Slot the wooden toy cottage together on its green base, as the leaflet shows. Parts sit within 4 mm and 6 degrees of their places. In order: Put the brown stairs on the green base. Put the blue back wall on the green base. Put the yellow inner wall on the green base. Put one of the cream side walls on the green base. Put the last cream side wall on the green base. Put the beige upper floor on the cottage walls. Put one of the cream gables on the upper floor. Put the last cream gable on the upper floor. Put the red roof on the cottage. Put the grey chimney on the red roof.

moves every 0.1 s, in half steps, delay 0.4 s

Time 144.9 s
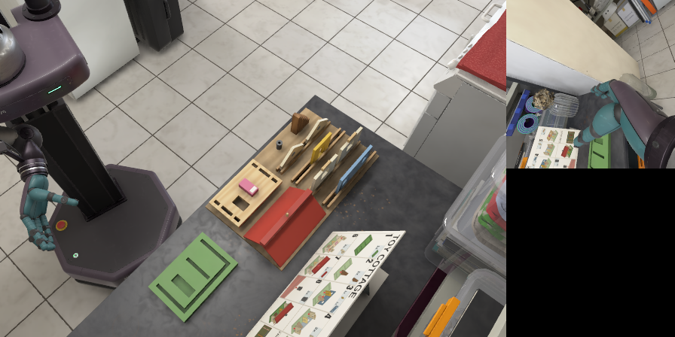C561 R394722337585507448449535421096t515488623i521606624m504606625r487607622l472604602e295668355

hold
B499504500
B497514500
B494528500
R506498506 B491542500
B489551500
B488556500
B488557501
B488555501
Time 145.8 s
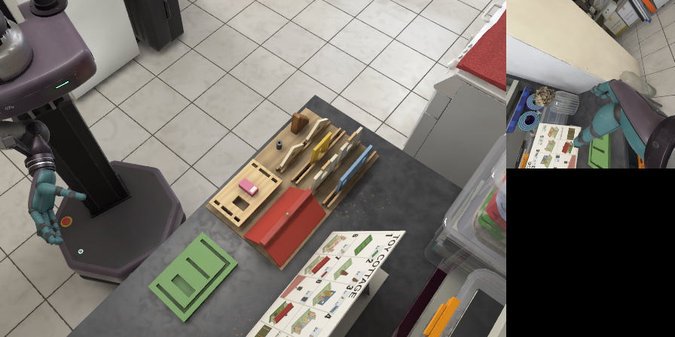C561 R399722342585507448449535421096t515488623i521606624m504606625r487607622l472604602e300668360

B489549500
B492539500
B495527500
B497513500
hold
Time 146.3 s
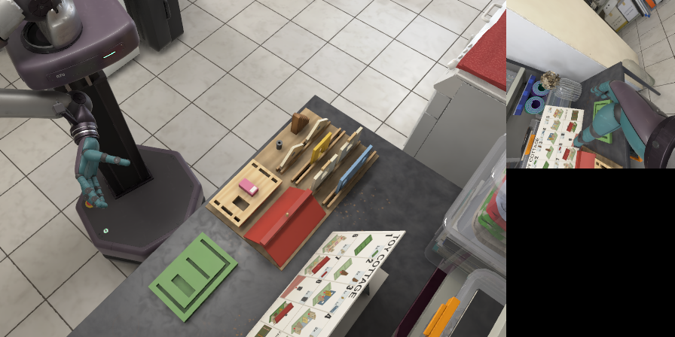C561 R421722366585507449450535421096t515488623i521606624m504606625r487607622l472604602e321668382

hold
hold
hold
hold
hold
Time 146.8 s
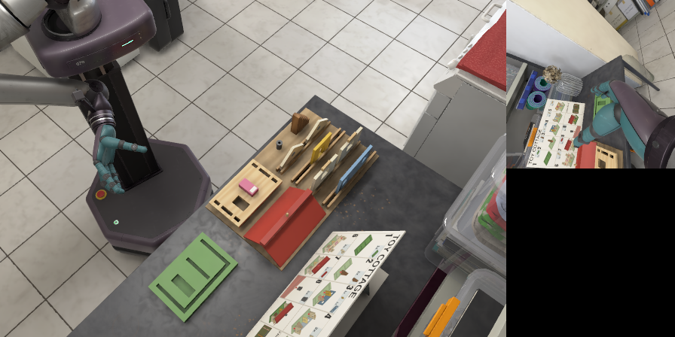C561 R428722373585507448449535421096t515488623i521606624m504606625r487607622l472604602e329668392

hold
hold
R500504500
R501516502e500516500
R501532502e500532500
R501548502e500548500
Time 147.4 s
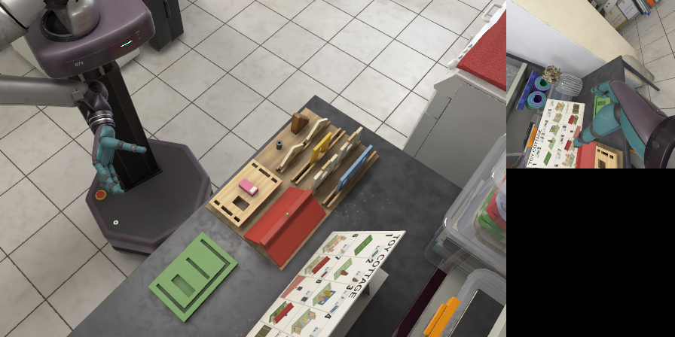C561 R428722373585507448450535421096t515488623i521606624m504606625r487607622l472604602e329668391

R500562500e503558501
R500558500e502556499
R500558500e502556499
R500554500e500554500
R500554500e500554500
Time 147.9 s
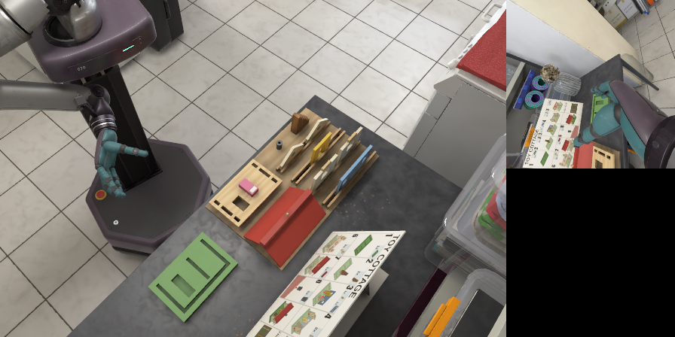C561 R428727373585507449450535421096t515488623i521606624m504606625r487607622l472604602e329672391

R501552502e500554500
R501554502e500554500
R501552502e500552500
R500550500e500550500
R500548500e498550501
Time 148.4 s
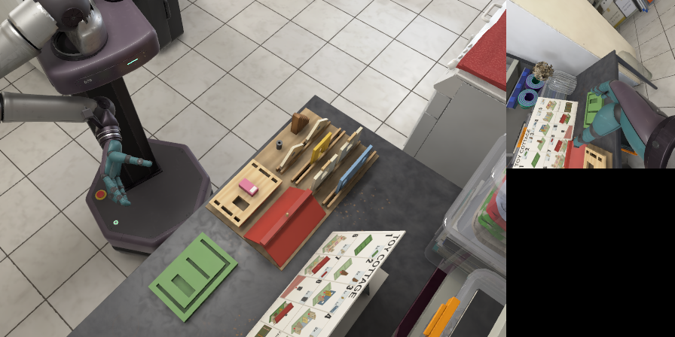C561 R428740373585507448450535421096t515488623i521606624m504606625r487607622l472604602e330686391

R500546500e497548499
R499538503e497544499
R499526503e497530499
hold
R500504500
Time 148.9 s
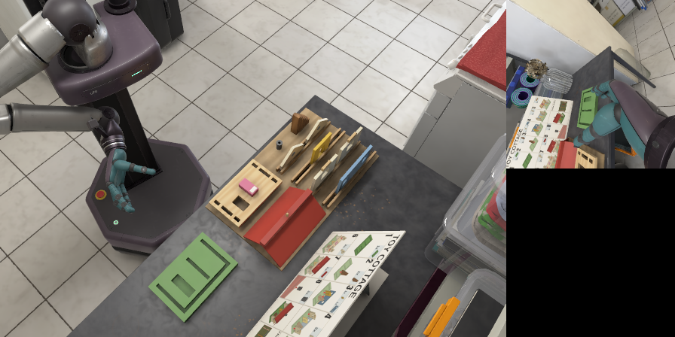C561 R428751373585507448450535421096t515488623i521606624m504606625r487607622l472604602e330697391

hold
hold
hold
hold
R502502499
R503502498499498503500e507494487
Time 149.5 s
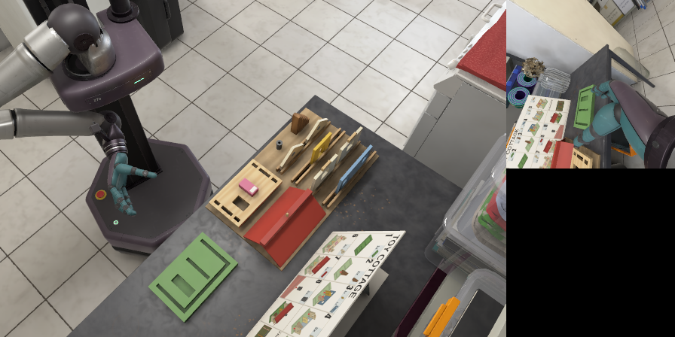C561 R427754373585507448449535421096t515488623i521606624m504606625r487607622l472604602e329700391

R506504494497496504500e515492478
R507504492497496506500e523488467
R508506489497494506500e525482463
R511506487497494506500e533482456
R514506483495492507500e539476451
R519506480494492510500e547474444
R521506477492490511500e556472441
R526510476494490515500e565474441
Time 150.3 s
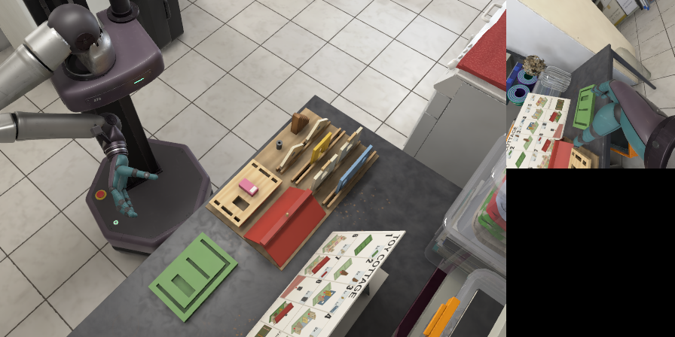C561 R429755372586509450450532419096t515488623i521606624m504606625r487607622l472604602e332699387

R527518474498492517500e577470437
R527526474502494520500e586468436
R528532473503496521500e597470437
R532532471502496524500e602468441
R538530470500496525500e615466443
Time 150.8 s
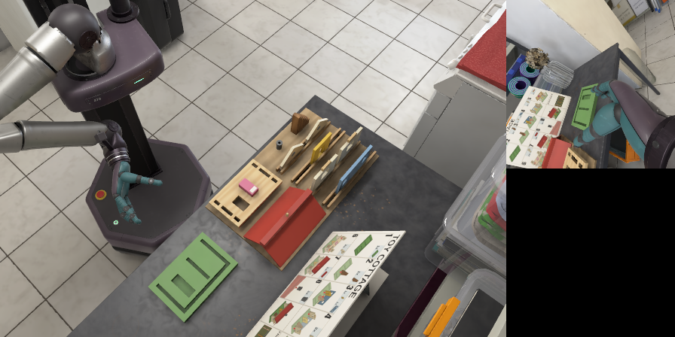C561 R433757367589514456454525415096t515488623i521606624m504606625r487607622l472604602e345692373

R543524467497496527500e622462448
R550518467497498527500e635460455
R556512469494498526500e643460464
R564504471491500525500e649456472
R572498474489500522500e654460485
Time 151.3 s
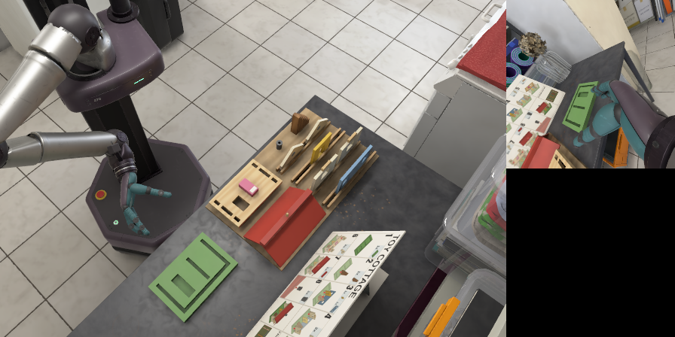C561 R439764361587528460454519413096t515488623i521606624m504606625r487607622l472604602e367685361

R580490479487500521500e660458496
R586482486486500519500
R596474495485502518500e664452523
R601468505485502515500e668454539
R607462516483502511500e674450554
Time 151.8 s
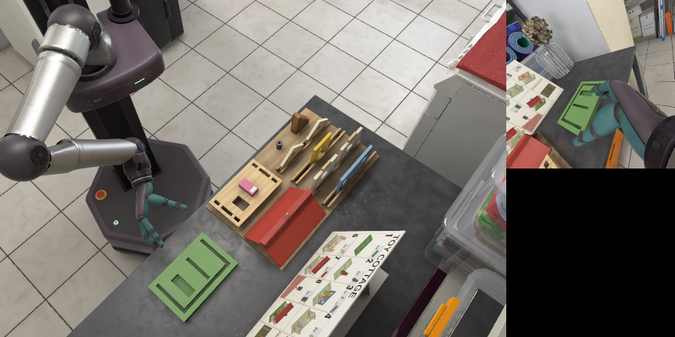C561 R450766355582540459453507412096t515488623i521606624m504606625r487607622l472604602e391679356

R610456528484504509500e661454568
R608452543485504506500e652454580
R607450557486504503500e641454589
R604448568486506503500e631456599
R601448579488506502500e618460606
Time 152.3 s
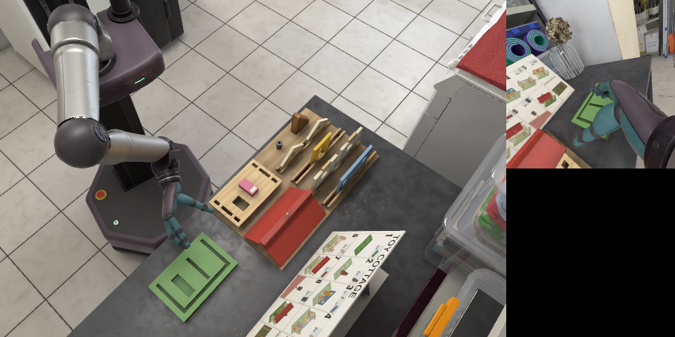C561 R469762353576545454452492413096t515488623i521606624m504606625r487607622l472604602e423669360

R600448589491508500500e610460615
R600448598492510498500e598462619
R600448609495512496500e587464623
R594452619500512496500e574466626
R584452630504512495500e562464628
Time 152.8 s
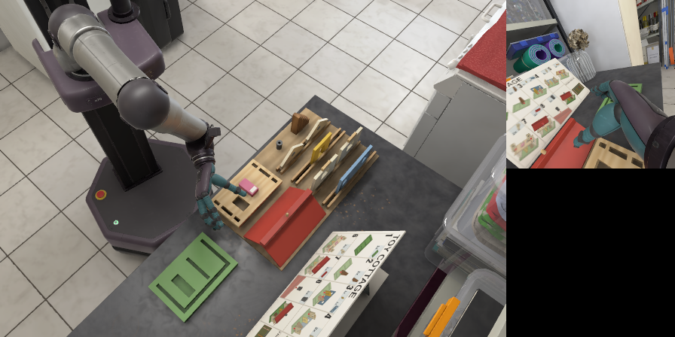C561 R491752364573543447450482415096t515488623i521606624m504606625r487607622l472604602e452660378

R571456639509512495500e551468625
R557458647511510496500e540470622
R545464651512508498500e530472616
R534466651513508499500e523474611
R524470649516506500500e515476606
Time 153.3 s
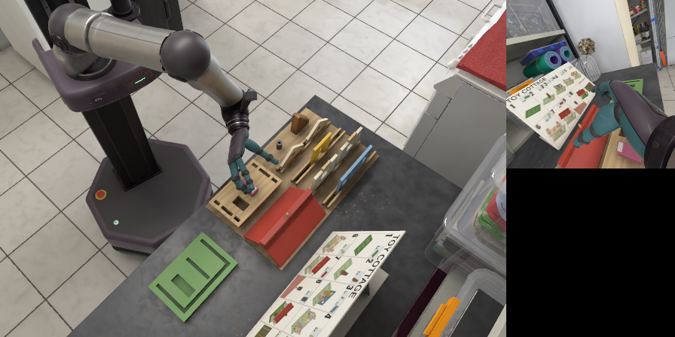C561 R511742386570540441443481420096t515488623i521606624m504606625r487607622l472604602e470653403

R512472645516506500500e508474601
R504478639517504502500e503480592
R497480630517502502500e500482582
R491482619515502503500e497484573
R489482607514502504500e496486566
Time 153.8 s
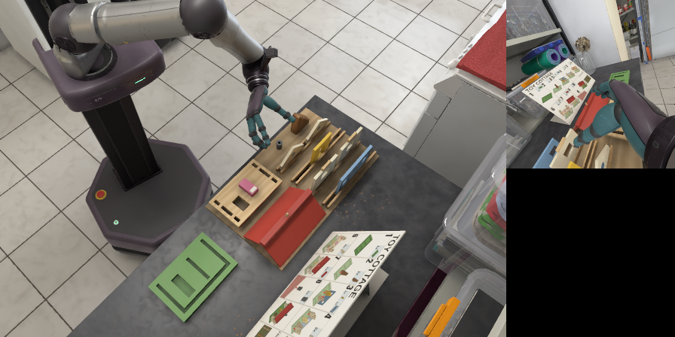C561 R521735416566544440438488423096t515488623i521606624m504606625r487607622l472604602e476646427

R486484595514500504500e494488558
R486486581511500503500e492488548
R486490565509500504500e494494538
R489492550508500502500e496496530
R491494533
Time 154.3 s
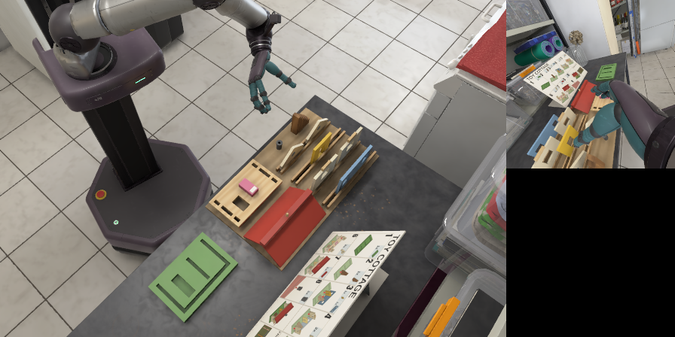C561 R521731443564552444436496423096t515488623i521606624m504606625r487607622l472604602e476642444

R492496518
hold
hold
R498500501
hold
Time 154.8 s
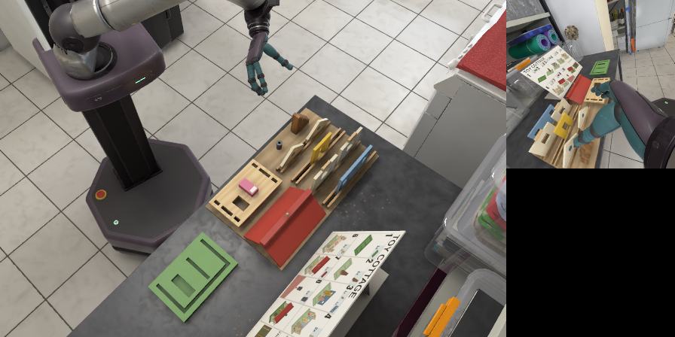C561 R519729456563557447436500423096t515488623i521606624m504606625r487607622l472604602e475640451

hold
hold
R497498499
hold
R495496498
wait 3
R500502500t500501500i500499500m500499500r500499500l500499500
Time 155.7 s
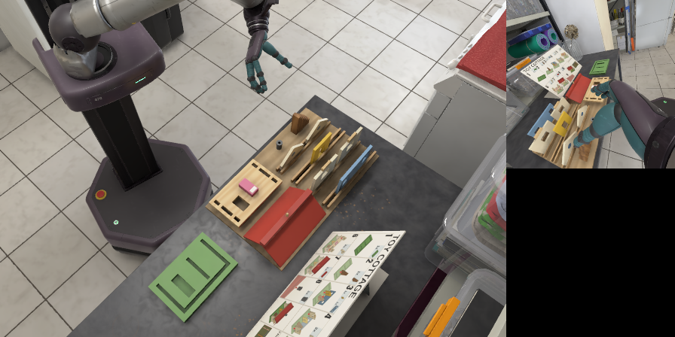C561 R519729457563557448436500423096t515488623i521606624m504606625r487607622l472604602e475640452

R504518500t500512501i500488501m500488500r500488500l500491505
R511540499t500512501i500486501l500492504
R517564497t500514501i500487500m500488500r500489500
R523584496t500513500i500488500m500488500r500488500l501489503
R526596497500502500500t500513500i500488500m500488500r500488500l500487502
R528602496t500512500i500488500m500488500r500488500l500488501
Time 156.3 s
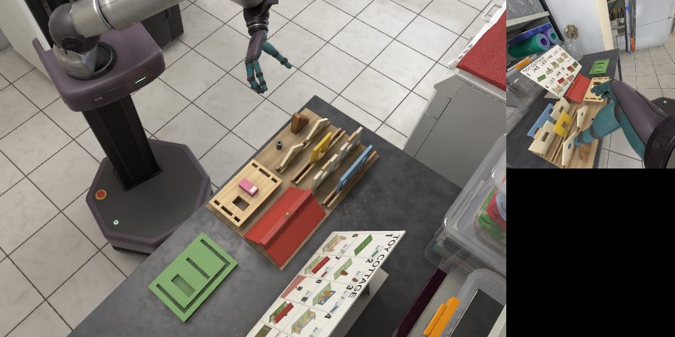C561 R519730457563557448436500423095t515492624i521601625m504603625r488603622l472602604e475641452

R526594497t500510500i500495500m500489500r500489500l499493499
R521582497t500503500i500495500m500495500r500495500l500499499
R517564497t500502500m500496500r500496500l500498500
R512546498i500498500m500499500l500498500
R506528499t500509498i500496499m500497499
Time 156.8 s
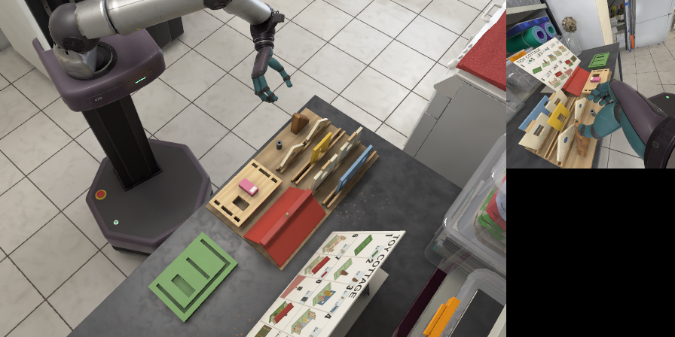C561 R524749457562557447435500424049t515515625i521578625m504580625r488581622l473580610e480658456

Rt500503500i500498500m500499500
Rt500499500i500501500
hold
Rt500498500i500501500
hold
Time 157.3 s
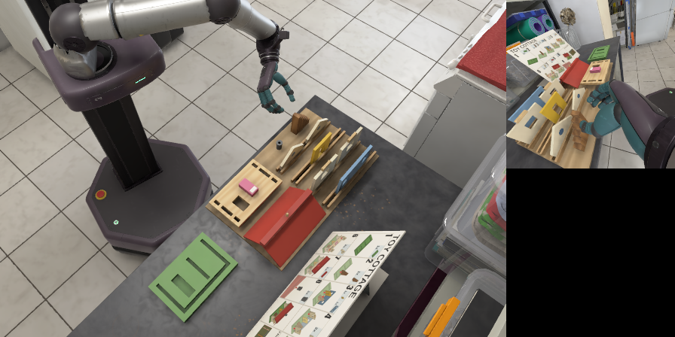C561 R528760456562557447435500424039t515520624i521574625m504575625r488575622l473577609e481667458

R504504495
R516514487
R528526476
R535534469500498500500
R535534469
R531530474
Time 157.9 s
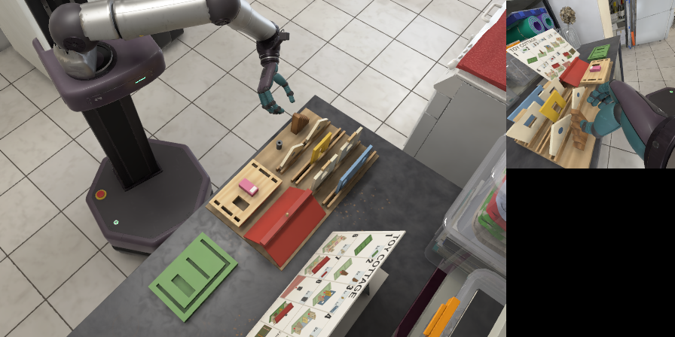C561 R528761456562557447435500424040t515519624i521574625m504574625r488575622l473577609e481667458

R522520481
hold
hold
R499500498
hold
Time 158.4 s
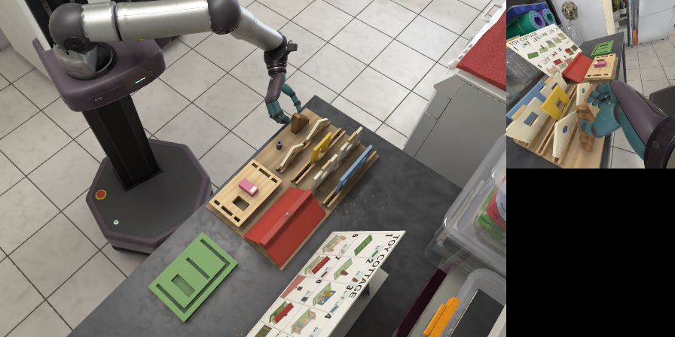C561 R535767451563557447436500423040t515519624i521574625m504574625r488575622l473577609e482674457

hold
Rt500501500i501493501m500491500r500503500l500503500
Rt502517500
Rt501516501i500493501m500491500l500503500
Rt500513500i499492499
Ri499490498m500495499
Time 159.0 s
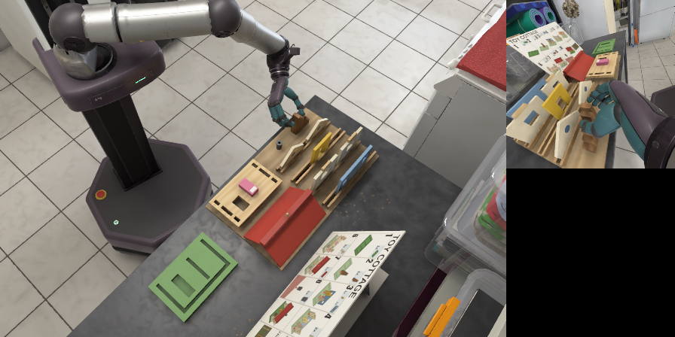C561 R536768449563557448436500423040t515519624i521574625m504574625r488575622l473577609e482675456

Ri499488497m500493498
Ri499488497m500491497
Ri499488497m500491497
Ri500488496m500493497
Ri500488496m501496498
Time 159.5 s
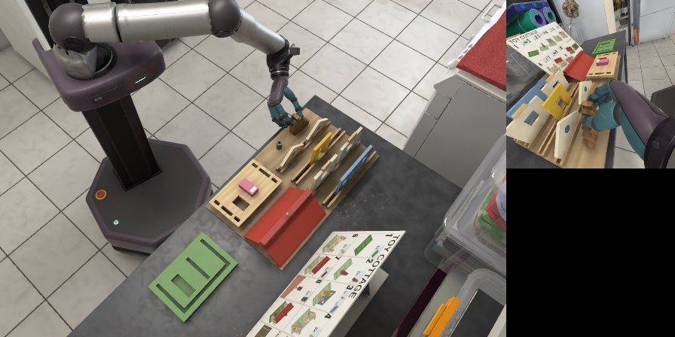C561 R536768449563557448436500423022t517528626i521566626m504565626r488578622l472580609e482675456

hold
hold
R498484501
R498464501
R499438498i500502501m499506502
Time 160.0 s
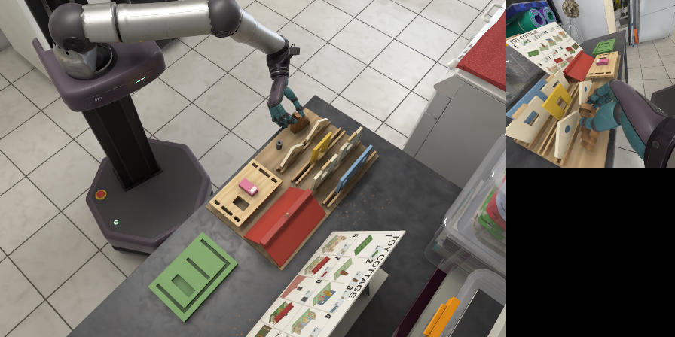C561 R536768449563557448436500423021t517524627i521560625m504560624r488578622l472580609e482675456

R497418499i500505501m498509503
R496394497i499506501m498511503
R492382490500498500500i499501500
R475394459499488498500i499496499m500499500
R455422424498476497500i500492498m501494498
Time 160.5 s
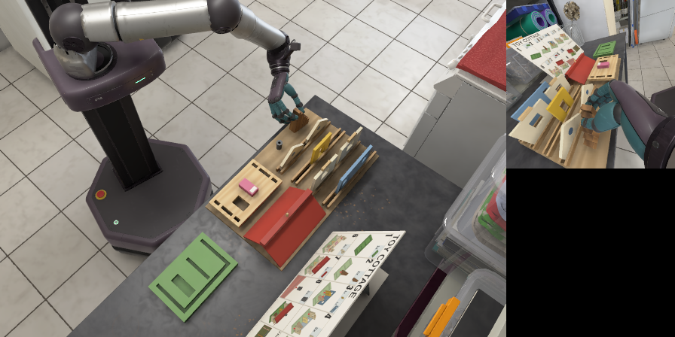C561 R536761449563558448436500423022t514527626i521563626m504565626r488578622l472580609e482668455

R436458394498466497500
R426484379498462497500
R420502373496462497500i500495499m501493498
R419510371498462497500t501506499m501490498
R419514371498460497500i500496499m501489497
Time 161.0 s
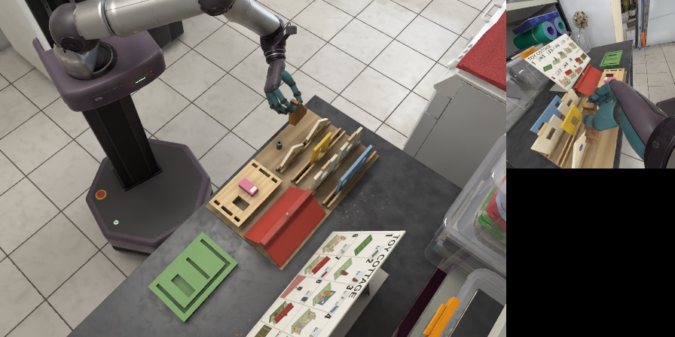C561 R531742440569556455445501417020t515531626i521564626m503567626r488578622l472580609e478647444

R419514371498460497500i500497499m501489497
R417514372498460497500i500498499m501491496
R417514372499460498500t499508498i500499500
R420514373499460498500
R420514373498460497500
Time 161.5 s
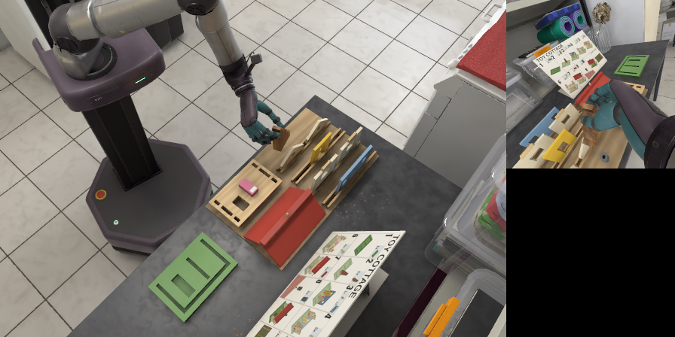C561 R518743416580553473468500405019t516528626i521563626m504562626r488578622l472580609e473637431

R421514375500458496500i500498500m498504501
R421514375500458496500i500497499m497507501e462530395
R421514375500458496500i500496499m496507501e456534396
R423514374498458497500t501506499i499494499e452538401
R422514372498458497500t503505499m501499500e447542401
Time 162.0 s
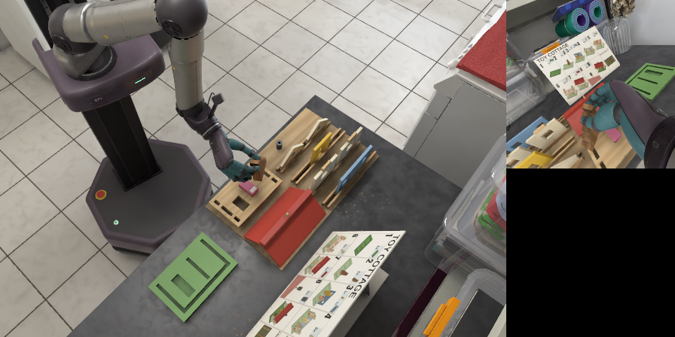C561 R503746390586551496496499400019t516528626i521563626m505561625r488578622l472580609e468636413

R422514372498458497500m502496499e442548404
R420514373498458497500e444554412
R420516373498458497500
R423514374499458498500
R425514373499460498500
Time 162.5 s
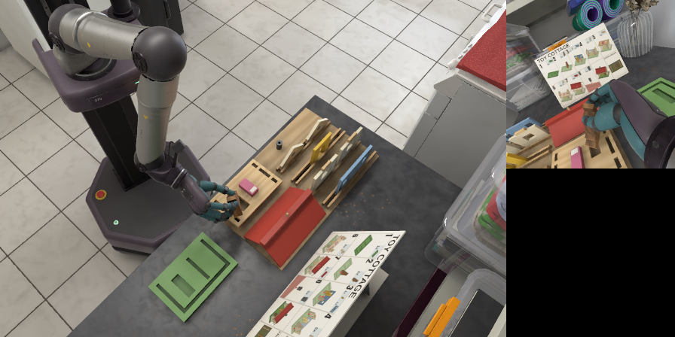C561 R486750362584548523528497404020t515530626i520563627m503566626r487578622l472580609e457645388

R425514373498460497500e428582428
R426514374498460497500
R431514385498462497500
R437514395498466497500
R451522415499472498500
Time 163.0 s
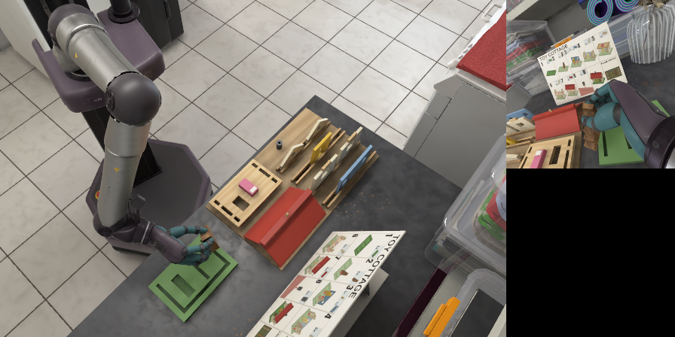C561 R473752339576547544552495415020t515529626i520563627m503565625r488578622l472580609e446656375

R461530435499480498500
R478536460499488498500
R487534480
R496522493
hold
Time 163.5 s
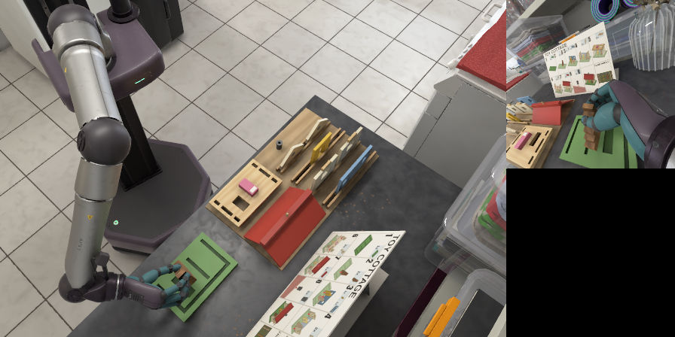C561 R459756317564545562572494431020t515529626i520563627m503565625r488578622l472580609e429674362

R500502500
hold
hold
hold
hold
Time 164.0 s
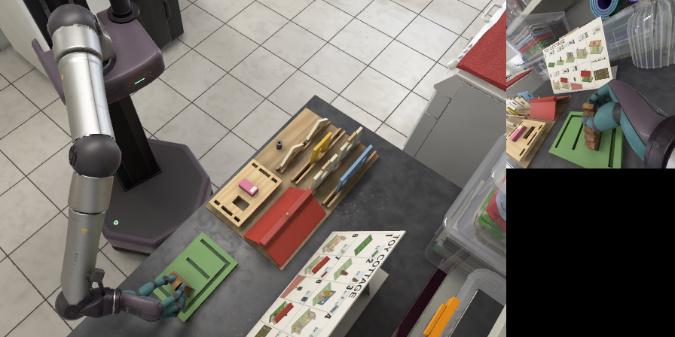C561 R457762313562545564574493433020t515529626i520563627m503565625r488578622l472580609e422685360

hold
R500498504
R500498504500498500500
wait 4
R502498503496498497500
R506498506494494497500
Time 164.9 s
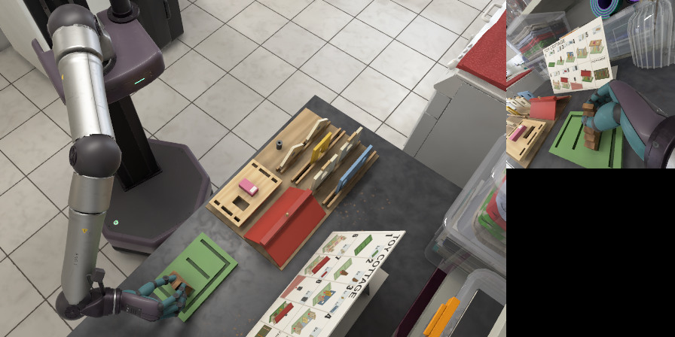C561 R457762314561545565575493434020t515529626i520563627m503565625r488578622l472580609e422685360

R508500507493492495500
R508500507493492495500
R505504504
R501506502
R496506500
R492504498
R493502499497500502500
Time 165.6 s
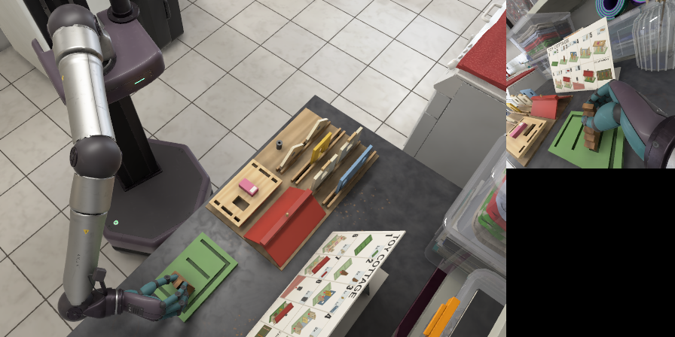C561 R458762314560546565577489437020t515529626i520563627m503565625r488578622l472580609e422686360

R498502505492500507500
R504500511490500510500
R508500514492498514500
R510502510494498515500
R510504506497498515500
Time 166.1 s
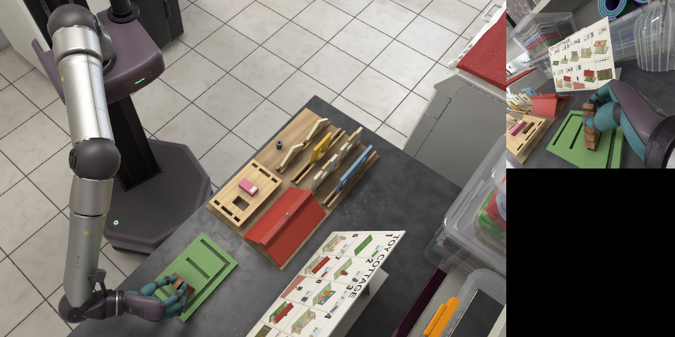C561 R457763314560547565577487438020t515529626i520563627m503565625r488578622l472580609e421688360

R511506503500500516500
R513504502502500515500
R512506500502500512500
R511508499503500510500
R508510498504500507500
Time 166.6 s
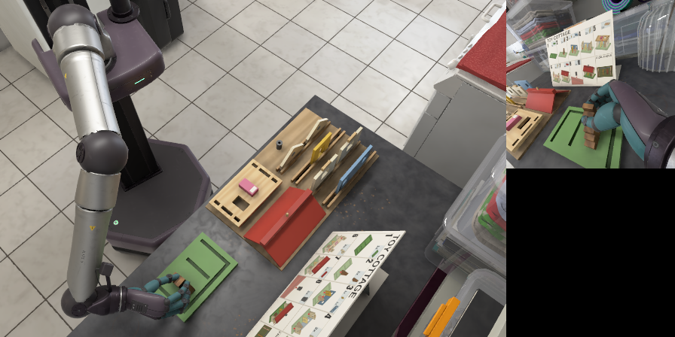C561 R459765316555555563579491439020t515529626i520563627m503565625r488578622l472580609e426683361

R507512496504500507500
R505510497503500505500
R503504498502500503500
hold
hold
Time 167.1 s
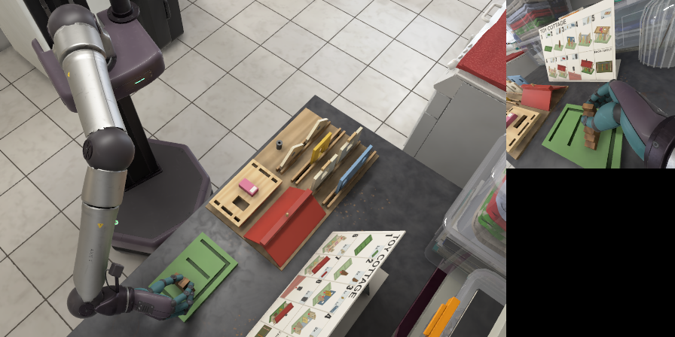C561 R461766315550558564579499439020t515529626i520563627m503565625r488578622l472580609e429683363

R499500503
hold
hold
hold
Rt500503499i500497499
Rt499500500i500499500
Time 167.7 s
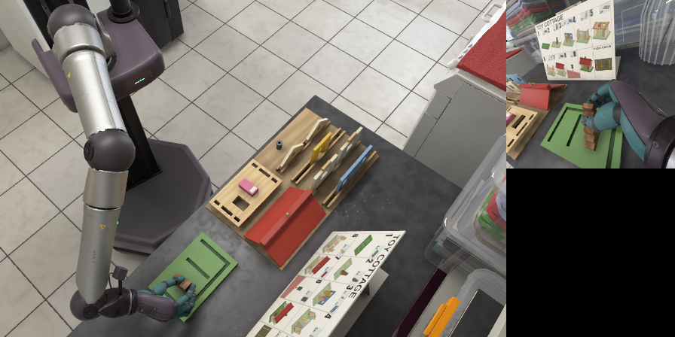C561 R462768315548559565579502439020t516529626i520563627m503565625r488578622l472580609e429684363

Rt500498500i500502500m500502500r500502500l500502500
Rt500496500i500504500m500505500r500505500l500505500
Rt500490499i500512499m500511500r500511500l500510499
Rt500493499i500509499m500506500r500506500l501504500
Rt500497499i500505499r500499500l500499500
Ri501500499m501499500r500493500l499497500
Ri501499500r500491500l499496500
Rt499501500r500491500l500494500
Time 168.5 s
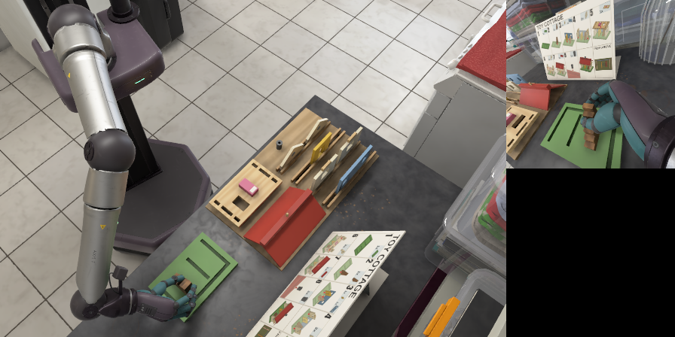C561 R462768315548558565579502439030t516524626i520569626m503570625r487584622l472587609e429684363

Rr500493500l501490500
Rl500493500
Rl500496500
hold
R501496502
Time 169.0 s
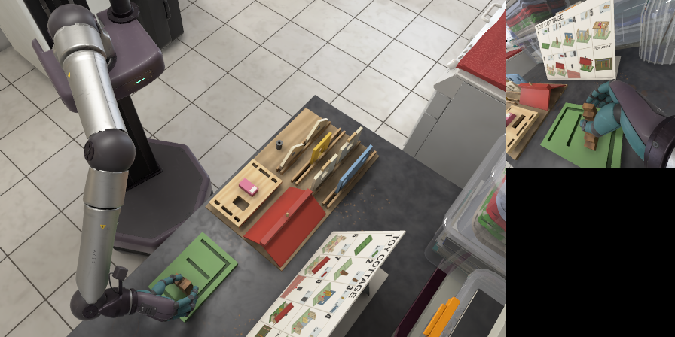C561 R462768315548558565579502439036t515521625i521573625m504572625r488576622l472581609e429684363

R503480505
R510460510
R530448525
R554448543498500501500
R580456561497500502500
R599466575e588440556
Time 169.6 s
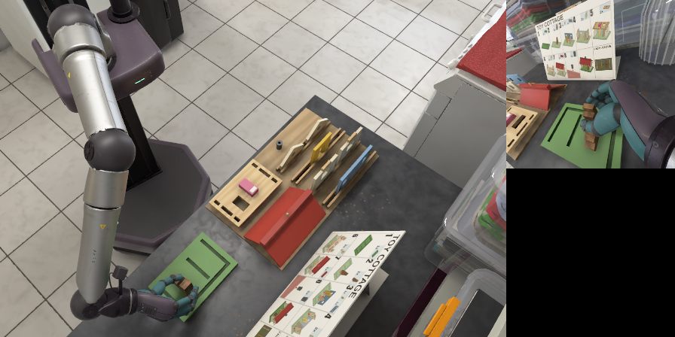C561 R462767315549558565579502439036t515521625i521573626m504572625r488573622l472575609e430683363

R608476584497500502500e589444565
R612482586497500502500e586450571
R613484588495502503500
R613484588
R613484588495500503500
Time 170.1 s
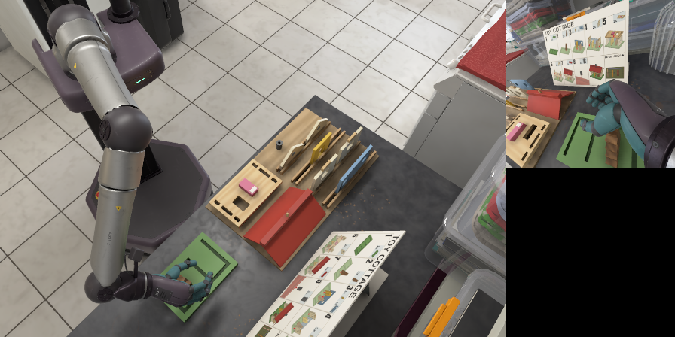C561 R474758324548560564579502439036t515521625i521573626m504572625r488573622l472575609e442671369

R613484588495500503500
R613484588e556464581
R613484588497502502500
R613484588497502502500
R613484588495502503500
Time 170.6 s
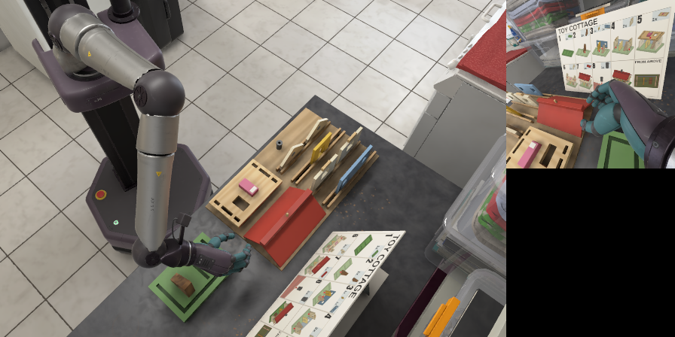C561 R497755341548563562578501438036t515521625i521573626m504572625r488573622l472575609e458661384

R613484588e538478580
R613484588495502503500e535482579
R613484588e531488577
R612484586495502503500e527490574
R612484586e524494571
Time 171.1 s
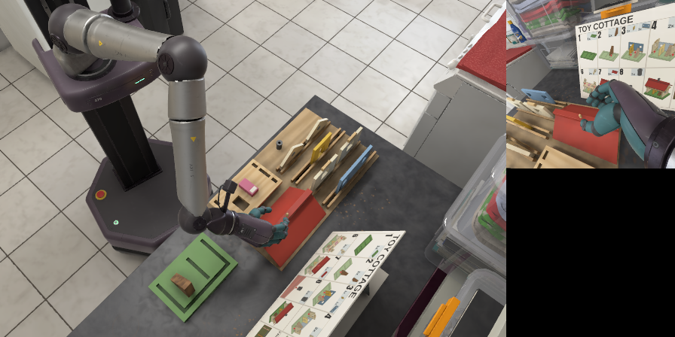C561 R521752359547565559578501437036t515521625i521573626m504572625r488573622l472575609e468653400

R614482585495502503500e522498568
R613482588e521504566
R612486586494502501500
R602500581
R588516572
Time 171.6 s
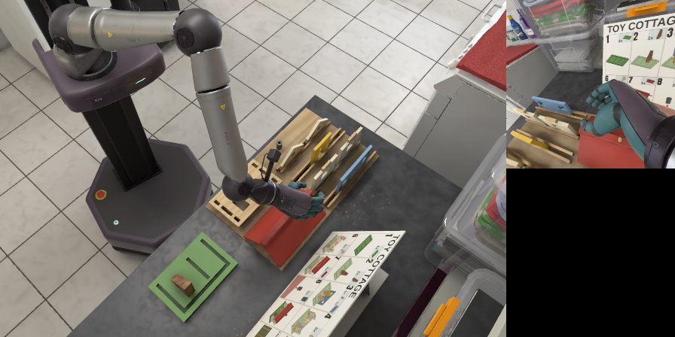C561 R547749378546568557577501436036t515521625i521573626m504572625r488573622l472575609e475650418

R562538555498500501500
R540552539498500501500
R524552526
R513542516
R505526509
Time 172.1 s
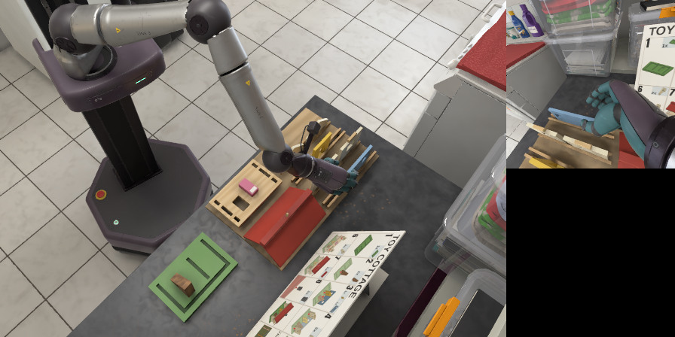C561 R567749393546570555577500436036t515521625i521573626m504572625r488573622l472575609e478653426

hold
hold
hold
hold
hold
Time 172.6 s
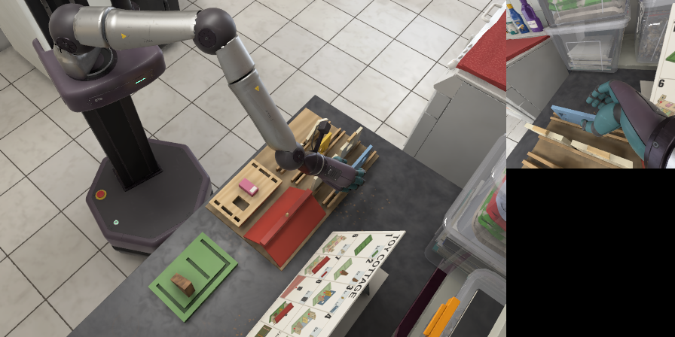C561 R574759398545571554577500436036t515521625i521573626m504572625r488573622l472575609e480662427

hold
R496498500
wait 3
R506508510e503516514
R517518523e504526516
R526530534500502500500
R529532536
R526530534
R520524528
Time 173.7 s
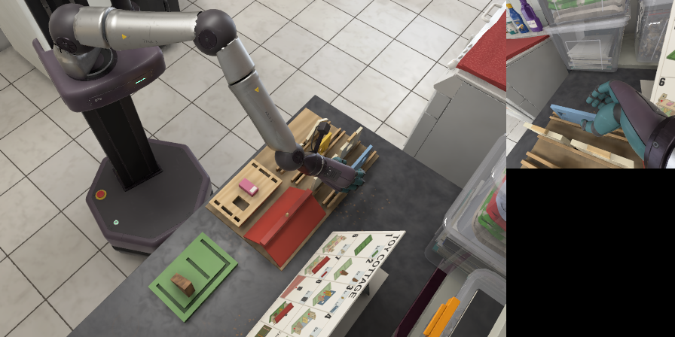C561 R574759399545571554577500436036t515521625i521573626m504572625r488573622l472575609e481663428

R511516519
hold
hold
hold
hold
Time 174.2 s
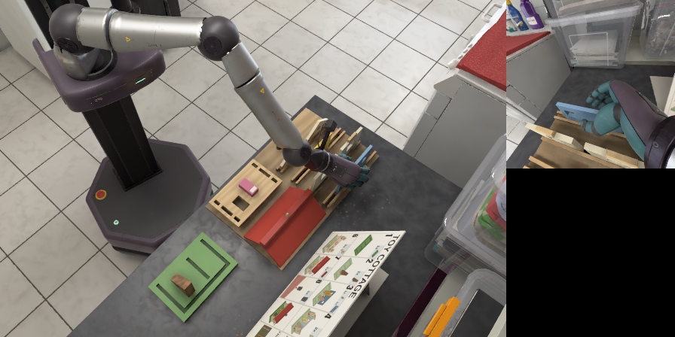C561 R579766405545571554576500435036t515521625i521573626m504572625r488573622l472575609e482670430

Rt502516500i500493501m499493502r499491500l499489500
Ri501493501
Ri501493501m500493502r500491500l500490500
Ri500493500m500491499r501494500l501495500
Rt500502500i499493500m501490498
Ri499492499
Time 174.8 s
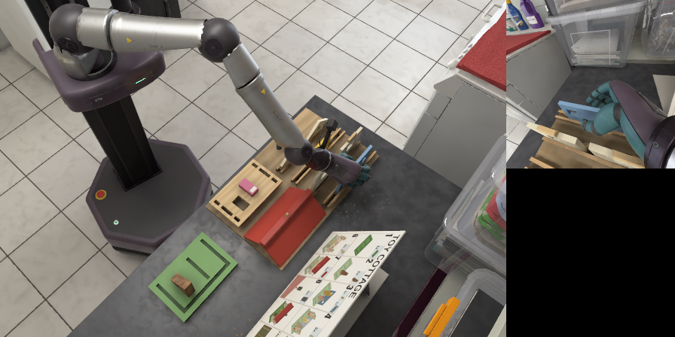C561 R580767407546571554576500435025t516529625i521569626m504569626r487568622l471569609e482671431

Ri499493499m500496499
Rt499502499i500495499m500494498
Rt499504498i500494498m500493497
Rt499507497i500494498m500493497
Rt499509497m500493497
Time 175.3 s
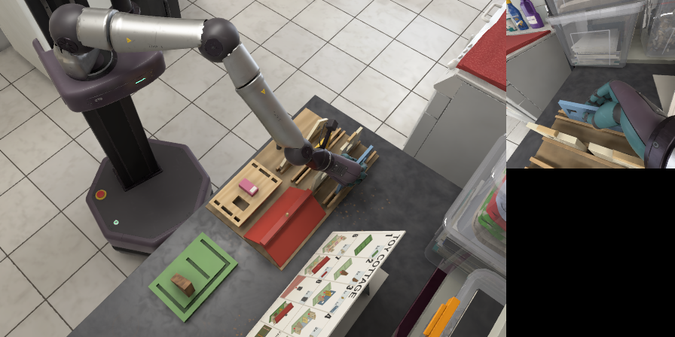C561 R580767407546571554576500435007t517536625i521559627m504558626r488561622l472562609e482671431

Rt499512496
Rt499515495m501495497
hold
hold
hold
hold
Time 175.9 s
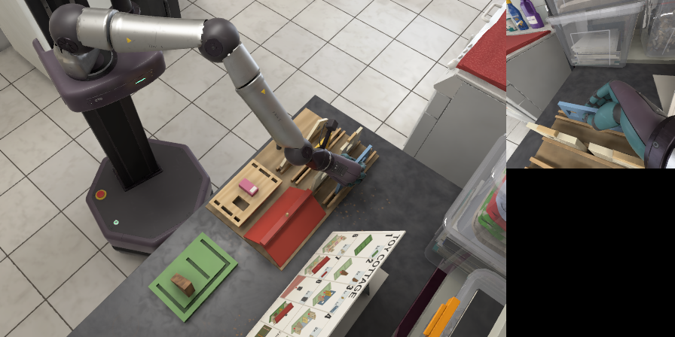C561 R580767407546571554576500435005t516535625i521555626m503555625r488561622l472562609e482671431

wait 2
R497482499
R497464499
R498438501
R498418501
R498396501e490422515
R496380500e486412519
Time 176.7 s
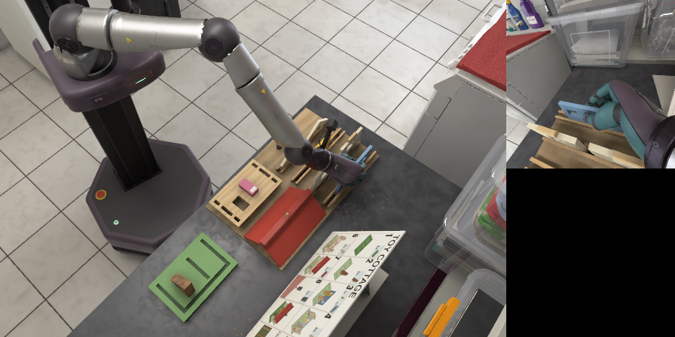C561 R580766406546571554576500435004t515536624i521556626m504556625r488561622l472562609e482671431

R491368496
R481368490
R453394464
R426428441
R402464419499500498500e475450471
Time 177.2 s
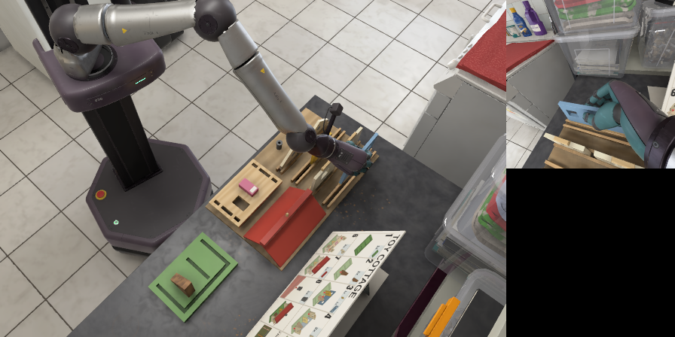C561 R580747406546571554576500435004t515537624i521556626m504556625r488561622l472562609e480657433

R394486412e480468463
R390498410e483478457
R389502408e483486450
R388504409e482490443
R388506409502500499500e481494442
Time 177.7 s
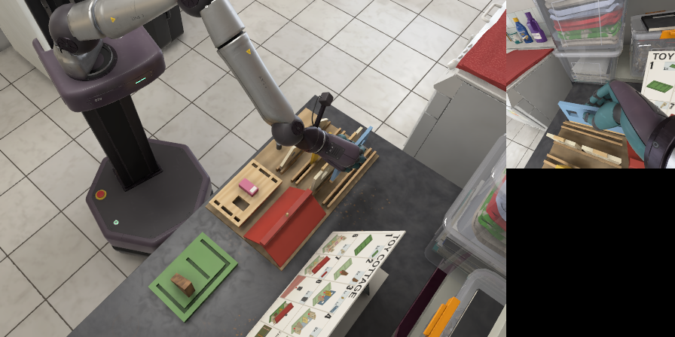C561 R566731394546571553576499435004t515537624i521556626m504556625r488561622l472562609e473638430

R388504409e481498437
R388504409e480502436
R389504408e479506434
R388506409e478512432
R389506408499500498500e475514429
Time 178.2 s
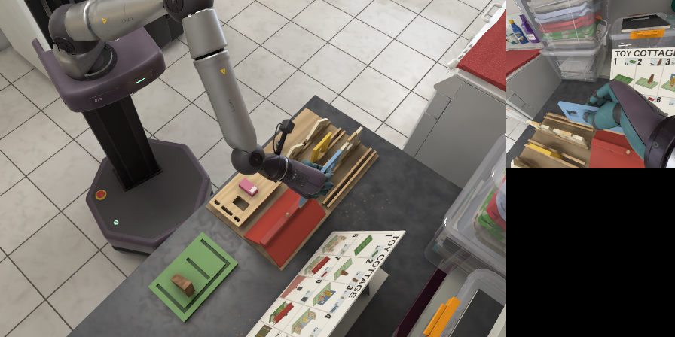C561 R546732378547571553576499435004t515537624i521556626m504556625r488561622l472562609e470635422

R388506409e471516427
R387506407e470522425
R388506409502500499500e467526424
R388506409e464528424
R389504408e460530424
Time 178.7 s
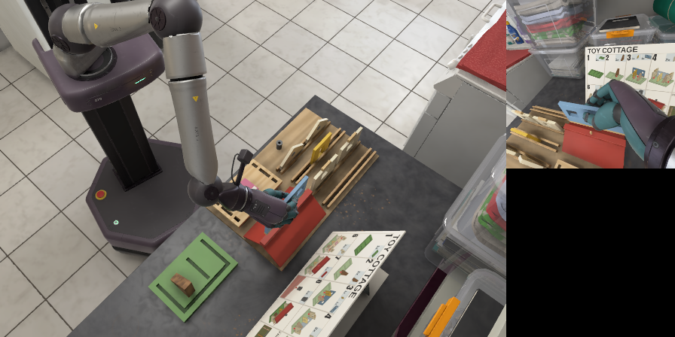C561 R522733357547570553576498435004t515537624i521556626m504556625r488561622l472562609e465637406

R388506409e454534422
R388504409499500498500e450536423
R388506409e446540423
R390510410e445546425
R401532420
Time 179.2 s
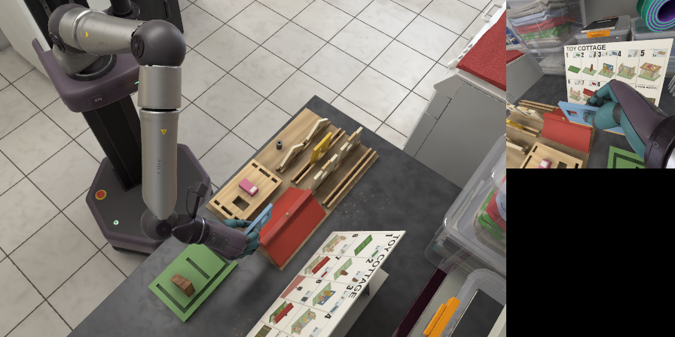C561 R502735340548570553576498435004t515537624i521556626m504556625r488561622l472562609e459641394

R417558434
R446584457
R471596477501500497500
R489594492
R496582500
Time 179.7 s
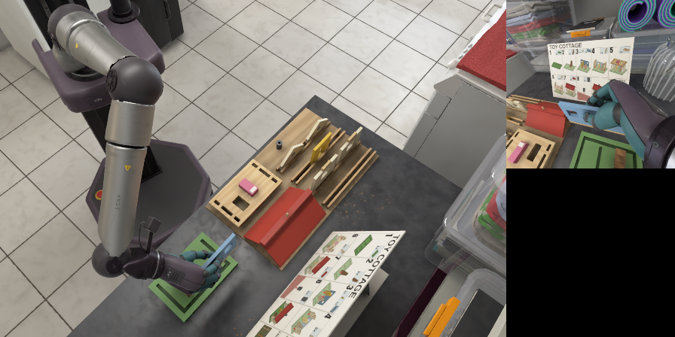C561 R480738321548570553576498435004t515537624i521556626m504556625r488561622l472562609e448649378

R498564501
R499546503
R498528501
hold
hold
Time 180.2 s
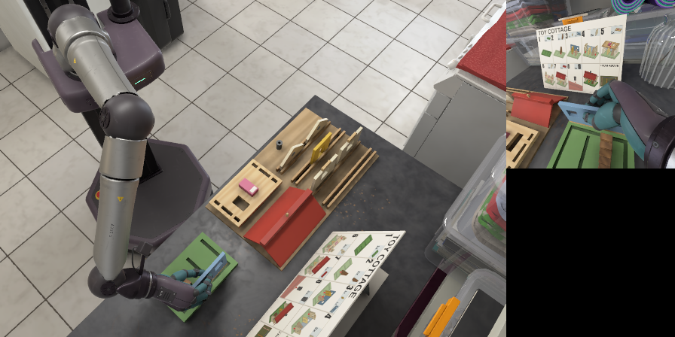C561 R475756317549569554576497435004t515537624i521556626m504556625r488561622l472562609e442664370

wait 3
R499498503
R496500505499502498500
R493504508
R490506510500504496500
R491506509
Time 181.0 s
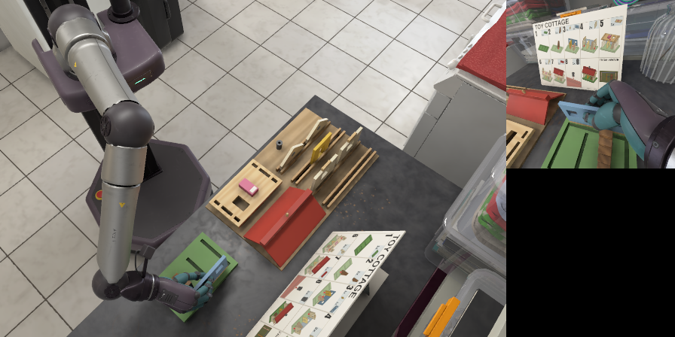C561 R475761317549569554576497435004t515537624i521556626m504556625r488561622l472562609e441669369

R492508507
R496508505
R497508502
R498508501
R498506501
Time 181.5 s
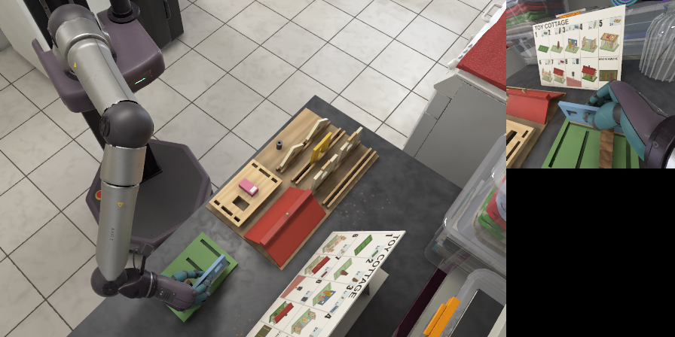C561 R474762318551568553574496433004t515537624i521556626m504556625r488561622l472562609e441669368

R499506503498500501500
R501506506497500502500
R504508507494500506500
R504510507
R502512503495500503500
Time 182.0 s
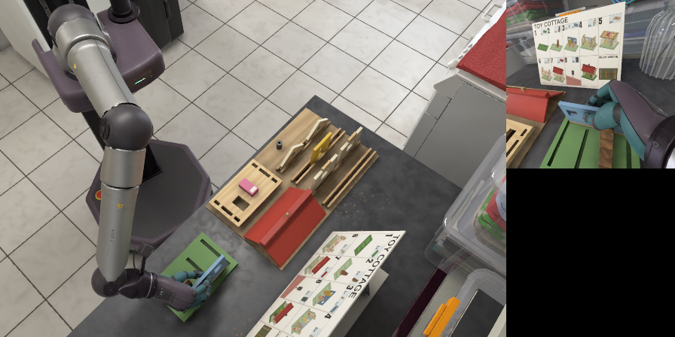C561 R474765319551568552574495433004t515537624i521556626m504556625r488561622l472562609e440671368

R499510503
R499506503
hold
hold
hold
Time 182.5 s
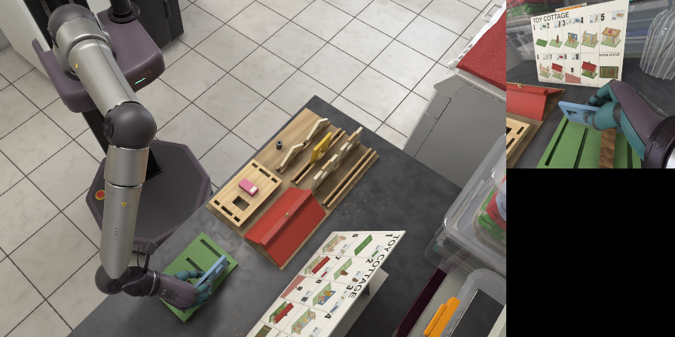C561 R474767319549571550575495434004t515537624i521556626m504556625r488561622l472562609e442671369

hold
hold
hold
R501500502
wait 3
Rt499501500i500497499m500499500
Rt500499500i500499500m500499500
Rt500498500i500502500m500502500r500502500l500502500
Rt500497500i500505500m500504500r500505500l500505500
Rt500491499i500516500m500512500r500509500l500509500
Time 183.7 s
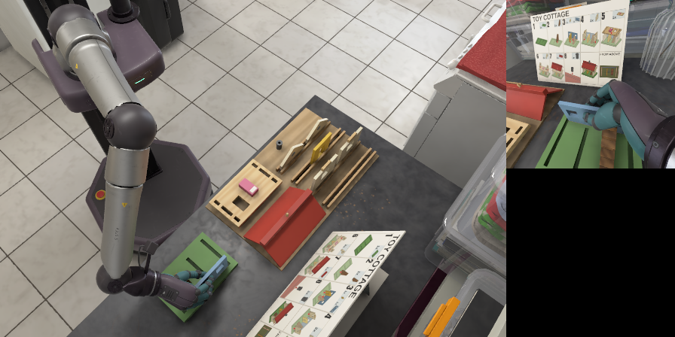C561 R475768320550571550575495434004t516537624i521556626m504556625r488561622l472562609e442671369

R498498501t500490500i500512500m500511500
Rt500493500i500507499
hold
Ri499499500
hold
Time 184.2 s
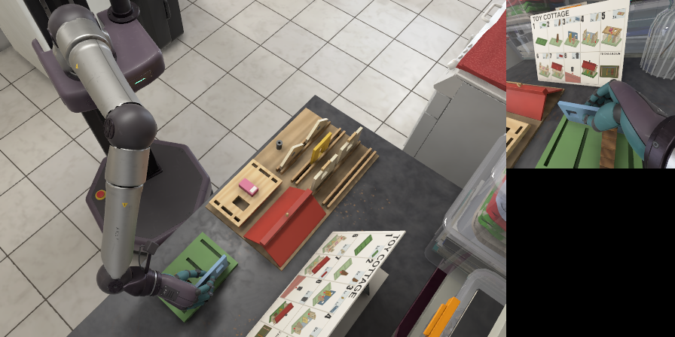C561 R475768320549571550575495434016t515531624i522563626m504561625r488566622l472567609e442671369

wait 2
R498478501
R499458503
R501432506
R508418514
R529422539502500499500e533432534
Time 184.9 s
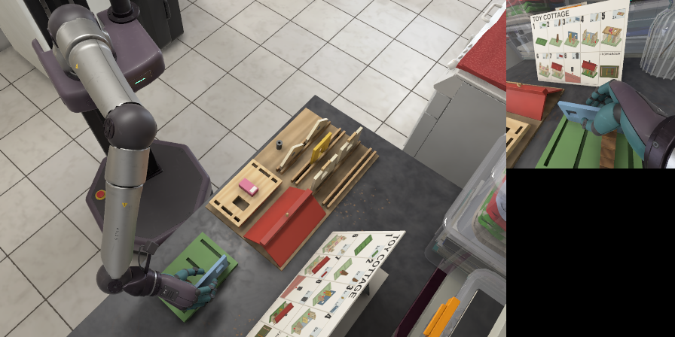C561 R475768320549571550575495434029t515524624i521569626m504569625r488570622l472571609e442671369

R550438569503500498500e546432550
R569462592506498499500e555446558
R578482603506498499500e554456559
R581496608507498496500e551468559
R581502613507498496500
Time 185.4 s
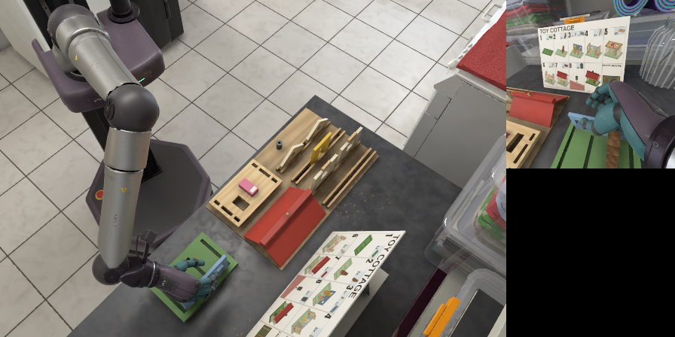C561 R477754323550571550574495433029t515524624i521569626m504569625r488570622l472571609e445661372

R583504612
R583504612505498497500
R583504612505498497500
R580504611507498496500e540488560
R582504610
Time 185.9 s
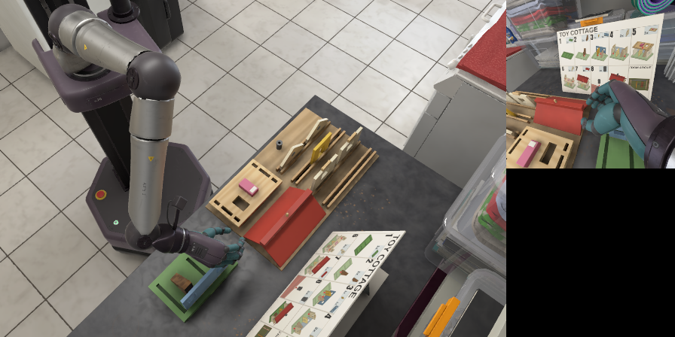C561 R494751344551568554575496434029t515524624i521569626m504569625r488570622l472571609e456651384

R582504610505498497500
R582504610505498497500
R580504611507498496500
R580504611e530496561
R582504610505500497500e529498564
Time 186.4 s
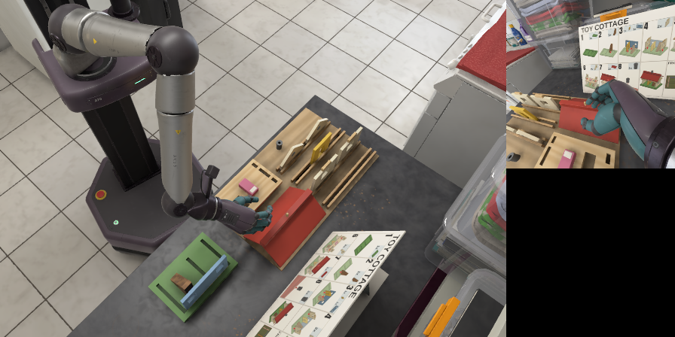C561 R511752367551565557575497434029t515524624i521569626m504569625r488570622l472571609e464647397

R582504610505500497500e529502564
R579504609505500497500e524504560
R573504603505498497500e521504555
R568504593505498497500e521512550
R557508578
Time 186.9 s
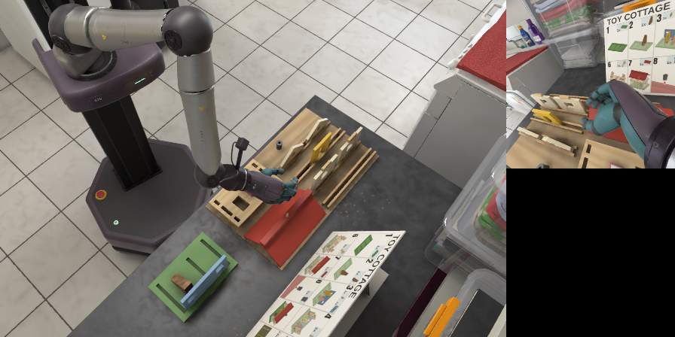C561 R529754390552561560576498435029t515524624i521569626m504569625r488570622l472571609e470645409

R548512565503500498500
R536516549
R525516537
R514510522
hold
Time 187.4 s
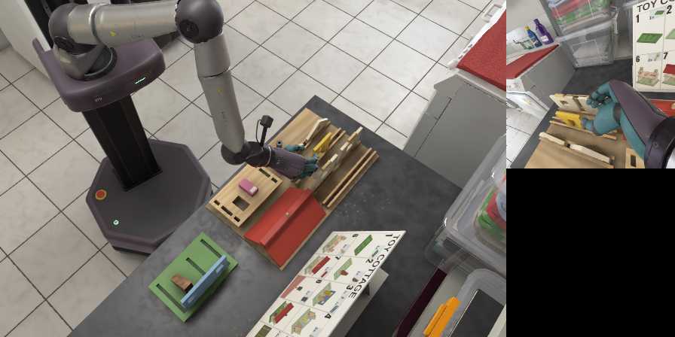C561 R543755409552558562577499436029t515524624i521569626m504569625r488570622l472571609e475646420

hold
hold
hold
R506508510
R517520523
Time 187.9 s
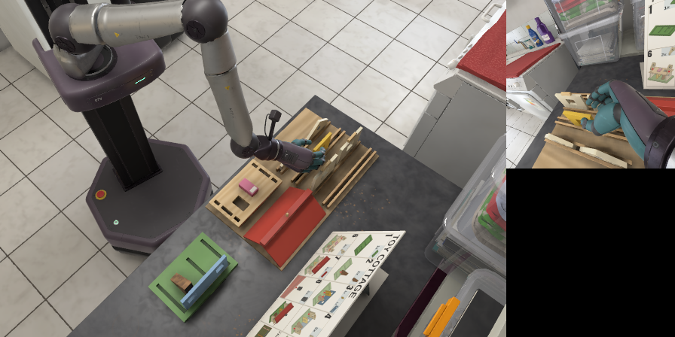C561 R548758415553558562577500436029t515524624i521569626m504569625r488570622l472571609e477649423

R526530534
R529534536
R526530534
R520524528
R511514519e508520518
Re504510511
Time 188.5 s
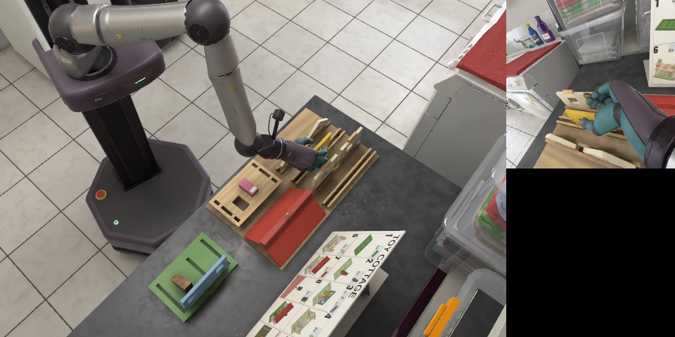C561 R551761418553557563577500436029t515524624i521569626m504569625r488570622l472571609e478652425

hold
hold
hold
Rt501514500i501493500m500493501r500491500l500491500
hold
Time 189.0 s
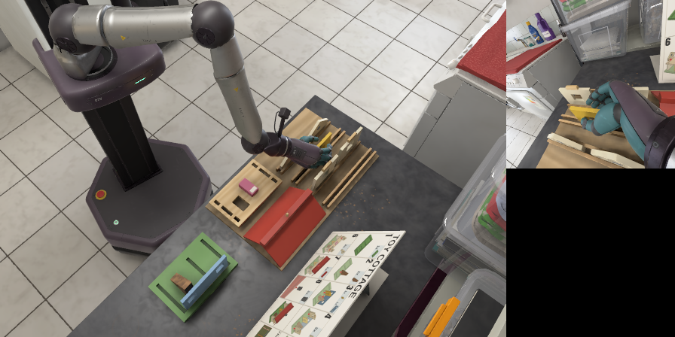C561 R555765423553557562577500436029t515524624i521569626m504569625r488570622l472571609e479657428

Ri501493500m500492500r500492499
Rt500504500i500493500m500492499
Ri499493500
Ri499494499m500495499
Rt499502499i499492498m500494498
Rt499505498i499491497m500493498
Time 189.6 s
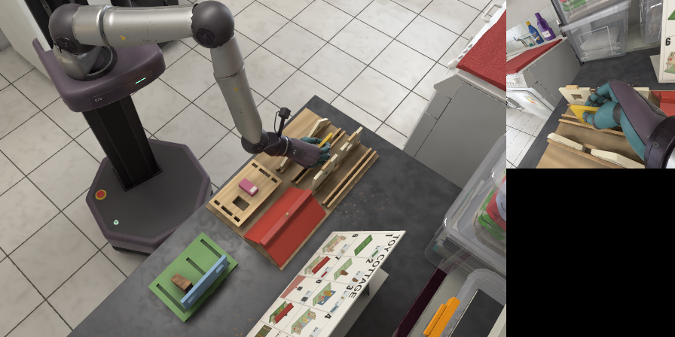C561 R555765423553558562577500436008t516537624i522561626m504561626r488561622l472562609e479657428

Rt499507497m501494497
Rt500511496
Rt500515495i500494498m501497497
Rt500518495m500498498
hold
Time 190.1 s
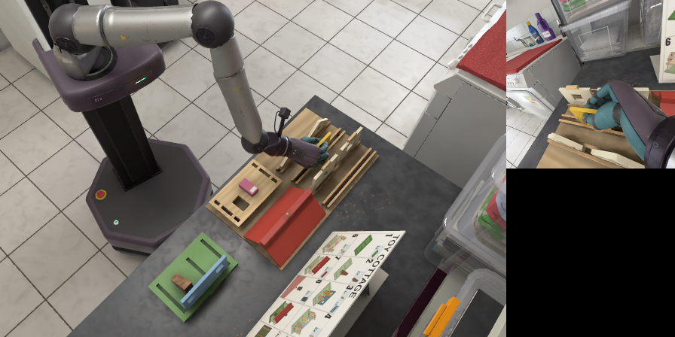C561 R555765423553557562577500436005t515534625i520554626m504554625r488560621l472562609e479657428

hold
R497484499t498502499m500499500
R496466497t498503499m499498501
R487446489500506500500t498504499m499497501
R472436479499512498500t499509498
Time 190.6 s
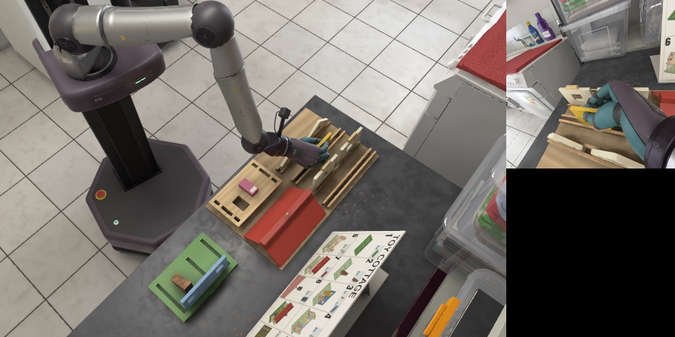C561 R555765423553557562577500436004t515537625i521556626m504557625r488560621l472562609e480657428

R449440457501524497500t500512497m500497499e482438508
R428448440501534497500t501516495m501497497e482444508
R413460425501542497500e484454504
R405468420500546496500e486462499
R400476416498548497500e487472493
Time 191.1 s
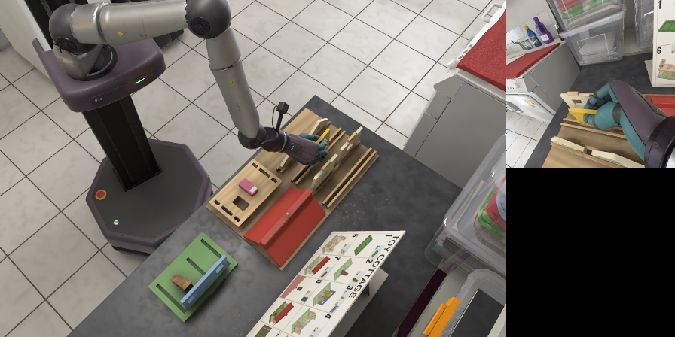C561 R552757420556557560574499432005t513534625i521554626m503556627r488560621l472562609e478650428

R400480416498548497500e488478491
R400480416501548497500e490482490
R400480416500548496500e490484487
R400480416500548496500e490486483
R402480415498548497500e490488483
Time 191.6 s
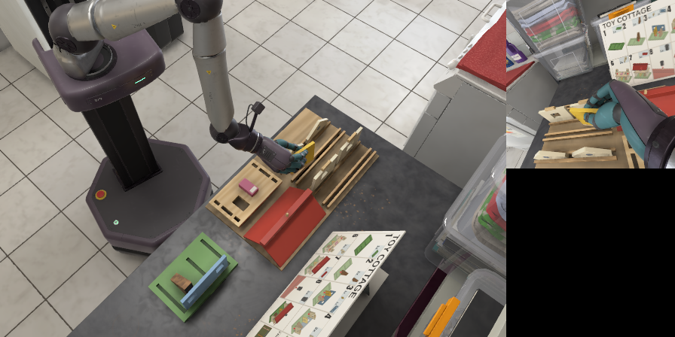C561 R535750404572556541550498414004t513536625i521555626m504557626r488560621l472562609e474640428

R403480417501548497500e489488485
R403480417501548497500
R403480417500548496500
R403478417498548497500
R403478417498548497500
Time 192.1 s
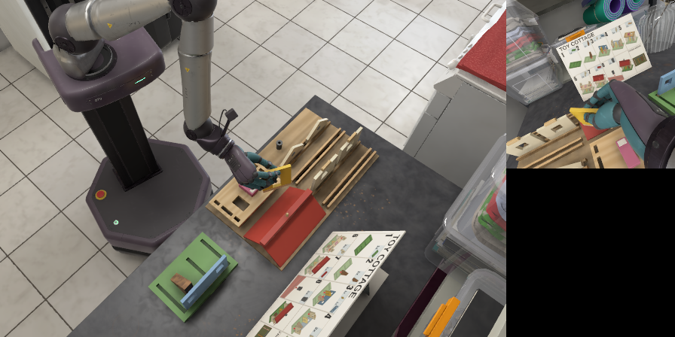C561 R514746384583554511515497401004t513536625i521555626m504557626r488560621l472562609e472636425

R404480418498548497500e487488477
R406480417500548496500e487490477
R406480417500550496500e487490477
R407480415500550496500e485488474
R407480415501550497500e481486474
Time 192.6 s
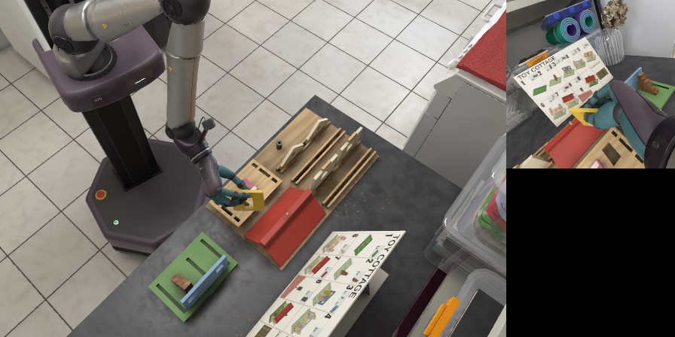C561 R497742367584552485484497401004t513536625i521555626m504557626r488560621l472562609e469634420

R408480416499548498500e480486472
R409484418499548498500e483492473
R415510426499544498500e495518466
R430540436501536497500e507548459
R452574458501524497500
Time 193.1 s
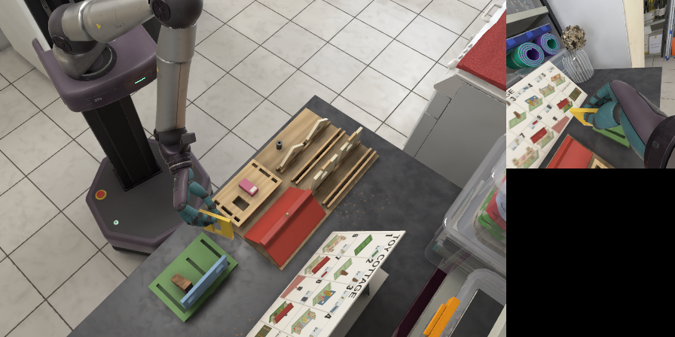C561 R477738349575550457451498413004t513536625i521555626m504557626r488560621l472562609e466632415

R474590478
R489590492
R495580498
R497564502
R497548502
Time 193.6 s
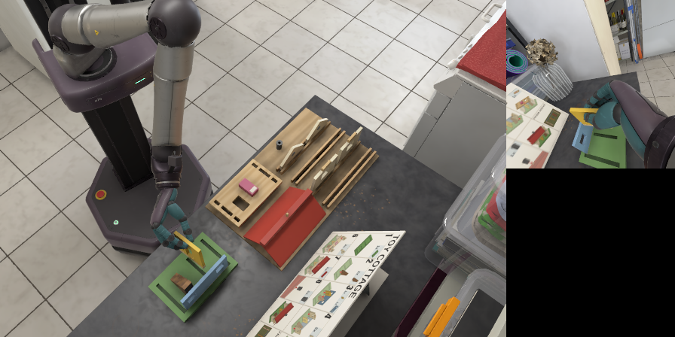C561 R463744335562549439431498428004t513536625i521555626m504557626r488560621l472562609e465637407

R497528502
hold
hold
hold
hold
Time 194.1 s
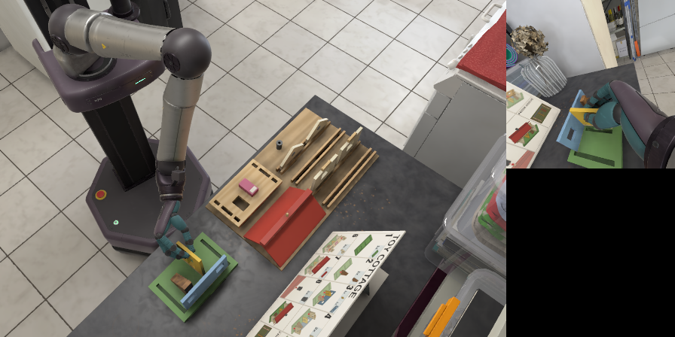C561 R462759334562549438430498429004t513536625i521555626m504557626r488560621l472562609e469653402

R499500498
R503502496502500495500
R505504493502500492500
R507504492504498491500
R505506493503498494500
R503506496
R500508500501500497500e503512501
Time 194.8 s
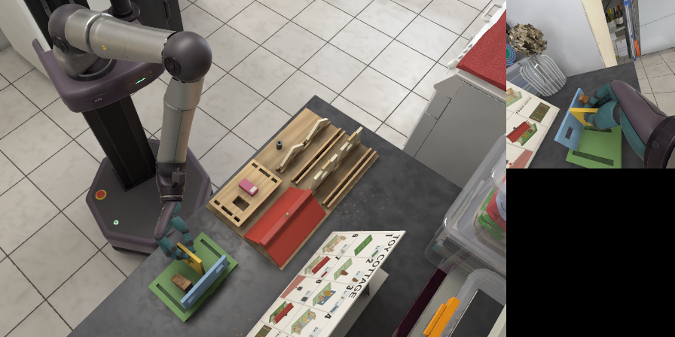C561 R462760334562549439430499429004t513536625i521555626m504557626r488560621l472562609e469655401

R498508501e506512503
R497508502
R493508504501500502500
R497498499500500500500
hold
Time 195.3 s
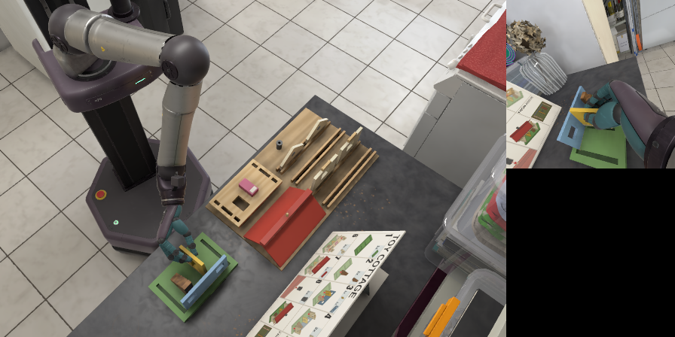C561 R464762333564547440431503428004t513536625i521555626m504557626r488560621l472562609e469655400

hold
hold
hold
R498498501
hold
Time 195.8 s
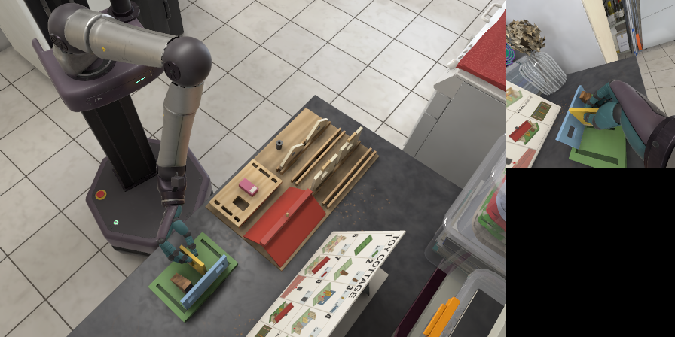C561 R464762333564547440430503428004t513536625i521555626m504557626r488560621l472562609e469656400

R498494501
R498492501
R497490502
R497490502
hold
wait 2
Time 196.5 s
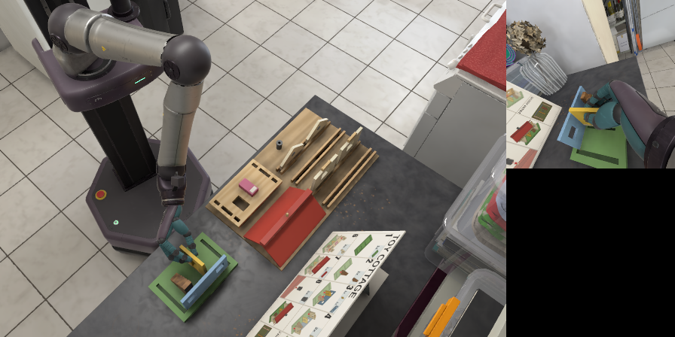C561 R464761333564547440430503428004t513536625i521555626m504557626r488560621l472562609e469656400

hold
R496500500504500500500
R497502502508502498500
R497504502509502500500
R498506501
R498508501
R497508499
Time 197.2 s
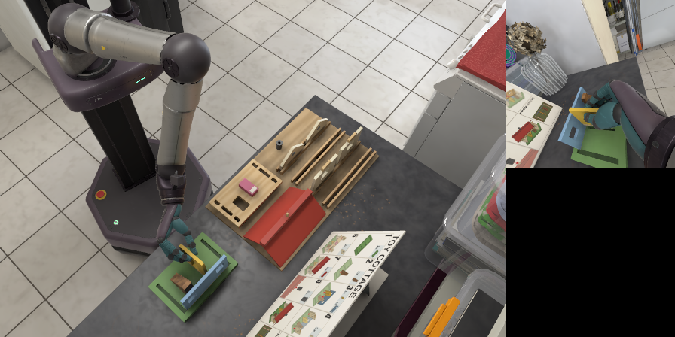C561 R464760333564547440431504428004t513536625i521555626m504557626r488560621l472562609e469654400

R496508500
R495506503
R495506503504500503500
R500506500506500506500
R504504495509500509500
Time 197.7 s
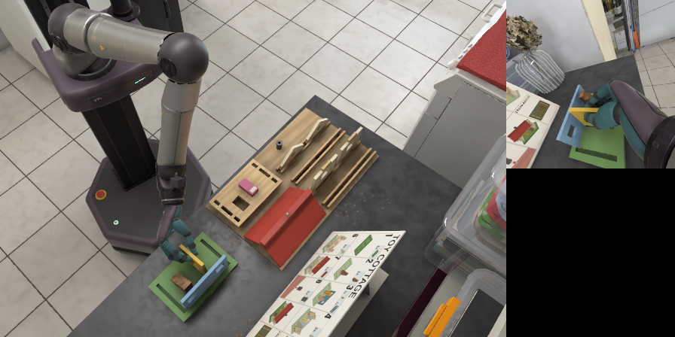C561 R464762333564550441430506429004t513536625i521555626m504557626r488560621l472562609e468654399

R506506494508500510500
R506508494507500508500
R503510496
hold
R499502498501500502500
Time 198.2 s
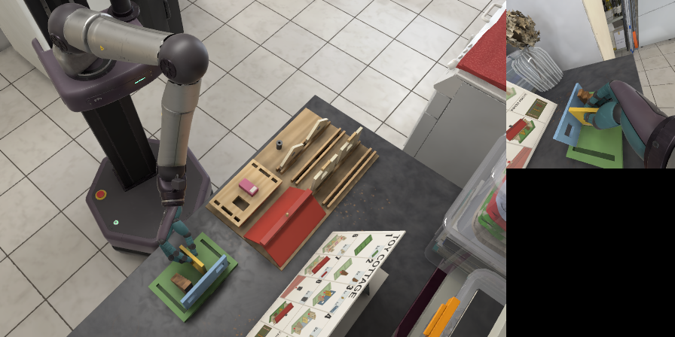C561 R464764333562554443430507429004t513536625i521555626m504557626r488560621l472562609e468653399

hold
hold
hold
Rt500502499i500495498m500499499
Rt500501500i500498500m500499500
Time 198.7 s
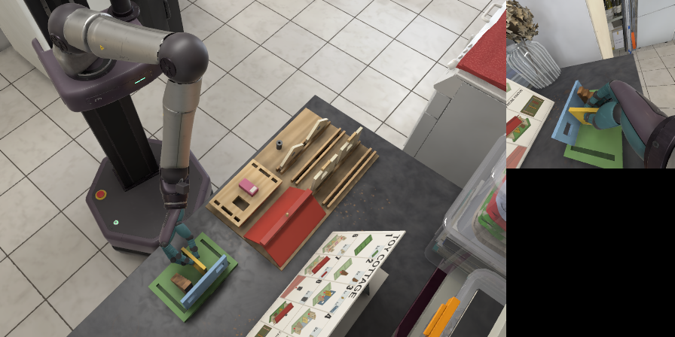C561 R464766332561557444429506429004t513536625i521555626m504557626r488560621l472562609e468653399

Rt500499500i500501500m500501500r500501500l500501500
Rt500498500i500504500m500503500r500504500l500504500
Rt500496500i500506500m500505500r500506500l500506500
Rt501489499i500515499m500511499r500510500l500510500
Rt502491499i500511499r500507500l500506500
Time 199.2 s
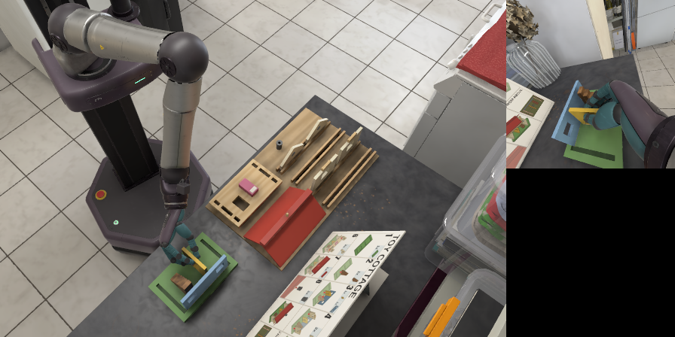C561 R465766332560557444429506429006t513535625i521555626m504557626r488560621l472562609e468653399

Rm500506500r500503500
Rt501499500i500501500
hold
R497482502
R497460502
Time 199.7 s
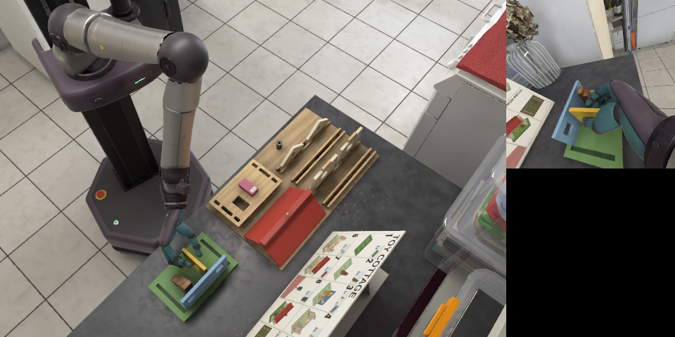C561 R465766332560557444429506429027t514526624i521568625m504567625r488570621l472572609e468653399

R498432501
R498412501e478412526
R505394504500496500500e472398536
R514386513500490500500e464392543
R533408527499476498500e469412538
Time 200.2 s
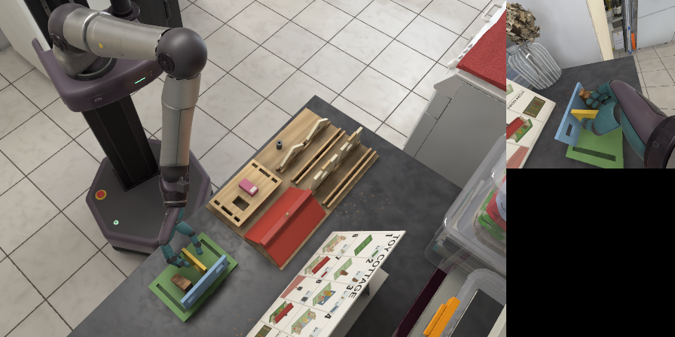C561 R465760332560557444429506429029t515525624i521569625m504569625r488570621l472572609e467648400

R554440539499464498500
R568476549497456499500
R578496553497452499500
R577506556497452499500
R577510556497452499500
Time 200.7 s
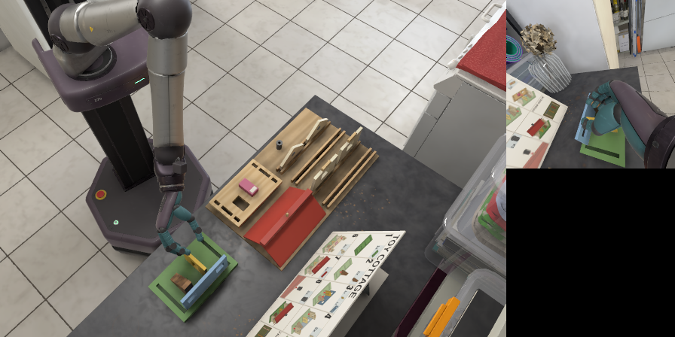C561 R468742335565557449435506424029t515525624i521569625m504569625r488570621l472572609e462631407

R579512555499450498500
R579514555499450498500e511518496
R579514555497450499500
R579514556497450499500
R580514554497450499500
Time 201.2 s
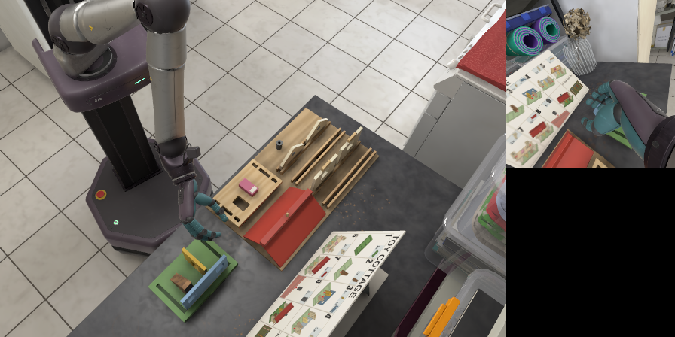C561 R487742348579557475467504406029t515525624i521569625m504569625r488570621l472572609e461630408

R580514554499452498500
R579512552497452499500e508516498
R580512554497452499500e511520499
R581512556498450501500e511522499
R583512555498450501500e510522497
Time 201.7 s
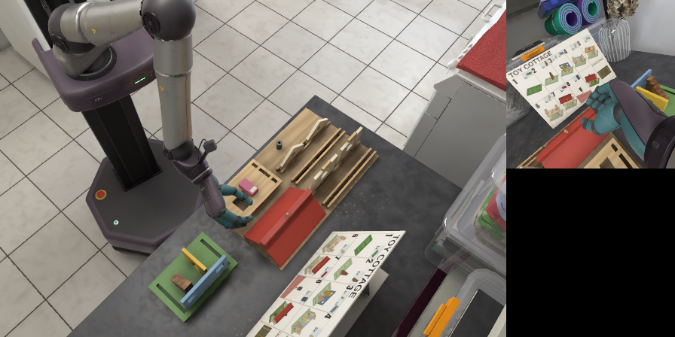C561 R502745359583556500498503400029t515525624i521569625m504569625r488570621l472572609e463633407

R582512553498450501500e510526494
R580514554497450499500e511526496
R583512555497452499500e513530495
R583512555497452499500e513532495
R583512555497452499500e514536497
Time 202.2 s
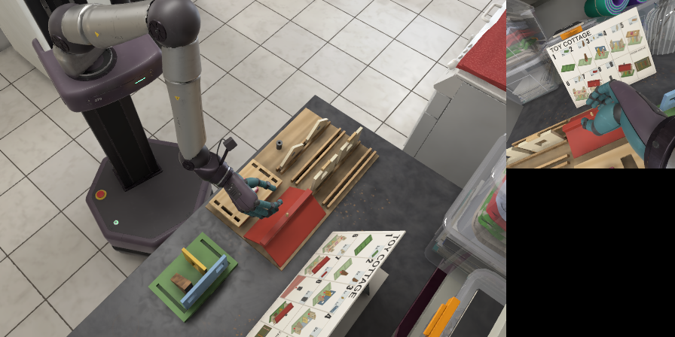C561 R520748371578556528532502405029t515525624i521569625m504569625r488570621l472572609e465637407

R580514554498454501500e516540500
R573516553498460501500e518542504
R564518549500468500500e519542505
R547518540499478498500
R533516530
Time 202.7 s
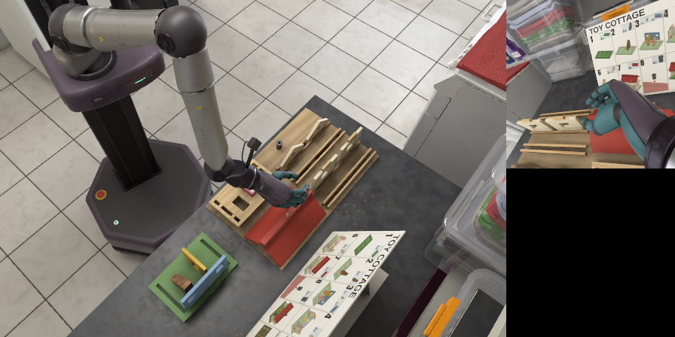C561 R537751383564557552563500422029t515525624i521569625m504569625r488570621l472572609e468643406

R517510518
R508506510500498500500
hold
hold
R498498501
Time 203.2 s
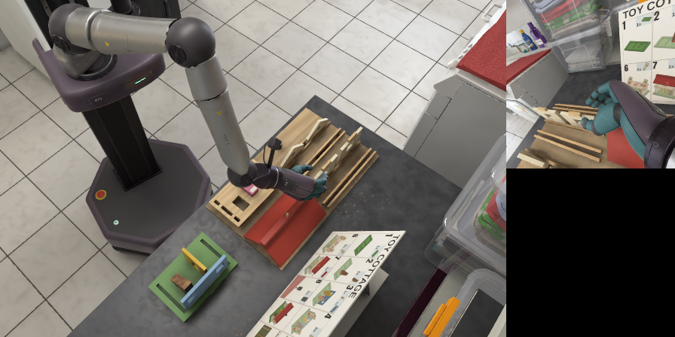C561 R548755392553557562576500435029t515525624i521569625m504569625r488570621l472572609e471650407

hold
R501502506
R511512515
R522524527
R528534535
R529534536
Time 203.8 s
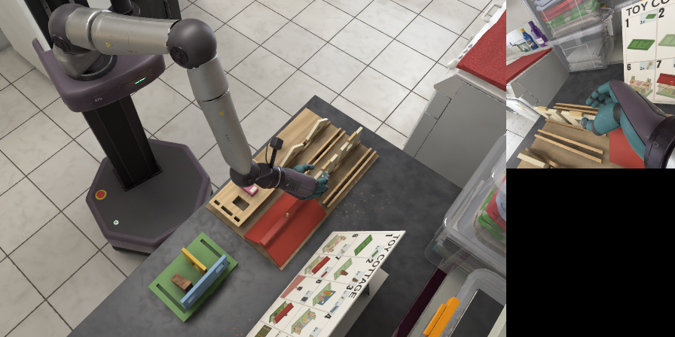C561 R549756393553557563577500436029t515525624i521569625m504569625r488570621l472572609e472651407

R525530532
R517522523
hold
R502504508498500501500
R499498503
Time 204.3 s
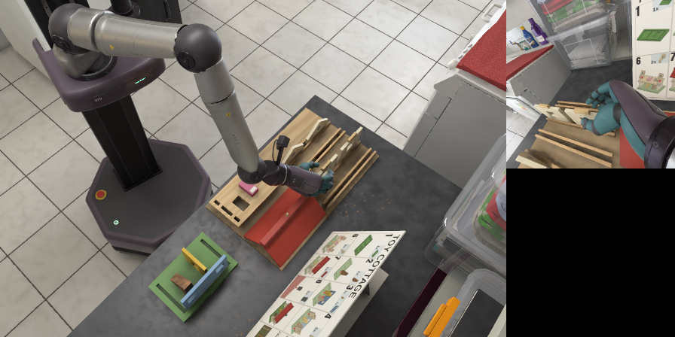C561 R554762398553557563577500436029t515525624i521569625m504569625r488570621l472572609e474656409

hold
hold
hold
hold
hold
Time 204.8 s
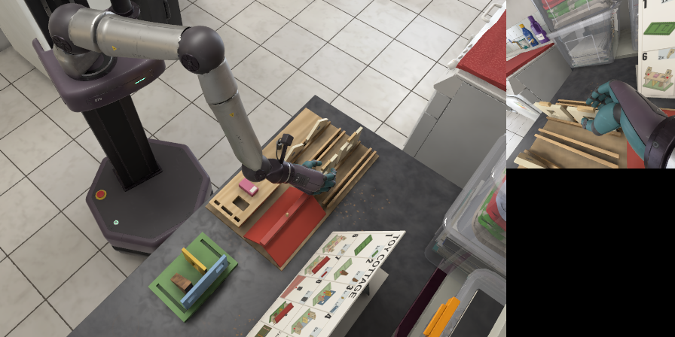C561 R556764401552558563577500436029t515525624i521569625m504569625r488570621l472572609e475659411

R497496499
hold
hold
R497498499
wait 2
Rt502513500i501493500m500493501r500492501l500490500
R498498501
Ri500493501m500492501r500492500
Rt500504500i499493500m500491499
Ri499493500
Ri500494499
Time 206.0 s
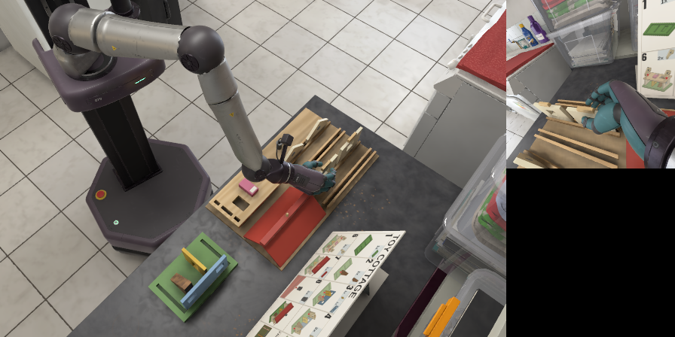C561 R556764400552558562577500436020t516531625i522565625m504566626r487566622l472566610e475659410

Rt499503499i500493499m501496498
Rt499505498i500492498m501495497
Rt499508498i499491498m501494497
Rt499511497i499491497
Rt499514495m500496498
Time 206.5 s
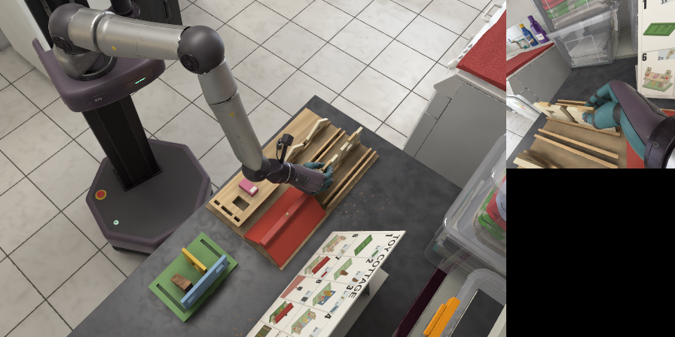C561 R556764400552558563577500436006t516535625i521556626m504557626r488560622l472562610e475659410

Rt500517494i499497498m499497499
hold
hold
R497484499t498502500i500498499m501500500
R497466499t498503500i501496499
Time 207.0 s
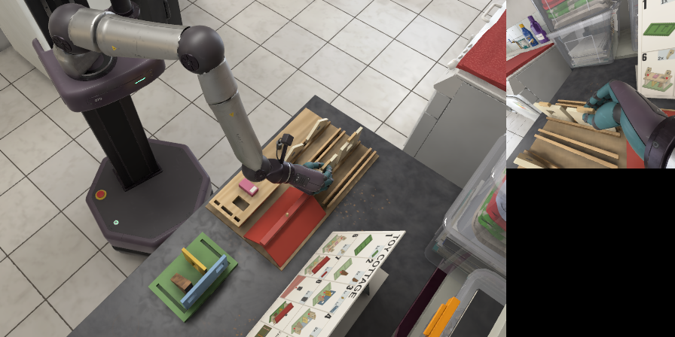C561 R556764400552558563577500436004t515536625i521555626m504555625r488560622l472562610e475659410

R498440501t498505499i501494498e492452511
R497422502t500508498i500492498m501498499e487436514
R497400502t500511497i499492497m500497499e480418518
R491386496500502500500t502513496i499492497m499496499e472408516
R470388480502512499500e464404513
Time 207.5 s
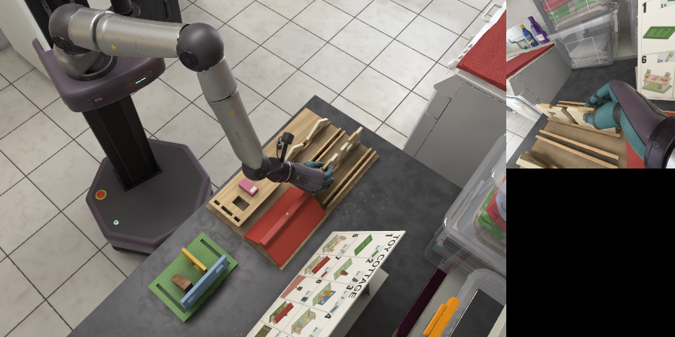C561 R556761400552558562577500436006t514535625i521556626m504557626r488560622l472562609e475657411

R442402461501522497500e457406510
R415432442501532497500e459422504
R398456428499538498500e464440502
R390476422500542500500e470456499
R386484419500544500500e475466496
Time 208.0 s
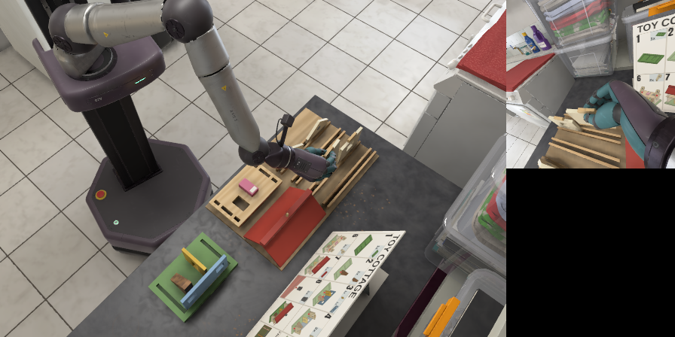C561 R552739397556558559573500432004t512536625i522554625m504557626r488560622l472562609e468636414

R385488417501544497500e477472492
R386488419501544497500e481478490
R386488419499544498500e480482488
R386488419499544498500e482484487
R386490419499544498500e482486485
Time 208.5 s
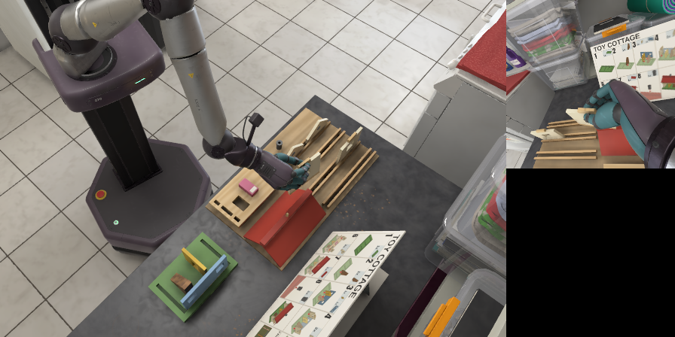C561 R534733383570557543553499415004t512536625i522554625m504557626r488560622l472562609e463627414

R386488419501544497500e481490483
R386490419502546499500e483490482
R387490421502546499500e483492482
R389490420499546498500e484494479
R389488420499544498500e483496477
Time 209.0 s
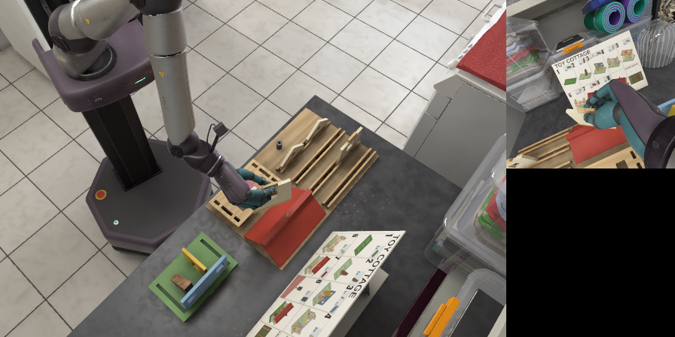C561 R511731365581556519524498403004t512536625i522554625m504557626r488560622l472562610e458623412

R389488420499544498500e483498477
R389488420499544498500e483498477
R389490420499546498500e485500477
R391490419499546498500e485500477
R391490419502546499500e485500477
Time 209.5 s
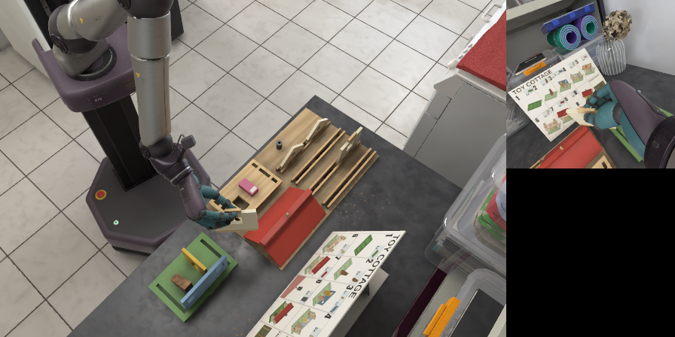C561 R489729347583555493492499400004t512536625i522554625m504557626r488560622l472562610e455621408

R391490419502544499500e485502477
R391488419499544498500
R392492421499544498500
R398508424499544498500
R407532432500540500500
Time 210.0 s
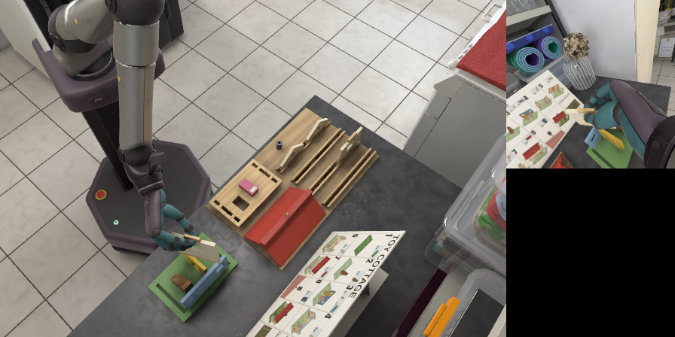C561 R464727328576555464458499409004t512536625i522554625m504557626r488560622l472562609e450621402

R436570451500528500500e523576451
R462600473e533602445
R485614490e535612448
R493612499e531608457
R497598502
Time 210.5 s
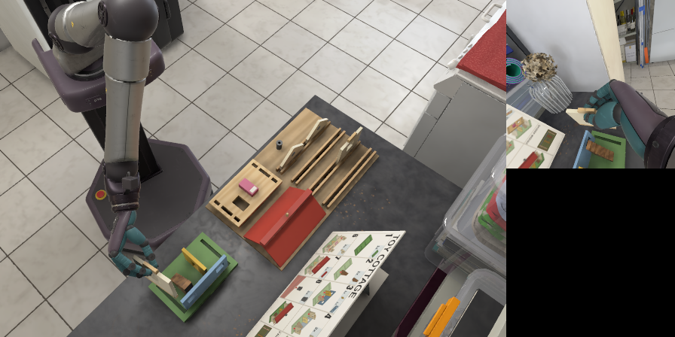C561 R445729313564554446436499423004t512536625i522554625m504557626r488560622l472562609e449624396

R497582504
R497564504
R497546502
R497528502
hold
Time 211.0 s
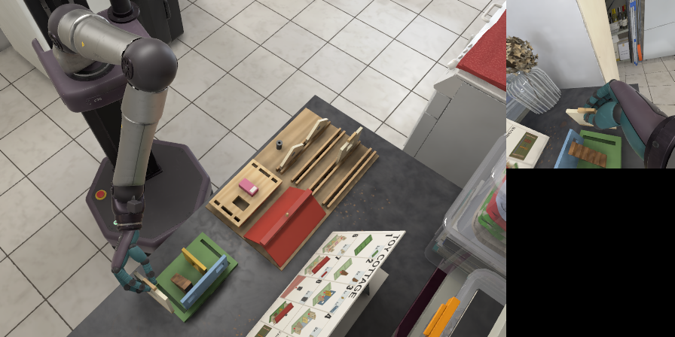C561 R442752310562554443433499426004t512536625i522554625m504557626r488560622l472562609e455648385

hold
hold
hold
hold
R500498500
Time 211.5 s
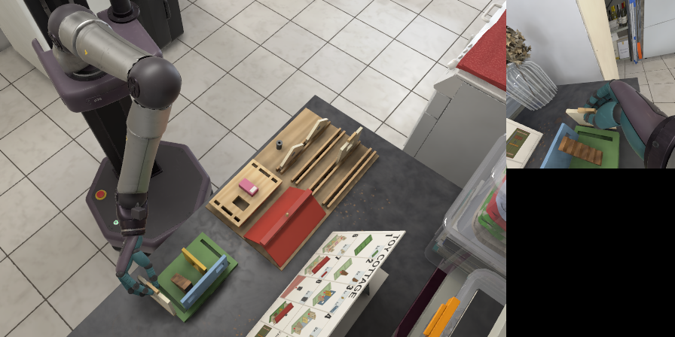C561 R442759311562554443432499426004t512536625i522554625m504557626r488560622l472562609e456654383

R503498501503502498500
R508500502505502497500
R513500502507504496500
R513500502507504496500
R513498502508504498500
R513498502508504498500
R514498504
R514500504505502497500
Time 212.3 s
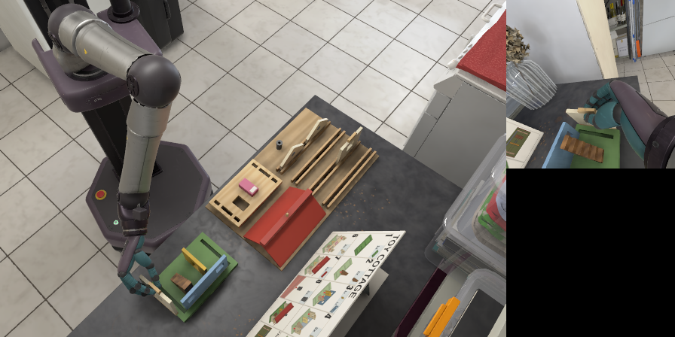C561 R444759311562555443431502427004t512536625i522554625m504557626r488560622l472562609e456652384

R514500504507502496500
R510502501
R504504500503502498500
R500508500
R498508501
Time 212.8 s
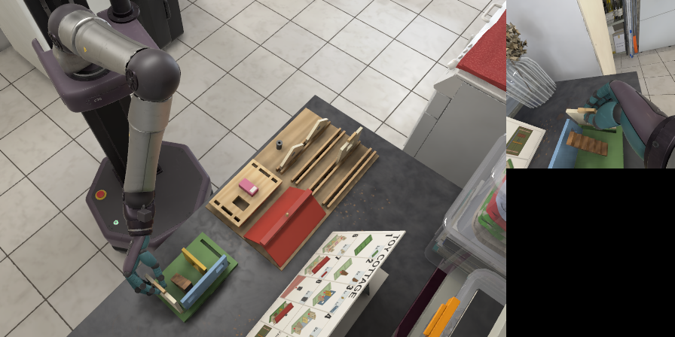C561 R447759311561556445430506429004t512536625i522554625m504557626r488560622l472562609e456650385

R495508503
R493506504501500502500
R495506503503500505500
R500506500507500508500
R504506495507500508500
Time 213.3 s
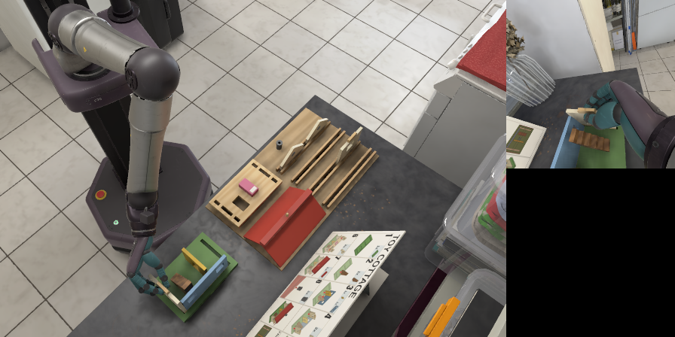C561 R448760311562557445429509430004t512536625i522554625m504557626r488560622l472562609e456650385

R506508494506500506500
R504510495505500504500e511510508
R503508498e511512508
R500504500501500502500e507508505
hold
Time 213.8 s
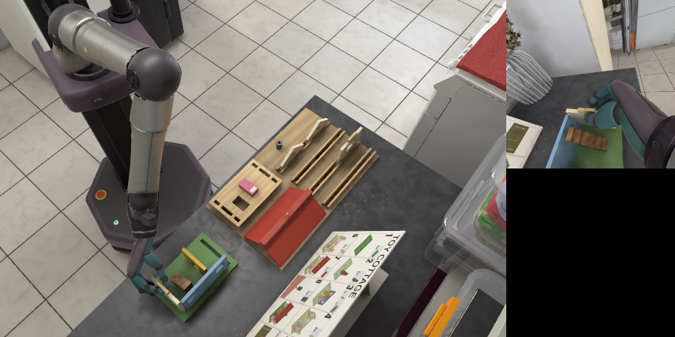C561 R448762311560560447429509430004t512536625i522554625m504557626r488560622l472562609e456650385

hold
R498500501
hold
Rt500502499i499500500m500499499
Rt500501500i499500500m500499500
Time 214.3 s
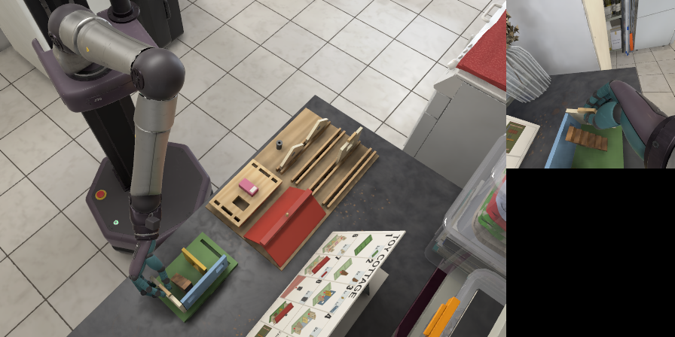C561 R449764311558563448429508430004t513536625i522554625m504557626r488560622l472562609e458651386

Rt500499500i500501500m500502500r500502500l500502500
Rt500497500i501503500m500504500r500504500l500504500
Rt501494500i501508500m500507500r500507500l500507500
Rt502489499i500514499m500511499r500510500l501509500
Rt502492499i499511500r500505500l500505500
Rt501496499i499506500m500504499
hold
R498484501
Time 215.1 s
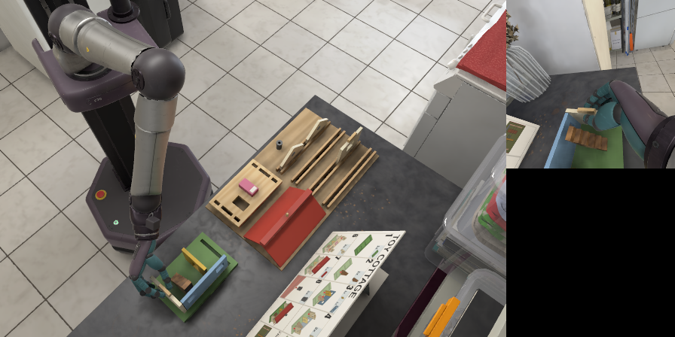C561 R449764311558563448429508430016t513530625i522560626m504563626r487566622l472568610e458651386

R498464501t501500500
R502436503500498500500
R507416508500496500500
R529418527499486498500
R557434553499476498500e496434541
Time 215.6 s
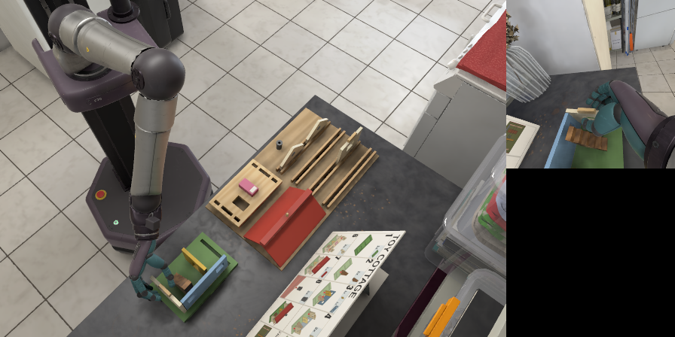C561 R449763311558563448429508430029t514524624i521569625m504569625r488569622l472571610e458651387

R583460575499466498500e504456541
R596482586498460497500e515476540
R601496590496456497500e518490533
R602502592496456497500e522498531
R603504591498456497500e522500531
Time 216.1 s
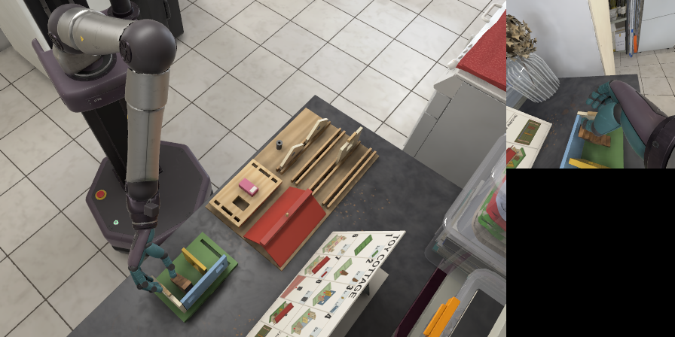C561 R453749315561562452433508426029t515524624i521569625m504569625r488569622l472571610e455637392

R604504593498456497500e525504532
R603504591498456497500e522502531
R604504593498454497500e521506530
R603506591498454497500e521506530
R603504591498456497500
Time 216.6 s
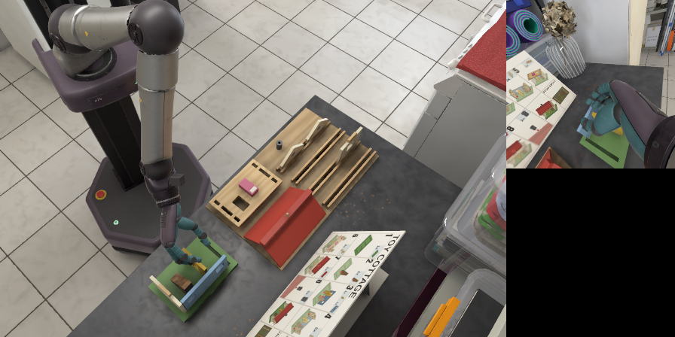C561 R474748333574561470458507410029t515524624i521569625m504569625r488569622l472571610e459634400

R605504590498456497500
R605504590498456497500
R605504590496456497500e521510530
R606504592496456497500e522512531
R606504592499456498500e522514531
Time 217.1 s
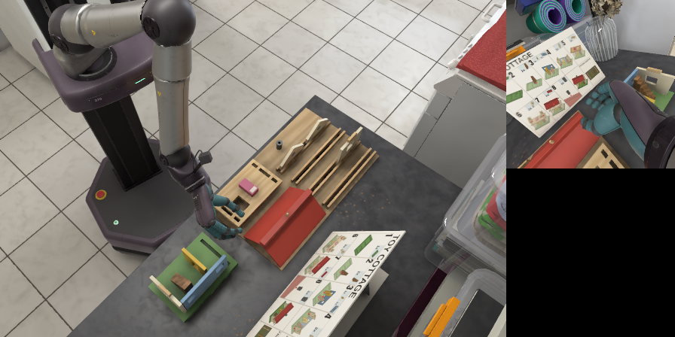C561 R497749353580559494488507401029t515524624i521569625m504569625r488569622l472571610e464635406

R606504592499456498500
R606504592498456497500
R606502592496456497500
R608502591496456497500e518522520
R608502591497456499500e518526520
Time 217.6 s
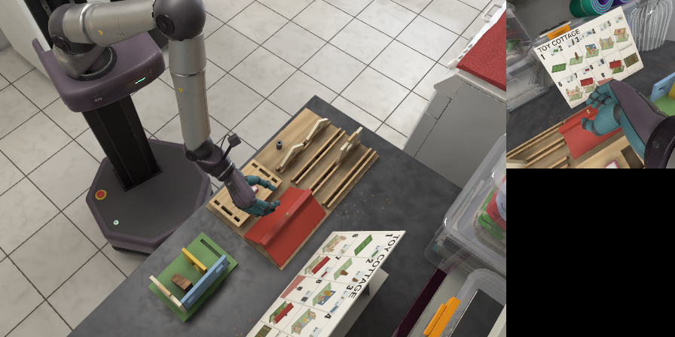C561 R522750374579558521522505403029t515524624i521569625m504569625r488569622l472571610e468637413

R608504591499456498500e518530515
R606502592498456497500e517534511
R600502586498460497500e517538506
R595502580498462497500e517540506
R581506572497468499500
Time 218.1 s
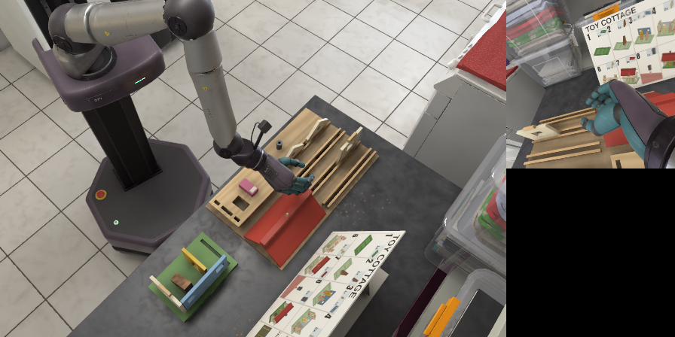C561 R542751392571558541549503413029t515524624i521569625m504569625r488569622l472571610e471641416

R568510561497476499500
R550514548497484499500
R535514538
R521510525
hold
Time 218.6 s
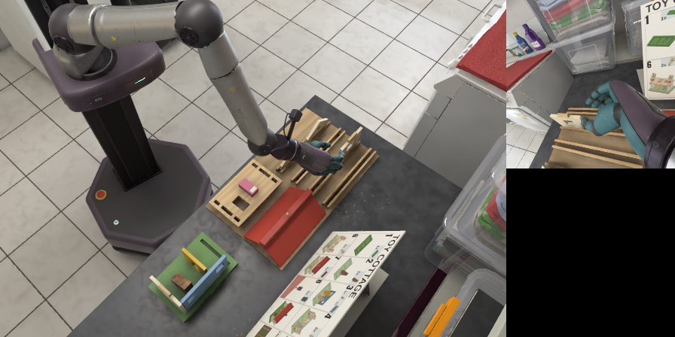C561 R562753410557557559572501430029t515524624i521569625m504569625r488569622l472571610e475648418

hold
hold
hold
R509510511
R517522523502498499500
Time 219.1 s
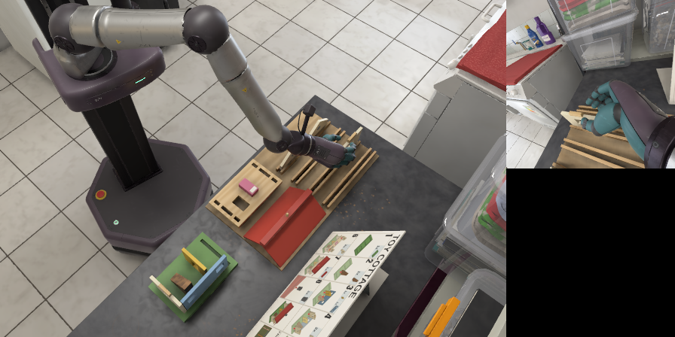C561 R570755418553558562576500435029t515524624i521569625m504569625r488569622l472571610e477654420

R526532534
R529536536
R527532533
R522526527
R512516518
hold
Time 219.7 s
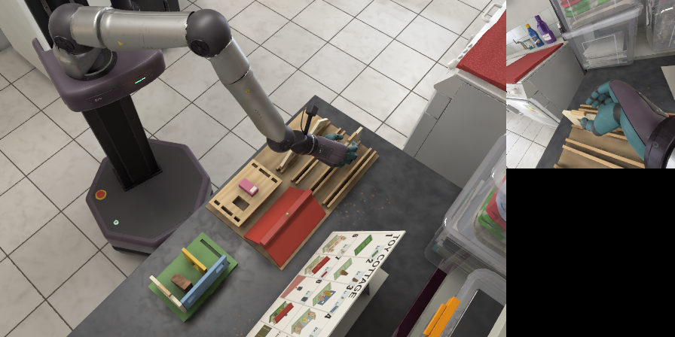C561 R573759421552557563577500436029t515524624i521569625m504569625r488569622l472571610e479659421

hold
hold
hold
Rt501513500i501493500m500493501r500492500l500491500
hold
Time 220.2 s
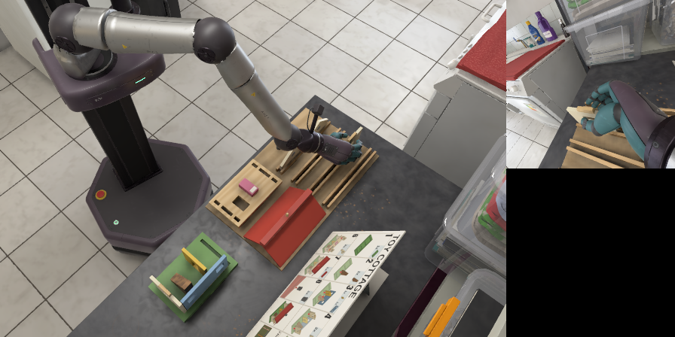C561 R577764426552557563577500436029t515524624i521569625m504569625r488569622l472571610e480664423

Ri500493500m500493501r500493500
Ri499493500m500492499
Ri499493500
Rt500501500i500494499
Rt499503500i500493499m501496499
Rt499505500i500493499m501495499
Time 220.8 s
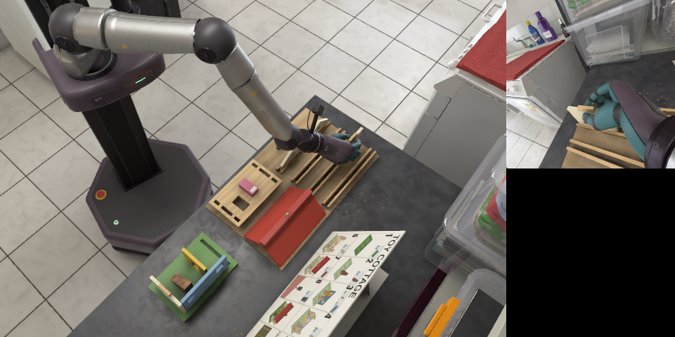C561 R577764426552557563577500436011t516536624i522562626m504562626r487562622l472563610e480664423

Rt499508499m501494499
Rt499511497i499492497
Rt499514495i498493497m501496498
Ri498497498m500497497
hold
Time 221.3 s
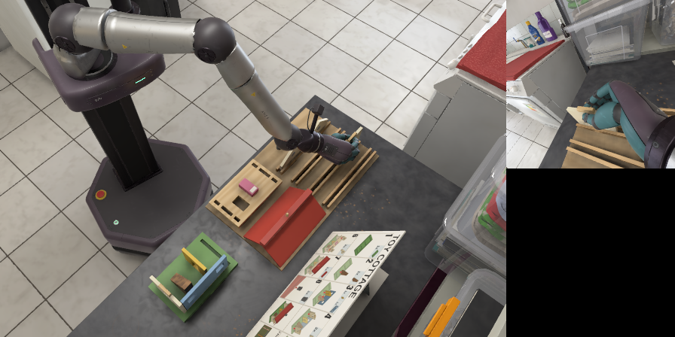C561 R577764426553557563577500436006t516535625i522555626m504556626r487561622l472562610e480664423

hold
R497482499
R497464499e498472508
R498436501
R495420498500502500500
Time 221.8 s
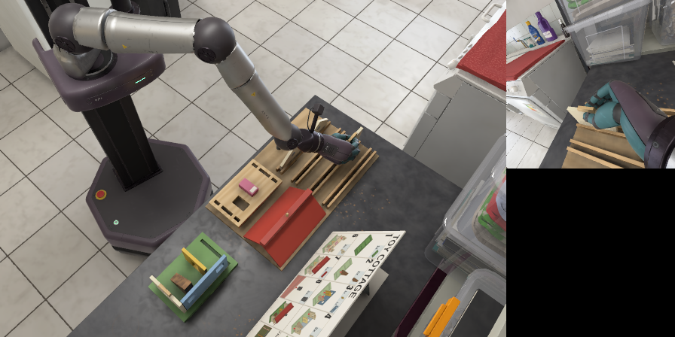C561 R577764426553557563577500436004t515537625i520557626m504556625r487561622l472562610e480664423

R476408486500510500500
R451408470500520500500
R422426450499532498500e473406529
R400450436499540498500e476420539
R390472426499546498500e480440538
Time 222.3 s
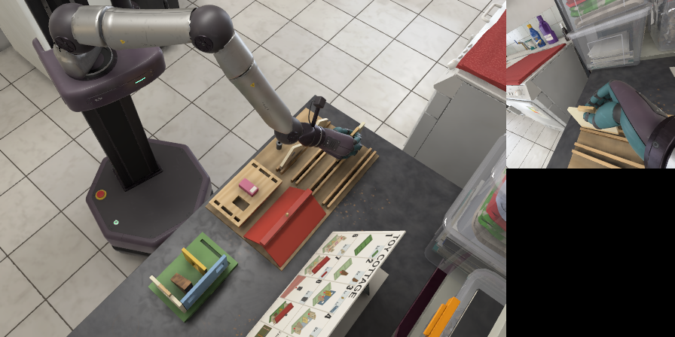C561 R576752425554557562576500435004t515537625i520557626m504557625r487561622l472562610e478653424

R385480420499550498500e483452535
R384486418501550497500e487464530
R384488418499550498500
R385488420499550498500
R386490422499550498500
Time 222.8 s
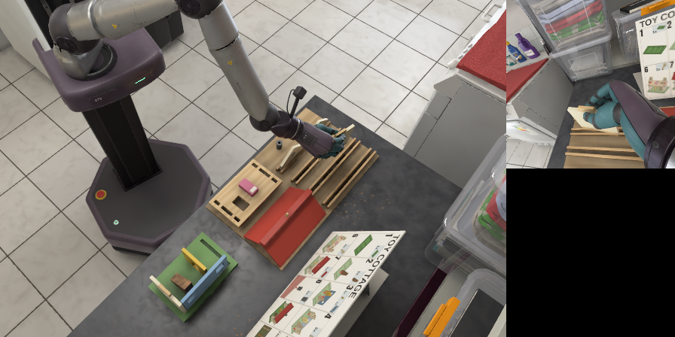C561 R561742414567557548558500419004t515537625i520557626m504557625r487561622l472562610e474639430

R386488422499550498500e491482517
R386490422499550498500
R386488422501552497500
R386488422501552497500
R387490421501552497500e495492498
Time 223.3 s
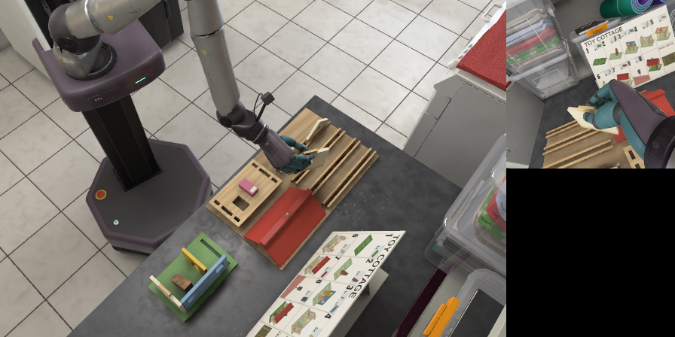C561 R536740394581556519523499403004t515537625i520557626m504557625r487560622l472562610e470631435

R387490421499550498500e496494497
R387488421499550498500e497496495
R388488423499550498500e497496490
R390488422499550498500e495496487
R390488422499550498500e495496482
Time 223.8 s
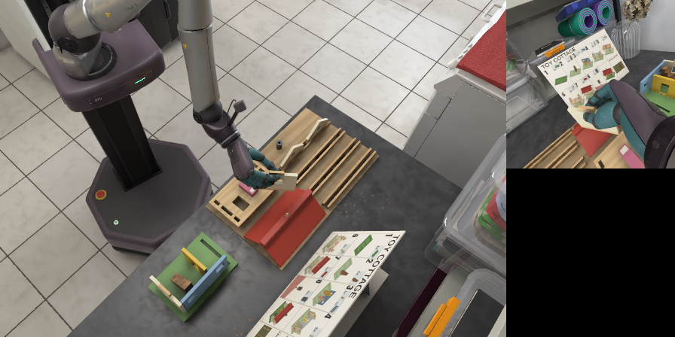C561 R513737377583555489487499401004t515537625i520557626m504557625r487560622l472562610e469628435

R390488422499550498500e495496478
R393492422499550498500e497500474
R401514429499546498500e509522470
R413542438502540499500e521548463
R440572458500528500500
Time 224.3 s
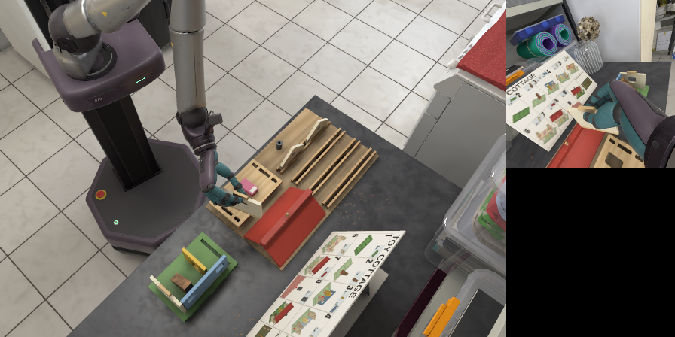C561 R493735362576554463457499410004t515537625i520557626m504557625r487560622l472562610e468627433

R467592477
R484594493
R493584499
R496566500
R497550502
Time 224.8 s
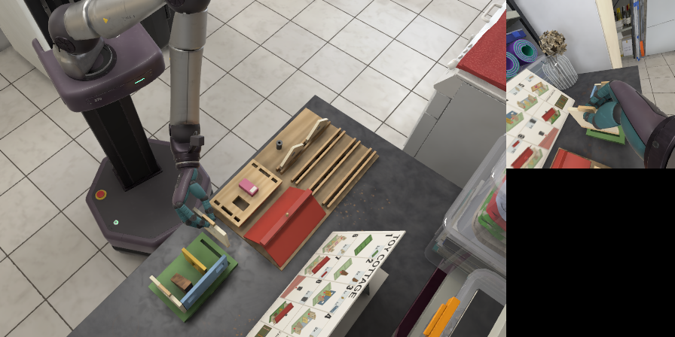C561 R475744348563553443433499425004t515537625i520557626m504557625r487560622l472562610e472637424

R498530501
hold
hold
hold
hold
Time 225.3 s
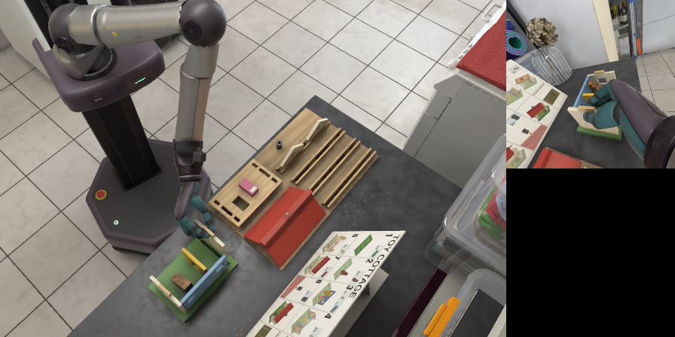C561 R474758348562553443433499426004t515537625i520557626m504557625r487560622l472562610e476649421

R497500499
R499502494497498499500
R501502490495498498500
R502504487494496497500
R502504487494496497500
R502504487495496498500
R501504490495498498500
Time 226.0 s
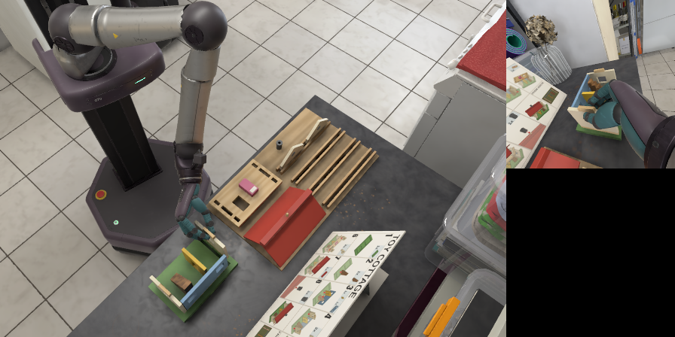C561 R475759347563553443433499426004t515537625i520557626m504557625r487560622l472562610e477652420

R501504493
R498506497497500499500
R499508498e505514504
R497508502
R495508503
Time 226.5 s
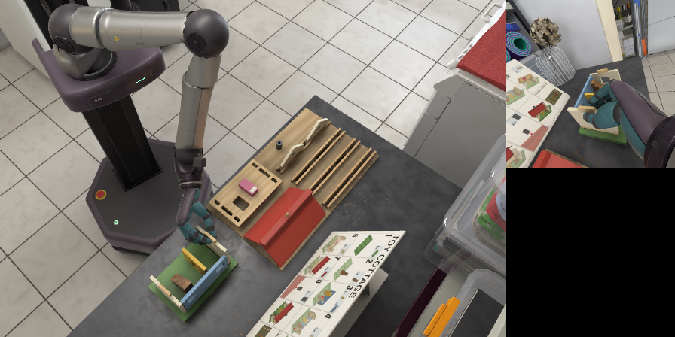C561 R476760344565550442435496424004t515537625i520557626m504557625r487560622l472562610e477656419

R493506504502500503500
R498506501505500504500
R502506499507500508500
R504506495507500508500
R504508495506500506500
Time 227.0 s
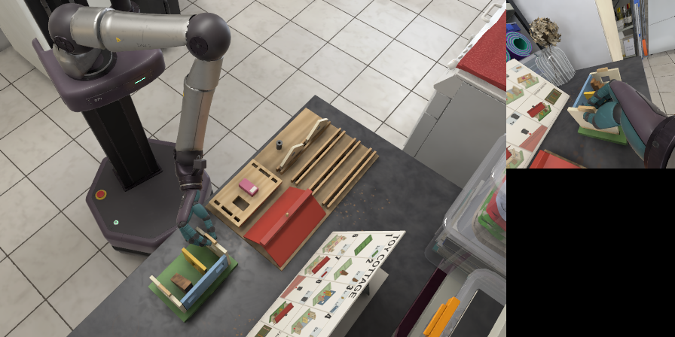C561 R475762344565549442435496424004t515537625i520557626m504557625r487560622l472562610e478658420

R503510496
hold
hold
hold
R497502499t499501500i501498500m500499500
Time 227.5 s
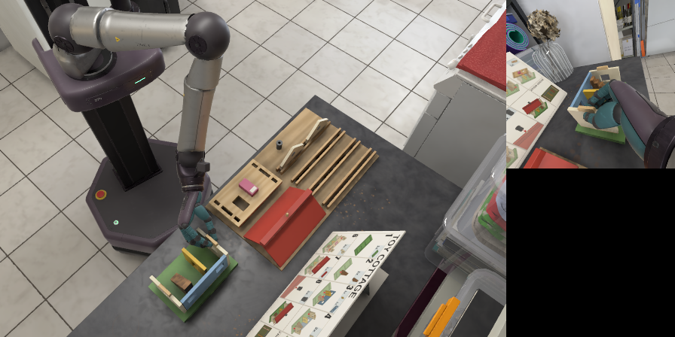C561 R476764344562554444435496424004t515537625i520557626m504557625r487560622l472562610e478657419

Rt499500500i500499500m500499500
Rt500499500i500501500m500501500r500501500l500501500
Rt500498500i499503500m500503500r500504500l500504500
Rt500496500i499506500m500506500r500506500l500506500
Rt500488499i500512499m500512500r500510500l501509500
Rt500490499i501509499m500509500r500505500l500506500
Rt501494500
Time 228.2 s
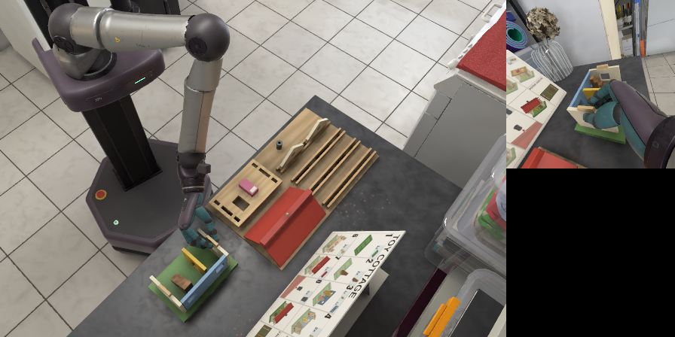C561 R476765344562555444435496424007t514535625i520558626m504558626r487561622l472563610e478658419

Ri501501500
R497496502t500498500i501502500m500503500r500502500l500502500
R490484508t500491500i501510500m500510500r500510500l500509500
R483468514
R473446522
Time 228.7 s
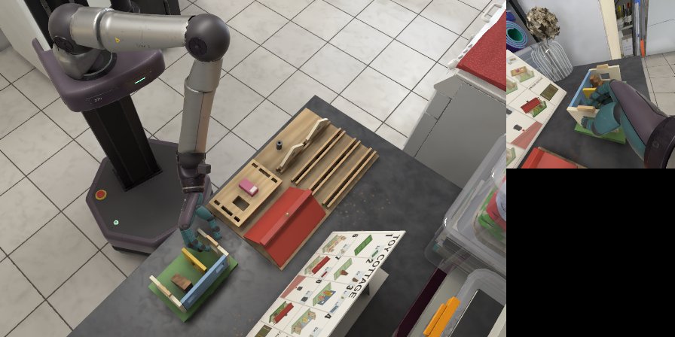C561 R476765343562555444435496424030t515524625i520569625m504569626r487569622l472572610e478658419

R465430531501500502500
R471430555507500508500e483416544
R484442582516500516500e479406565
R507468604523500524500
R527496611528500530500
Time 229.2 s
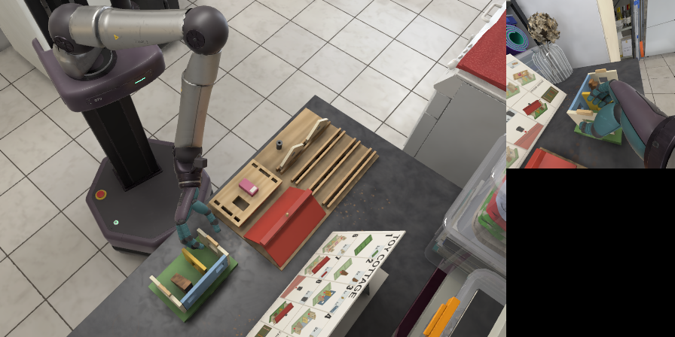C561 R474759346562555444435496424048t515516625i521579625m504579626r487579622l472581610e477654420

R541518615532500533500
R548530615533500534500
R551534616536500535500
R553534615536500535500
R550534607535500533500
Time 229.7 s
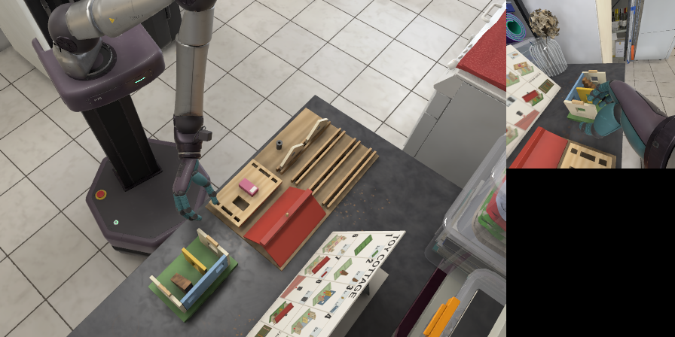C561 R473752364553570452435496424048t515516625i521579625m504579626r487579622l472581610e473636432

R547534602531500531500
R543532586527500528500
R541532566524500523500
R536530540519500517500
R530526517
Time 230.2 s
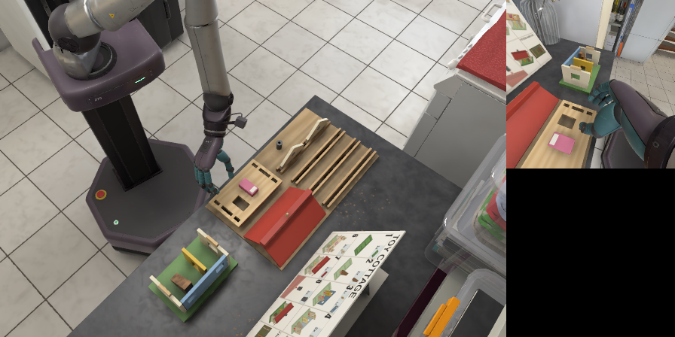C561 R483759387533589470435498424048t515516625i521579625m504579626r487579622l472581610e470629438

R518518504
R510510501
hold
hold
hold
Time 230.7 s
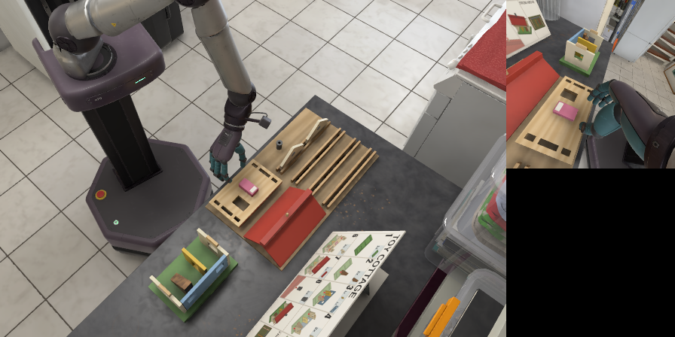C561 R491766398520596483435500424048t515516625i521579625m504579626r487579622l472581610e471633430

R510510490
R521522479
R532532471501500502500
R534536467
R532534471
R526528476
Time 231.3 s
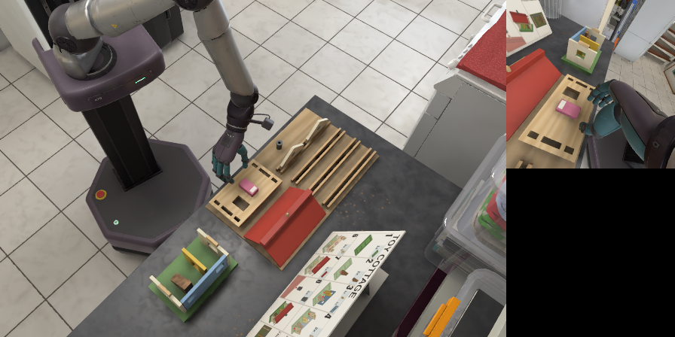C561 R492767398520596483435500424048t515516625i521579625m504579626r487579622l472581610e472634430

R517516486
hold
hold
hold
hold
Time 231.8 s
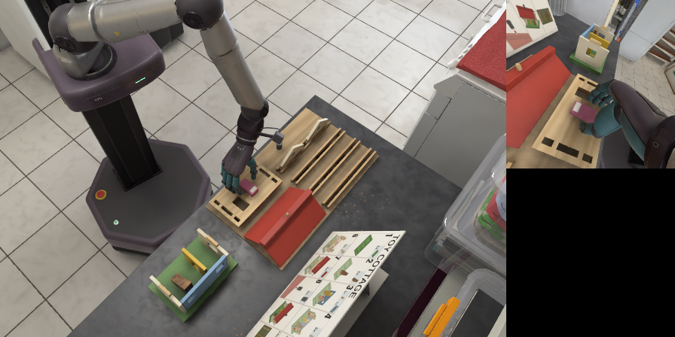C561 R499774392519597484435500424048t515516625i521579625m504579626r487579622l472581610e475643425

Rt502517500i500492501m500491501r500491500l500494500
Ri500493501m500491500
Ri500492501m500490500l500494500
Rt501509499i500490499m500493499l500496500
Rt501509498i500489499m500489498
Rt501512497i499488498r500499499
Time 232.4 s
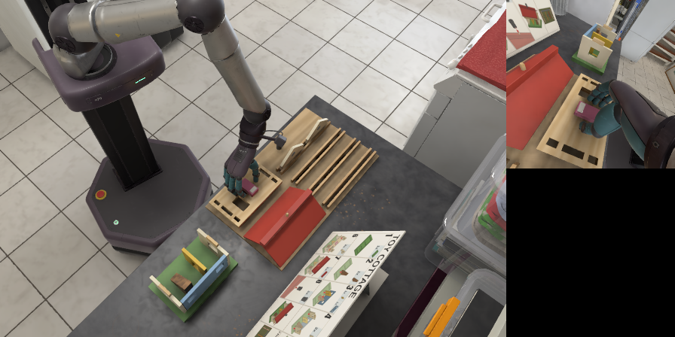C561 R500775391519597484435500424043t515519625i521577626m504577626r487577622l472579610e475644425

Rt500512497i499487497m500491498
Rt500514496
Rt499516496
Rt499518495
hold
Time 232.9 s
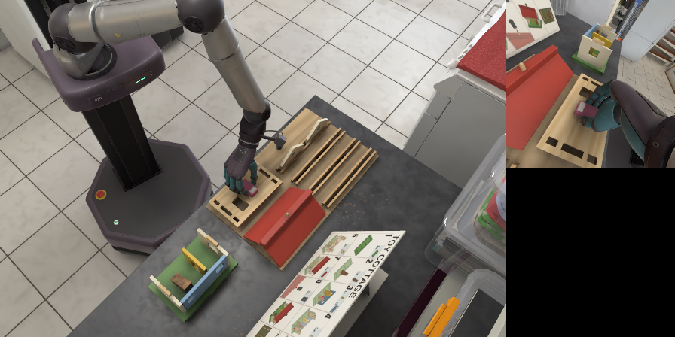C561 R500775391520597484436500424025t517528626i522568627m504568627r487570622l472572610e475644425

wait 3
R498500501
hold
hold
R497484502
R497466502e489470509
R497440499
R497418499
R497396499
R492382493
R474388469
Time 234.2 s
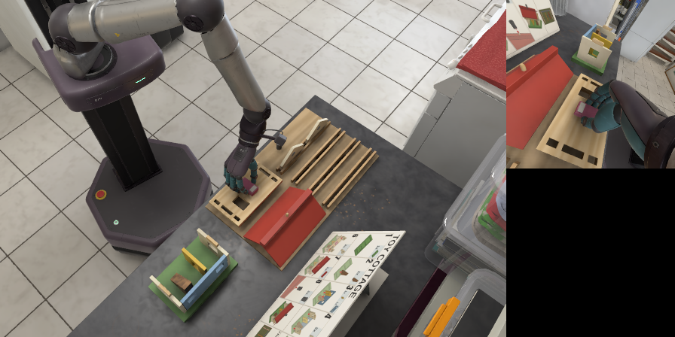C561 R500774391519597484435500424025t516527625i521567626m504567627r487570621l472572610e475642425

R453408439
R433438412e447444470
R421462395499500503500
R415480389
R413488386
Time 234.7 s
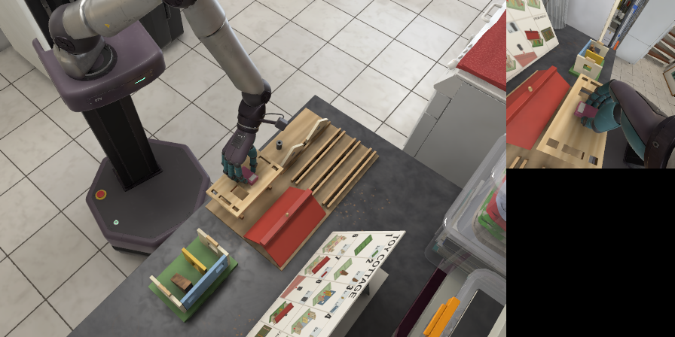C561 R499754390520597484436500423025t515527625i521567626m504567627r487570621l472572610e465626424

R413490384
R413490384
R412490387e470496455
R414492387499502503500e473500456
R419494396
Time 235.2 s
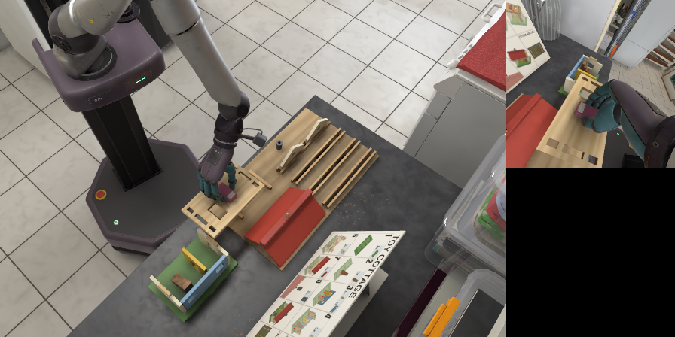C561 R484746369519597484436499424025t515527625i521567626m504567627r487570621l472572610e456617416

R426496404
R438506422
R452518438
R469528460
R481530478
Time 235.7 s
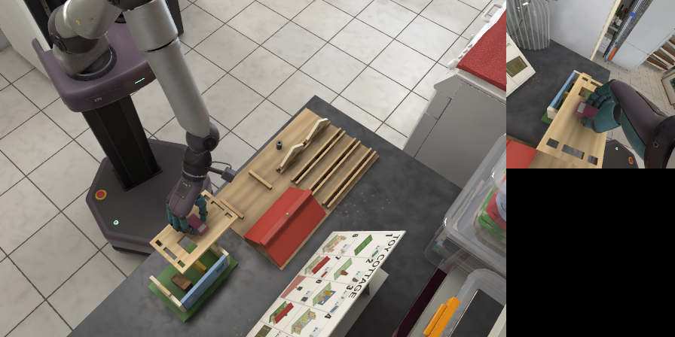C561 R466745344517597484435499424025t515527625i521567626m504567627r487570621l472572610e448617405

R491522491
hold
hold
hold
hold
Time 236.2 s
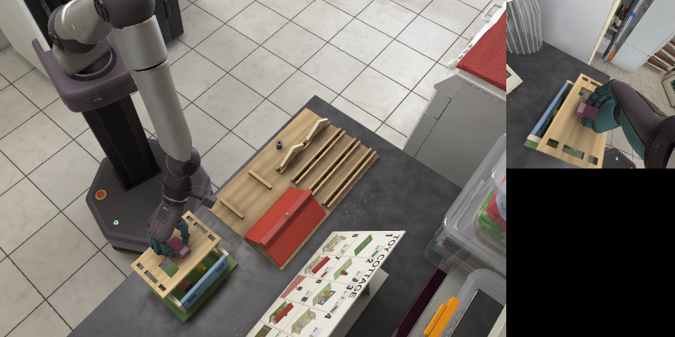C561 R458749333517597483435498424025t515527625i521567626m504567627r487570621l472572610e448621399

R500498500
R503498498
R507500496
R509500495
R510500492
R510500492
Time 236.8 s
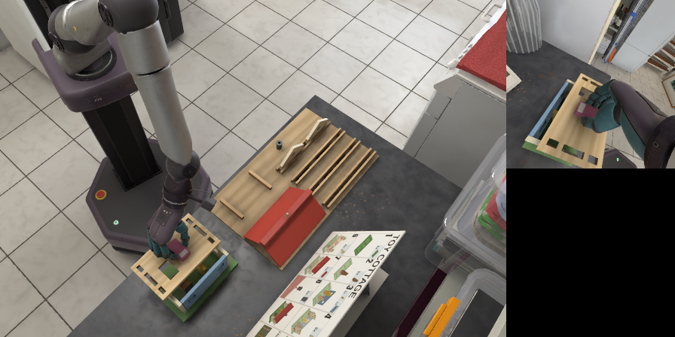C561 R458750333517597483435498424025t515527625i521567626m504567627r487570621l472572610e449622399

R510500492
R510500492502500499500
R510500492
R510500492
R510500494
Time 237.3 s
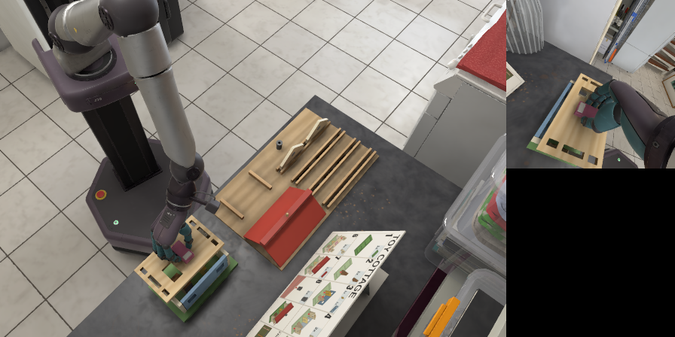C561 R461751332517597483435498424025t515527625i521567626m504567627r487570621l472572610e449623398

R512500493
R512500493
R510500492
R510500492501498497500
R506502494
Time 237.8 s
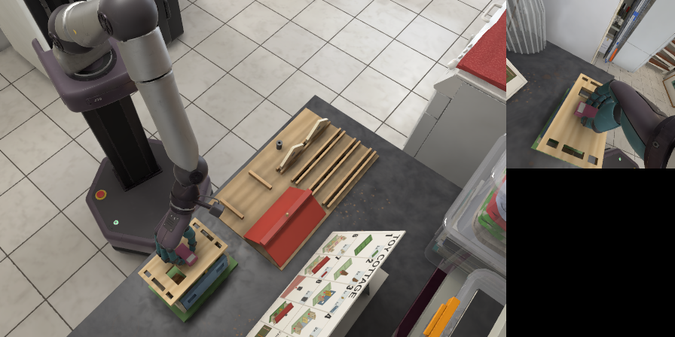C561 R463751330517597484435499424025t515527625i521567626m504567627r487570621l472572610e449624396

R503504496
R500508500500500500500
R498510501
R498512501
R498512501
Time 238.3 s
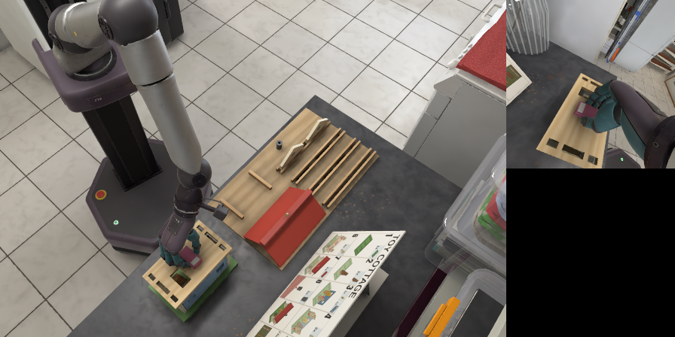C561 R465752329519597485436500424025t515527625i521567626m504567627r487570621l472572610e449625395

R498514501
R498512501e513514502
hold
R498502501
hold
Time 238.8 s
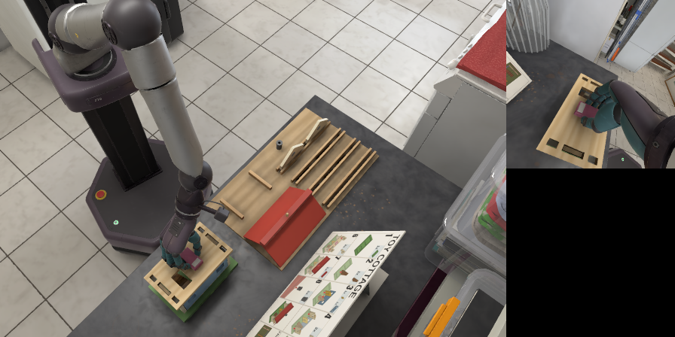C561 R466755329518597484435500424025t515527625i521567626m504567627r487570621l472572610e450627394

hold
Rt499504499i500492498m500495498
Rt500501500i500498500m500498500
Rt500499500i500502500m500502500r500501500l500501500
Rt500498500i500504500m500504500r500504500l500504500
R497500499t500496500i500506500m500506500r500506500l500506500
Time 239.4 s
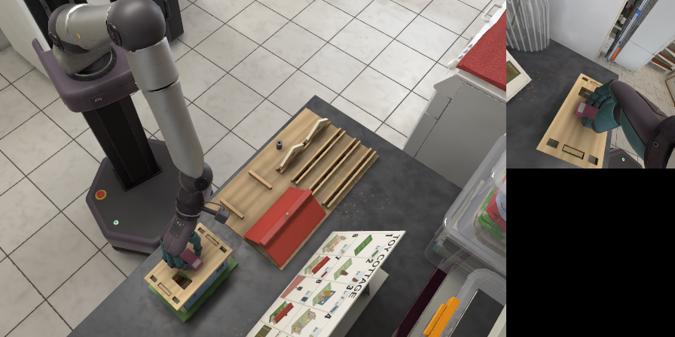C561 R466756329518597484435500424025t515527625i521567626m504567627r487570621l472572610e451628395

R497500499t500490499i500511499m500511499r500512500l500511500
Rt500492499i500508499m500507499r500507500l500506500
Rt500496499i500503499r500501500l501500499
Rm500499499r500496500l500498499
Rl500498500
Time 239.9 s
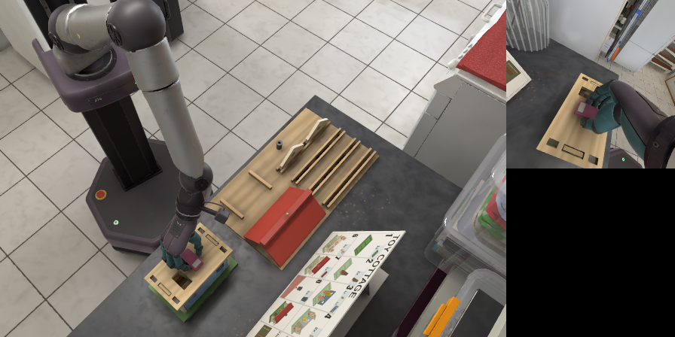C561 R466756329518597485435500424032t515523626i521571626m503571627r487574621l472576610e451628395

hold
hold
R501480506499500498500
R506464515498500497500
R520456537493500492500
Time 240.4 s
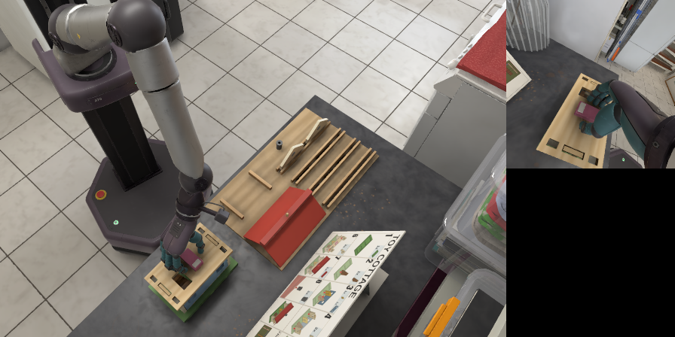C561 R466756329518597484435500424045t515516625i521577625m504577625r487577621l472580609e451628395

R536464560490500490500
R554480584486500483500
R565496601484500479500
R571508611483500477500e562510596
R573514615480500477500e563520597
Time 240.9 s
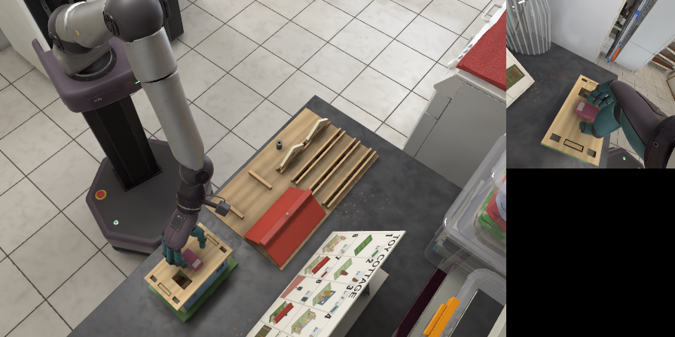C561 R468751332521596482435500424045t515516625i521577625m504577625r487577621l472579610e450625397

R574518617480500477500e561528597
R574518617480500477500
R571518611482492476500
R567516604486482476500
R556514588490472478500
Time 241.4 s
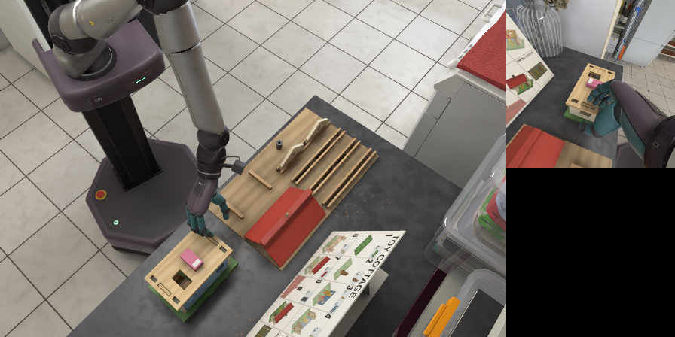C561 R483751352534590471436500424045t515516625i521577625m504577625r487577621l472579610e460624415

R544512571495462482500
R536510556498456485500
R531510547499454487500
R526508543500454488500
R525508541500452488500
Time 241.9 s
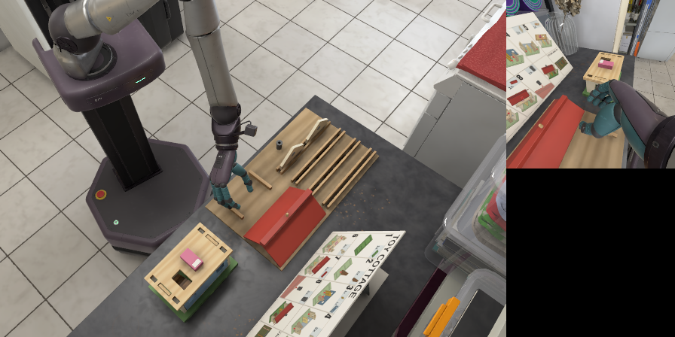C561 R498754375553579468446501416045t515516625i521577625m504577625r487577621l472579610e470631434

R524508539502452487500e503514473
R524508539502452487500
R525508537503452489500
R524506535501452490500
R524506535501452490500
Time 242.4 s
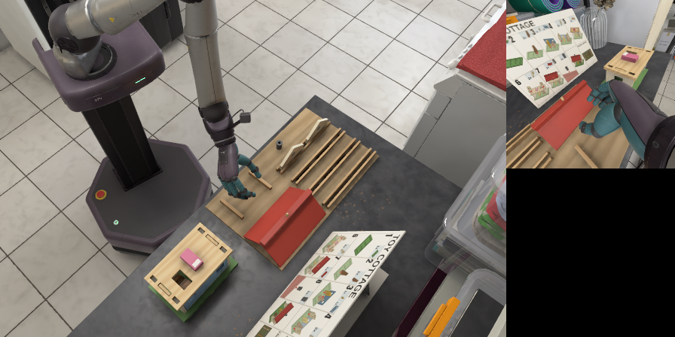C561 R505756384567574487477504403045t515516625i521577625m504577625r487577621l472579610e471633432

R524506535500452488500
R526506534500452488500
R526508534500452488500
R526508534501452490500e502526462
R526506534501452490500e502526471
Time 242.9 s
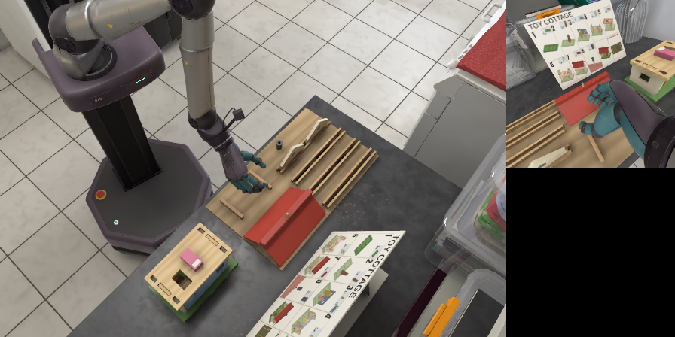C561 R511758392572569512511506401045t515516625i521577625m504577625r487577621l472579610e472636424

R526506534501452490500
R526506534501452490500
R527508536501452490500
R528508535500452488500
R530512538501454490500
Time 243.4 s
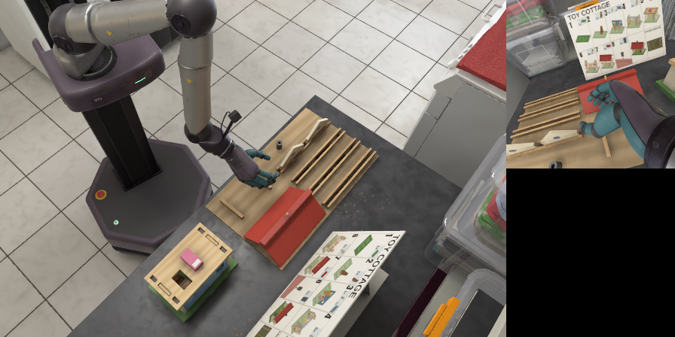C561 R516759399569564534540504409045t515516625i521577625m504577625r487577621l472579610e472640418

R531516540501458490500e511538491
R529518536501470493500
R524518530500480496500
R514512522
hold
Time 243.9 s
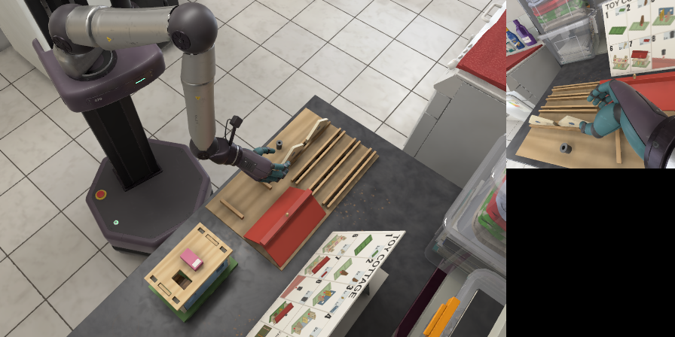C561 R523762408557559558571501429045t515516625i521577625m504577625r487577621l472579610e473648412

R500500504
hold
hold
R508510510
R517520523
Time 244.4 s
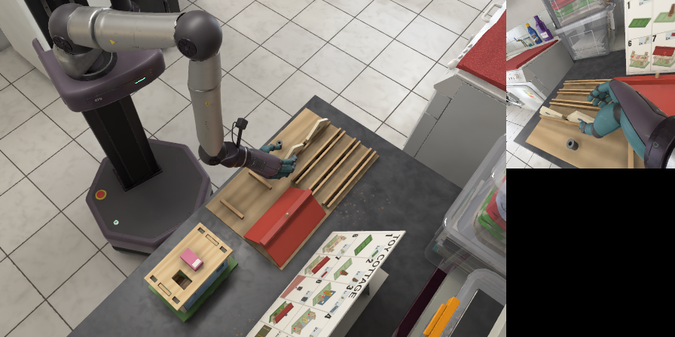C561 R526764413553558562577499436045t515516625i521577625m504577625r487577621l472579610e474651413

R527532533502500499500
R529534536
R527532533
R520526528
R511516517
hold
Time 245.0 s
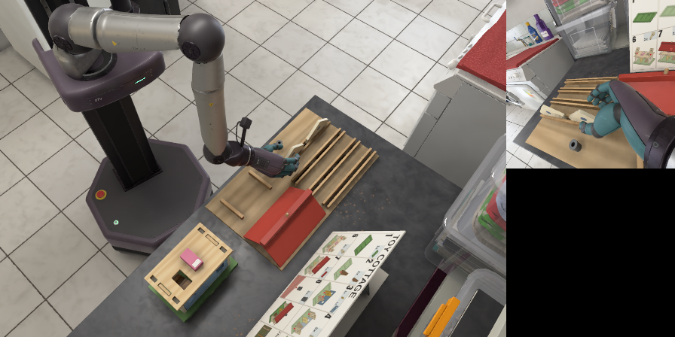C561 R530769417553557563577500436045t515516625i521577625m504577625r487577621l472579610e476656415

R502500503
hold
hold
hold
Rt502516500i500493501m500492501r499493501l500487500
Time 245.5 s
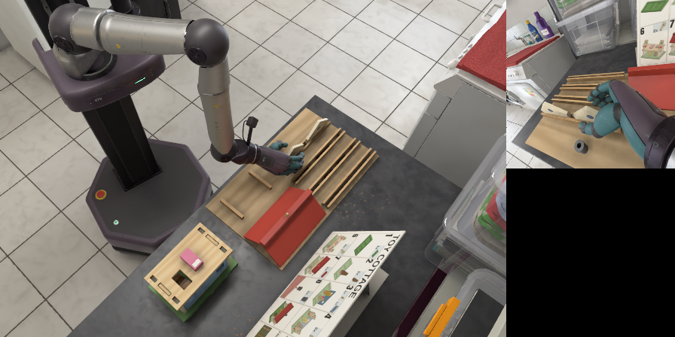C561 R533772420553557563577500436045t515516625i521577625m504577625r487577621l472579610e477659416

Rt501517501i501493501m500493502r499493502l499487500
Rt501517500i501493501m500493502r500492501l500487499
Rt501510500i500493501m500492501r501491500l501493499
Rt501505499i500493500m500491499r501490499
Ri499493500m500490498
Ri499492499m500492498
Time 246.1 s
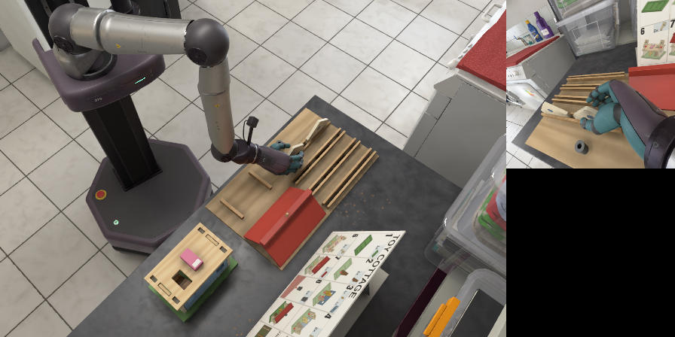C561 R534772421553557563577500436029t516528625i522572626m503571626r487572622l472569610e477659417

Ri499491499
Rt499501500m501495499
Rt499503500i500494499m501494499
Rt498505499i500494498m501493498
Rt498508498
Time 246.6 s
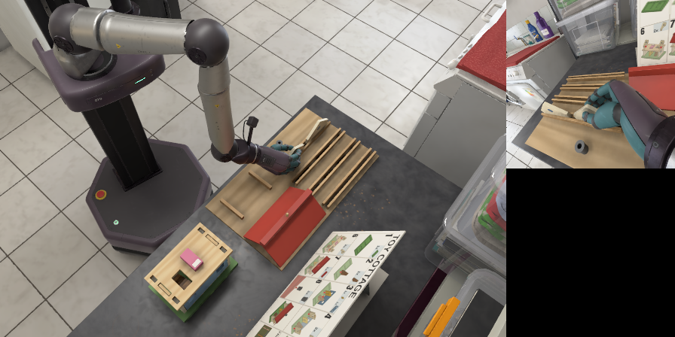C561 R534772420553557563577500436007t517537625i521560627m503558626r488560622l473562609e477659417

Rt498511497
Rt499513496m500496497
hold
hold
hold
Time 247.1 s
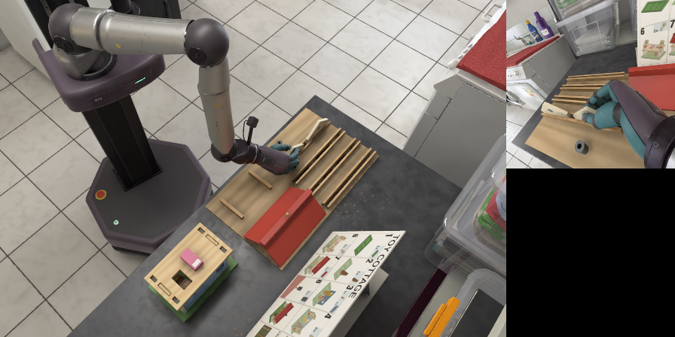C561 R534772420553557563577500436005t516535625i521555626m504555626r488560622l473562609e477659417

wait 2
R497482499
R497464499e496468509
R498440501e491446512
R495422498500502500500e484428513
R483408482500508500500e474414507
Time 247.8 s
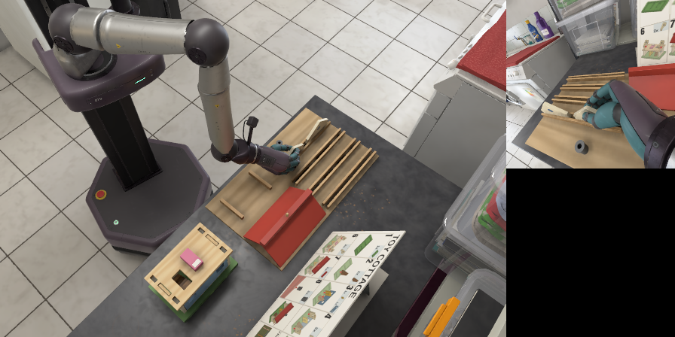C561 R534772421553557563577500436004t516536625i521556626m504556625r488560622l473562609e477659417

R465406462500516500500
R443420435500528500500
R426440416500536500500
R416458403499542498500e473462476
R413468397499544498500e476474474
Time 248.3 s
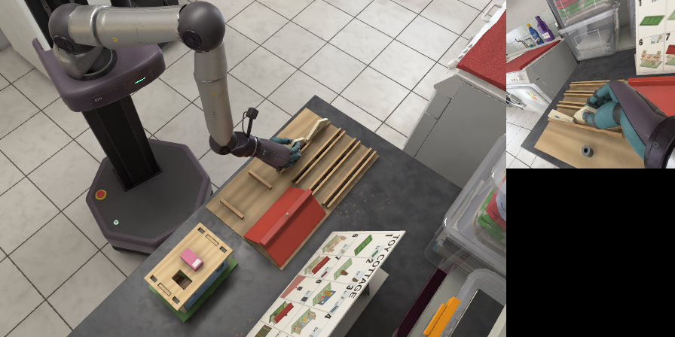C561 R532759419555557561575500434004t516536625i521556626m504556625r488560622l473562609e473644418

R412472396497546499500e476476474
R409474395498546501500e474478469
R409474395500546500500e474480469
R409476395500546500500
R411474394499546498500
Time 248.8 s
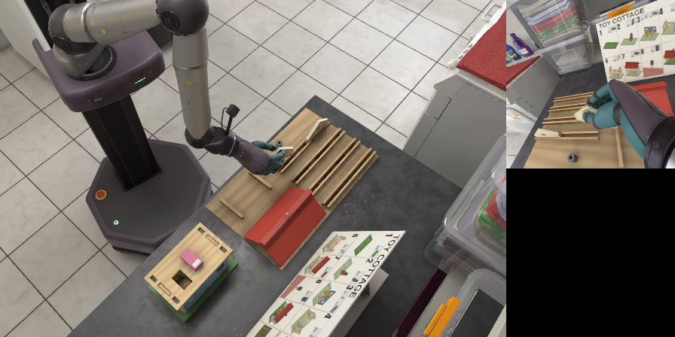C561 R520748402568557547557499418004t516536625i521556626m504556625r488560622l473562609e468636415

R411474394499548498500
R411474394499548498500e474482473
R412474396498546501500
R413476397498546501500
R412476396498546501500
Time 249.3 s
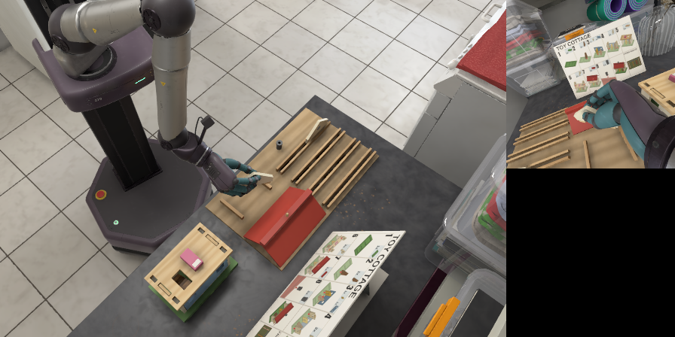C561 R502743380579557522528499404004t516536625i521556626m504556625r488560622l473562609e462631408

R412476396500548500500e473482481
R414474395499548498500e474484482
R414474395499548498500e476484486
R415474396497546499500
R414474395498546501500
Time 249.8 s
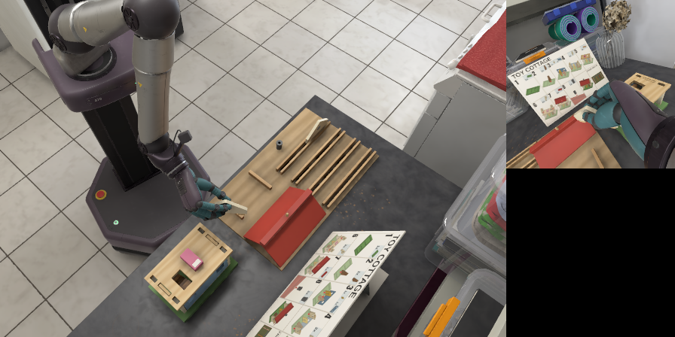C561 R485739357582558495495498400004t516536625i521556626m504556625r488560622l473562609e456627402

R417474395498546501500
R416474394500548500500
R419480399500546500500e491500489
R428502412500540500500
R442528429498532501500
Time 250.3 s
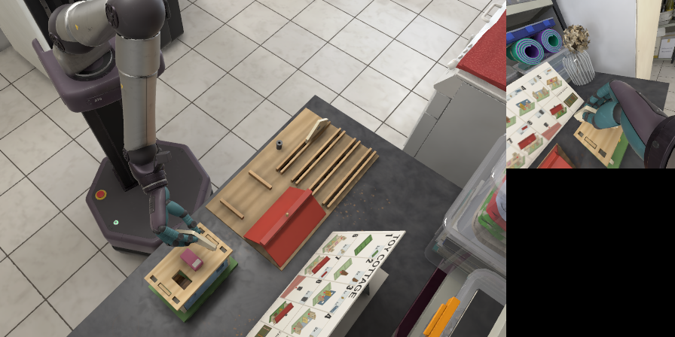C561 R467734334576557468463497407004t516536625i521556626m504556625r488560622l473562609e451624399

R463550454498522501500
R479562475
R491558491
R496546500
R497528502
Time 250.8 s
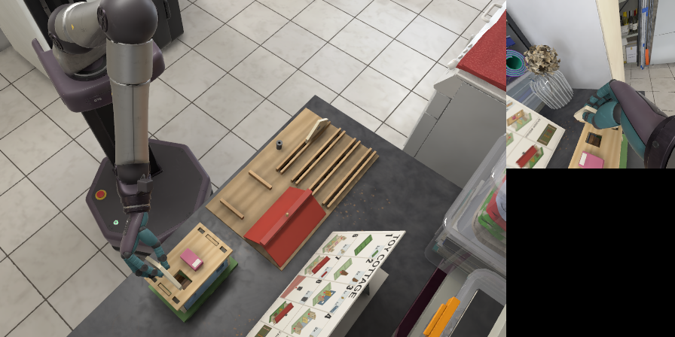C561 R452732313563557447437497422004t516536625i521556626m504556625r488560622l473562609e449626395

hold
hold
hold
hold
R499502503499498498500
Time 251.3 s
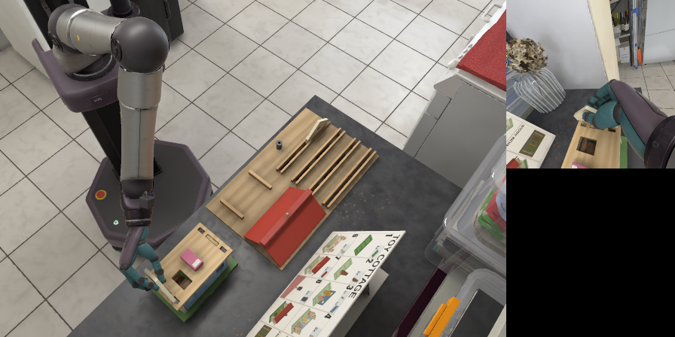C561 R449743310560557444433496426004t516536625i521556626m504556625r488560622l473562609e452636389

R501506502497494495500
R502510503497492490500
R501510502
R501510502
R499510503499498498500
R498512501
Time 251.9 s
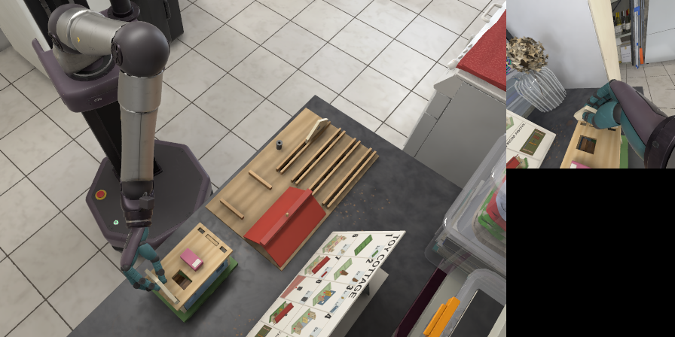C561 R449744310561556444434497425004t516536625i521556626m504556625r488560622l473562609e452637388

R498514501
R498514501
R498514501e508518498
R498510501
R498506501
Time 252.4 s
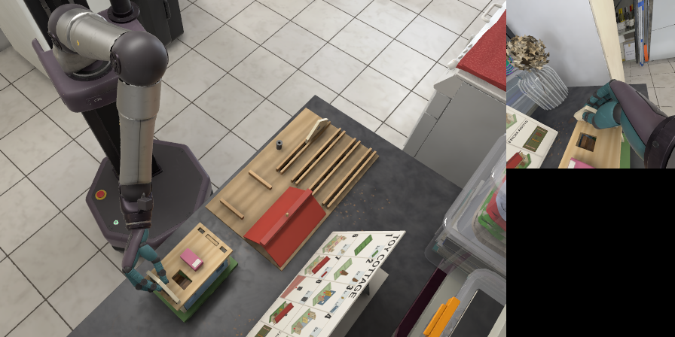C561 R450747310564554445436498423004t516536625i521556626m504556625r488560622l473562609e451641385

hold
hold
Rt498501499i500497499m500500501
Rt499500500i500499500m500500501
Rt500499500i500501500m500501500r500501500l500501500
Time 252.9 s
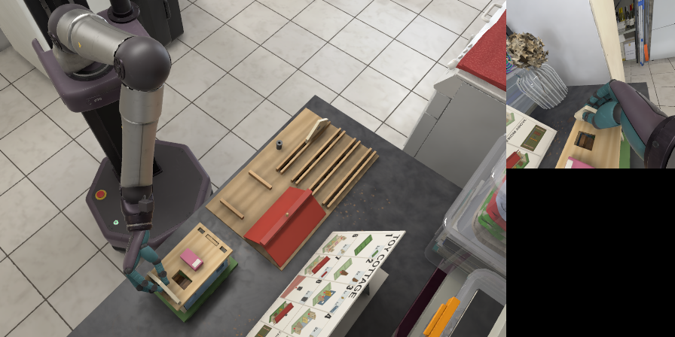C561 R450749310564553445436498423004t516536625i521556626m504556625r488560622l473562609e452643385

Rt501498500i500504500m500503499r500504500l500504500
Rt501496500i500507500m500506499r500506500l500506500
Rt500489499i500513499m500512499r500510500l500511500
Rt499491499i499510499m500509500r500506500l500506500
Ri499505499l500502500
Rt499499500
hold
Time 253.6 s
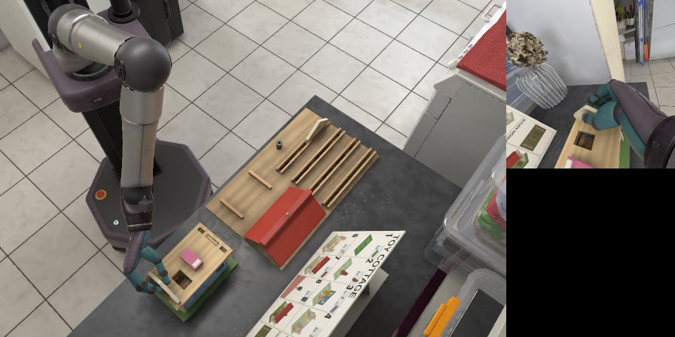C561 R450749310564554445436498423014t516532625i522562626m504561625r488565622l473567609e452643385

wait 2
R498478501
R498456501
R501428506500498500500
R510416517500494500500
R532430546500482500500e490432544
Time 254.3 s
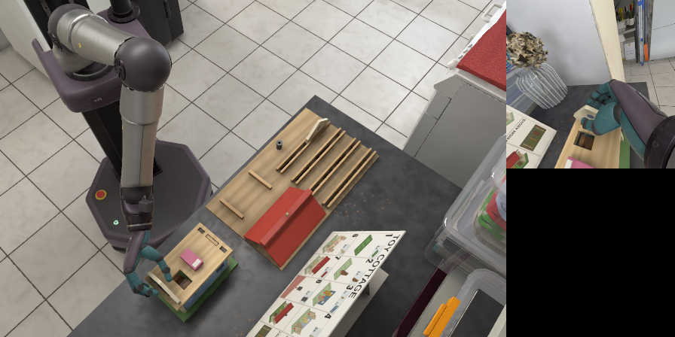C561 R450749311564554445436498423029t515525624i521569625m504568625r488570622l473571609e452643385

R553456576500472500500
R572488597500464500500
R580508607500460500500
R581518608500460500500e530508525
R582524610501458502500e535516526
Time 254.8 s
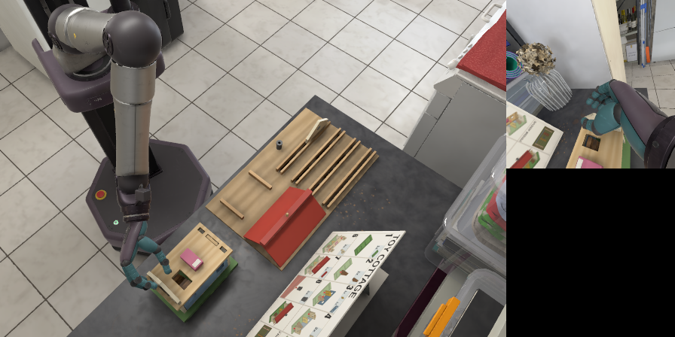C561 R452737313566554447439498421029t515525624i521569625m504568625r488570622l473571609e449631390

R582526610501458502500e536518528
R582526610501458502500e534520529
R582526610500458500500e534522529
R582524610500458500500e534522532
R582526610500458500500e537522534
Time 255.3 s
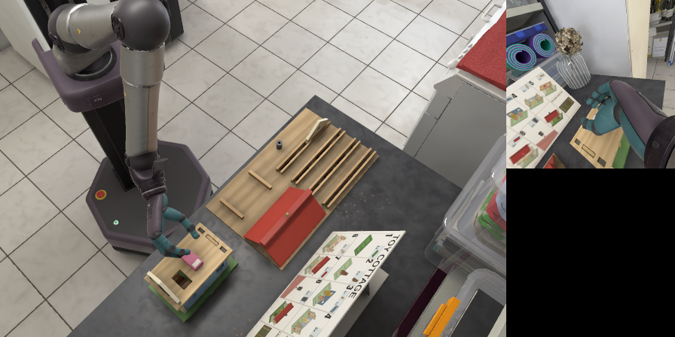C561 R468737335577554467462497408029t515525624i521569625m504568625r488570622l473571609e454629397

R584526609501458502500
R584526609501458502500
R584526609500458500500
R584524609500460500500e530520541
R584524609500460500500e529520543
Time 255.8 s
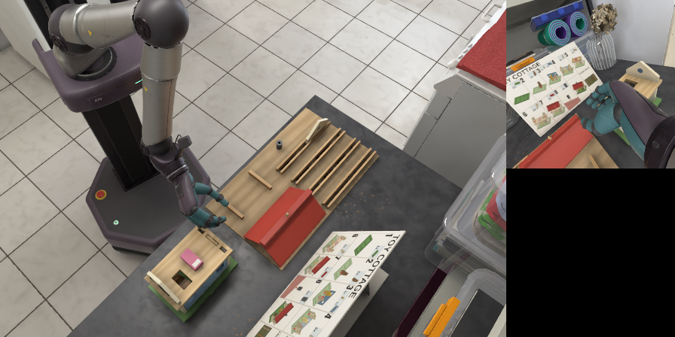C561 R486743358583555491490497400029t515525624i521569625m504568625r488570622l473571609e461633404

R585524611501458502500e528518546
R584526609501458502500e526518543
R585524608501458502500e524518544
R585524608501460502500e522520540
R586524610501460502500e522522543
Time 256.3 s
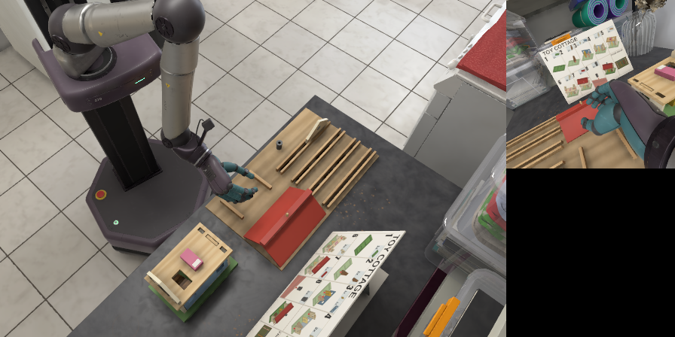C561 R504748381582556515519497402029t515525624i521569625m504568625r488570622l473571609e468637412

R586524610500460500500e521522538
R585526611501458502500e519528535
R584524609501460502500e519526538
R580522602500462500500
R573520594500466500500
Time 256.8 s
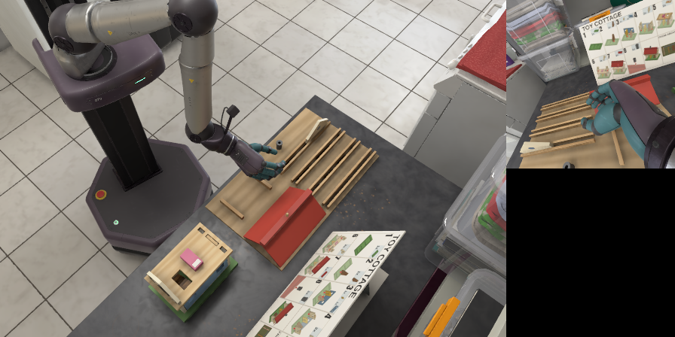C561 R522754404573557538547499412029t515525624i521569625m504568625r488570622l473571609e473641420

R564520581500472500500
R553522567500480500500
R540522551500486500500
R528518537
R513512520e507516517
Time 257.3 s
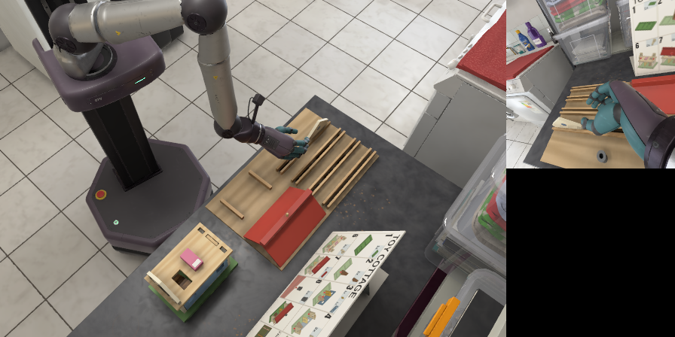C561 R539759427559557557570499428029t515525624i521569625m504568625r488570622l473571609e477647427

hold
hold
R498498501
R498498501
hold
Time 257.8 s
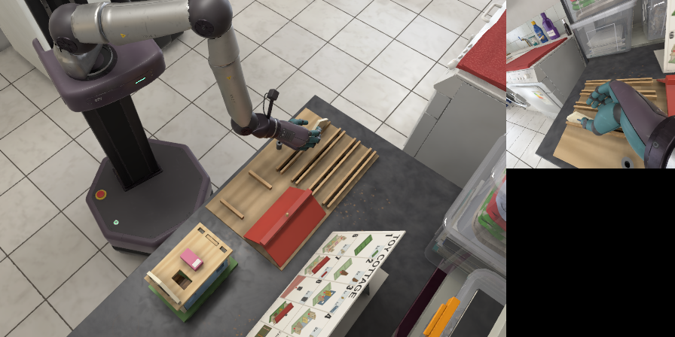C561 R547764438553557563577500436029t515525624i521569625m504568625r488570622l473571609e479652430

R504504507
R511514517
R522526527
R528534535
R529534536
R525530532
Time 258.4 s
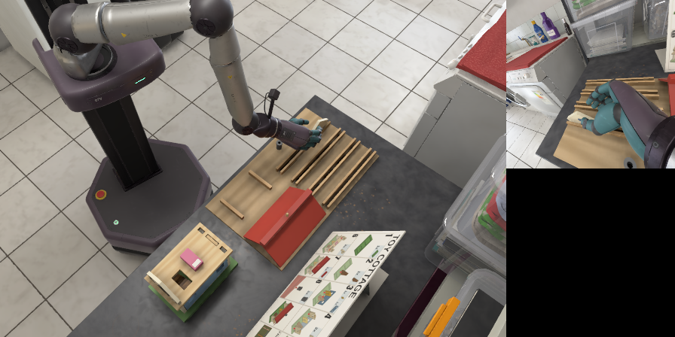C561 R548765438553557563577499436029t515525624i521569625m504568625r488570622l473571609e479653431

R517520523
hold
R501504506499500503500
hold
R498498501
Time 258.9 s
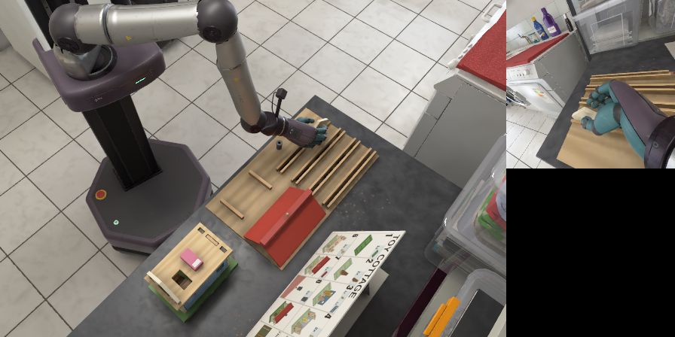C561 R554771445553557563577500436029t515525624i521569625m504568625r488570622l473571609e481660435

hold
Rt501508500i500493501m500493500r500493500l500492500
Rt501513500i501493501m500493501r500491500l500491500
Ri501493500m500493501r500492500
Ri500493500m500492500
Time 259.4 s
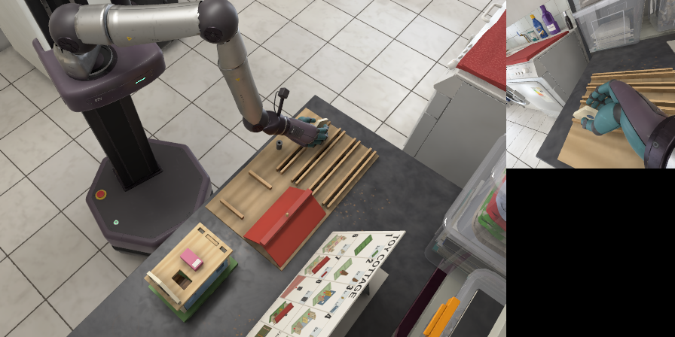C561 R555772446552558563577500436029t515525624i521569625m504568625r488570622l473571609e481661435

Ri500493500m500494499
Ri500494500
Rt500503499i500494498m500495498
Rt500505499i499492498m500494498
Rt500507498i499491497m500494498
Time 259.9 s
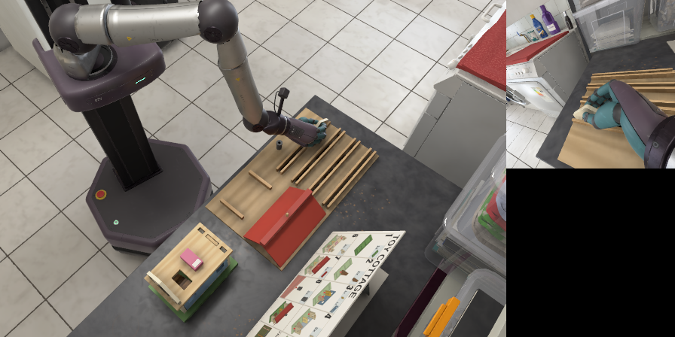C561 R555772446552558563577500436007t516537625i521559626m504558626r488560622l472562609e481661435

Rt500510497i498491497
Rt500514496
Rt500516494i499494497m501497497
hold
hold
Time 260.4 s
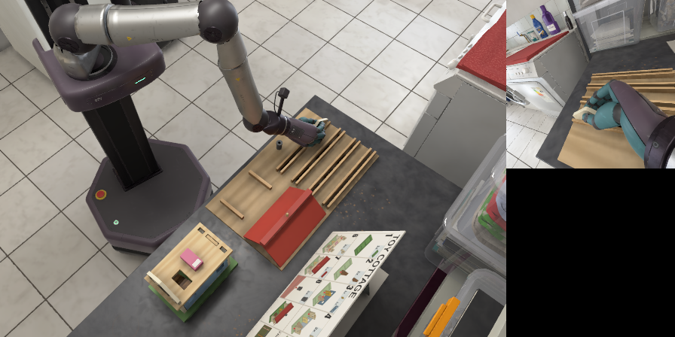C561 R555772446552558563577500436005t515534625i521554626m504555625r488560622l472562609e481661435

hold
R498482501
R496466497499502498500
R489446488499506498500e490452508
R476436472500512500500e486438508
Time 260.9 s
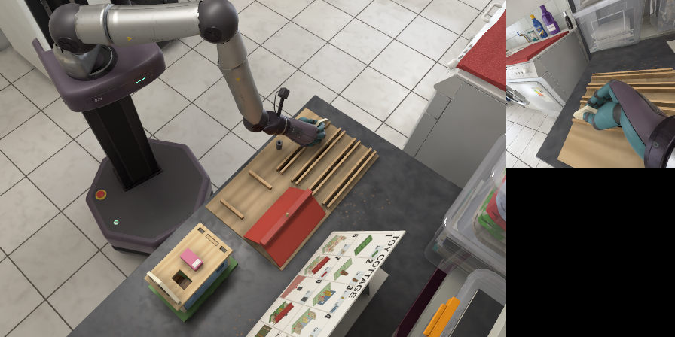C561 R555772446552558563577500436004t515537624i520556626m504556625r488560622l472562609e481661435

R457436451500522500500
R438444429500532500500
R424456412499542498500
R416464403499546498500e484458493
R414470399499548498500e486466492
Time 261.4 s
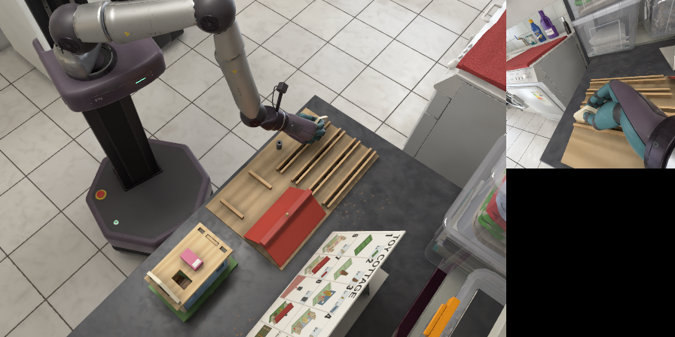C561 R553764443555558560574500432004t515537624i520556626m504556625r488560622l472562609e480654436

R413472397500548500500e487470493
R412474396500550500500e488474486
R412474396499550498500e488476482
R412474396497550499500e487478480
R413474397497548499500e487478480
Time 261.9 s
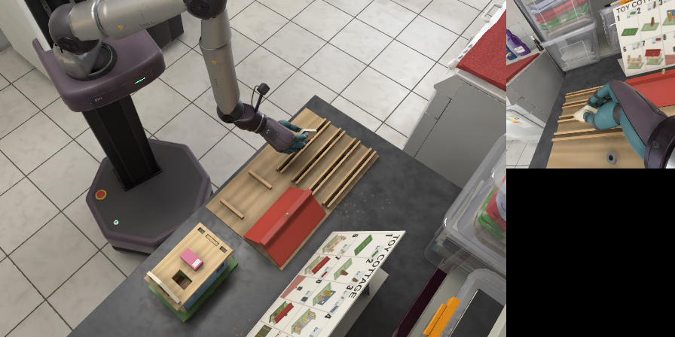C561 R538756424570558541551499414004t515537624i520556626m504556625r488560622l472562609e476643435

R413474397498548501500e487478480
R416474398500548500500e486478478
R416474398500550500500
R416474398499550498500
R416472398497550499500
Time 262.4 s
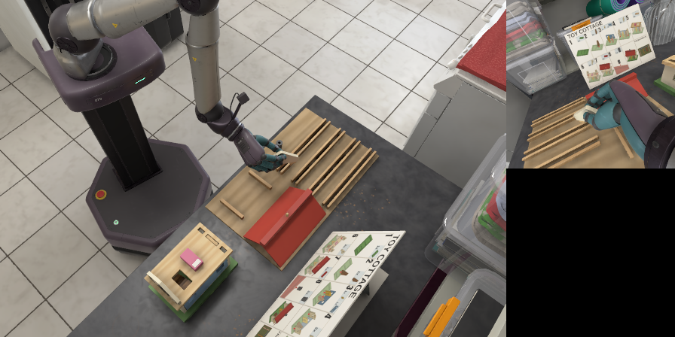C561 R521751401580558514518498402004t515537624i520556626m504556625r488560622l472562609e473638431

R416474398497548499500
R416474398500548500500e482480476
R416474398500548500500
R416474398500550500500
R420474401497548499500
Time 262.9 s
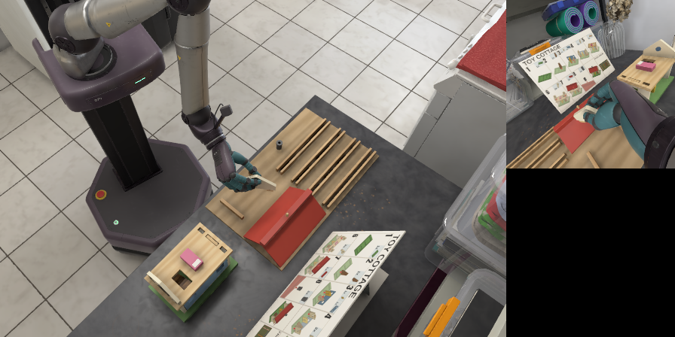C561 R504746379580558485484498401004t515537624i520556626m504556625r488560622l472562609e470633426

R424476405497546499500
R432482414500542500500
R443494426500536500500
R455508443500528500500
R468522463500518500500
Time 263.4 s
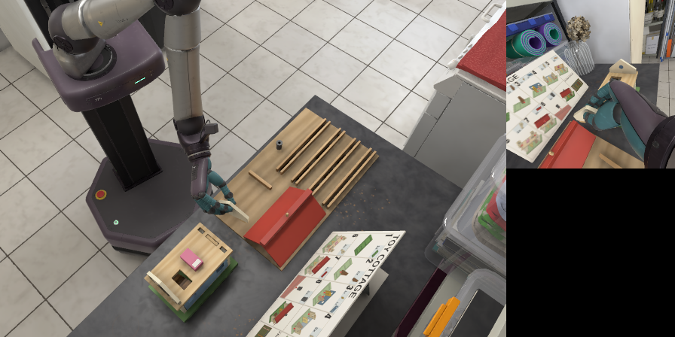C561 R486740355570557457449497414004t515537624i520556626m504556625r488560622l472562609e465628419

R482526480
R489522492
hold
hold
hold
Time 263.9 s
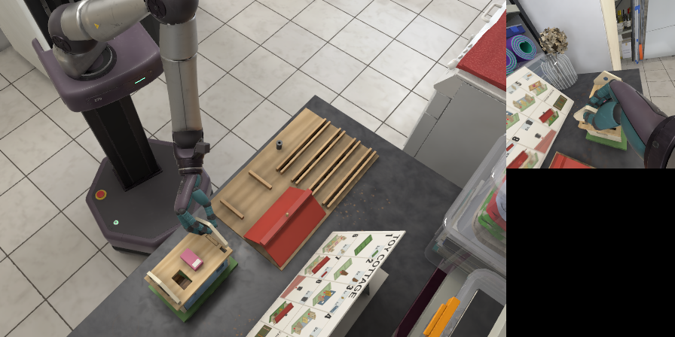C561 R477741344561557445434497425004t515537624i520556626m504556625r488560622l472562609e464629415

hold
R500500500497500499500
R503504501496500497500
R503508501495500496500
R501510502
R498512501
R498512501
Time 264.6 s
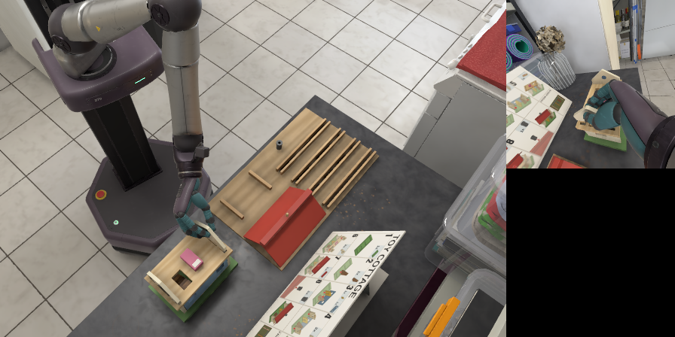C561 R476744343560557444434497425004t515537624i520556626m504556625r488560622l472562609e466632413

R497512499
R497512499
R497514499
R498514501e508516502
R498510501e506512503
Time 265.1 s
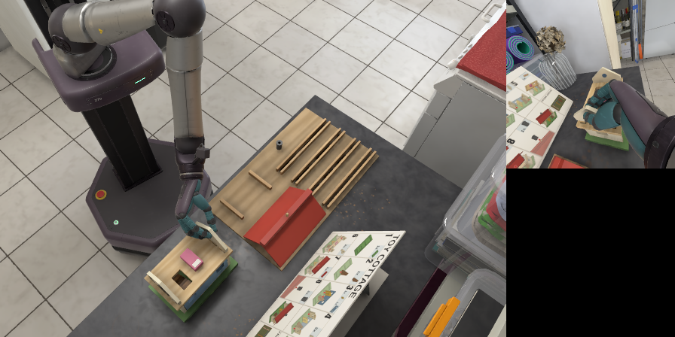C561 R477746343561555443433497425004t515537624i520556626m504556625r488560622l472562609e467636413

Re505508504
hold
hold
Rt499501500i501499500m500499500
Rt499500500i500499500m500499500
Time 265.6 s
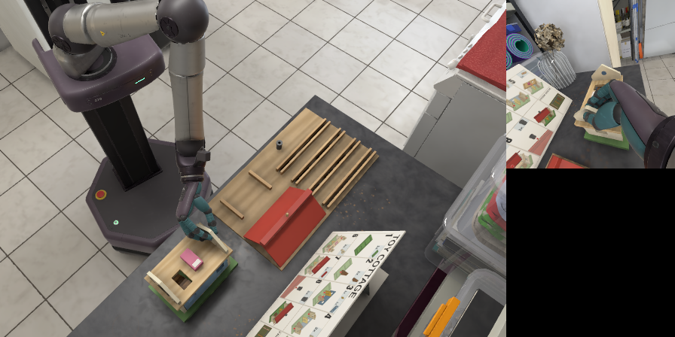C561 R477749343561555443433497425004t515537624i520556626m505556625r488560622l472562609e469639412

Rt500499500i500502500m500502500r500502500l500502500
Rt500497500i499504500m500504500r500504500l500504500
Rt500493500i499510500m500508500r500508500l500508500
Rt500489499i500511499m500510500r500508500l500508500
Rt500492499r500505500l500504500
Rt500496500i501503500
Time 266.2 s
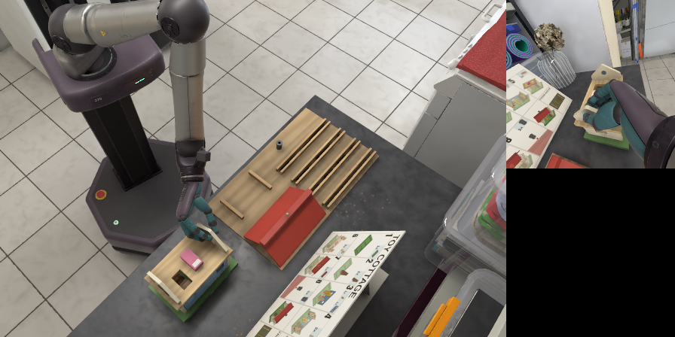C561 R477749343561555443434497425008t515535625i520558626m504558625r488561622l472563609e469639413

R496496500t500496500i501504500m500504500r500504500l500503500
R496482500t500490500i501509500m500510500r500509500l500509500
R497462499
R501438502500496500500l500506500
R505422502501492502500l500502500
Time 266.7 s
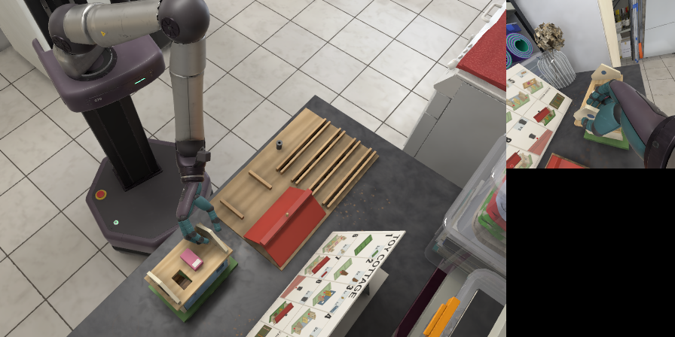C561 R477749343561555443433497425029t514525624i520569625m504569625r488569622l472571609e469639412

R514428504500480504500
R523444503500470509500
R530464504499462514500
R535478506499458514500
R536488507499456514500
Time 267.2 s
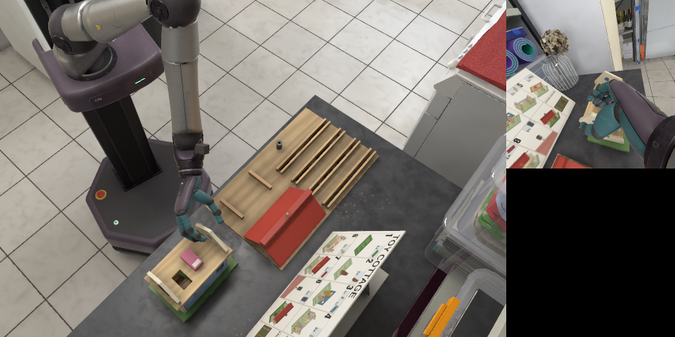C561 R478738343563556446437496422048t514515624i521578625m504578625r488578622l472581609e463628415

R536492507499454514500
R536496507500454516500
R536500507500454516500e485492481
R536500507499456514500e485494481
R536502507499456514500e483494477
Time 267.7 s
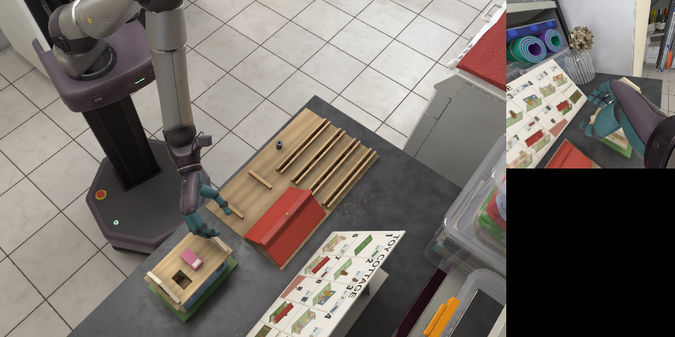C561 R486733345570562465462491408048t514515624i521578625m504578625r488578622l472581609e459622414

R538502506501456513500e481494474
R538502506502454515500
R538502506500454516500
R538502506500454516500
R538502506499456514500
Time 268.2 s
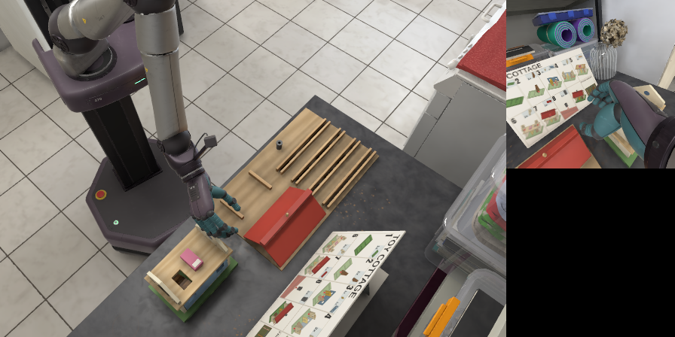C561 R494734347570569485491488401048t514515624i521578625m504578625r488578622l472581609e456621411

R538502506499456514500
R538502506499456514500
R538502506500454516500
R540502505500454516500e476506465
R540502505499456514500
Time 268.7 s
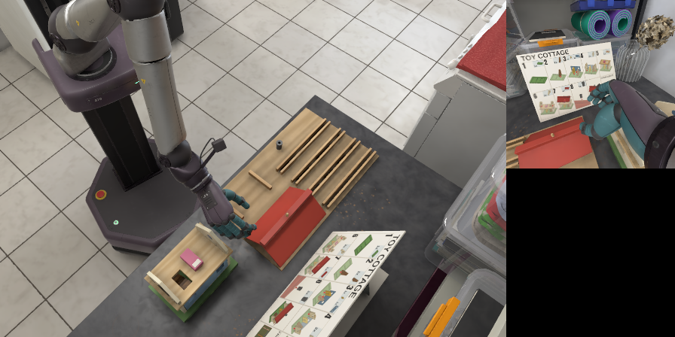C561 R502735349563577507524489404048t514515624i521578625m504578625r488578622l472581609e451620405

R541506507499456514500
R542512509499456514500
R540530510500456516500
R541548512499460514500
R533570514500470512500
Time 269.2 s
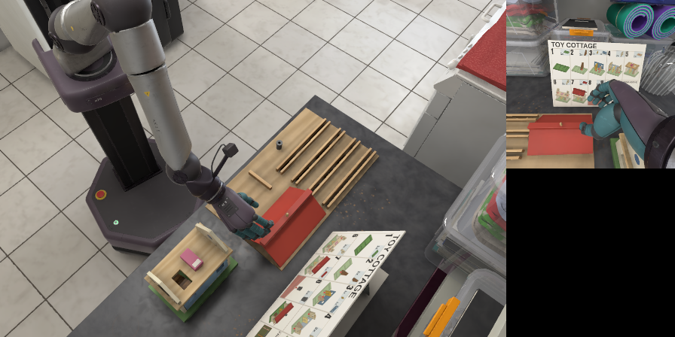C561 R511737352548584527557494418048t514515624i521578625m504578625r488578622l472581609e446621396

R523584517
R513586516
R508580514
R505564509
R504548507499500498500
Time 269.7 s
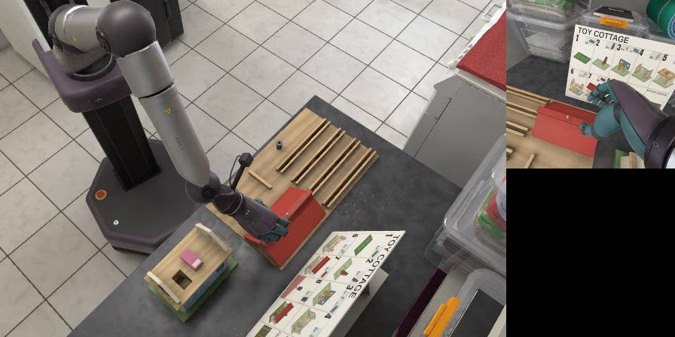C561 R519748354532587537576500435048t514515624i521578625m504578625r488578622l472581609e449631390

R500530504
hold
hold
hold
hold
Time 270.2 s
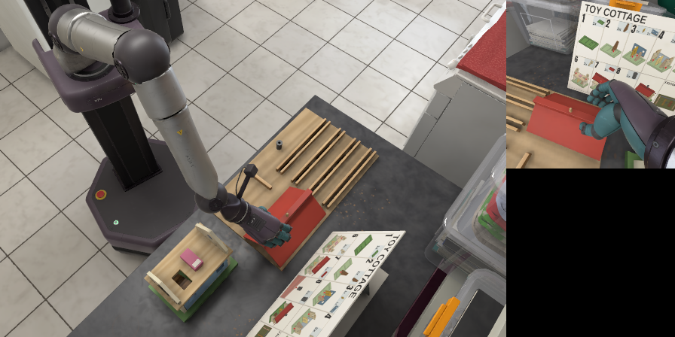C561 R520760356531587537576500436048t514515624i521578625m504578625r488578622l472581609e452640387

R509510511
R517520523
R528532535
R530536538
R528532535
R520526528
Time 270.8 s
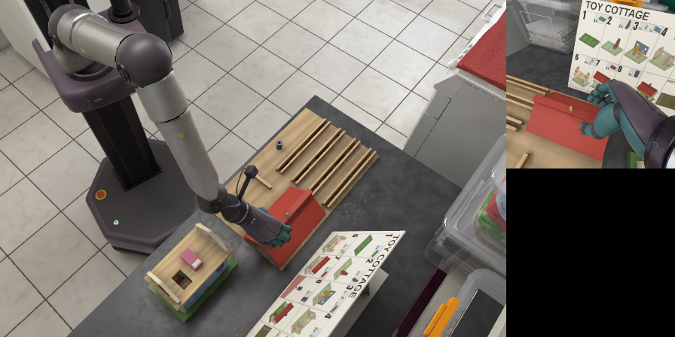C561 R522763358532587537576500435048t514515624i521578625m504578625r488578622l472581609e454643387

R511514517
R505508509
hold
hold
hold
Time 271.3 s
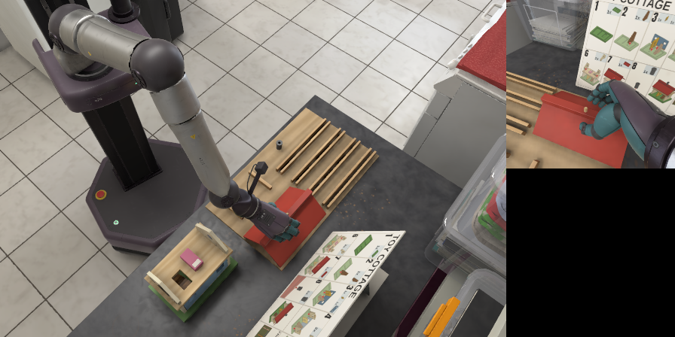C561 R527769364532587537576500435048t514515624i521578625m504578625r488578622l472581609e458648389

Rt501506500i500493500m500493500r500508500l502501501
Rt502516501i501493501m499493502
Rt502516501i501493501m499493502l501502500
Rt502514500i500493501m499493501l499505500
Ri500493501m500491500
Rt501507499i500493500m501490499l499504499
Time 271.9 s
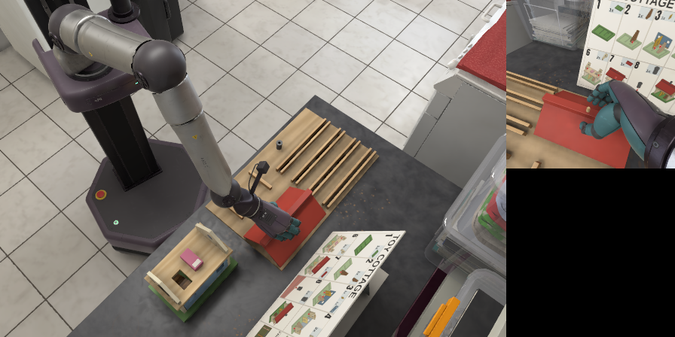C561 R527770364532587537576500435041t515518624i521574625m504575625r488583622l473582610e458648389

Rt501509498i499491499m501492499
Rt500512497i499492499m501491498
Rt500514496i499489498m500488496
Ri499488497
Rt499513496
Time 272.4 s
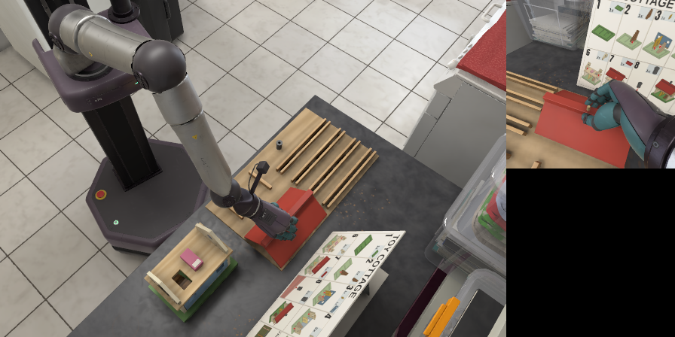C561 R527770364532587537576500435015t517534625i522564627m504564627r488586622l473587610e458648389

hold
Rm501491496
hold
R497492502
R497476502
R498454501
R498432501e487448514
R498412501
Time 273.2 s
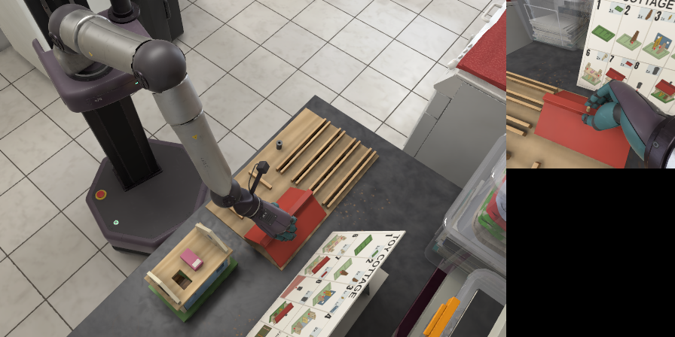C561 R528770364532587537576499436013t516533625i521561627m504561627r488586622l472588609e458648389

R498394501
R497378499
R496368500
R495362498
R491362496
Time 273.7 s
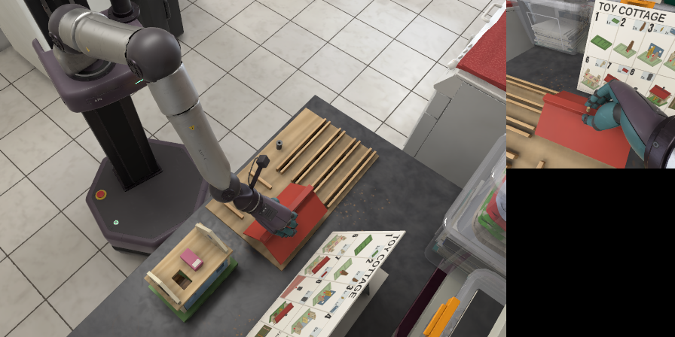C561 R527761364532587537576500435013t516533625i521561627m504561627r488586622l472588609e456640391

R472374483
R446394464501500502500
R419418444501502502500
R402442431
R392458425503504501500
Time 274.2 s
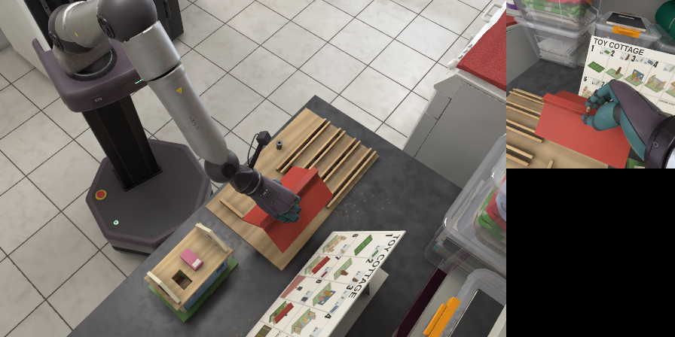C561 R527735364532587537576499435013t516533625i521561627m504561627r488586622l472588609e447622397

R390466422
R388468423503502501500
R388468423503502501500
R388470423
R387470421503504501500
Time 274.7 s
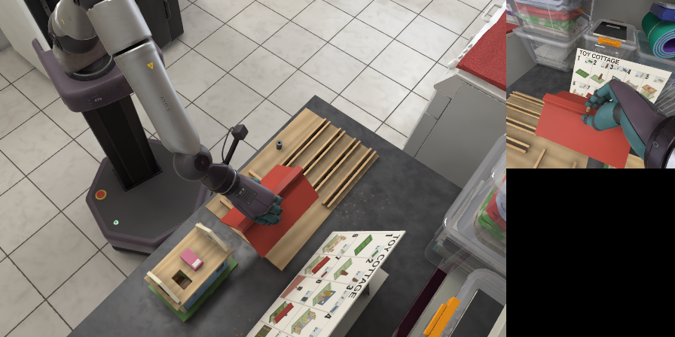C561 R512718353532588537575500434013t516533625i521561627m504561627r488586622l472588609e437611400

R387470421
R388470423501504502500
R396488428501502502500
R410522438501502502500
R434558455
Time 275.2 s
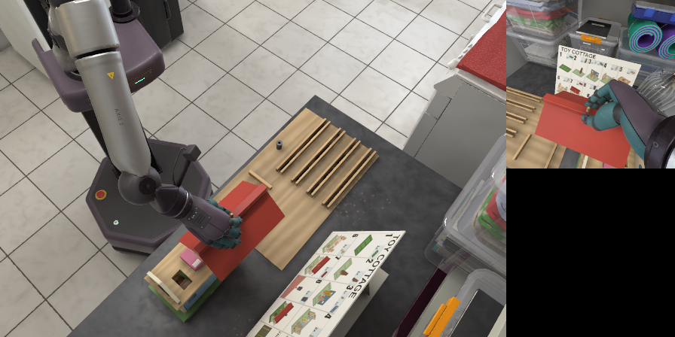C561 R490712337532587537574502433013t516532625i521560627m504561627r488586622l472588609e429609396

R460582474
R482588492
R493582499
R498568501e499538466
R498552501
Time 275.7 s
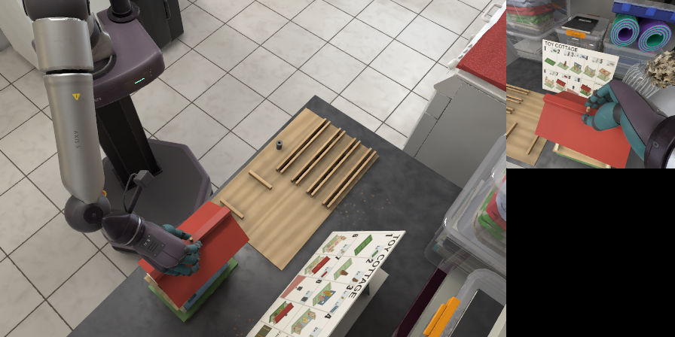C561 R470713323532587538573503432013t516532625i521560627m504561627r488586622l472588609e424613388

R498534501
hold
R499506503
hold
hold
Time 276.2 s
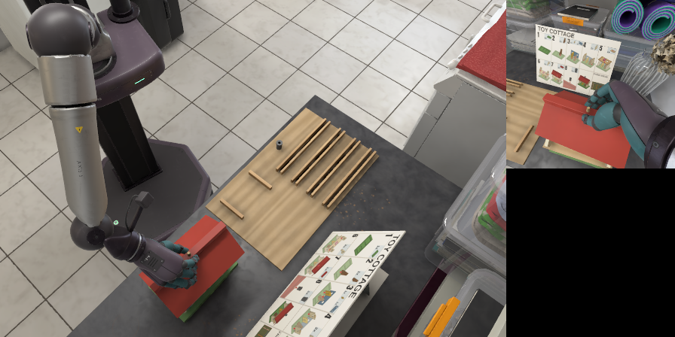C561 R468730321532587538573503432013t516532625i521560627m504561627r488586622l472588609e424623379

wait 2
R495500503
R492502507500498500500
R490504508
R490506510499498498500
R490506510499498498500
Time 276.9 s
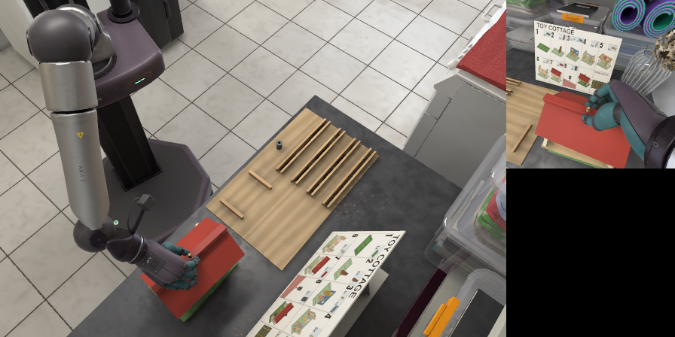C561 R468732322532587538573503431013t516532625i521560627m504561627r488586622l472588609e424623379

R490508510499496498500
R489506509
R489506509501496497500
R489506509
R490506510499496498500
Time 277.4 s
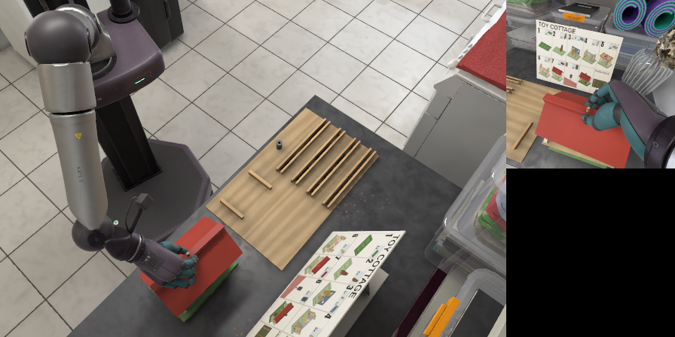C561 R467733323532587538574503432013t516532625i521560627m504561627r488586622l472588609e423623378

R490506510
R490506510499496498500
R490506510
R492508507
R496508505500498500500
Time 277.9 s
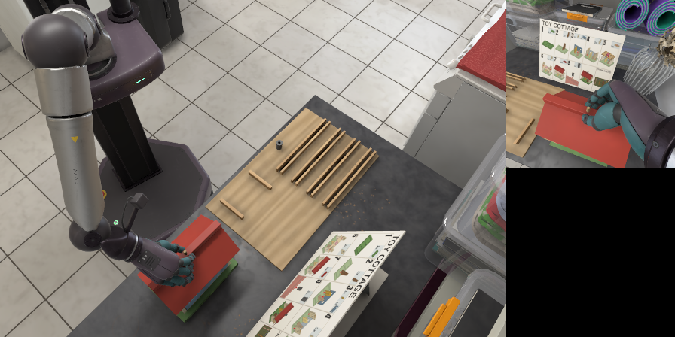C561 R465735324532587538575502434013t516532625i521560627m504561627r488586622l472588609e422624377

R497510502
R497510502
R498512501
R498510501
R498508501
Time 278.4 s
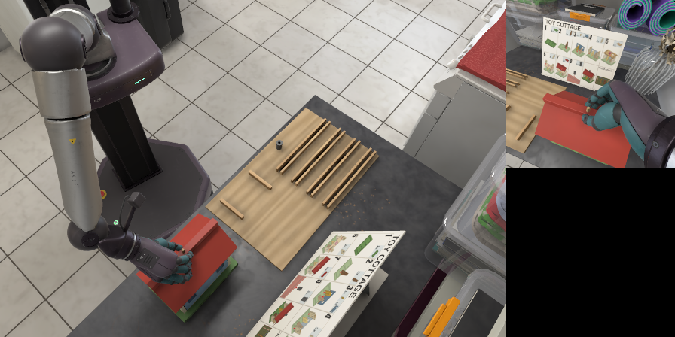C561 R464737326531587539577501436013t516532625i521560627m504561627r488586622l472588609e421625376

hold
hold
Rt498503499i500492497m500493497
Rt499501500i500497499m500497499
Rt501500500i500501500m500501500r500501500l500501500
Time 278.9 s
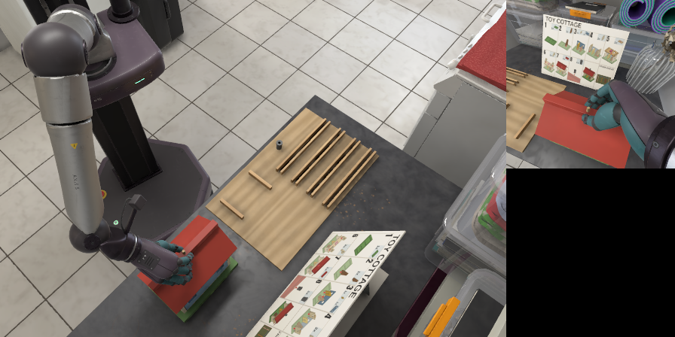C561 R463740326531587539577501436013t516532625i521560627m504561627r488586622l472588609e421627375

Rt501499499i500504500m500504500r500503500l500502500
Rt500497499i500505500m500506500r500505500l501502500
Rt500487499i499517499m500513499r500513500l500510496
Rt499487500i500515499m500513499
Rt500491500i500509499r500506500l499506498
Rt500497500r500498500l500498501
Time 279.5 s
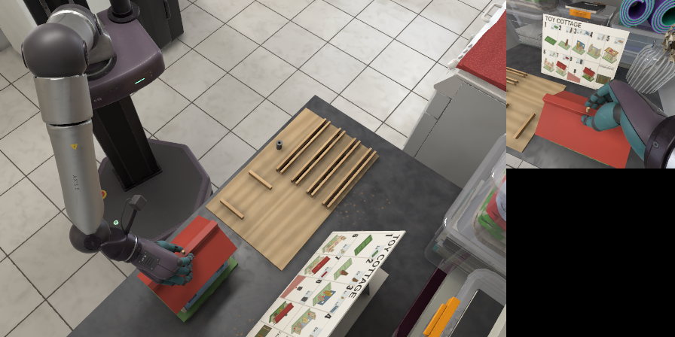C561 R463740326531587539577501436017t516530625i521562627m504562626r487587622l472590609e421627375

Ri500499500r500494500l500495502
Rr500492500l500494503
Rr500491500l500493503
Rm500499500r500491500l500494502
Rr500491500l500493501
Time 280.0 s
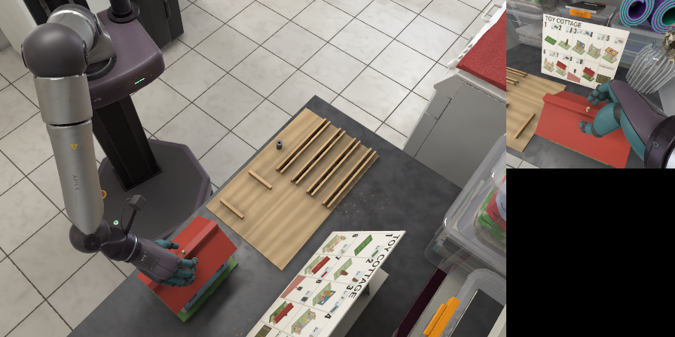C561 R463740326531587539577501436044t515517625i521577626m504576625r487599622l472598606e421627375

Rr500491500l500493500
Rr500492500l499495500
Rl500496500
R498494501l500496500
R495480496
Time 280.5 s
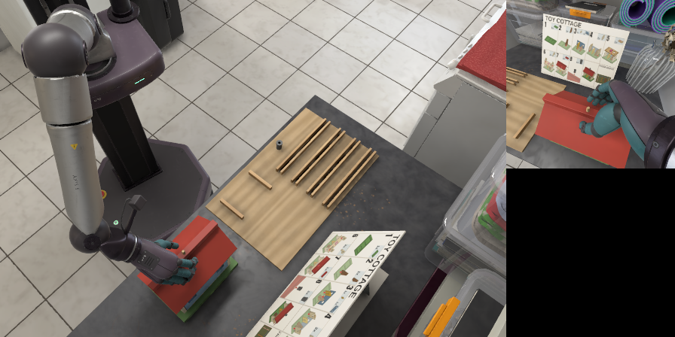C561 R463740326531587539577501436044t515517625i521576626m504576625r488583622l472585610e421627375

R491462491
R486446487
R485438485
R485440485
R488448486
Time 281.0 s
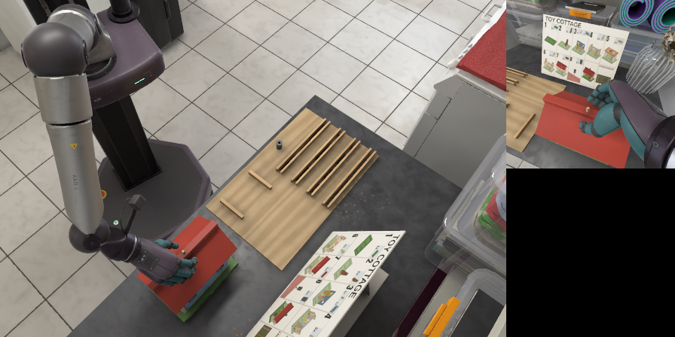C561 R463739326531587539577501436044t515517625i521576626m504576625r488577622l472579609e421626375

R492468493
hold
hold
hold
R498498501
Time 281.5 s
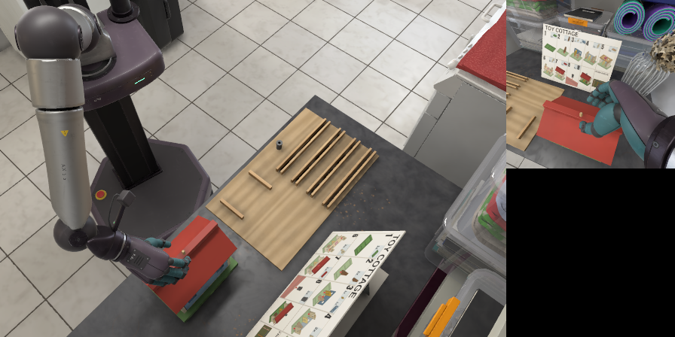C561 R461728323531587539577501436044t515517625i521576626m504576625r488577622l472579609e420621379

Rt500498500i500503500m500498499
R498498501t499490501i498512501m500484490r500490496l501496500
Rt499480500i496522500m501474475r501470479l504477493
Rt500476498i495523498m502473460r502465459l507463476
Rt501481497i498514498m501485465r503477456l505469459
Ri498508498m500497480r501493471l503485462
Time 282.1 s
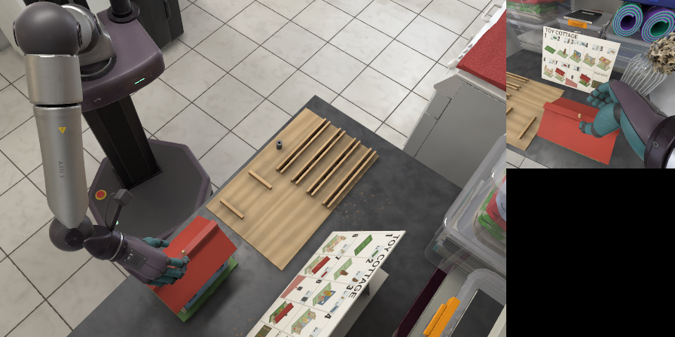C561 R460726322531587539577501436045t515516625i521578626m504574624r488576622l472579609e420620379

Ri499503499m501500490l500498477
Rt500498500m500499495r500500496
Rr500500498l500501497
Rr500500498l500500498
Rr500500498
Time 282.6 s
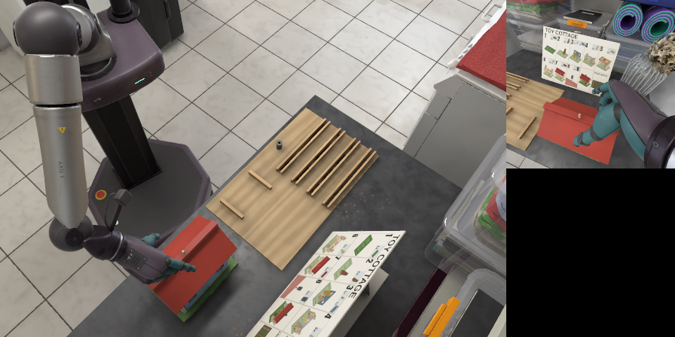C561 R460726322531587539577501436071t516489623i516605624m505545578r490539571l479538566e420620379

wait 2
R500480509500502500500t500506502i500491502r500501499
R506466519501504497500t500512502i500483502
R516466546502508495500t500511501i500485501r500501499
R528482571503512494500t500511500i500489500
R540506597504516491500t499509499i499490499e494462538
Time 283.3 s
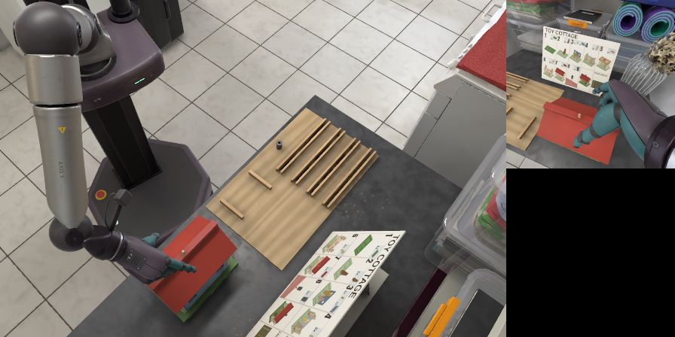C561 R460726322531587539577501436072t515487623i516605624m506543574r490539567l478539560e420620379

R547528613506520490500t499510500i499489500
R547542622506522490500t500511500i500489500
R549548626508522489500t500511500i500495500
R550548628508522489500t500510500i500496500
R550550628508522489500t501505500i501491499m500500499r500500499l501500499
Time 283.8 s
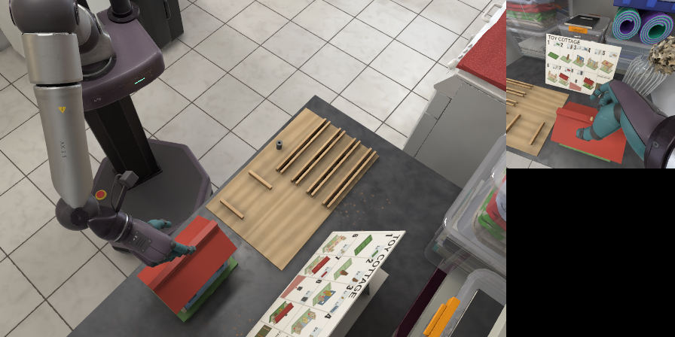C561 R465722332537585538573499431045t515504625i515584625m506543574r490540566l478539560e420613386

R549550629506524490500t500501500i500498500m500501500r500500499l501500500
R549552629506524490500t501507499i501493499e570530507
R548552627506524490500t500502500i500503500m500500501r500500501e587540509
R549552626506524490500i499503500e597552510
R548552624506524490500e604562513
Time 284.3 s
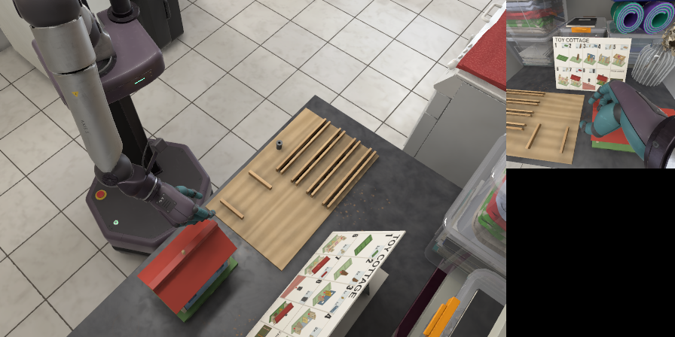C561 R476731357549580535561497421024t515519625i515572625m506543574r490540566l478539559e421611389

R547552625505524488500e609572519
R547550625505524488500e609582527
R547550625505524488500e609588535
R548550624506524490500e605594545
R547552625508524489500e600600552
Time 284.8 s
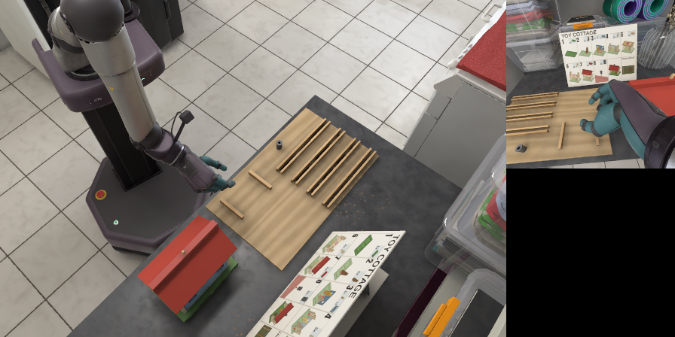C561 R488742383561574530547497412022t515521625i515573625m506543575r490540566l479539560e438619391

R548552627508524489500
R546552623506522490500
R545558610504520491500
R542564591504516491500
R535570563503512494500
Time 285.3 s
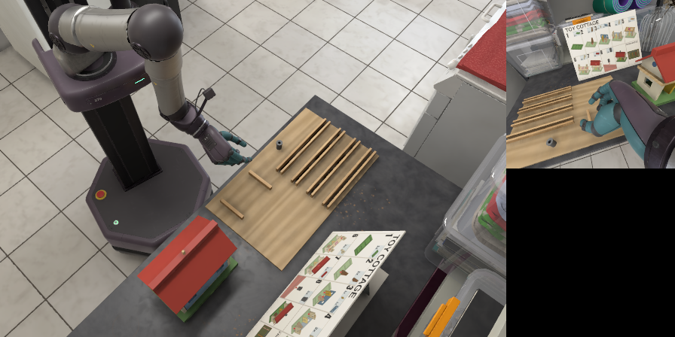C561 R500753411572567521530498405022t515521625i515573625m506543575r490540566l479539560e464641401

R528568537
R520560516
R514546508
R506528503
hold
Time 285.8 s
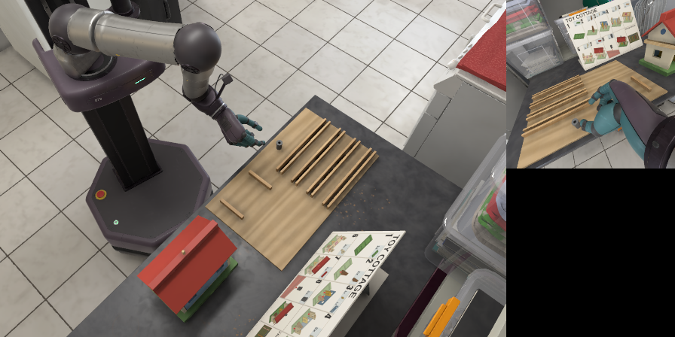C561 R509764429577562514518500402022t515521625i515573625m506543575r490540566l479539560e474658410

R500504500
hold
hold
hold
R513508502
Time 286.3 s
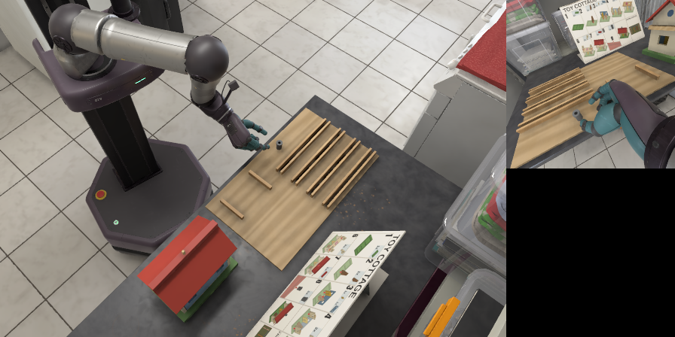C561 R512773431578561514517500401022t515521625i515573625m506543575r490540566l479539560e477667412

R527520503
R542530506
R547536506
R542532506
R533526507
R521514504
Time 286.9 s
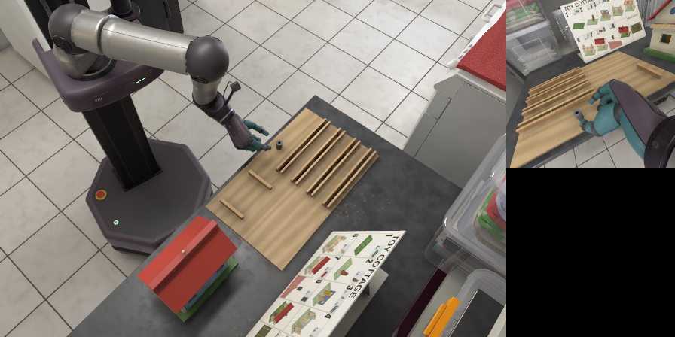C561 R514775431578561514517500401022t515521625i515573625m506543575r490540566l479539560e477668413

hold
hold
hold
Rt500506500i500496500
hold
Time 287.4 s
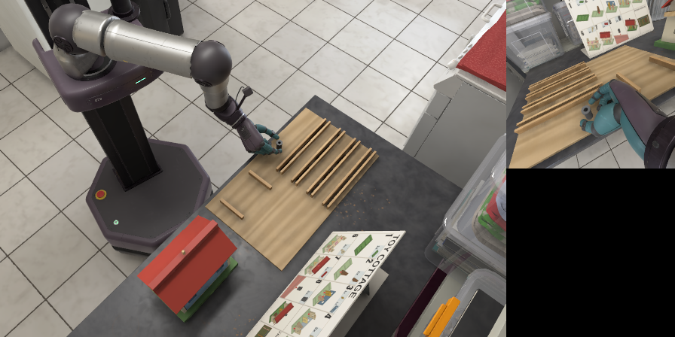C561 R522781432578561514517500402022t515521625i515573625m506543575r490540566l479539560e478673415

Ri500496500
Rt500505500i500496500
Ri500496500
Rt500505500i500496500
Rt500504500i500495500
Rt499505500i500495500
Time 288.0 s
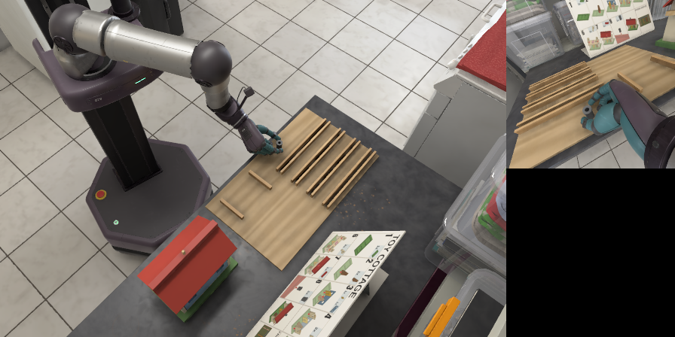C561 R523781432578561514517500402015t516526625i515570625m506543574r490540566l479539560e478674415

Rt499505500i500495500
Rt500503499i500497499m500500499r500500499
Rt501507497i501493497m500500497r500500497l500500498
Rt501509497i501492497
Rt501510497i501492498m500500497r500500497l501500497
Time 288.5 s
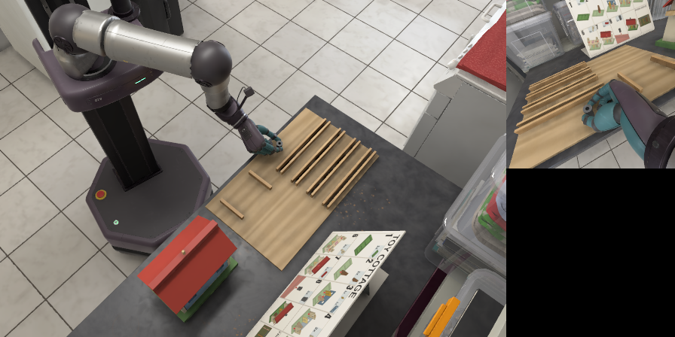C561 R523781432578561514517500402006t515532625i515564626m506543574r490540566l479539560e478674415

Rm500500497r500500497
Rm500500497r500500497l501501497
Rt501508498i501491498m500500497r500500497
hold
Rm500500497r500501497l500500498
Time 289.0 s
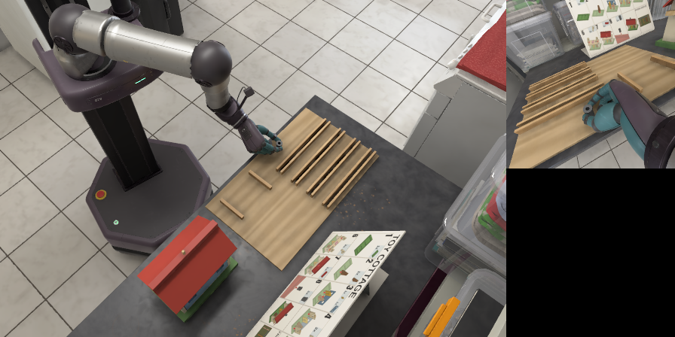C561 R523781432578562514517500402005t515533624i515564625m506543571r490540563l479539557e478674415

hold
R498490501m500500497r500501497l500500498
R497476499
R494458494m500501498r499501499l500501499
R489440483500502500500
R479428466500504500500
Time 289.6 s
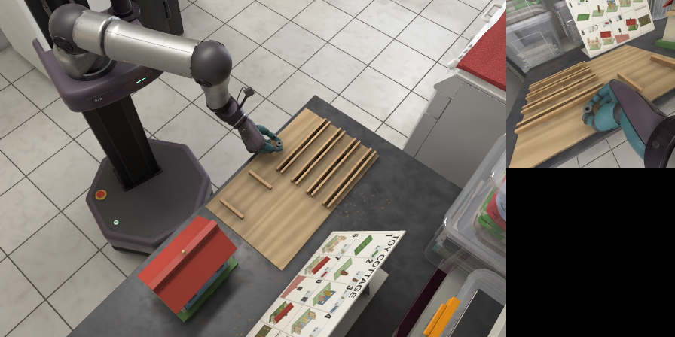C561 R523781432578561514517500402005t515533624i515563625m506544566r490541558l479540553e478674415

R466422443499508498500m500501499r500501499l500501499
R452424422499510498500
R443430406500512500500
R438436397500512500500
R436438394500512500500
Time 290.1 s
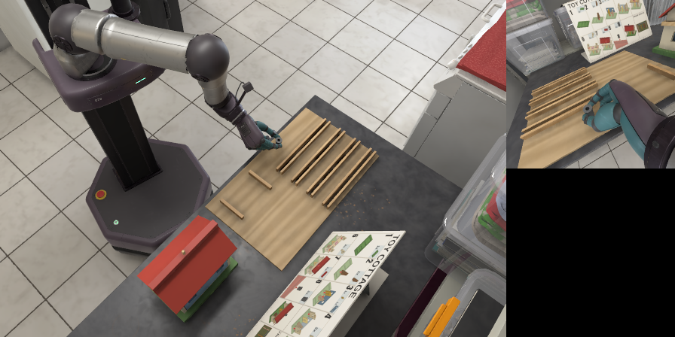C561 R522773430578562513516500401006t515533624i515563625m506545563r490542557l478541552e477665412

R433438393499512498500
R433438393499512498500
R433440393500514500500
R435440392500514500500e428422465
R433440393500514500500
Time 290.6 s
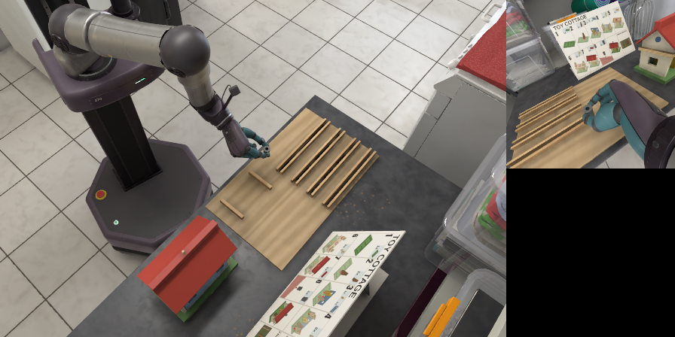C561 R511759411579562507509500400006t515533624i515563625m506545563r490542556l478542551e468650401

R434438393500512500500
R434438393500514500500
R435440392500514500500
R435440392500514500500
R435440392500512500500
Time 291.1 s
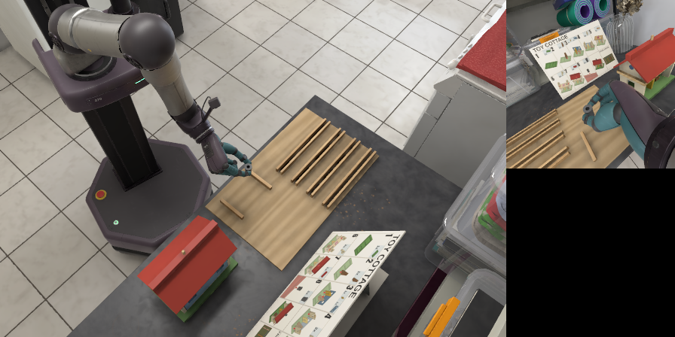C561 R498747389579561500500500400006t515533624i515563625m506545563r490542556l478542551e453634392

R433438393500512500500
R433438393497514499500
R433438393497514499500
R435438392500514500500
R435438392500512500500
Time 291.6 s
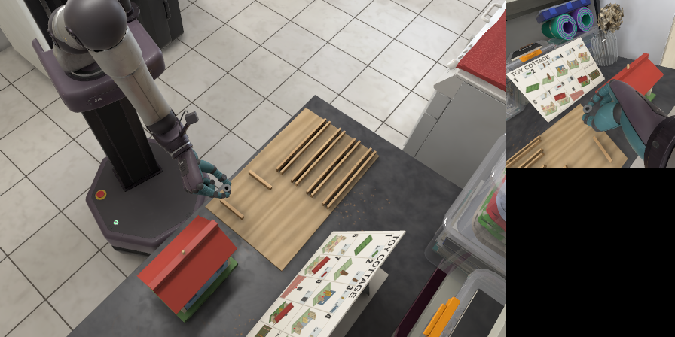C561 R484733364579561492490500401006t515533624i515563625m506545563r490542556l478542551e431617389

R434440393500512500500
R438458402500512500500
R445486414500512500500
R461520437e493522467
R477546463
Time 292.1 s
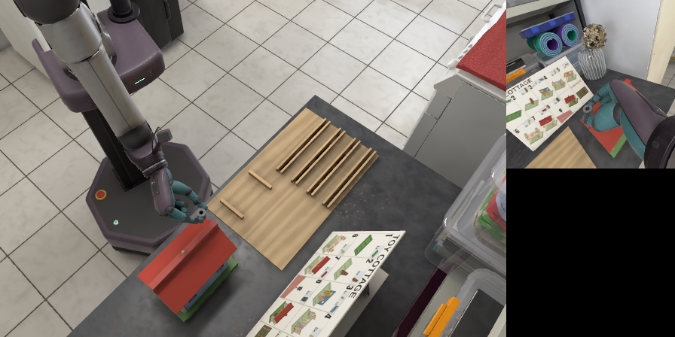C561 R472722344578561485481500402006t515533624i515563625m506545563r490542556l478542551e418608392

R489554483t502509498r500501500
R495548496
R497536502
hold
hold
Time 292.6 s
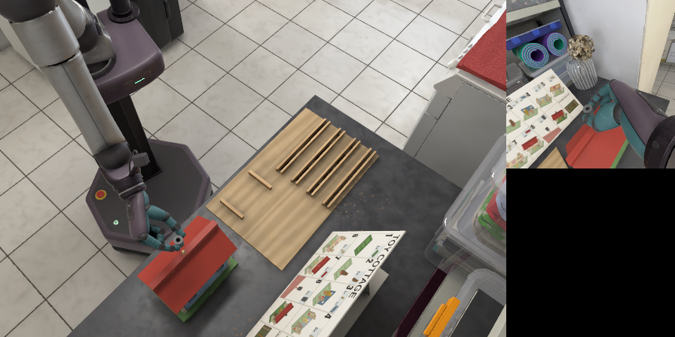C561 R462721327577561480475500403006t515533624i515563625m506545563r490542556l478542551e412609388

hold
hold
R499500503498500501500
R502502503497500502500
R503506505492502502500
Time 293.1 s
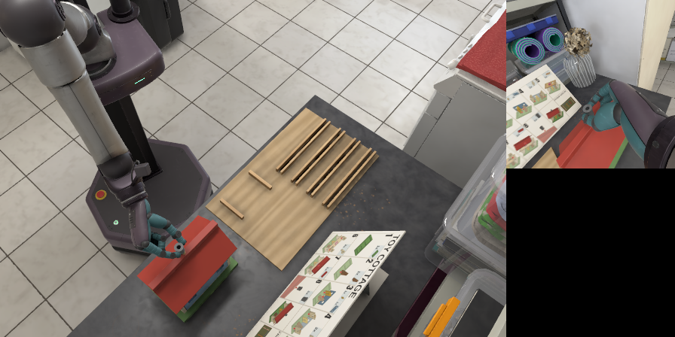C561 R462728326577561480475500403006t516533625i515563625m506545563r490543556l478542551e414614383

R503508505490502503500
R503508505489502504500
R501508506492500502500
R500510504
R499510503
R498512501
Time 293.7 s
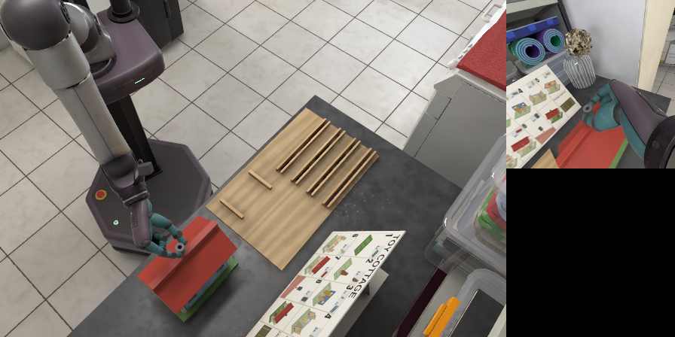C561 R462729327576561477474496403006t516533625i515563625m506545563r490543556l478542551e416616382

R498512501
R498514501
R498514501
R498514501
R498512501
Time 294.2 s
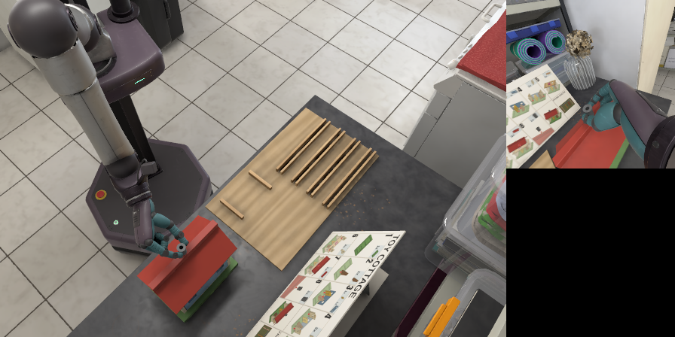C561 R463731327575561475474493404006t516533625i515563625m506545563r490543556l478542551e418618381

hold
R499504503t499509497
hold
hold
Rt499505499i501494499
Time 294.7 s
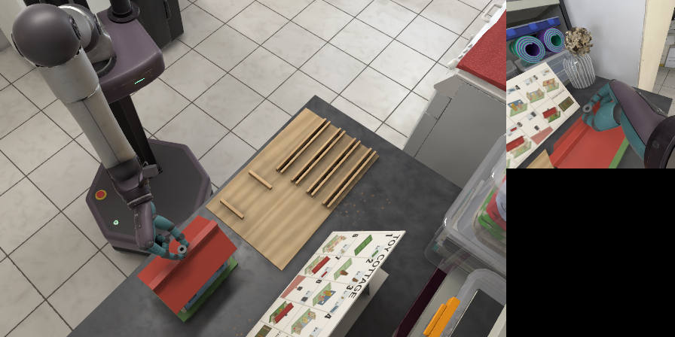C561 R463734327575561475474493404006t516533625i515563625m506545563r490543556l478542551e419621379

Rt500501500i500499500
Rt500498500i500501500
Rt500497500i500503500
Rt500492500i500506500m500500501r500500501l500500501
R498498501t499490500i500508500m500498504r500497503l500499504
Rt499493500i500504500m500498508r500497504l500499503
Rm500498508r500500505l501498505
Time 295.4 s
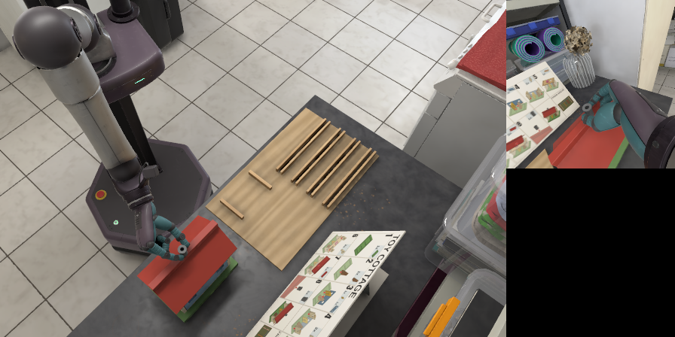C561 R463735327575561475474493404008t517532625i515565626m506545563r490543556l478542551e419621378

Rm500500506r500500504l500500503
Rm500501503l500500503
Rm500500502r500500502l500500502
Rm500500502r500500502
Rr500500502
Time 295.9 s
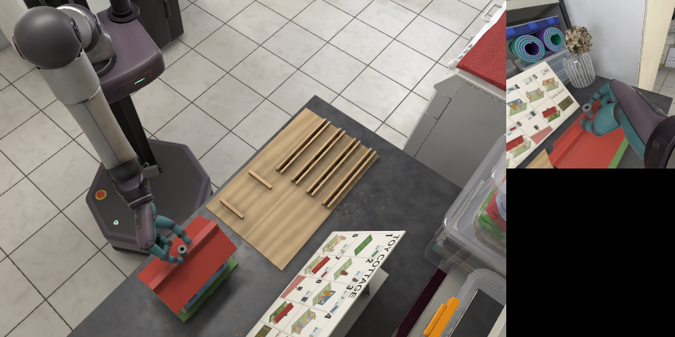C561 R463735327575561475474493404020t516523625i515572626m506543571r490541561l478540556e419621378

Rr500500502l501500501
hold
Rr500500501
Rl500499501
R492486502
R484468504
R466452510
R447444516
R425442521
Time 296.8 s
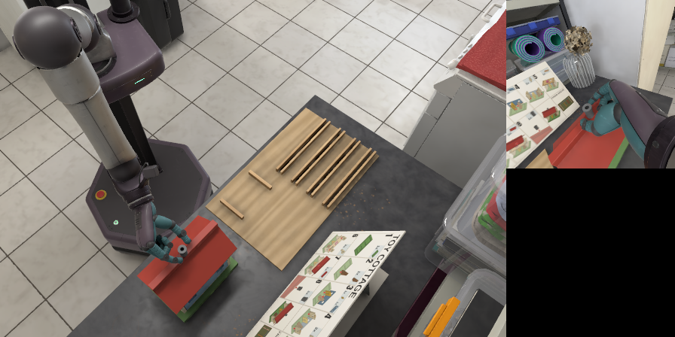C561 R463734327575561475474493404020t516522625i515572626m506543574r490541566l479540559e419621378

R406442525
R401446528
R403452527
R415458524
R429464521
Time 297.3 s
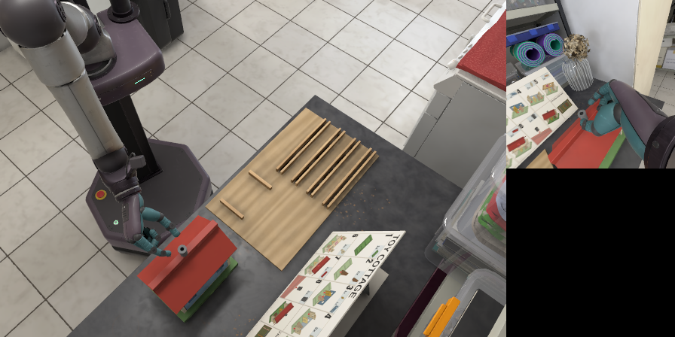C561 R456726329575561475474493404020t516522625i515572626m506543574r490541566l479539560e413613384

R451474516
R473486508
hold
hold
hold
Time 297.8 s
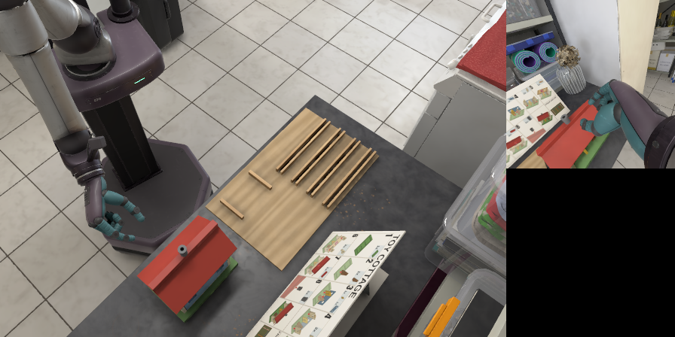C561 R436716334575561475474493404020t516522625i515572626m506543574r490541566l479539560e399603394

hold
hold
R499498503
hold
hold
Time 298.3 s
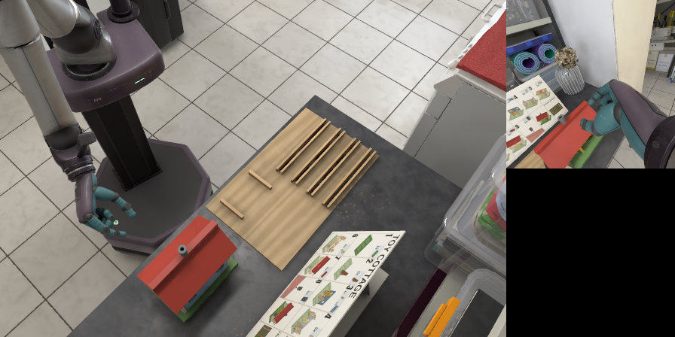C561 R434715335575561475474493404020t516522625i515572626m506543574r490541566l479539560e399602394

hold
hold
hold
hold
hold
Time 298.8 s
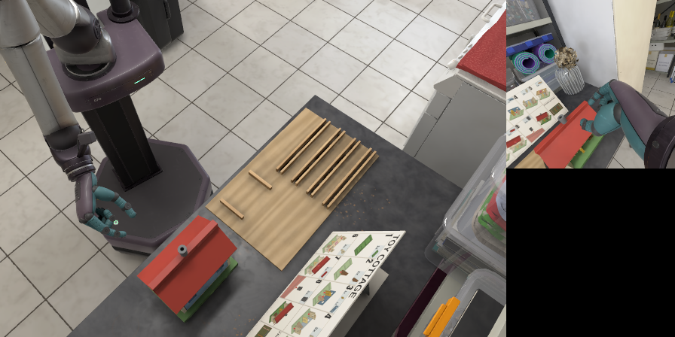C561 R434715335575561475474493404020t516522625i515572626m506543574r490541566l479539560e399602394

done
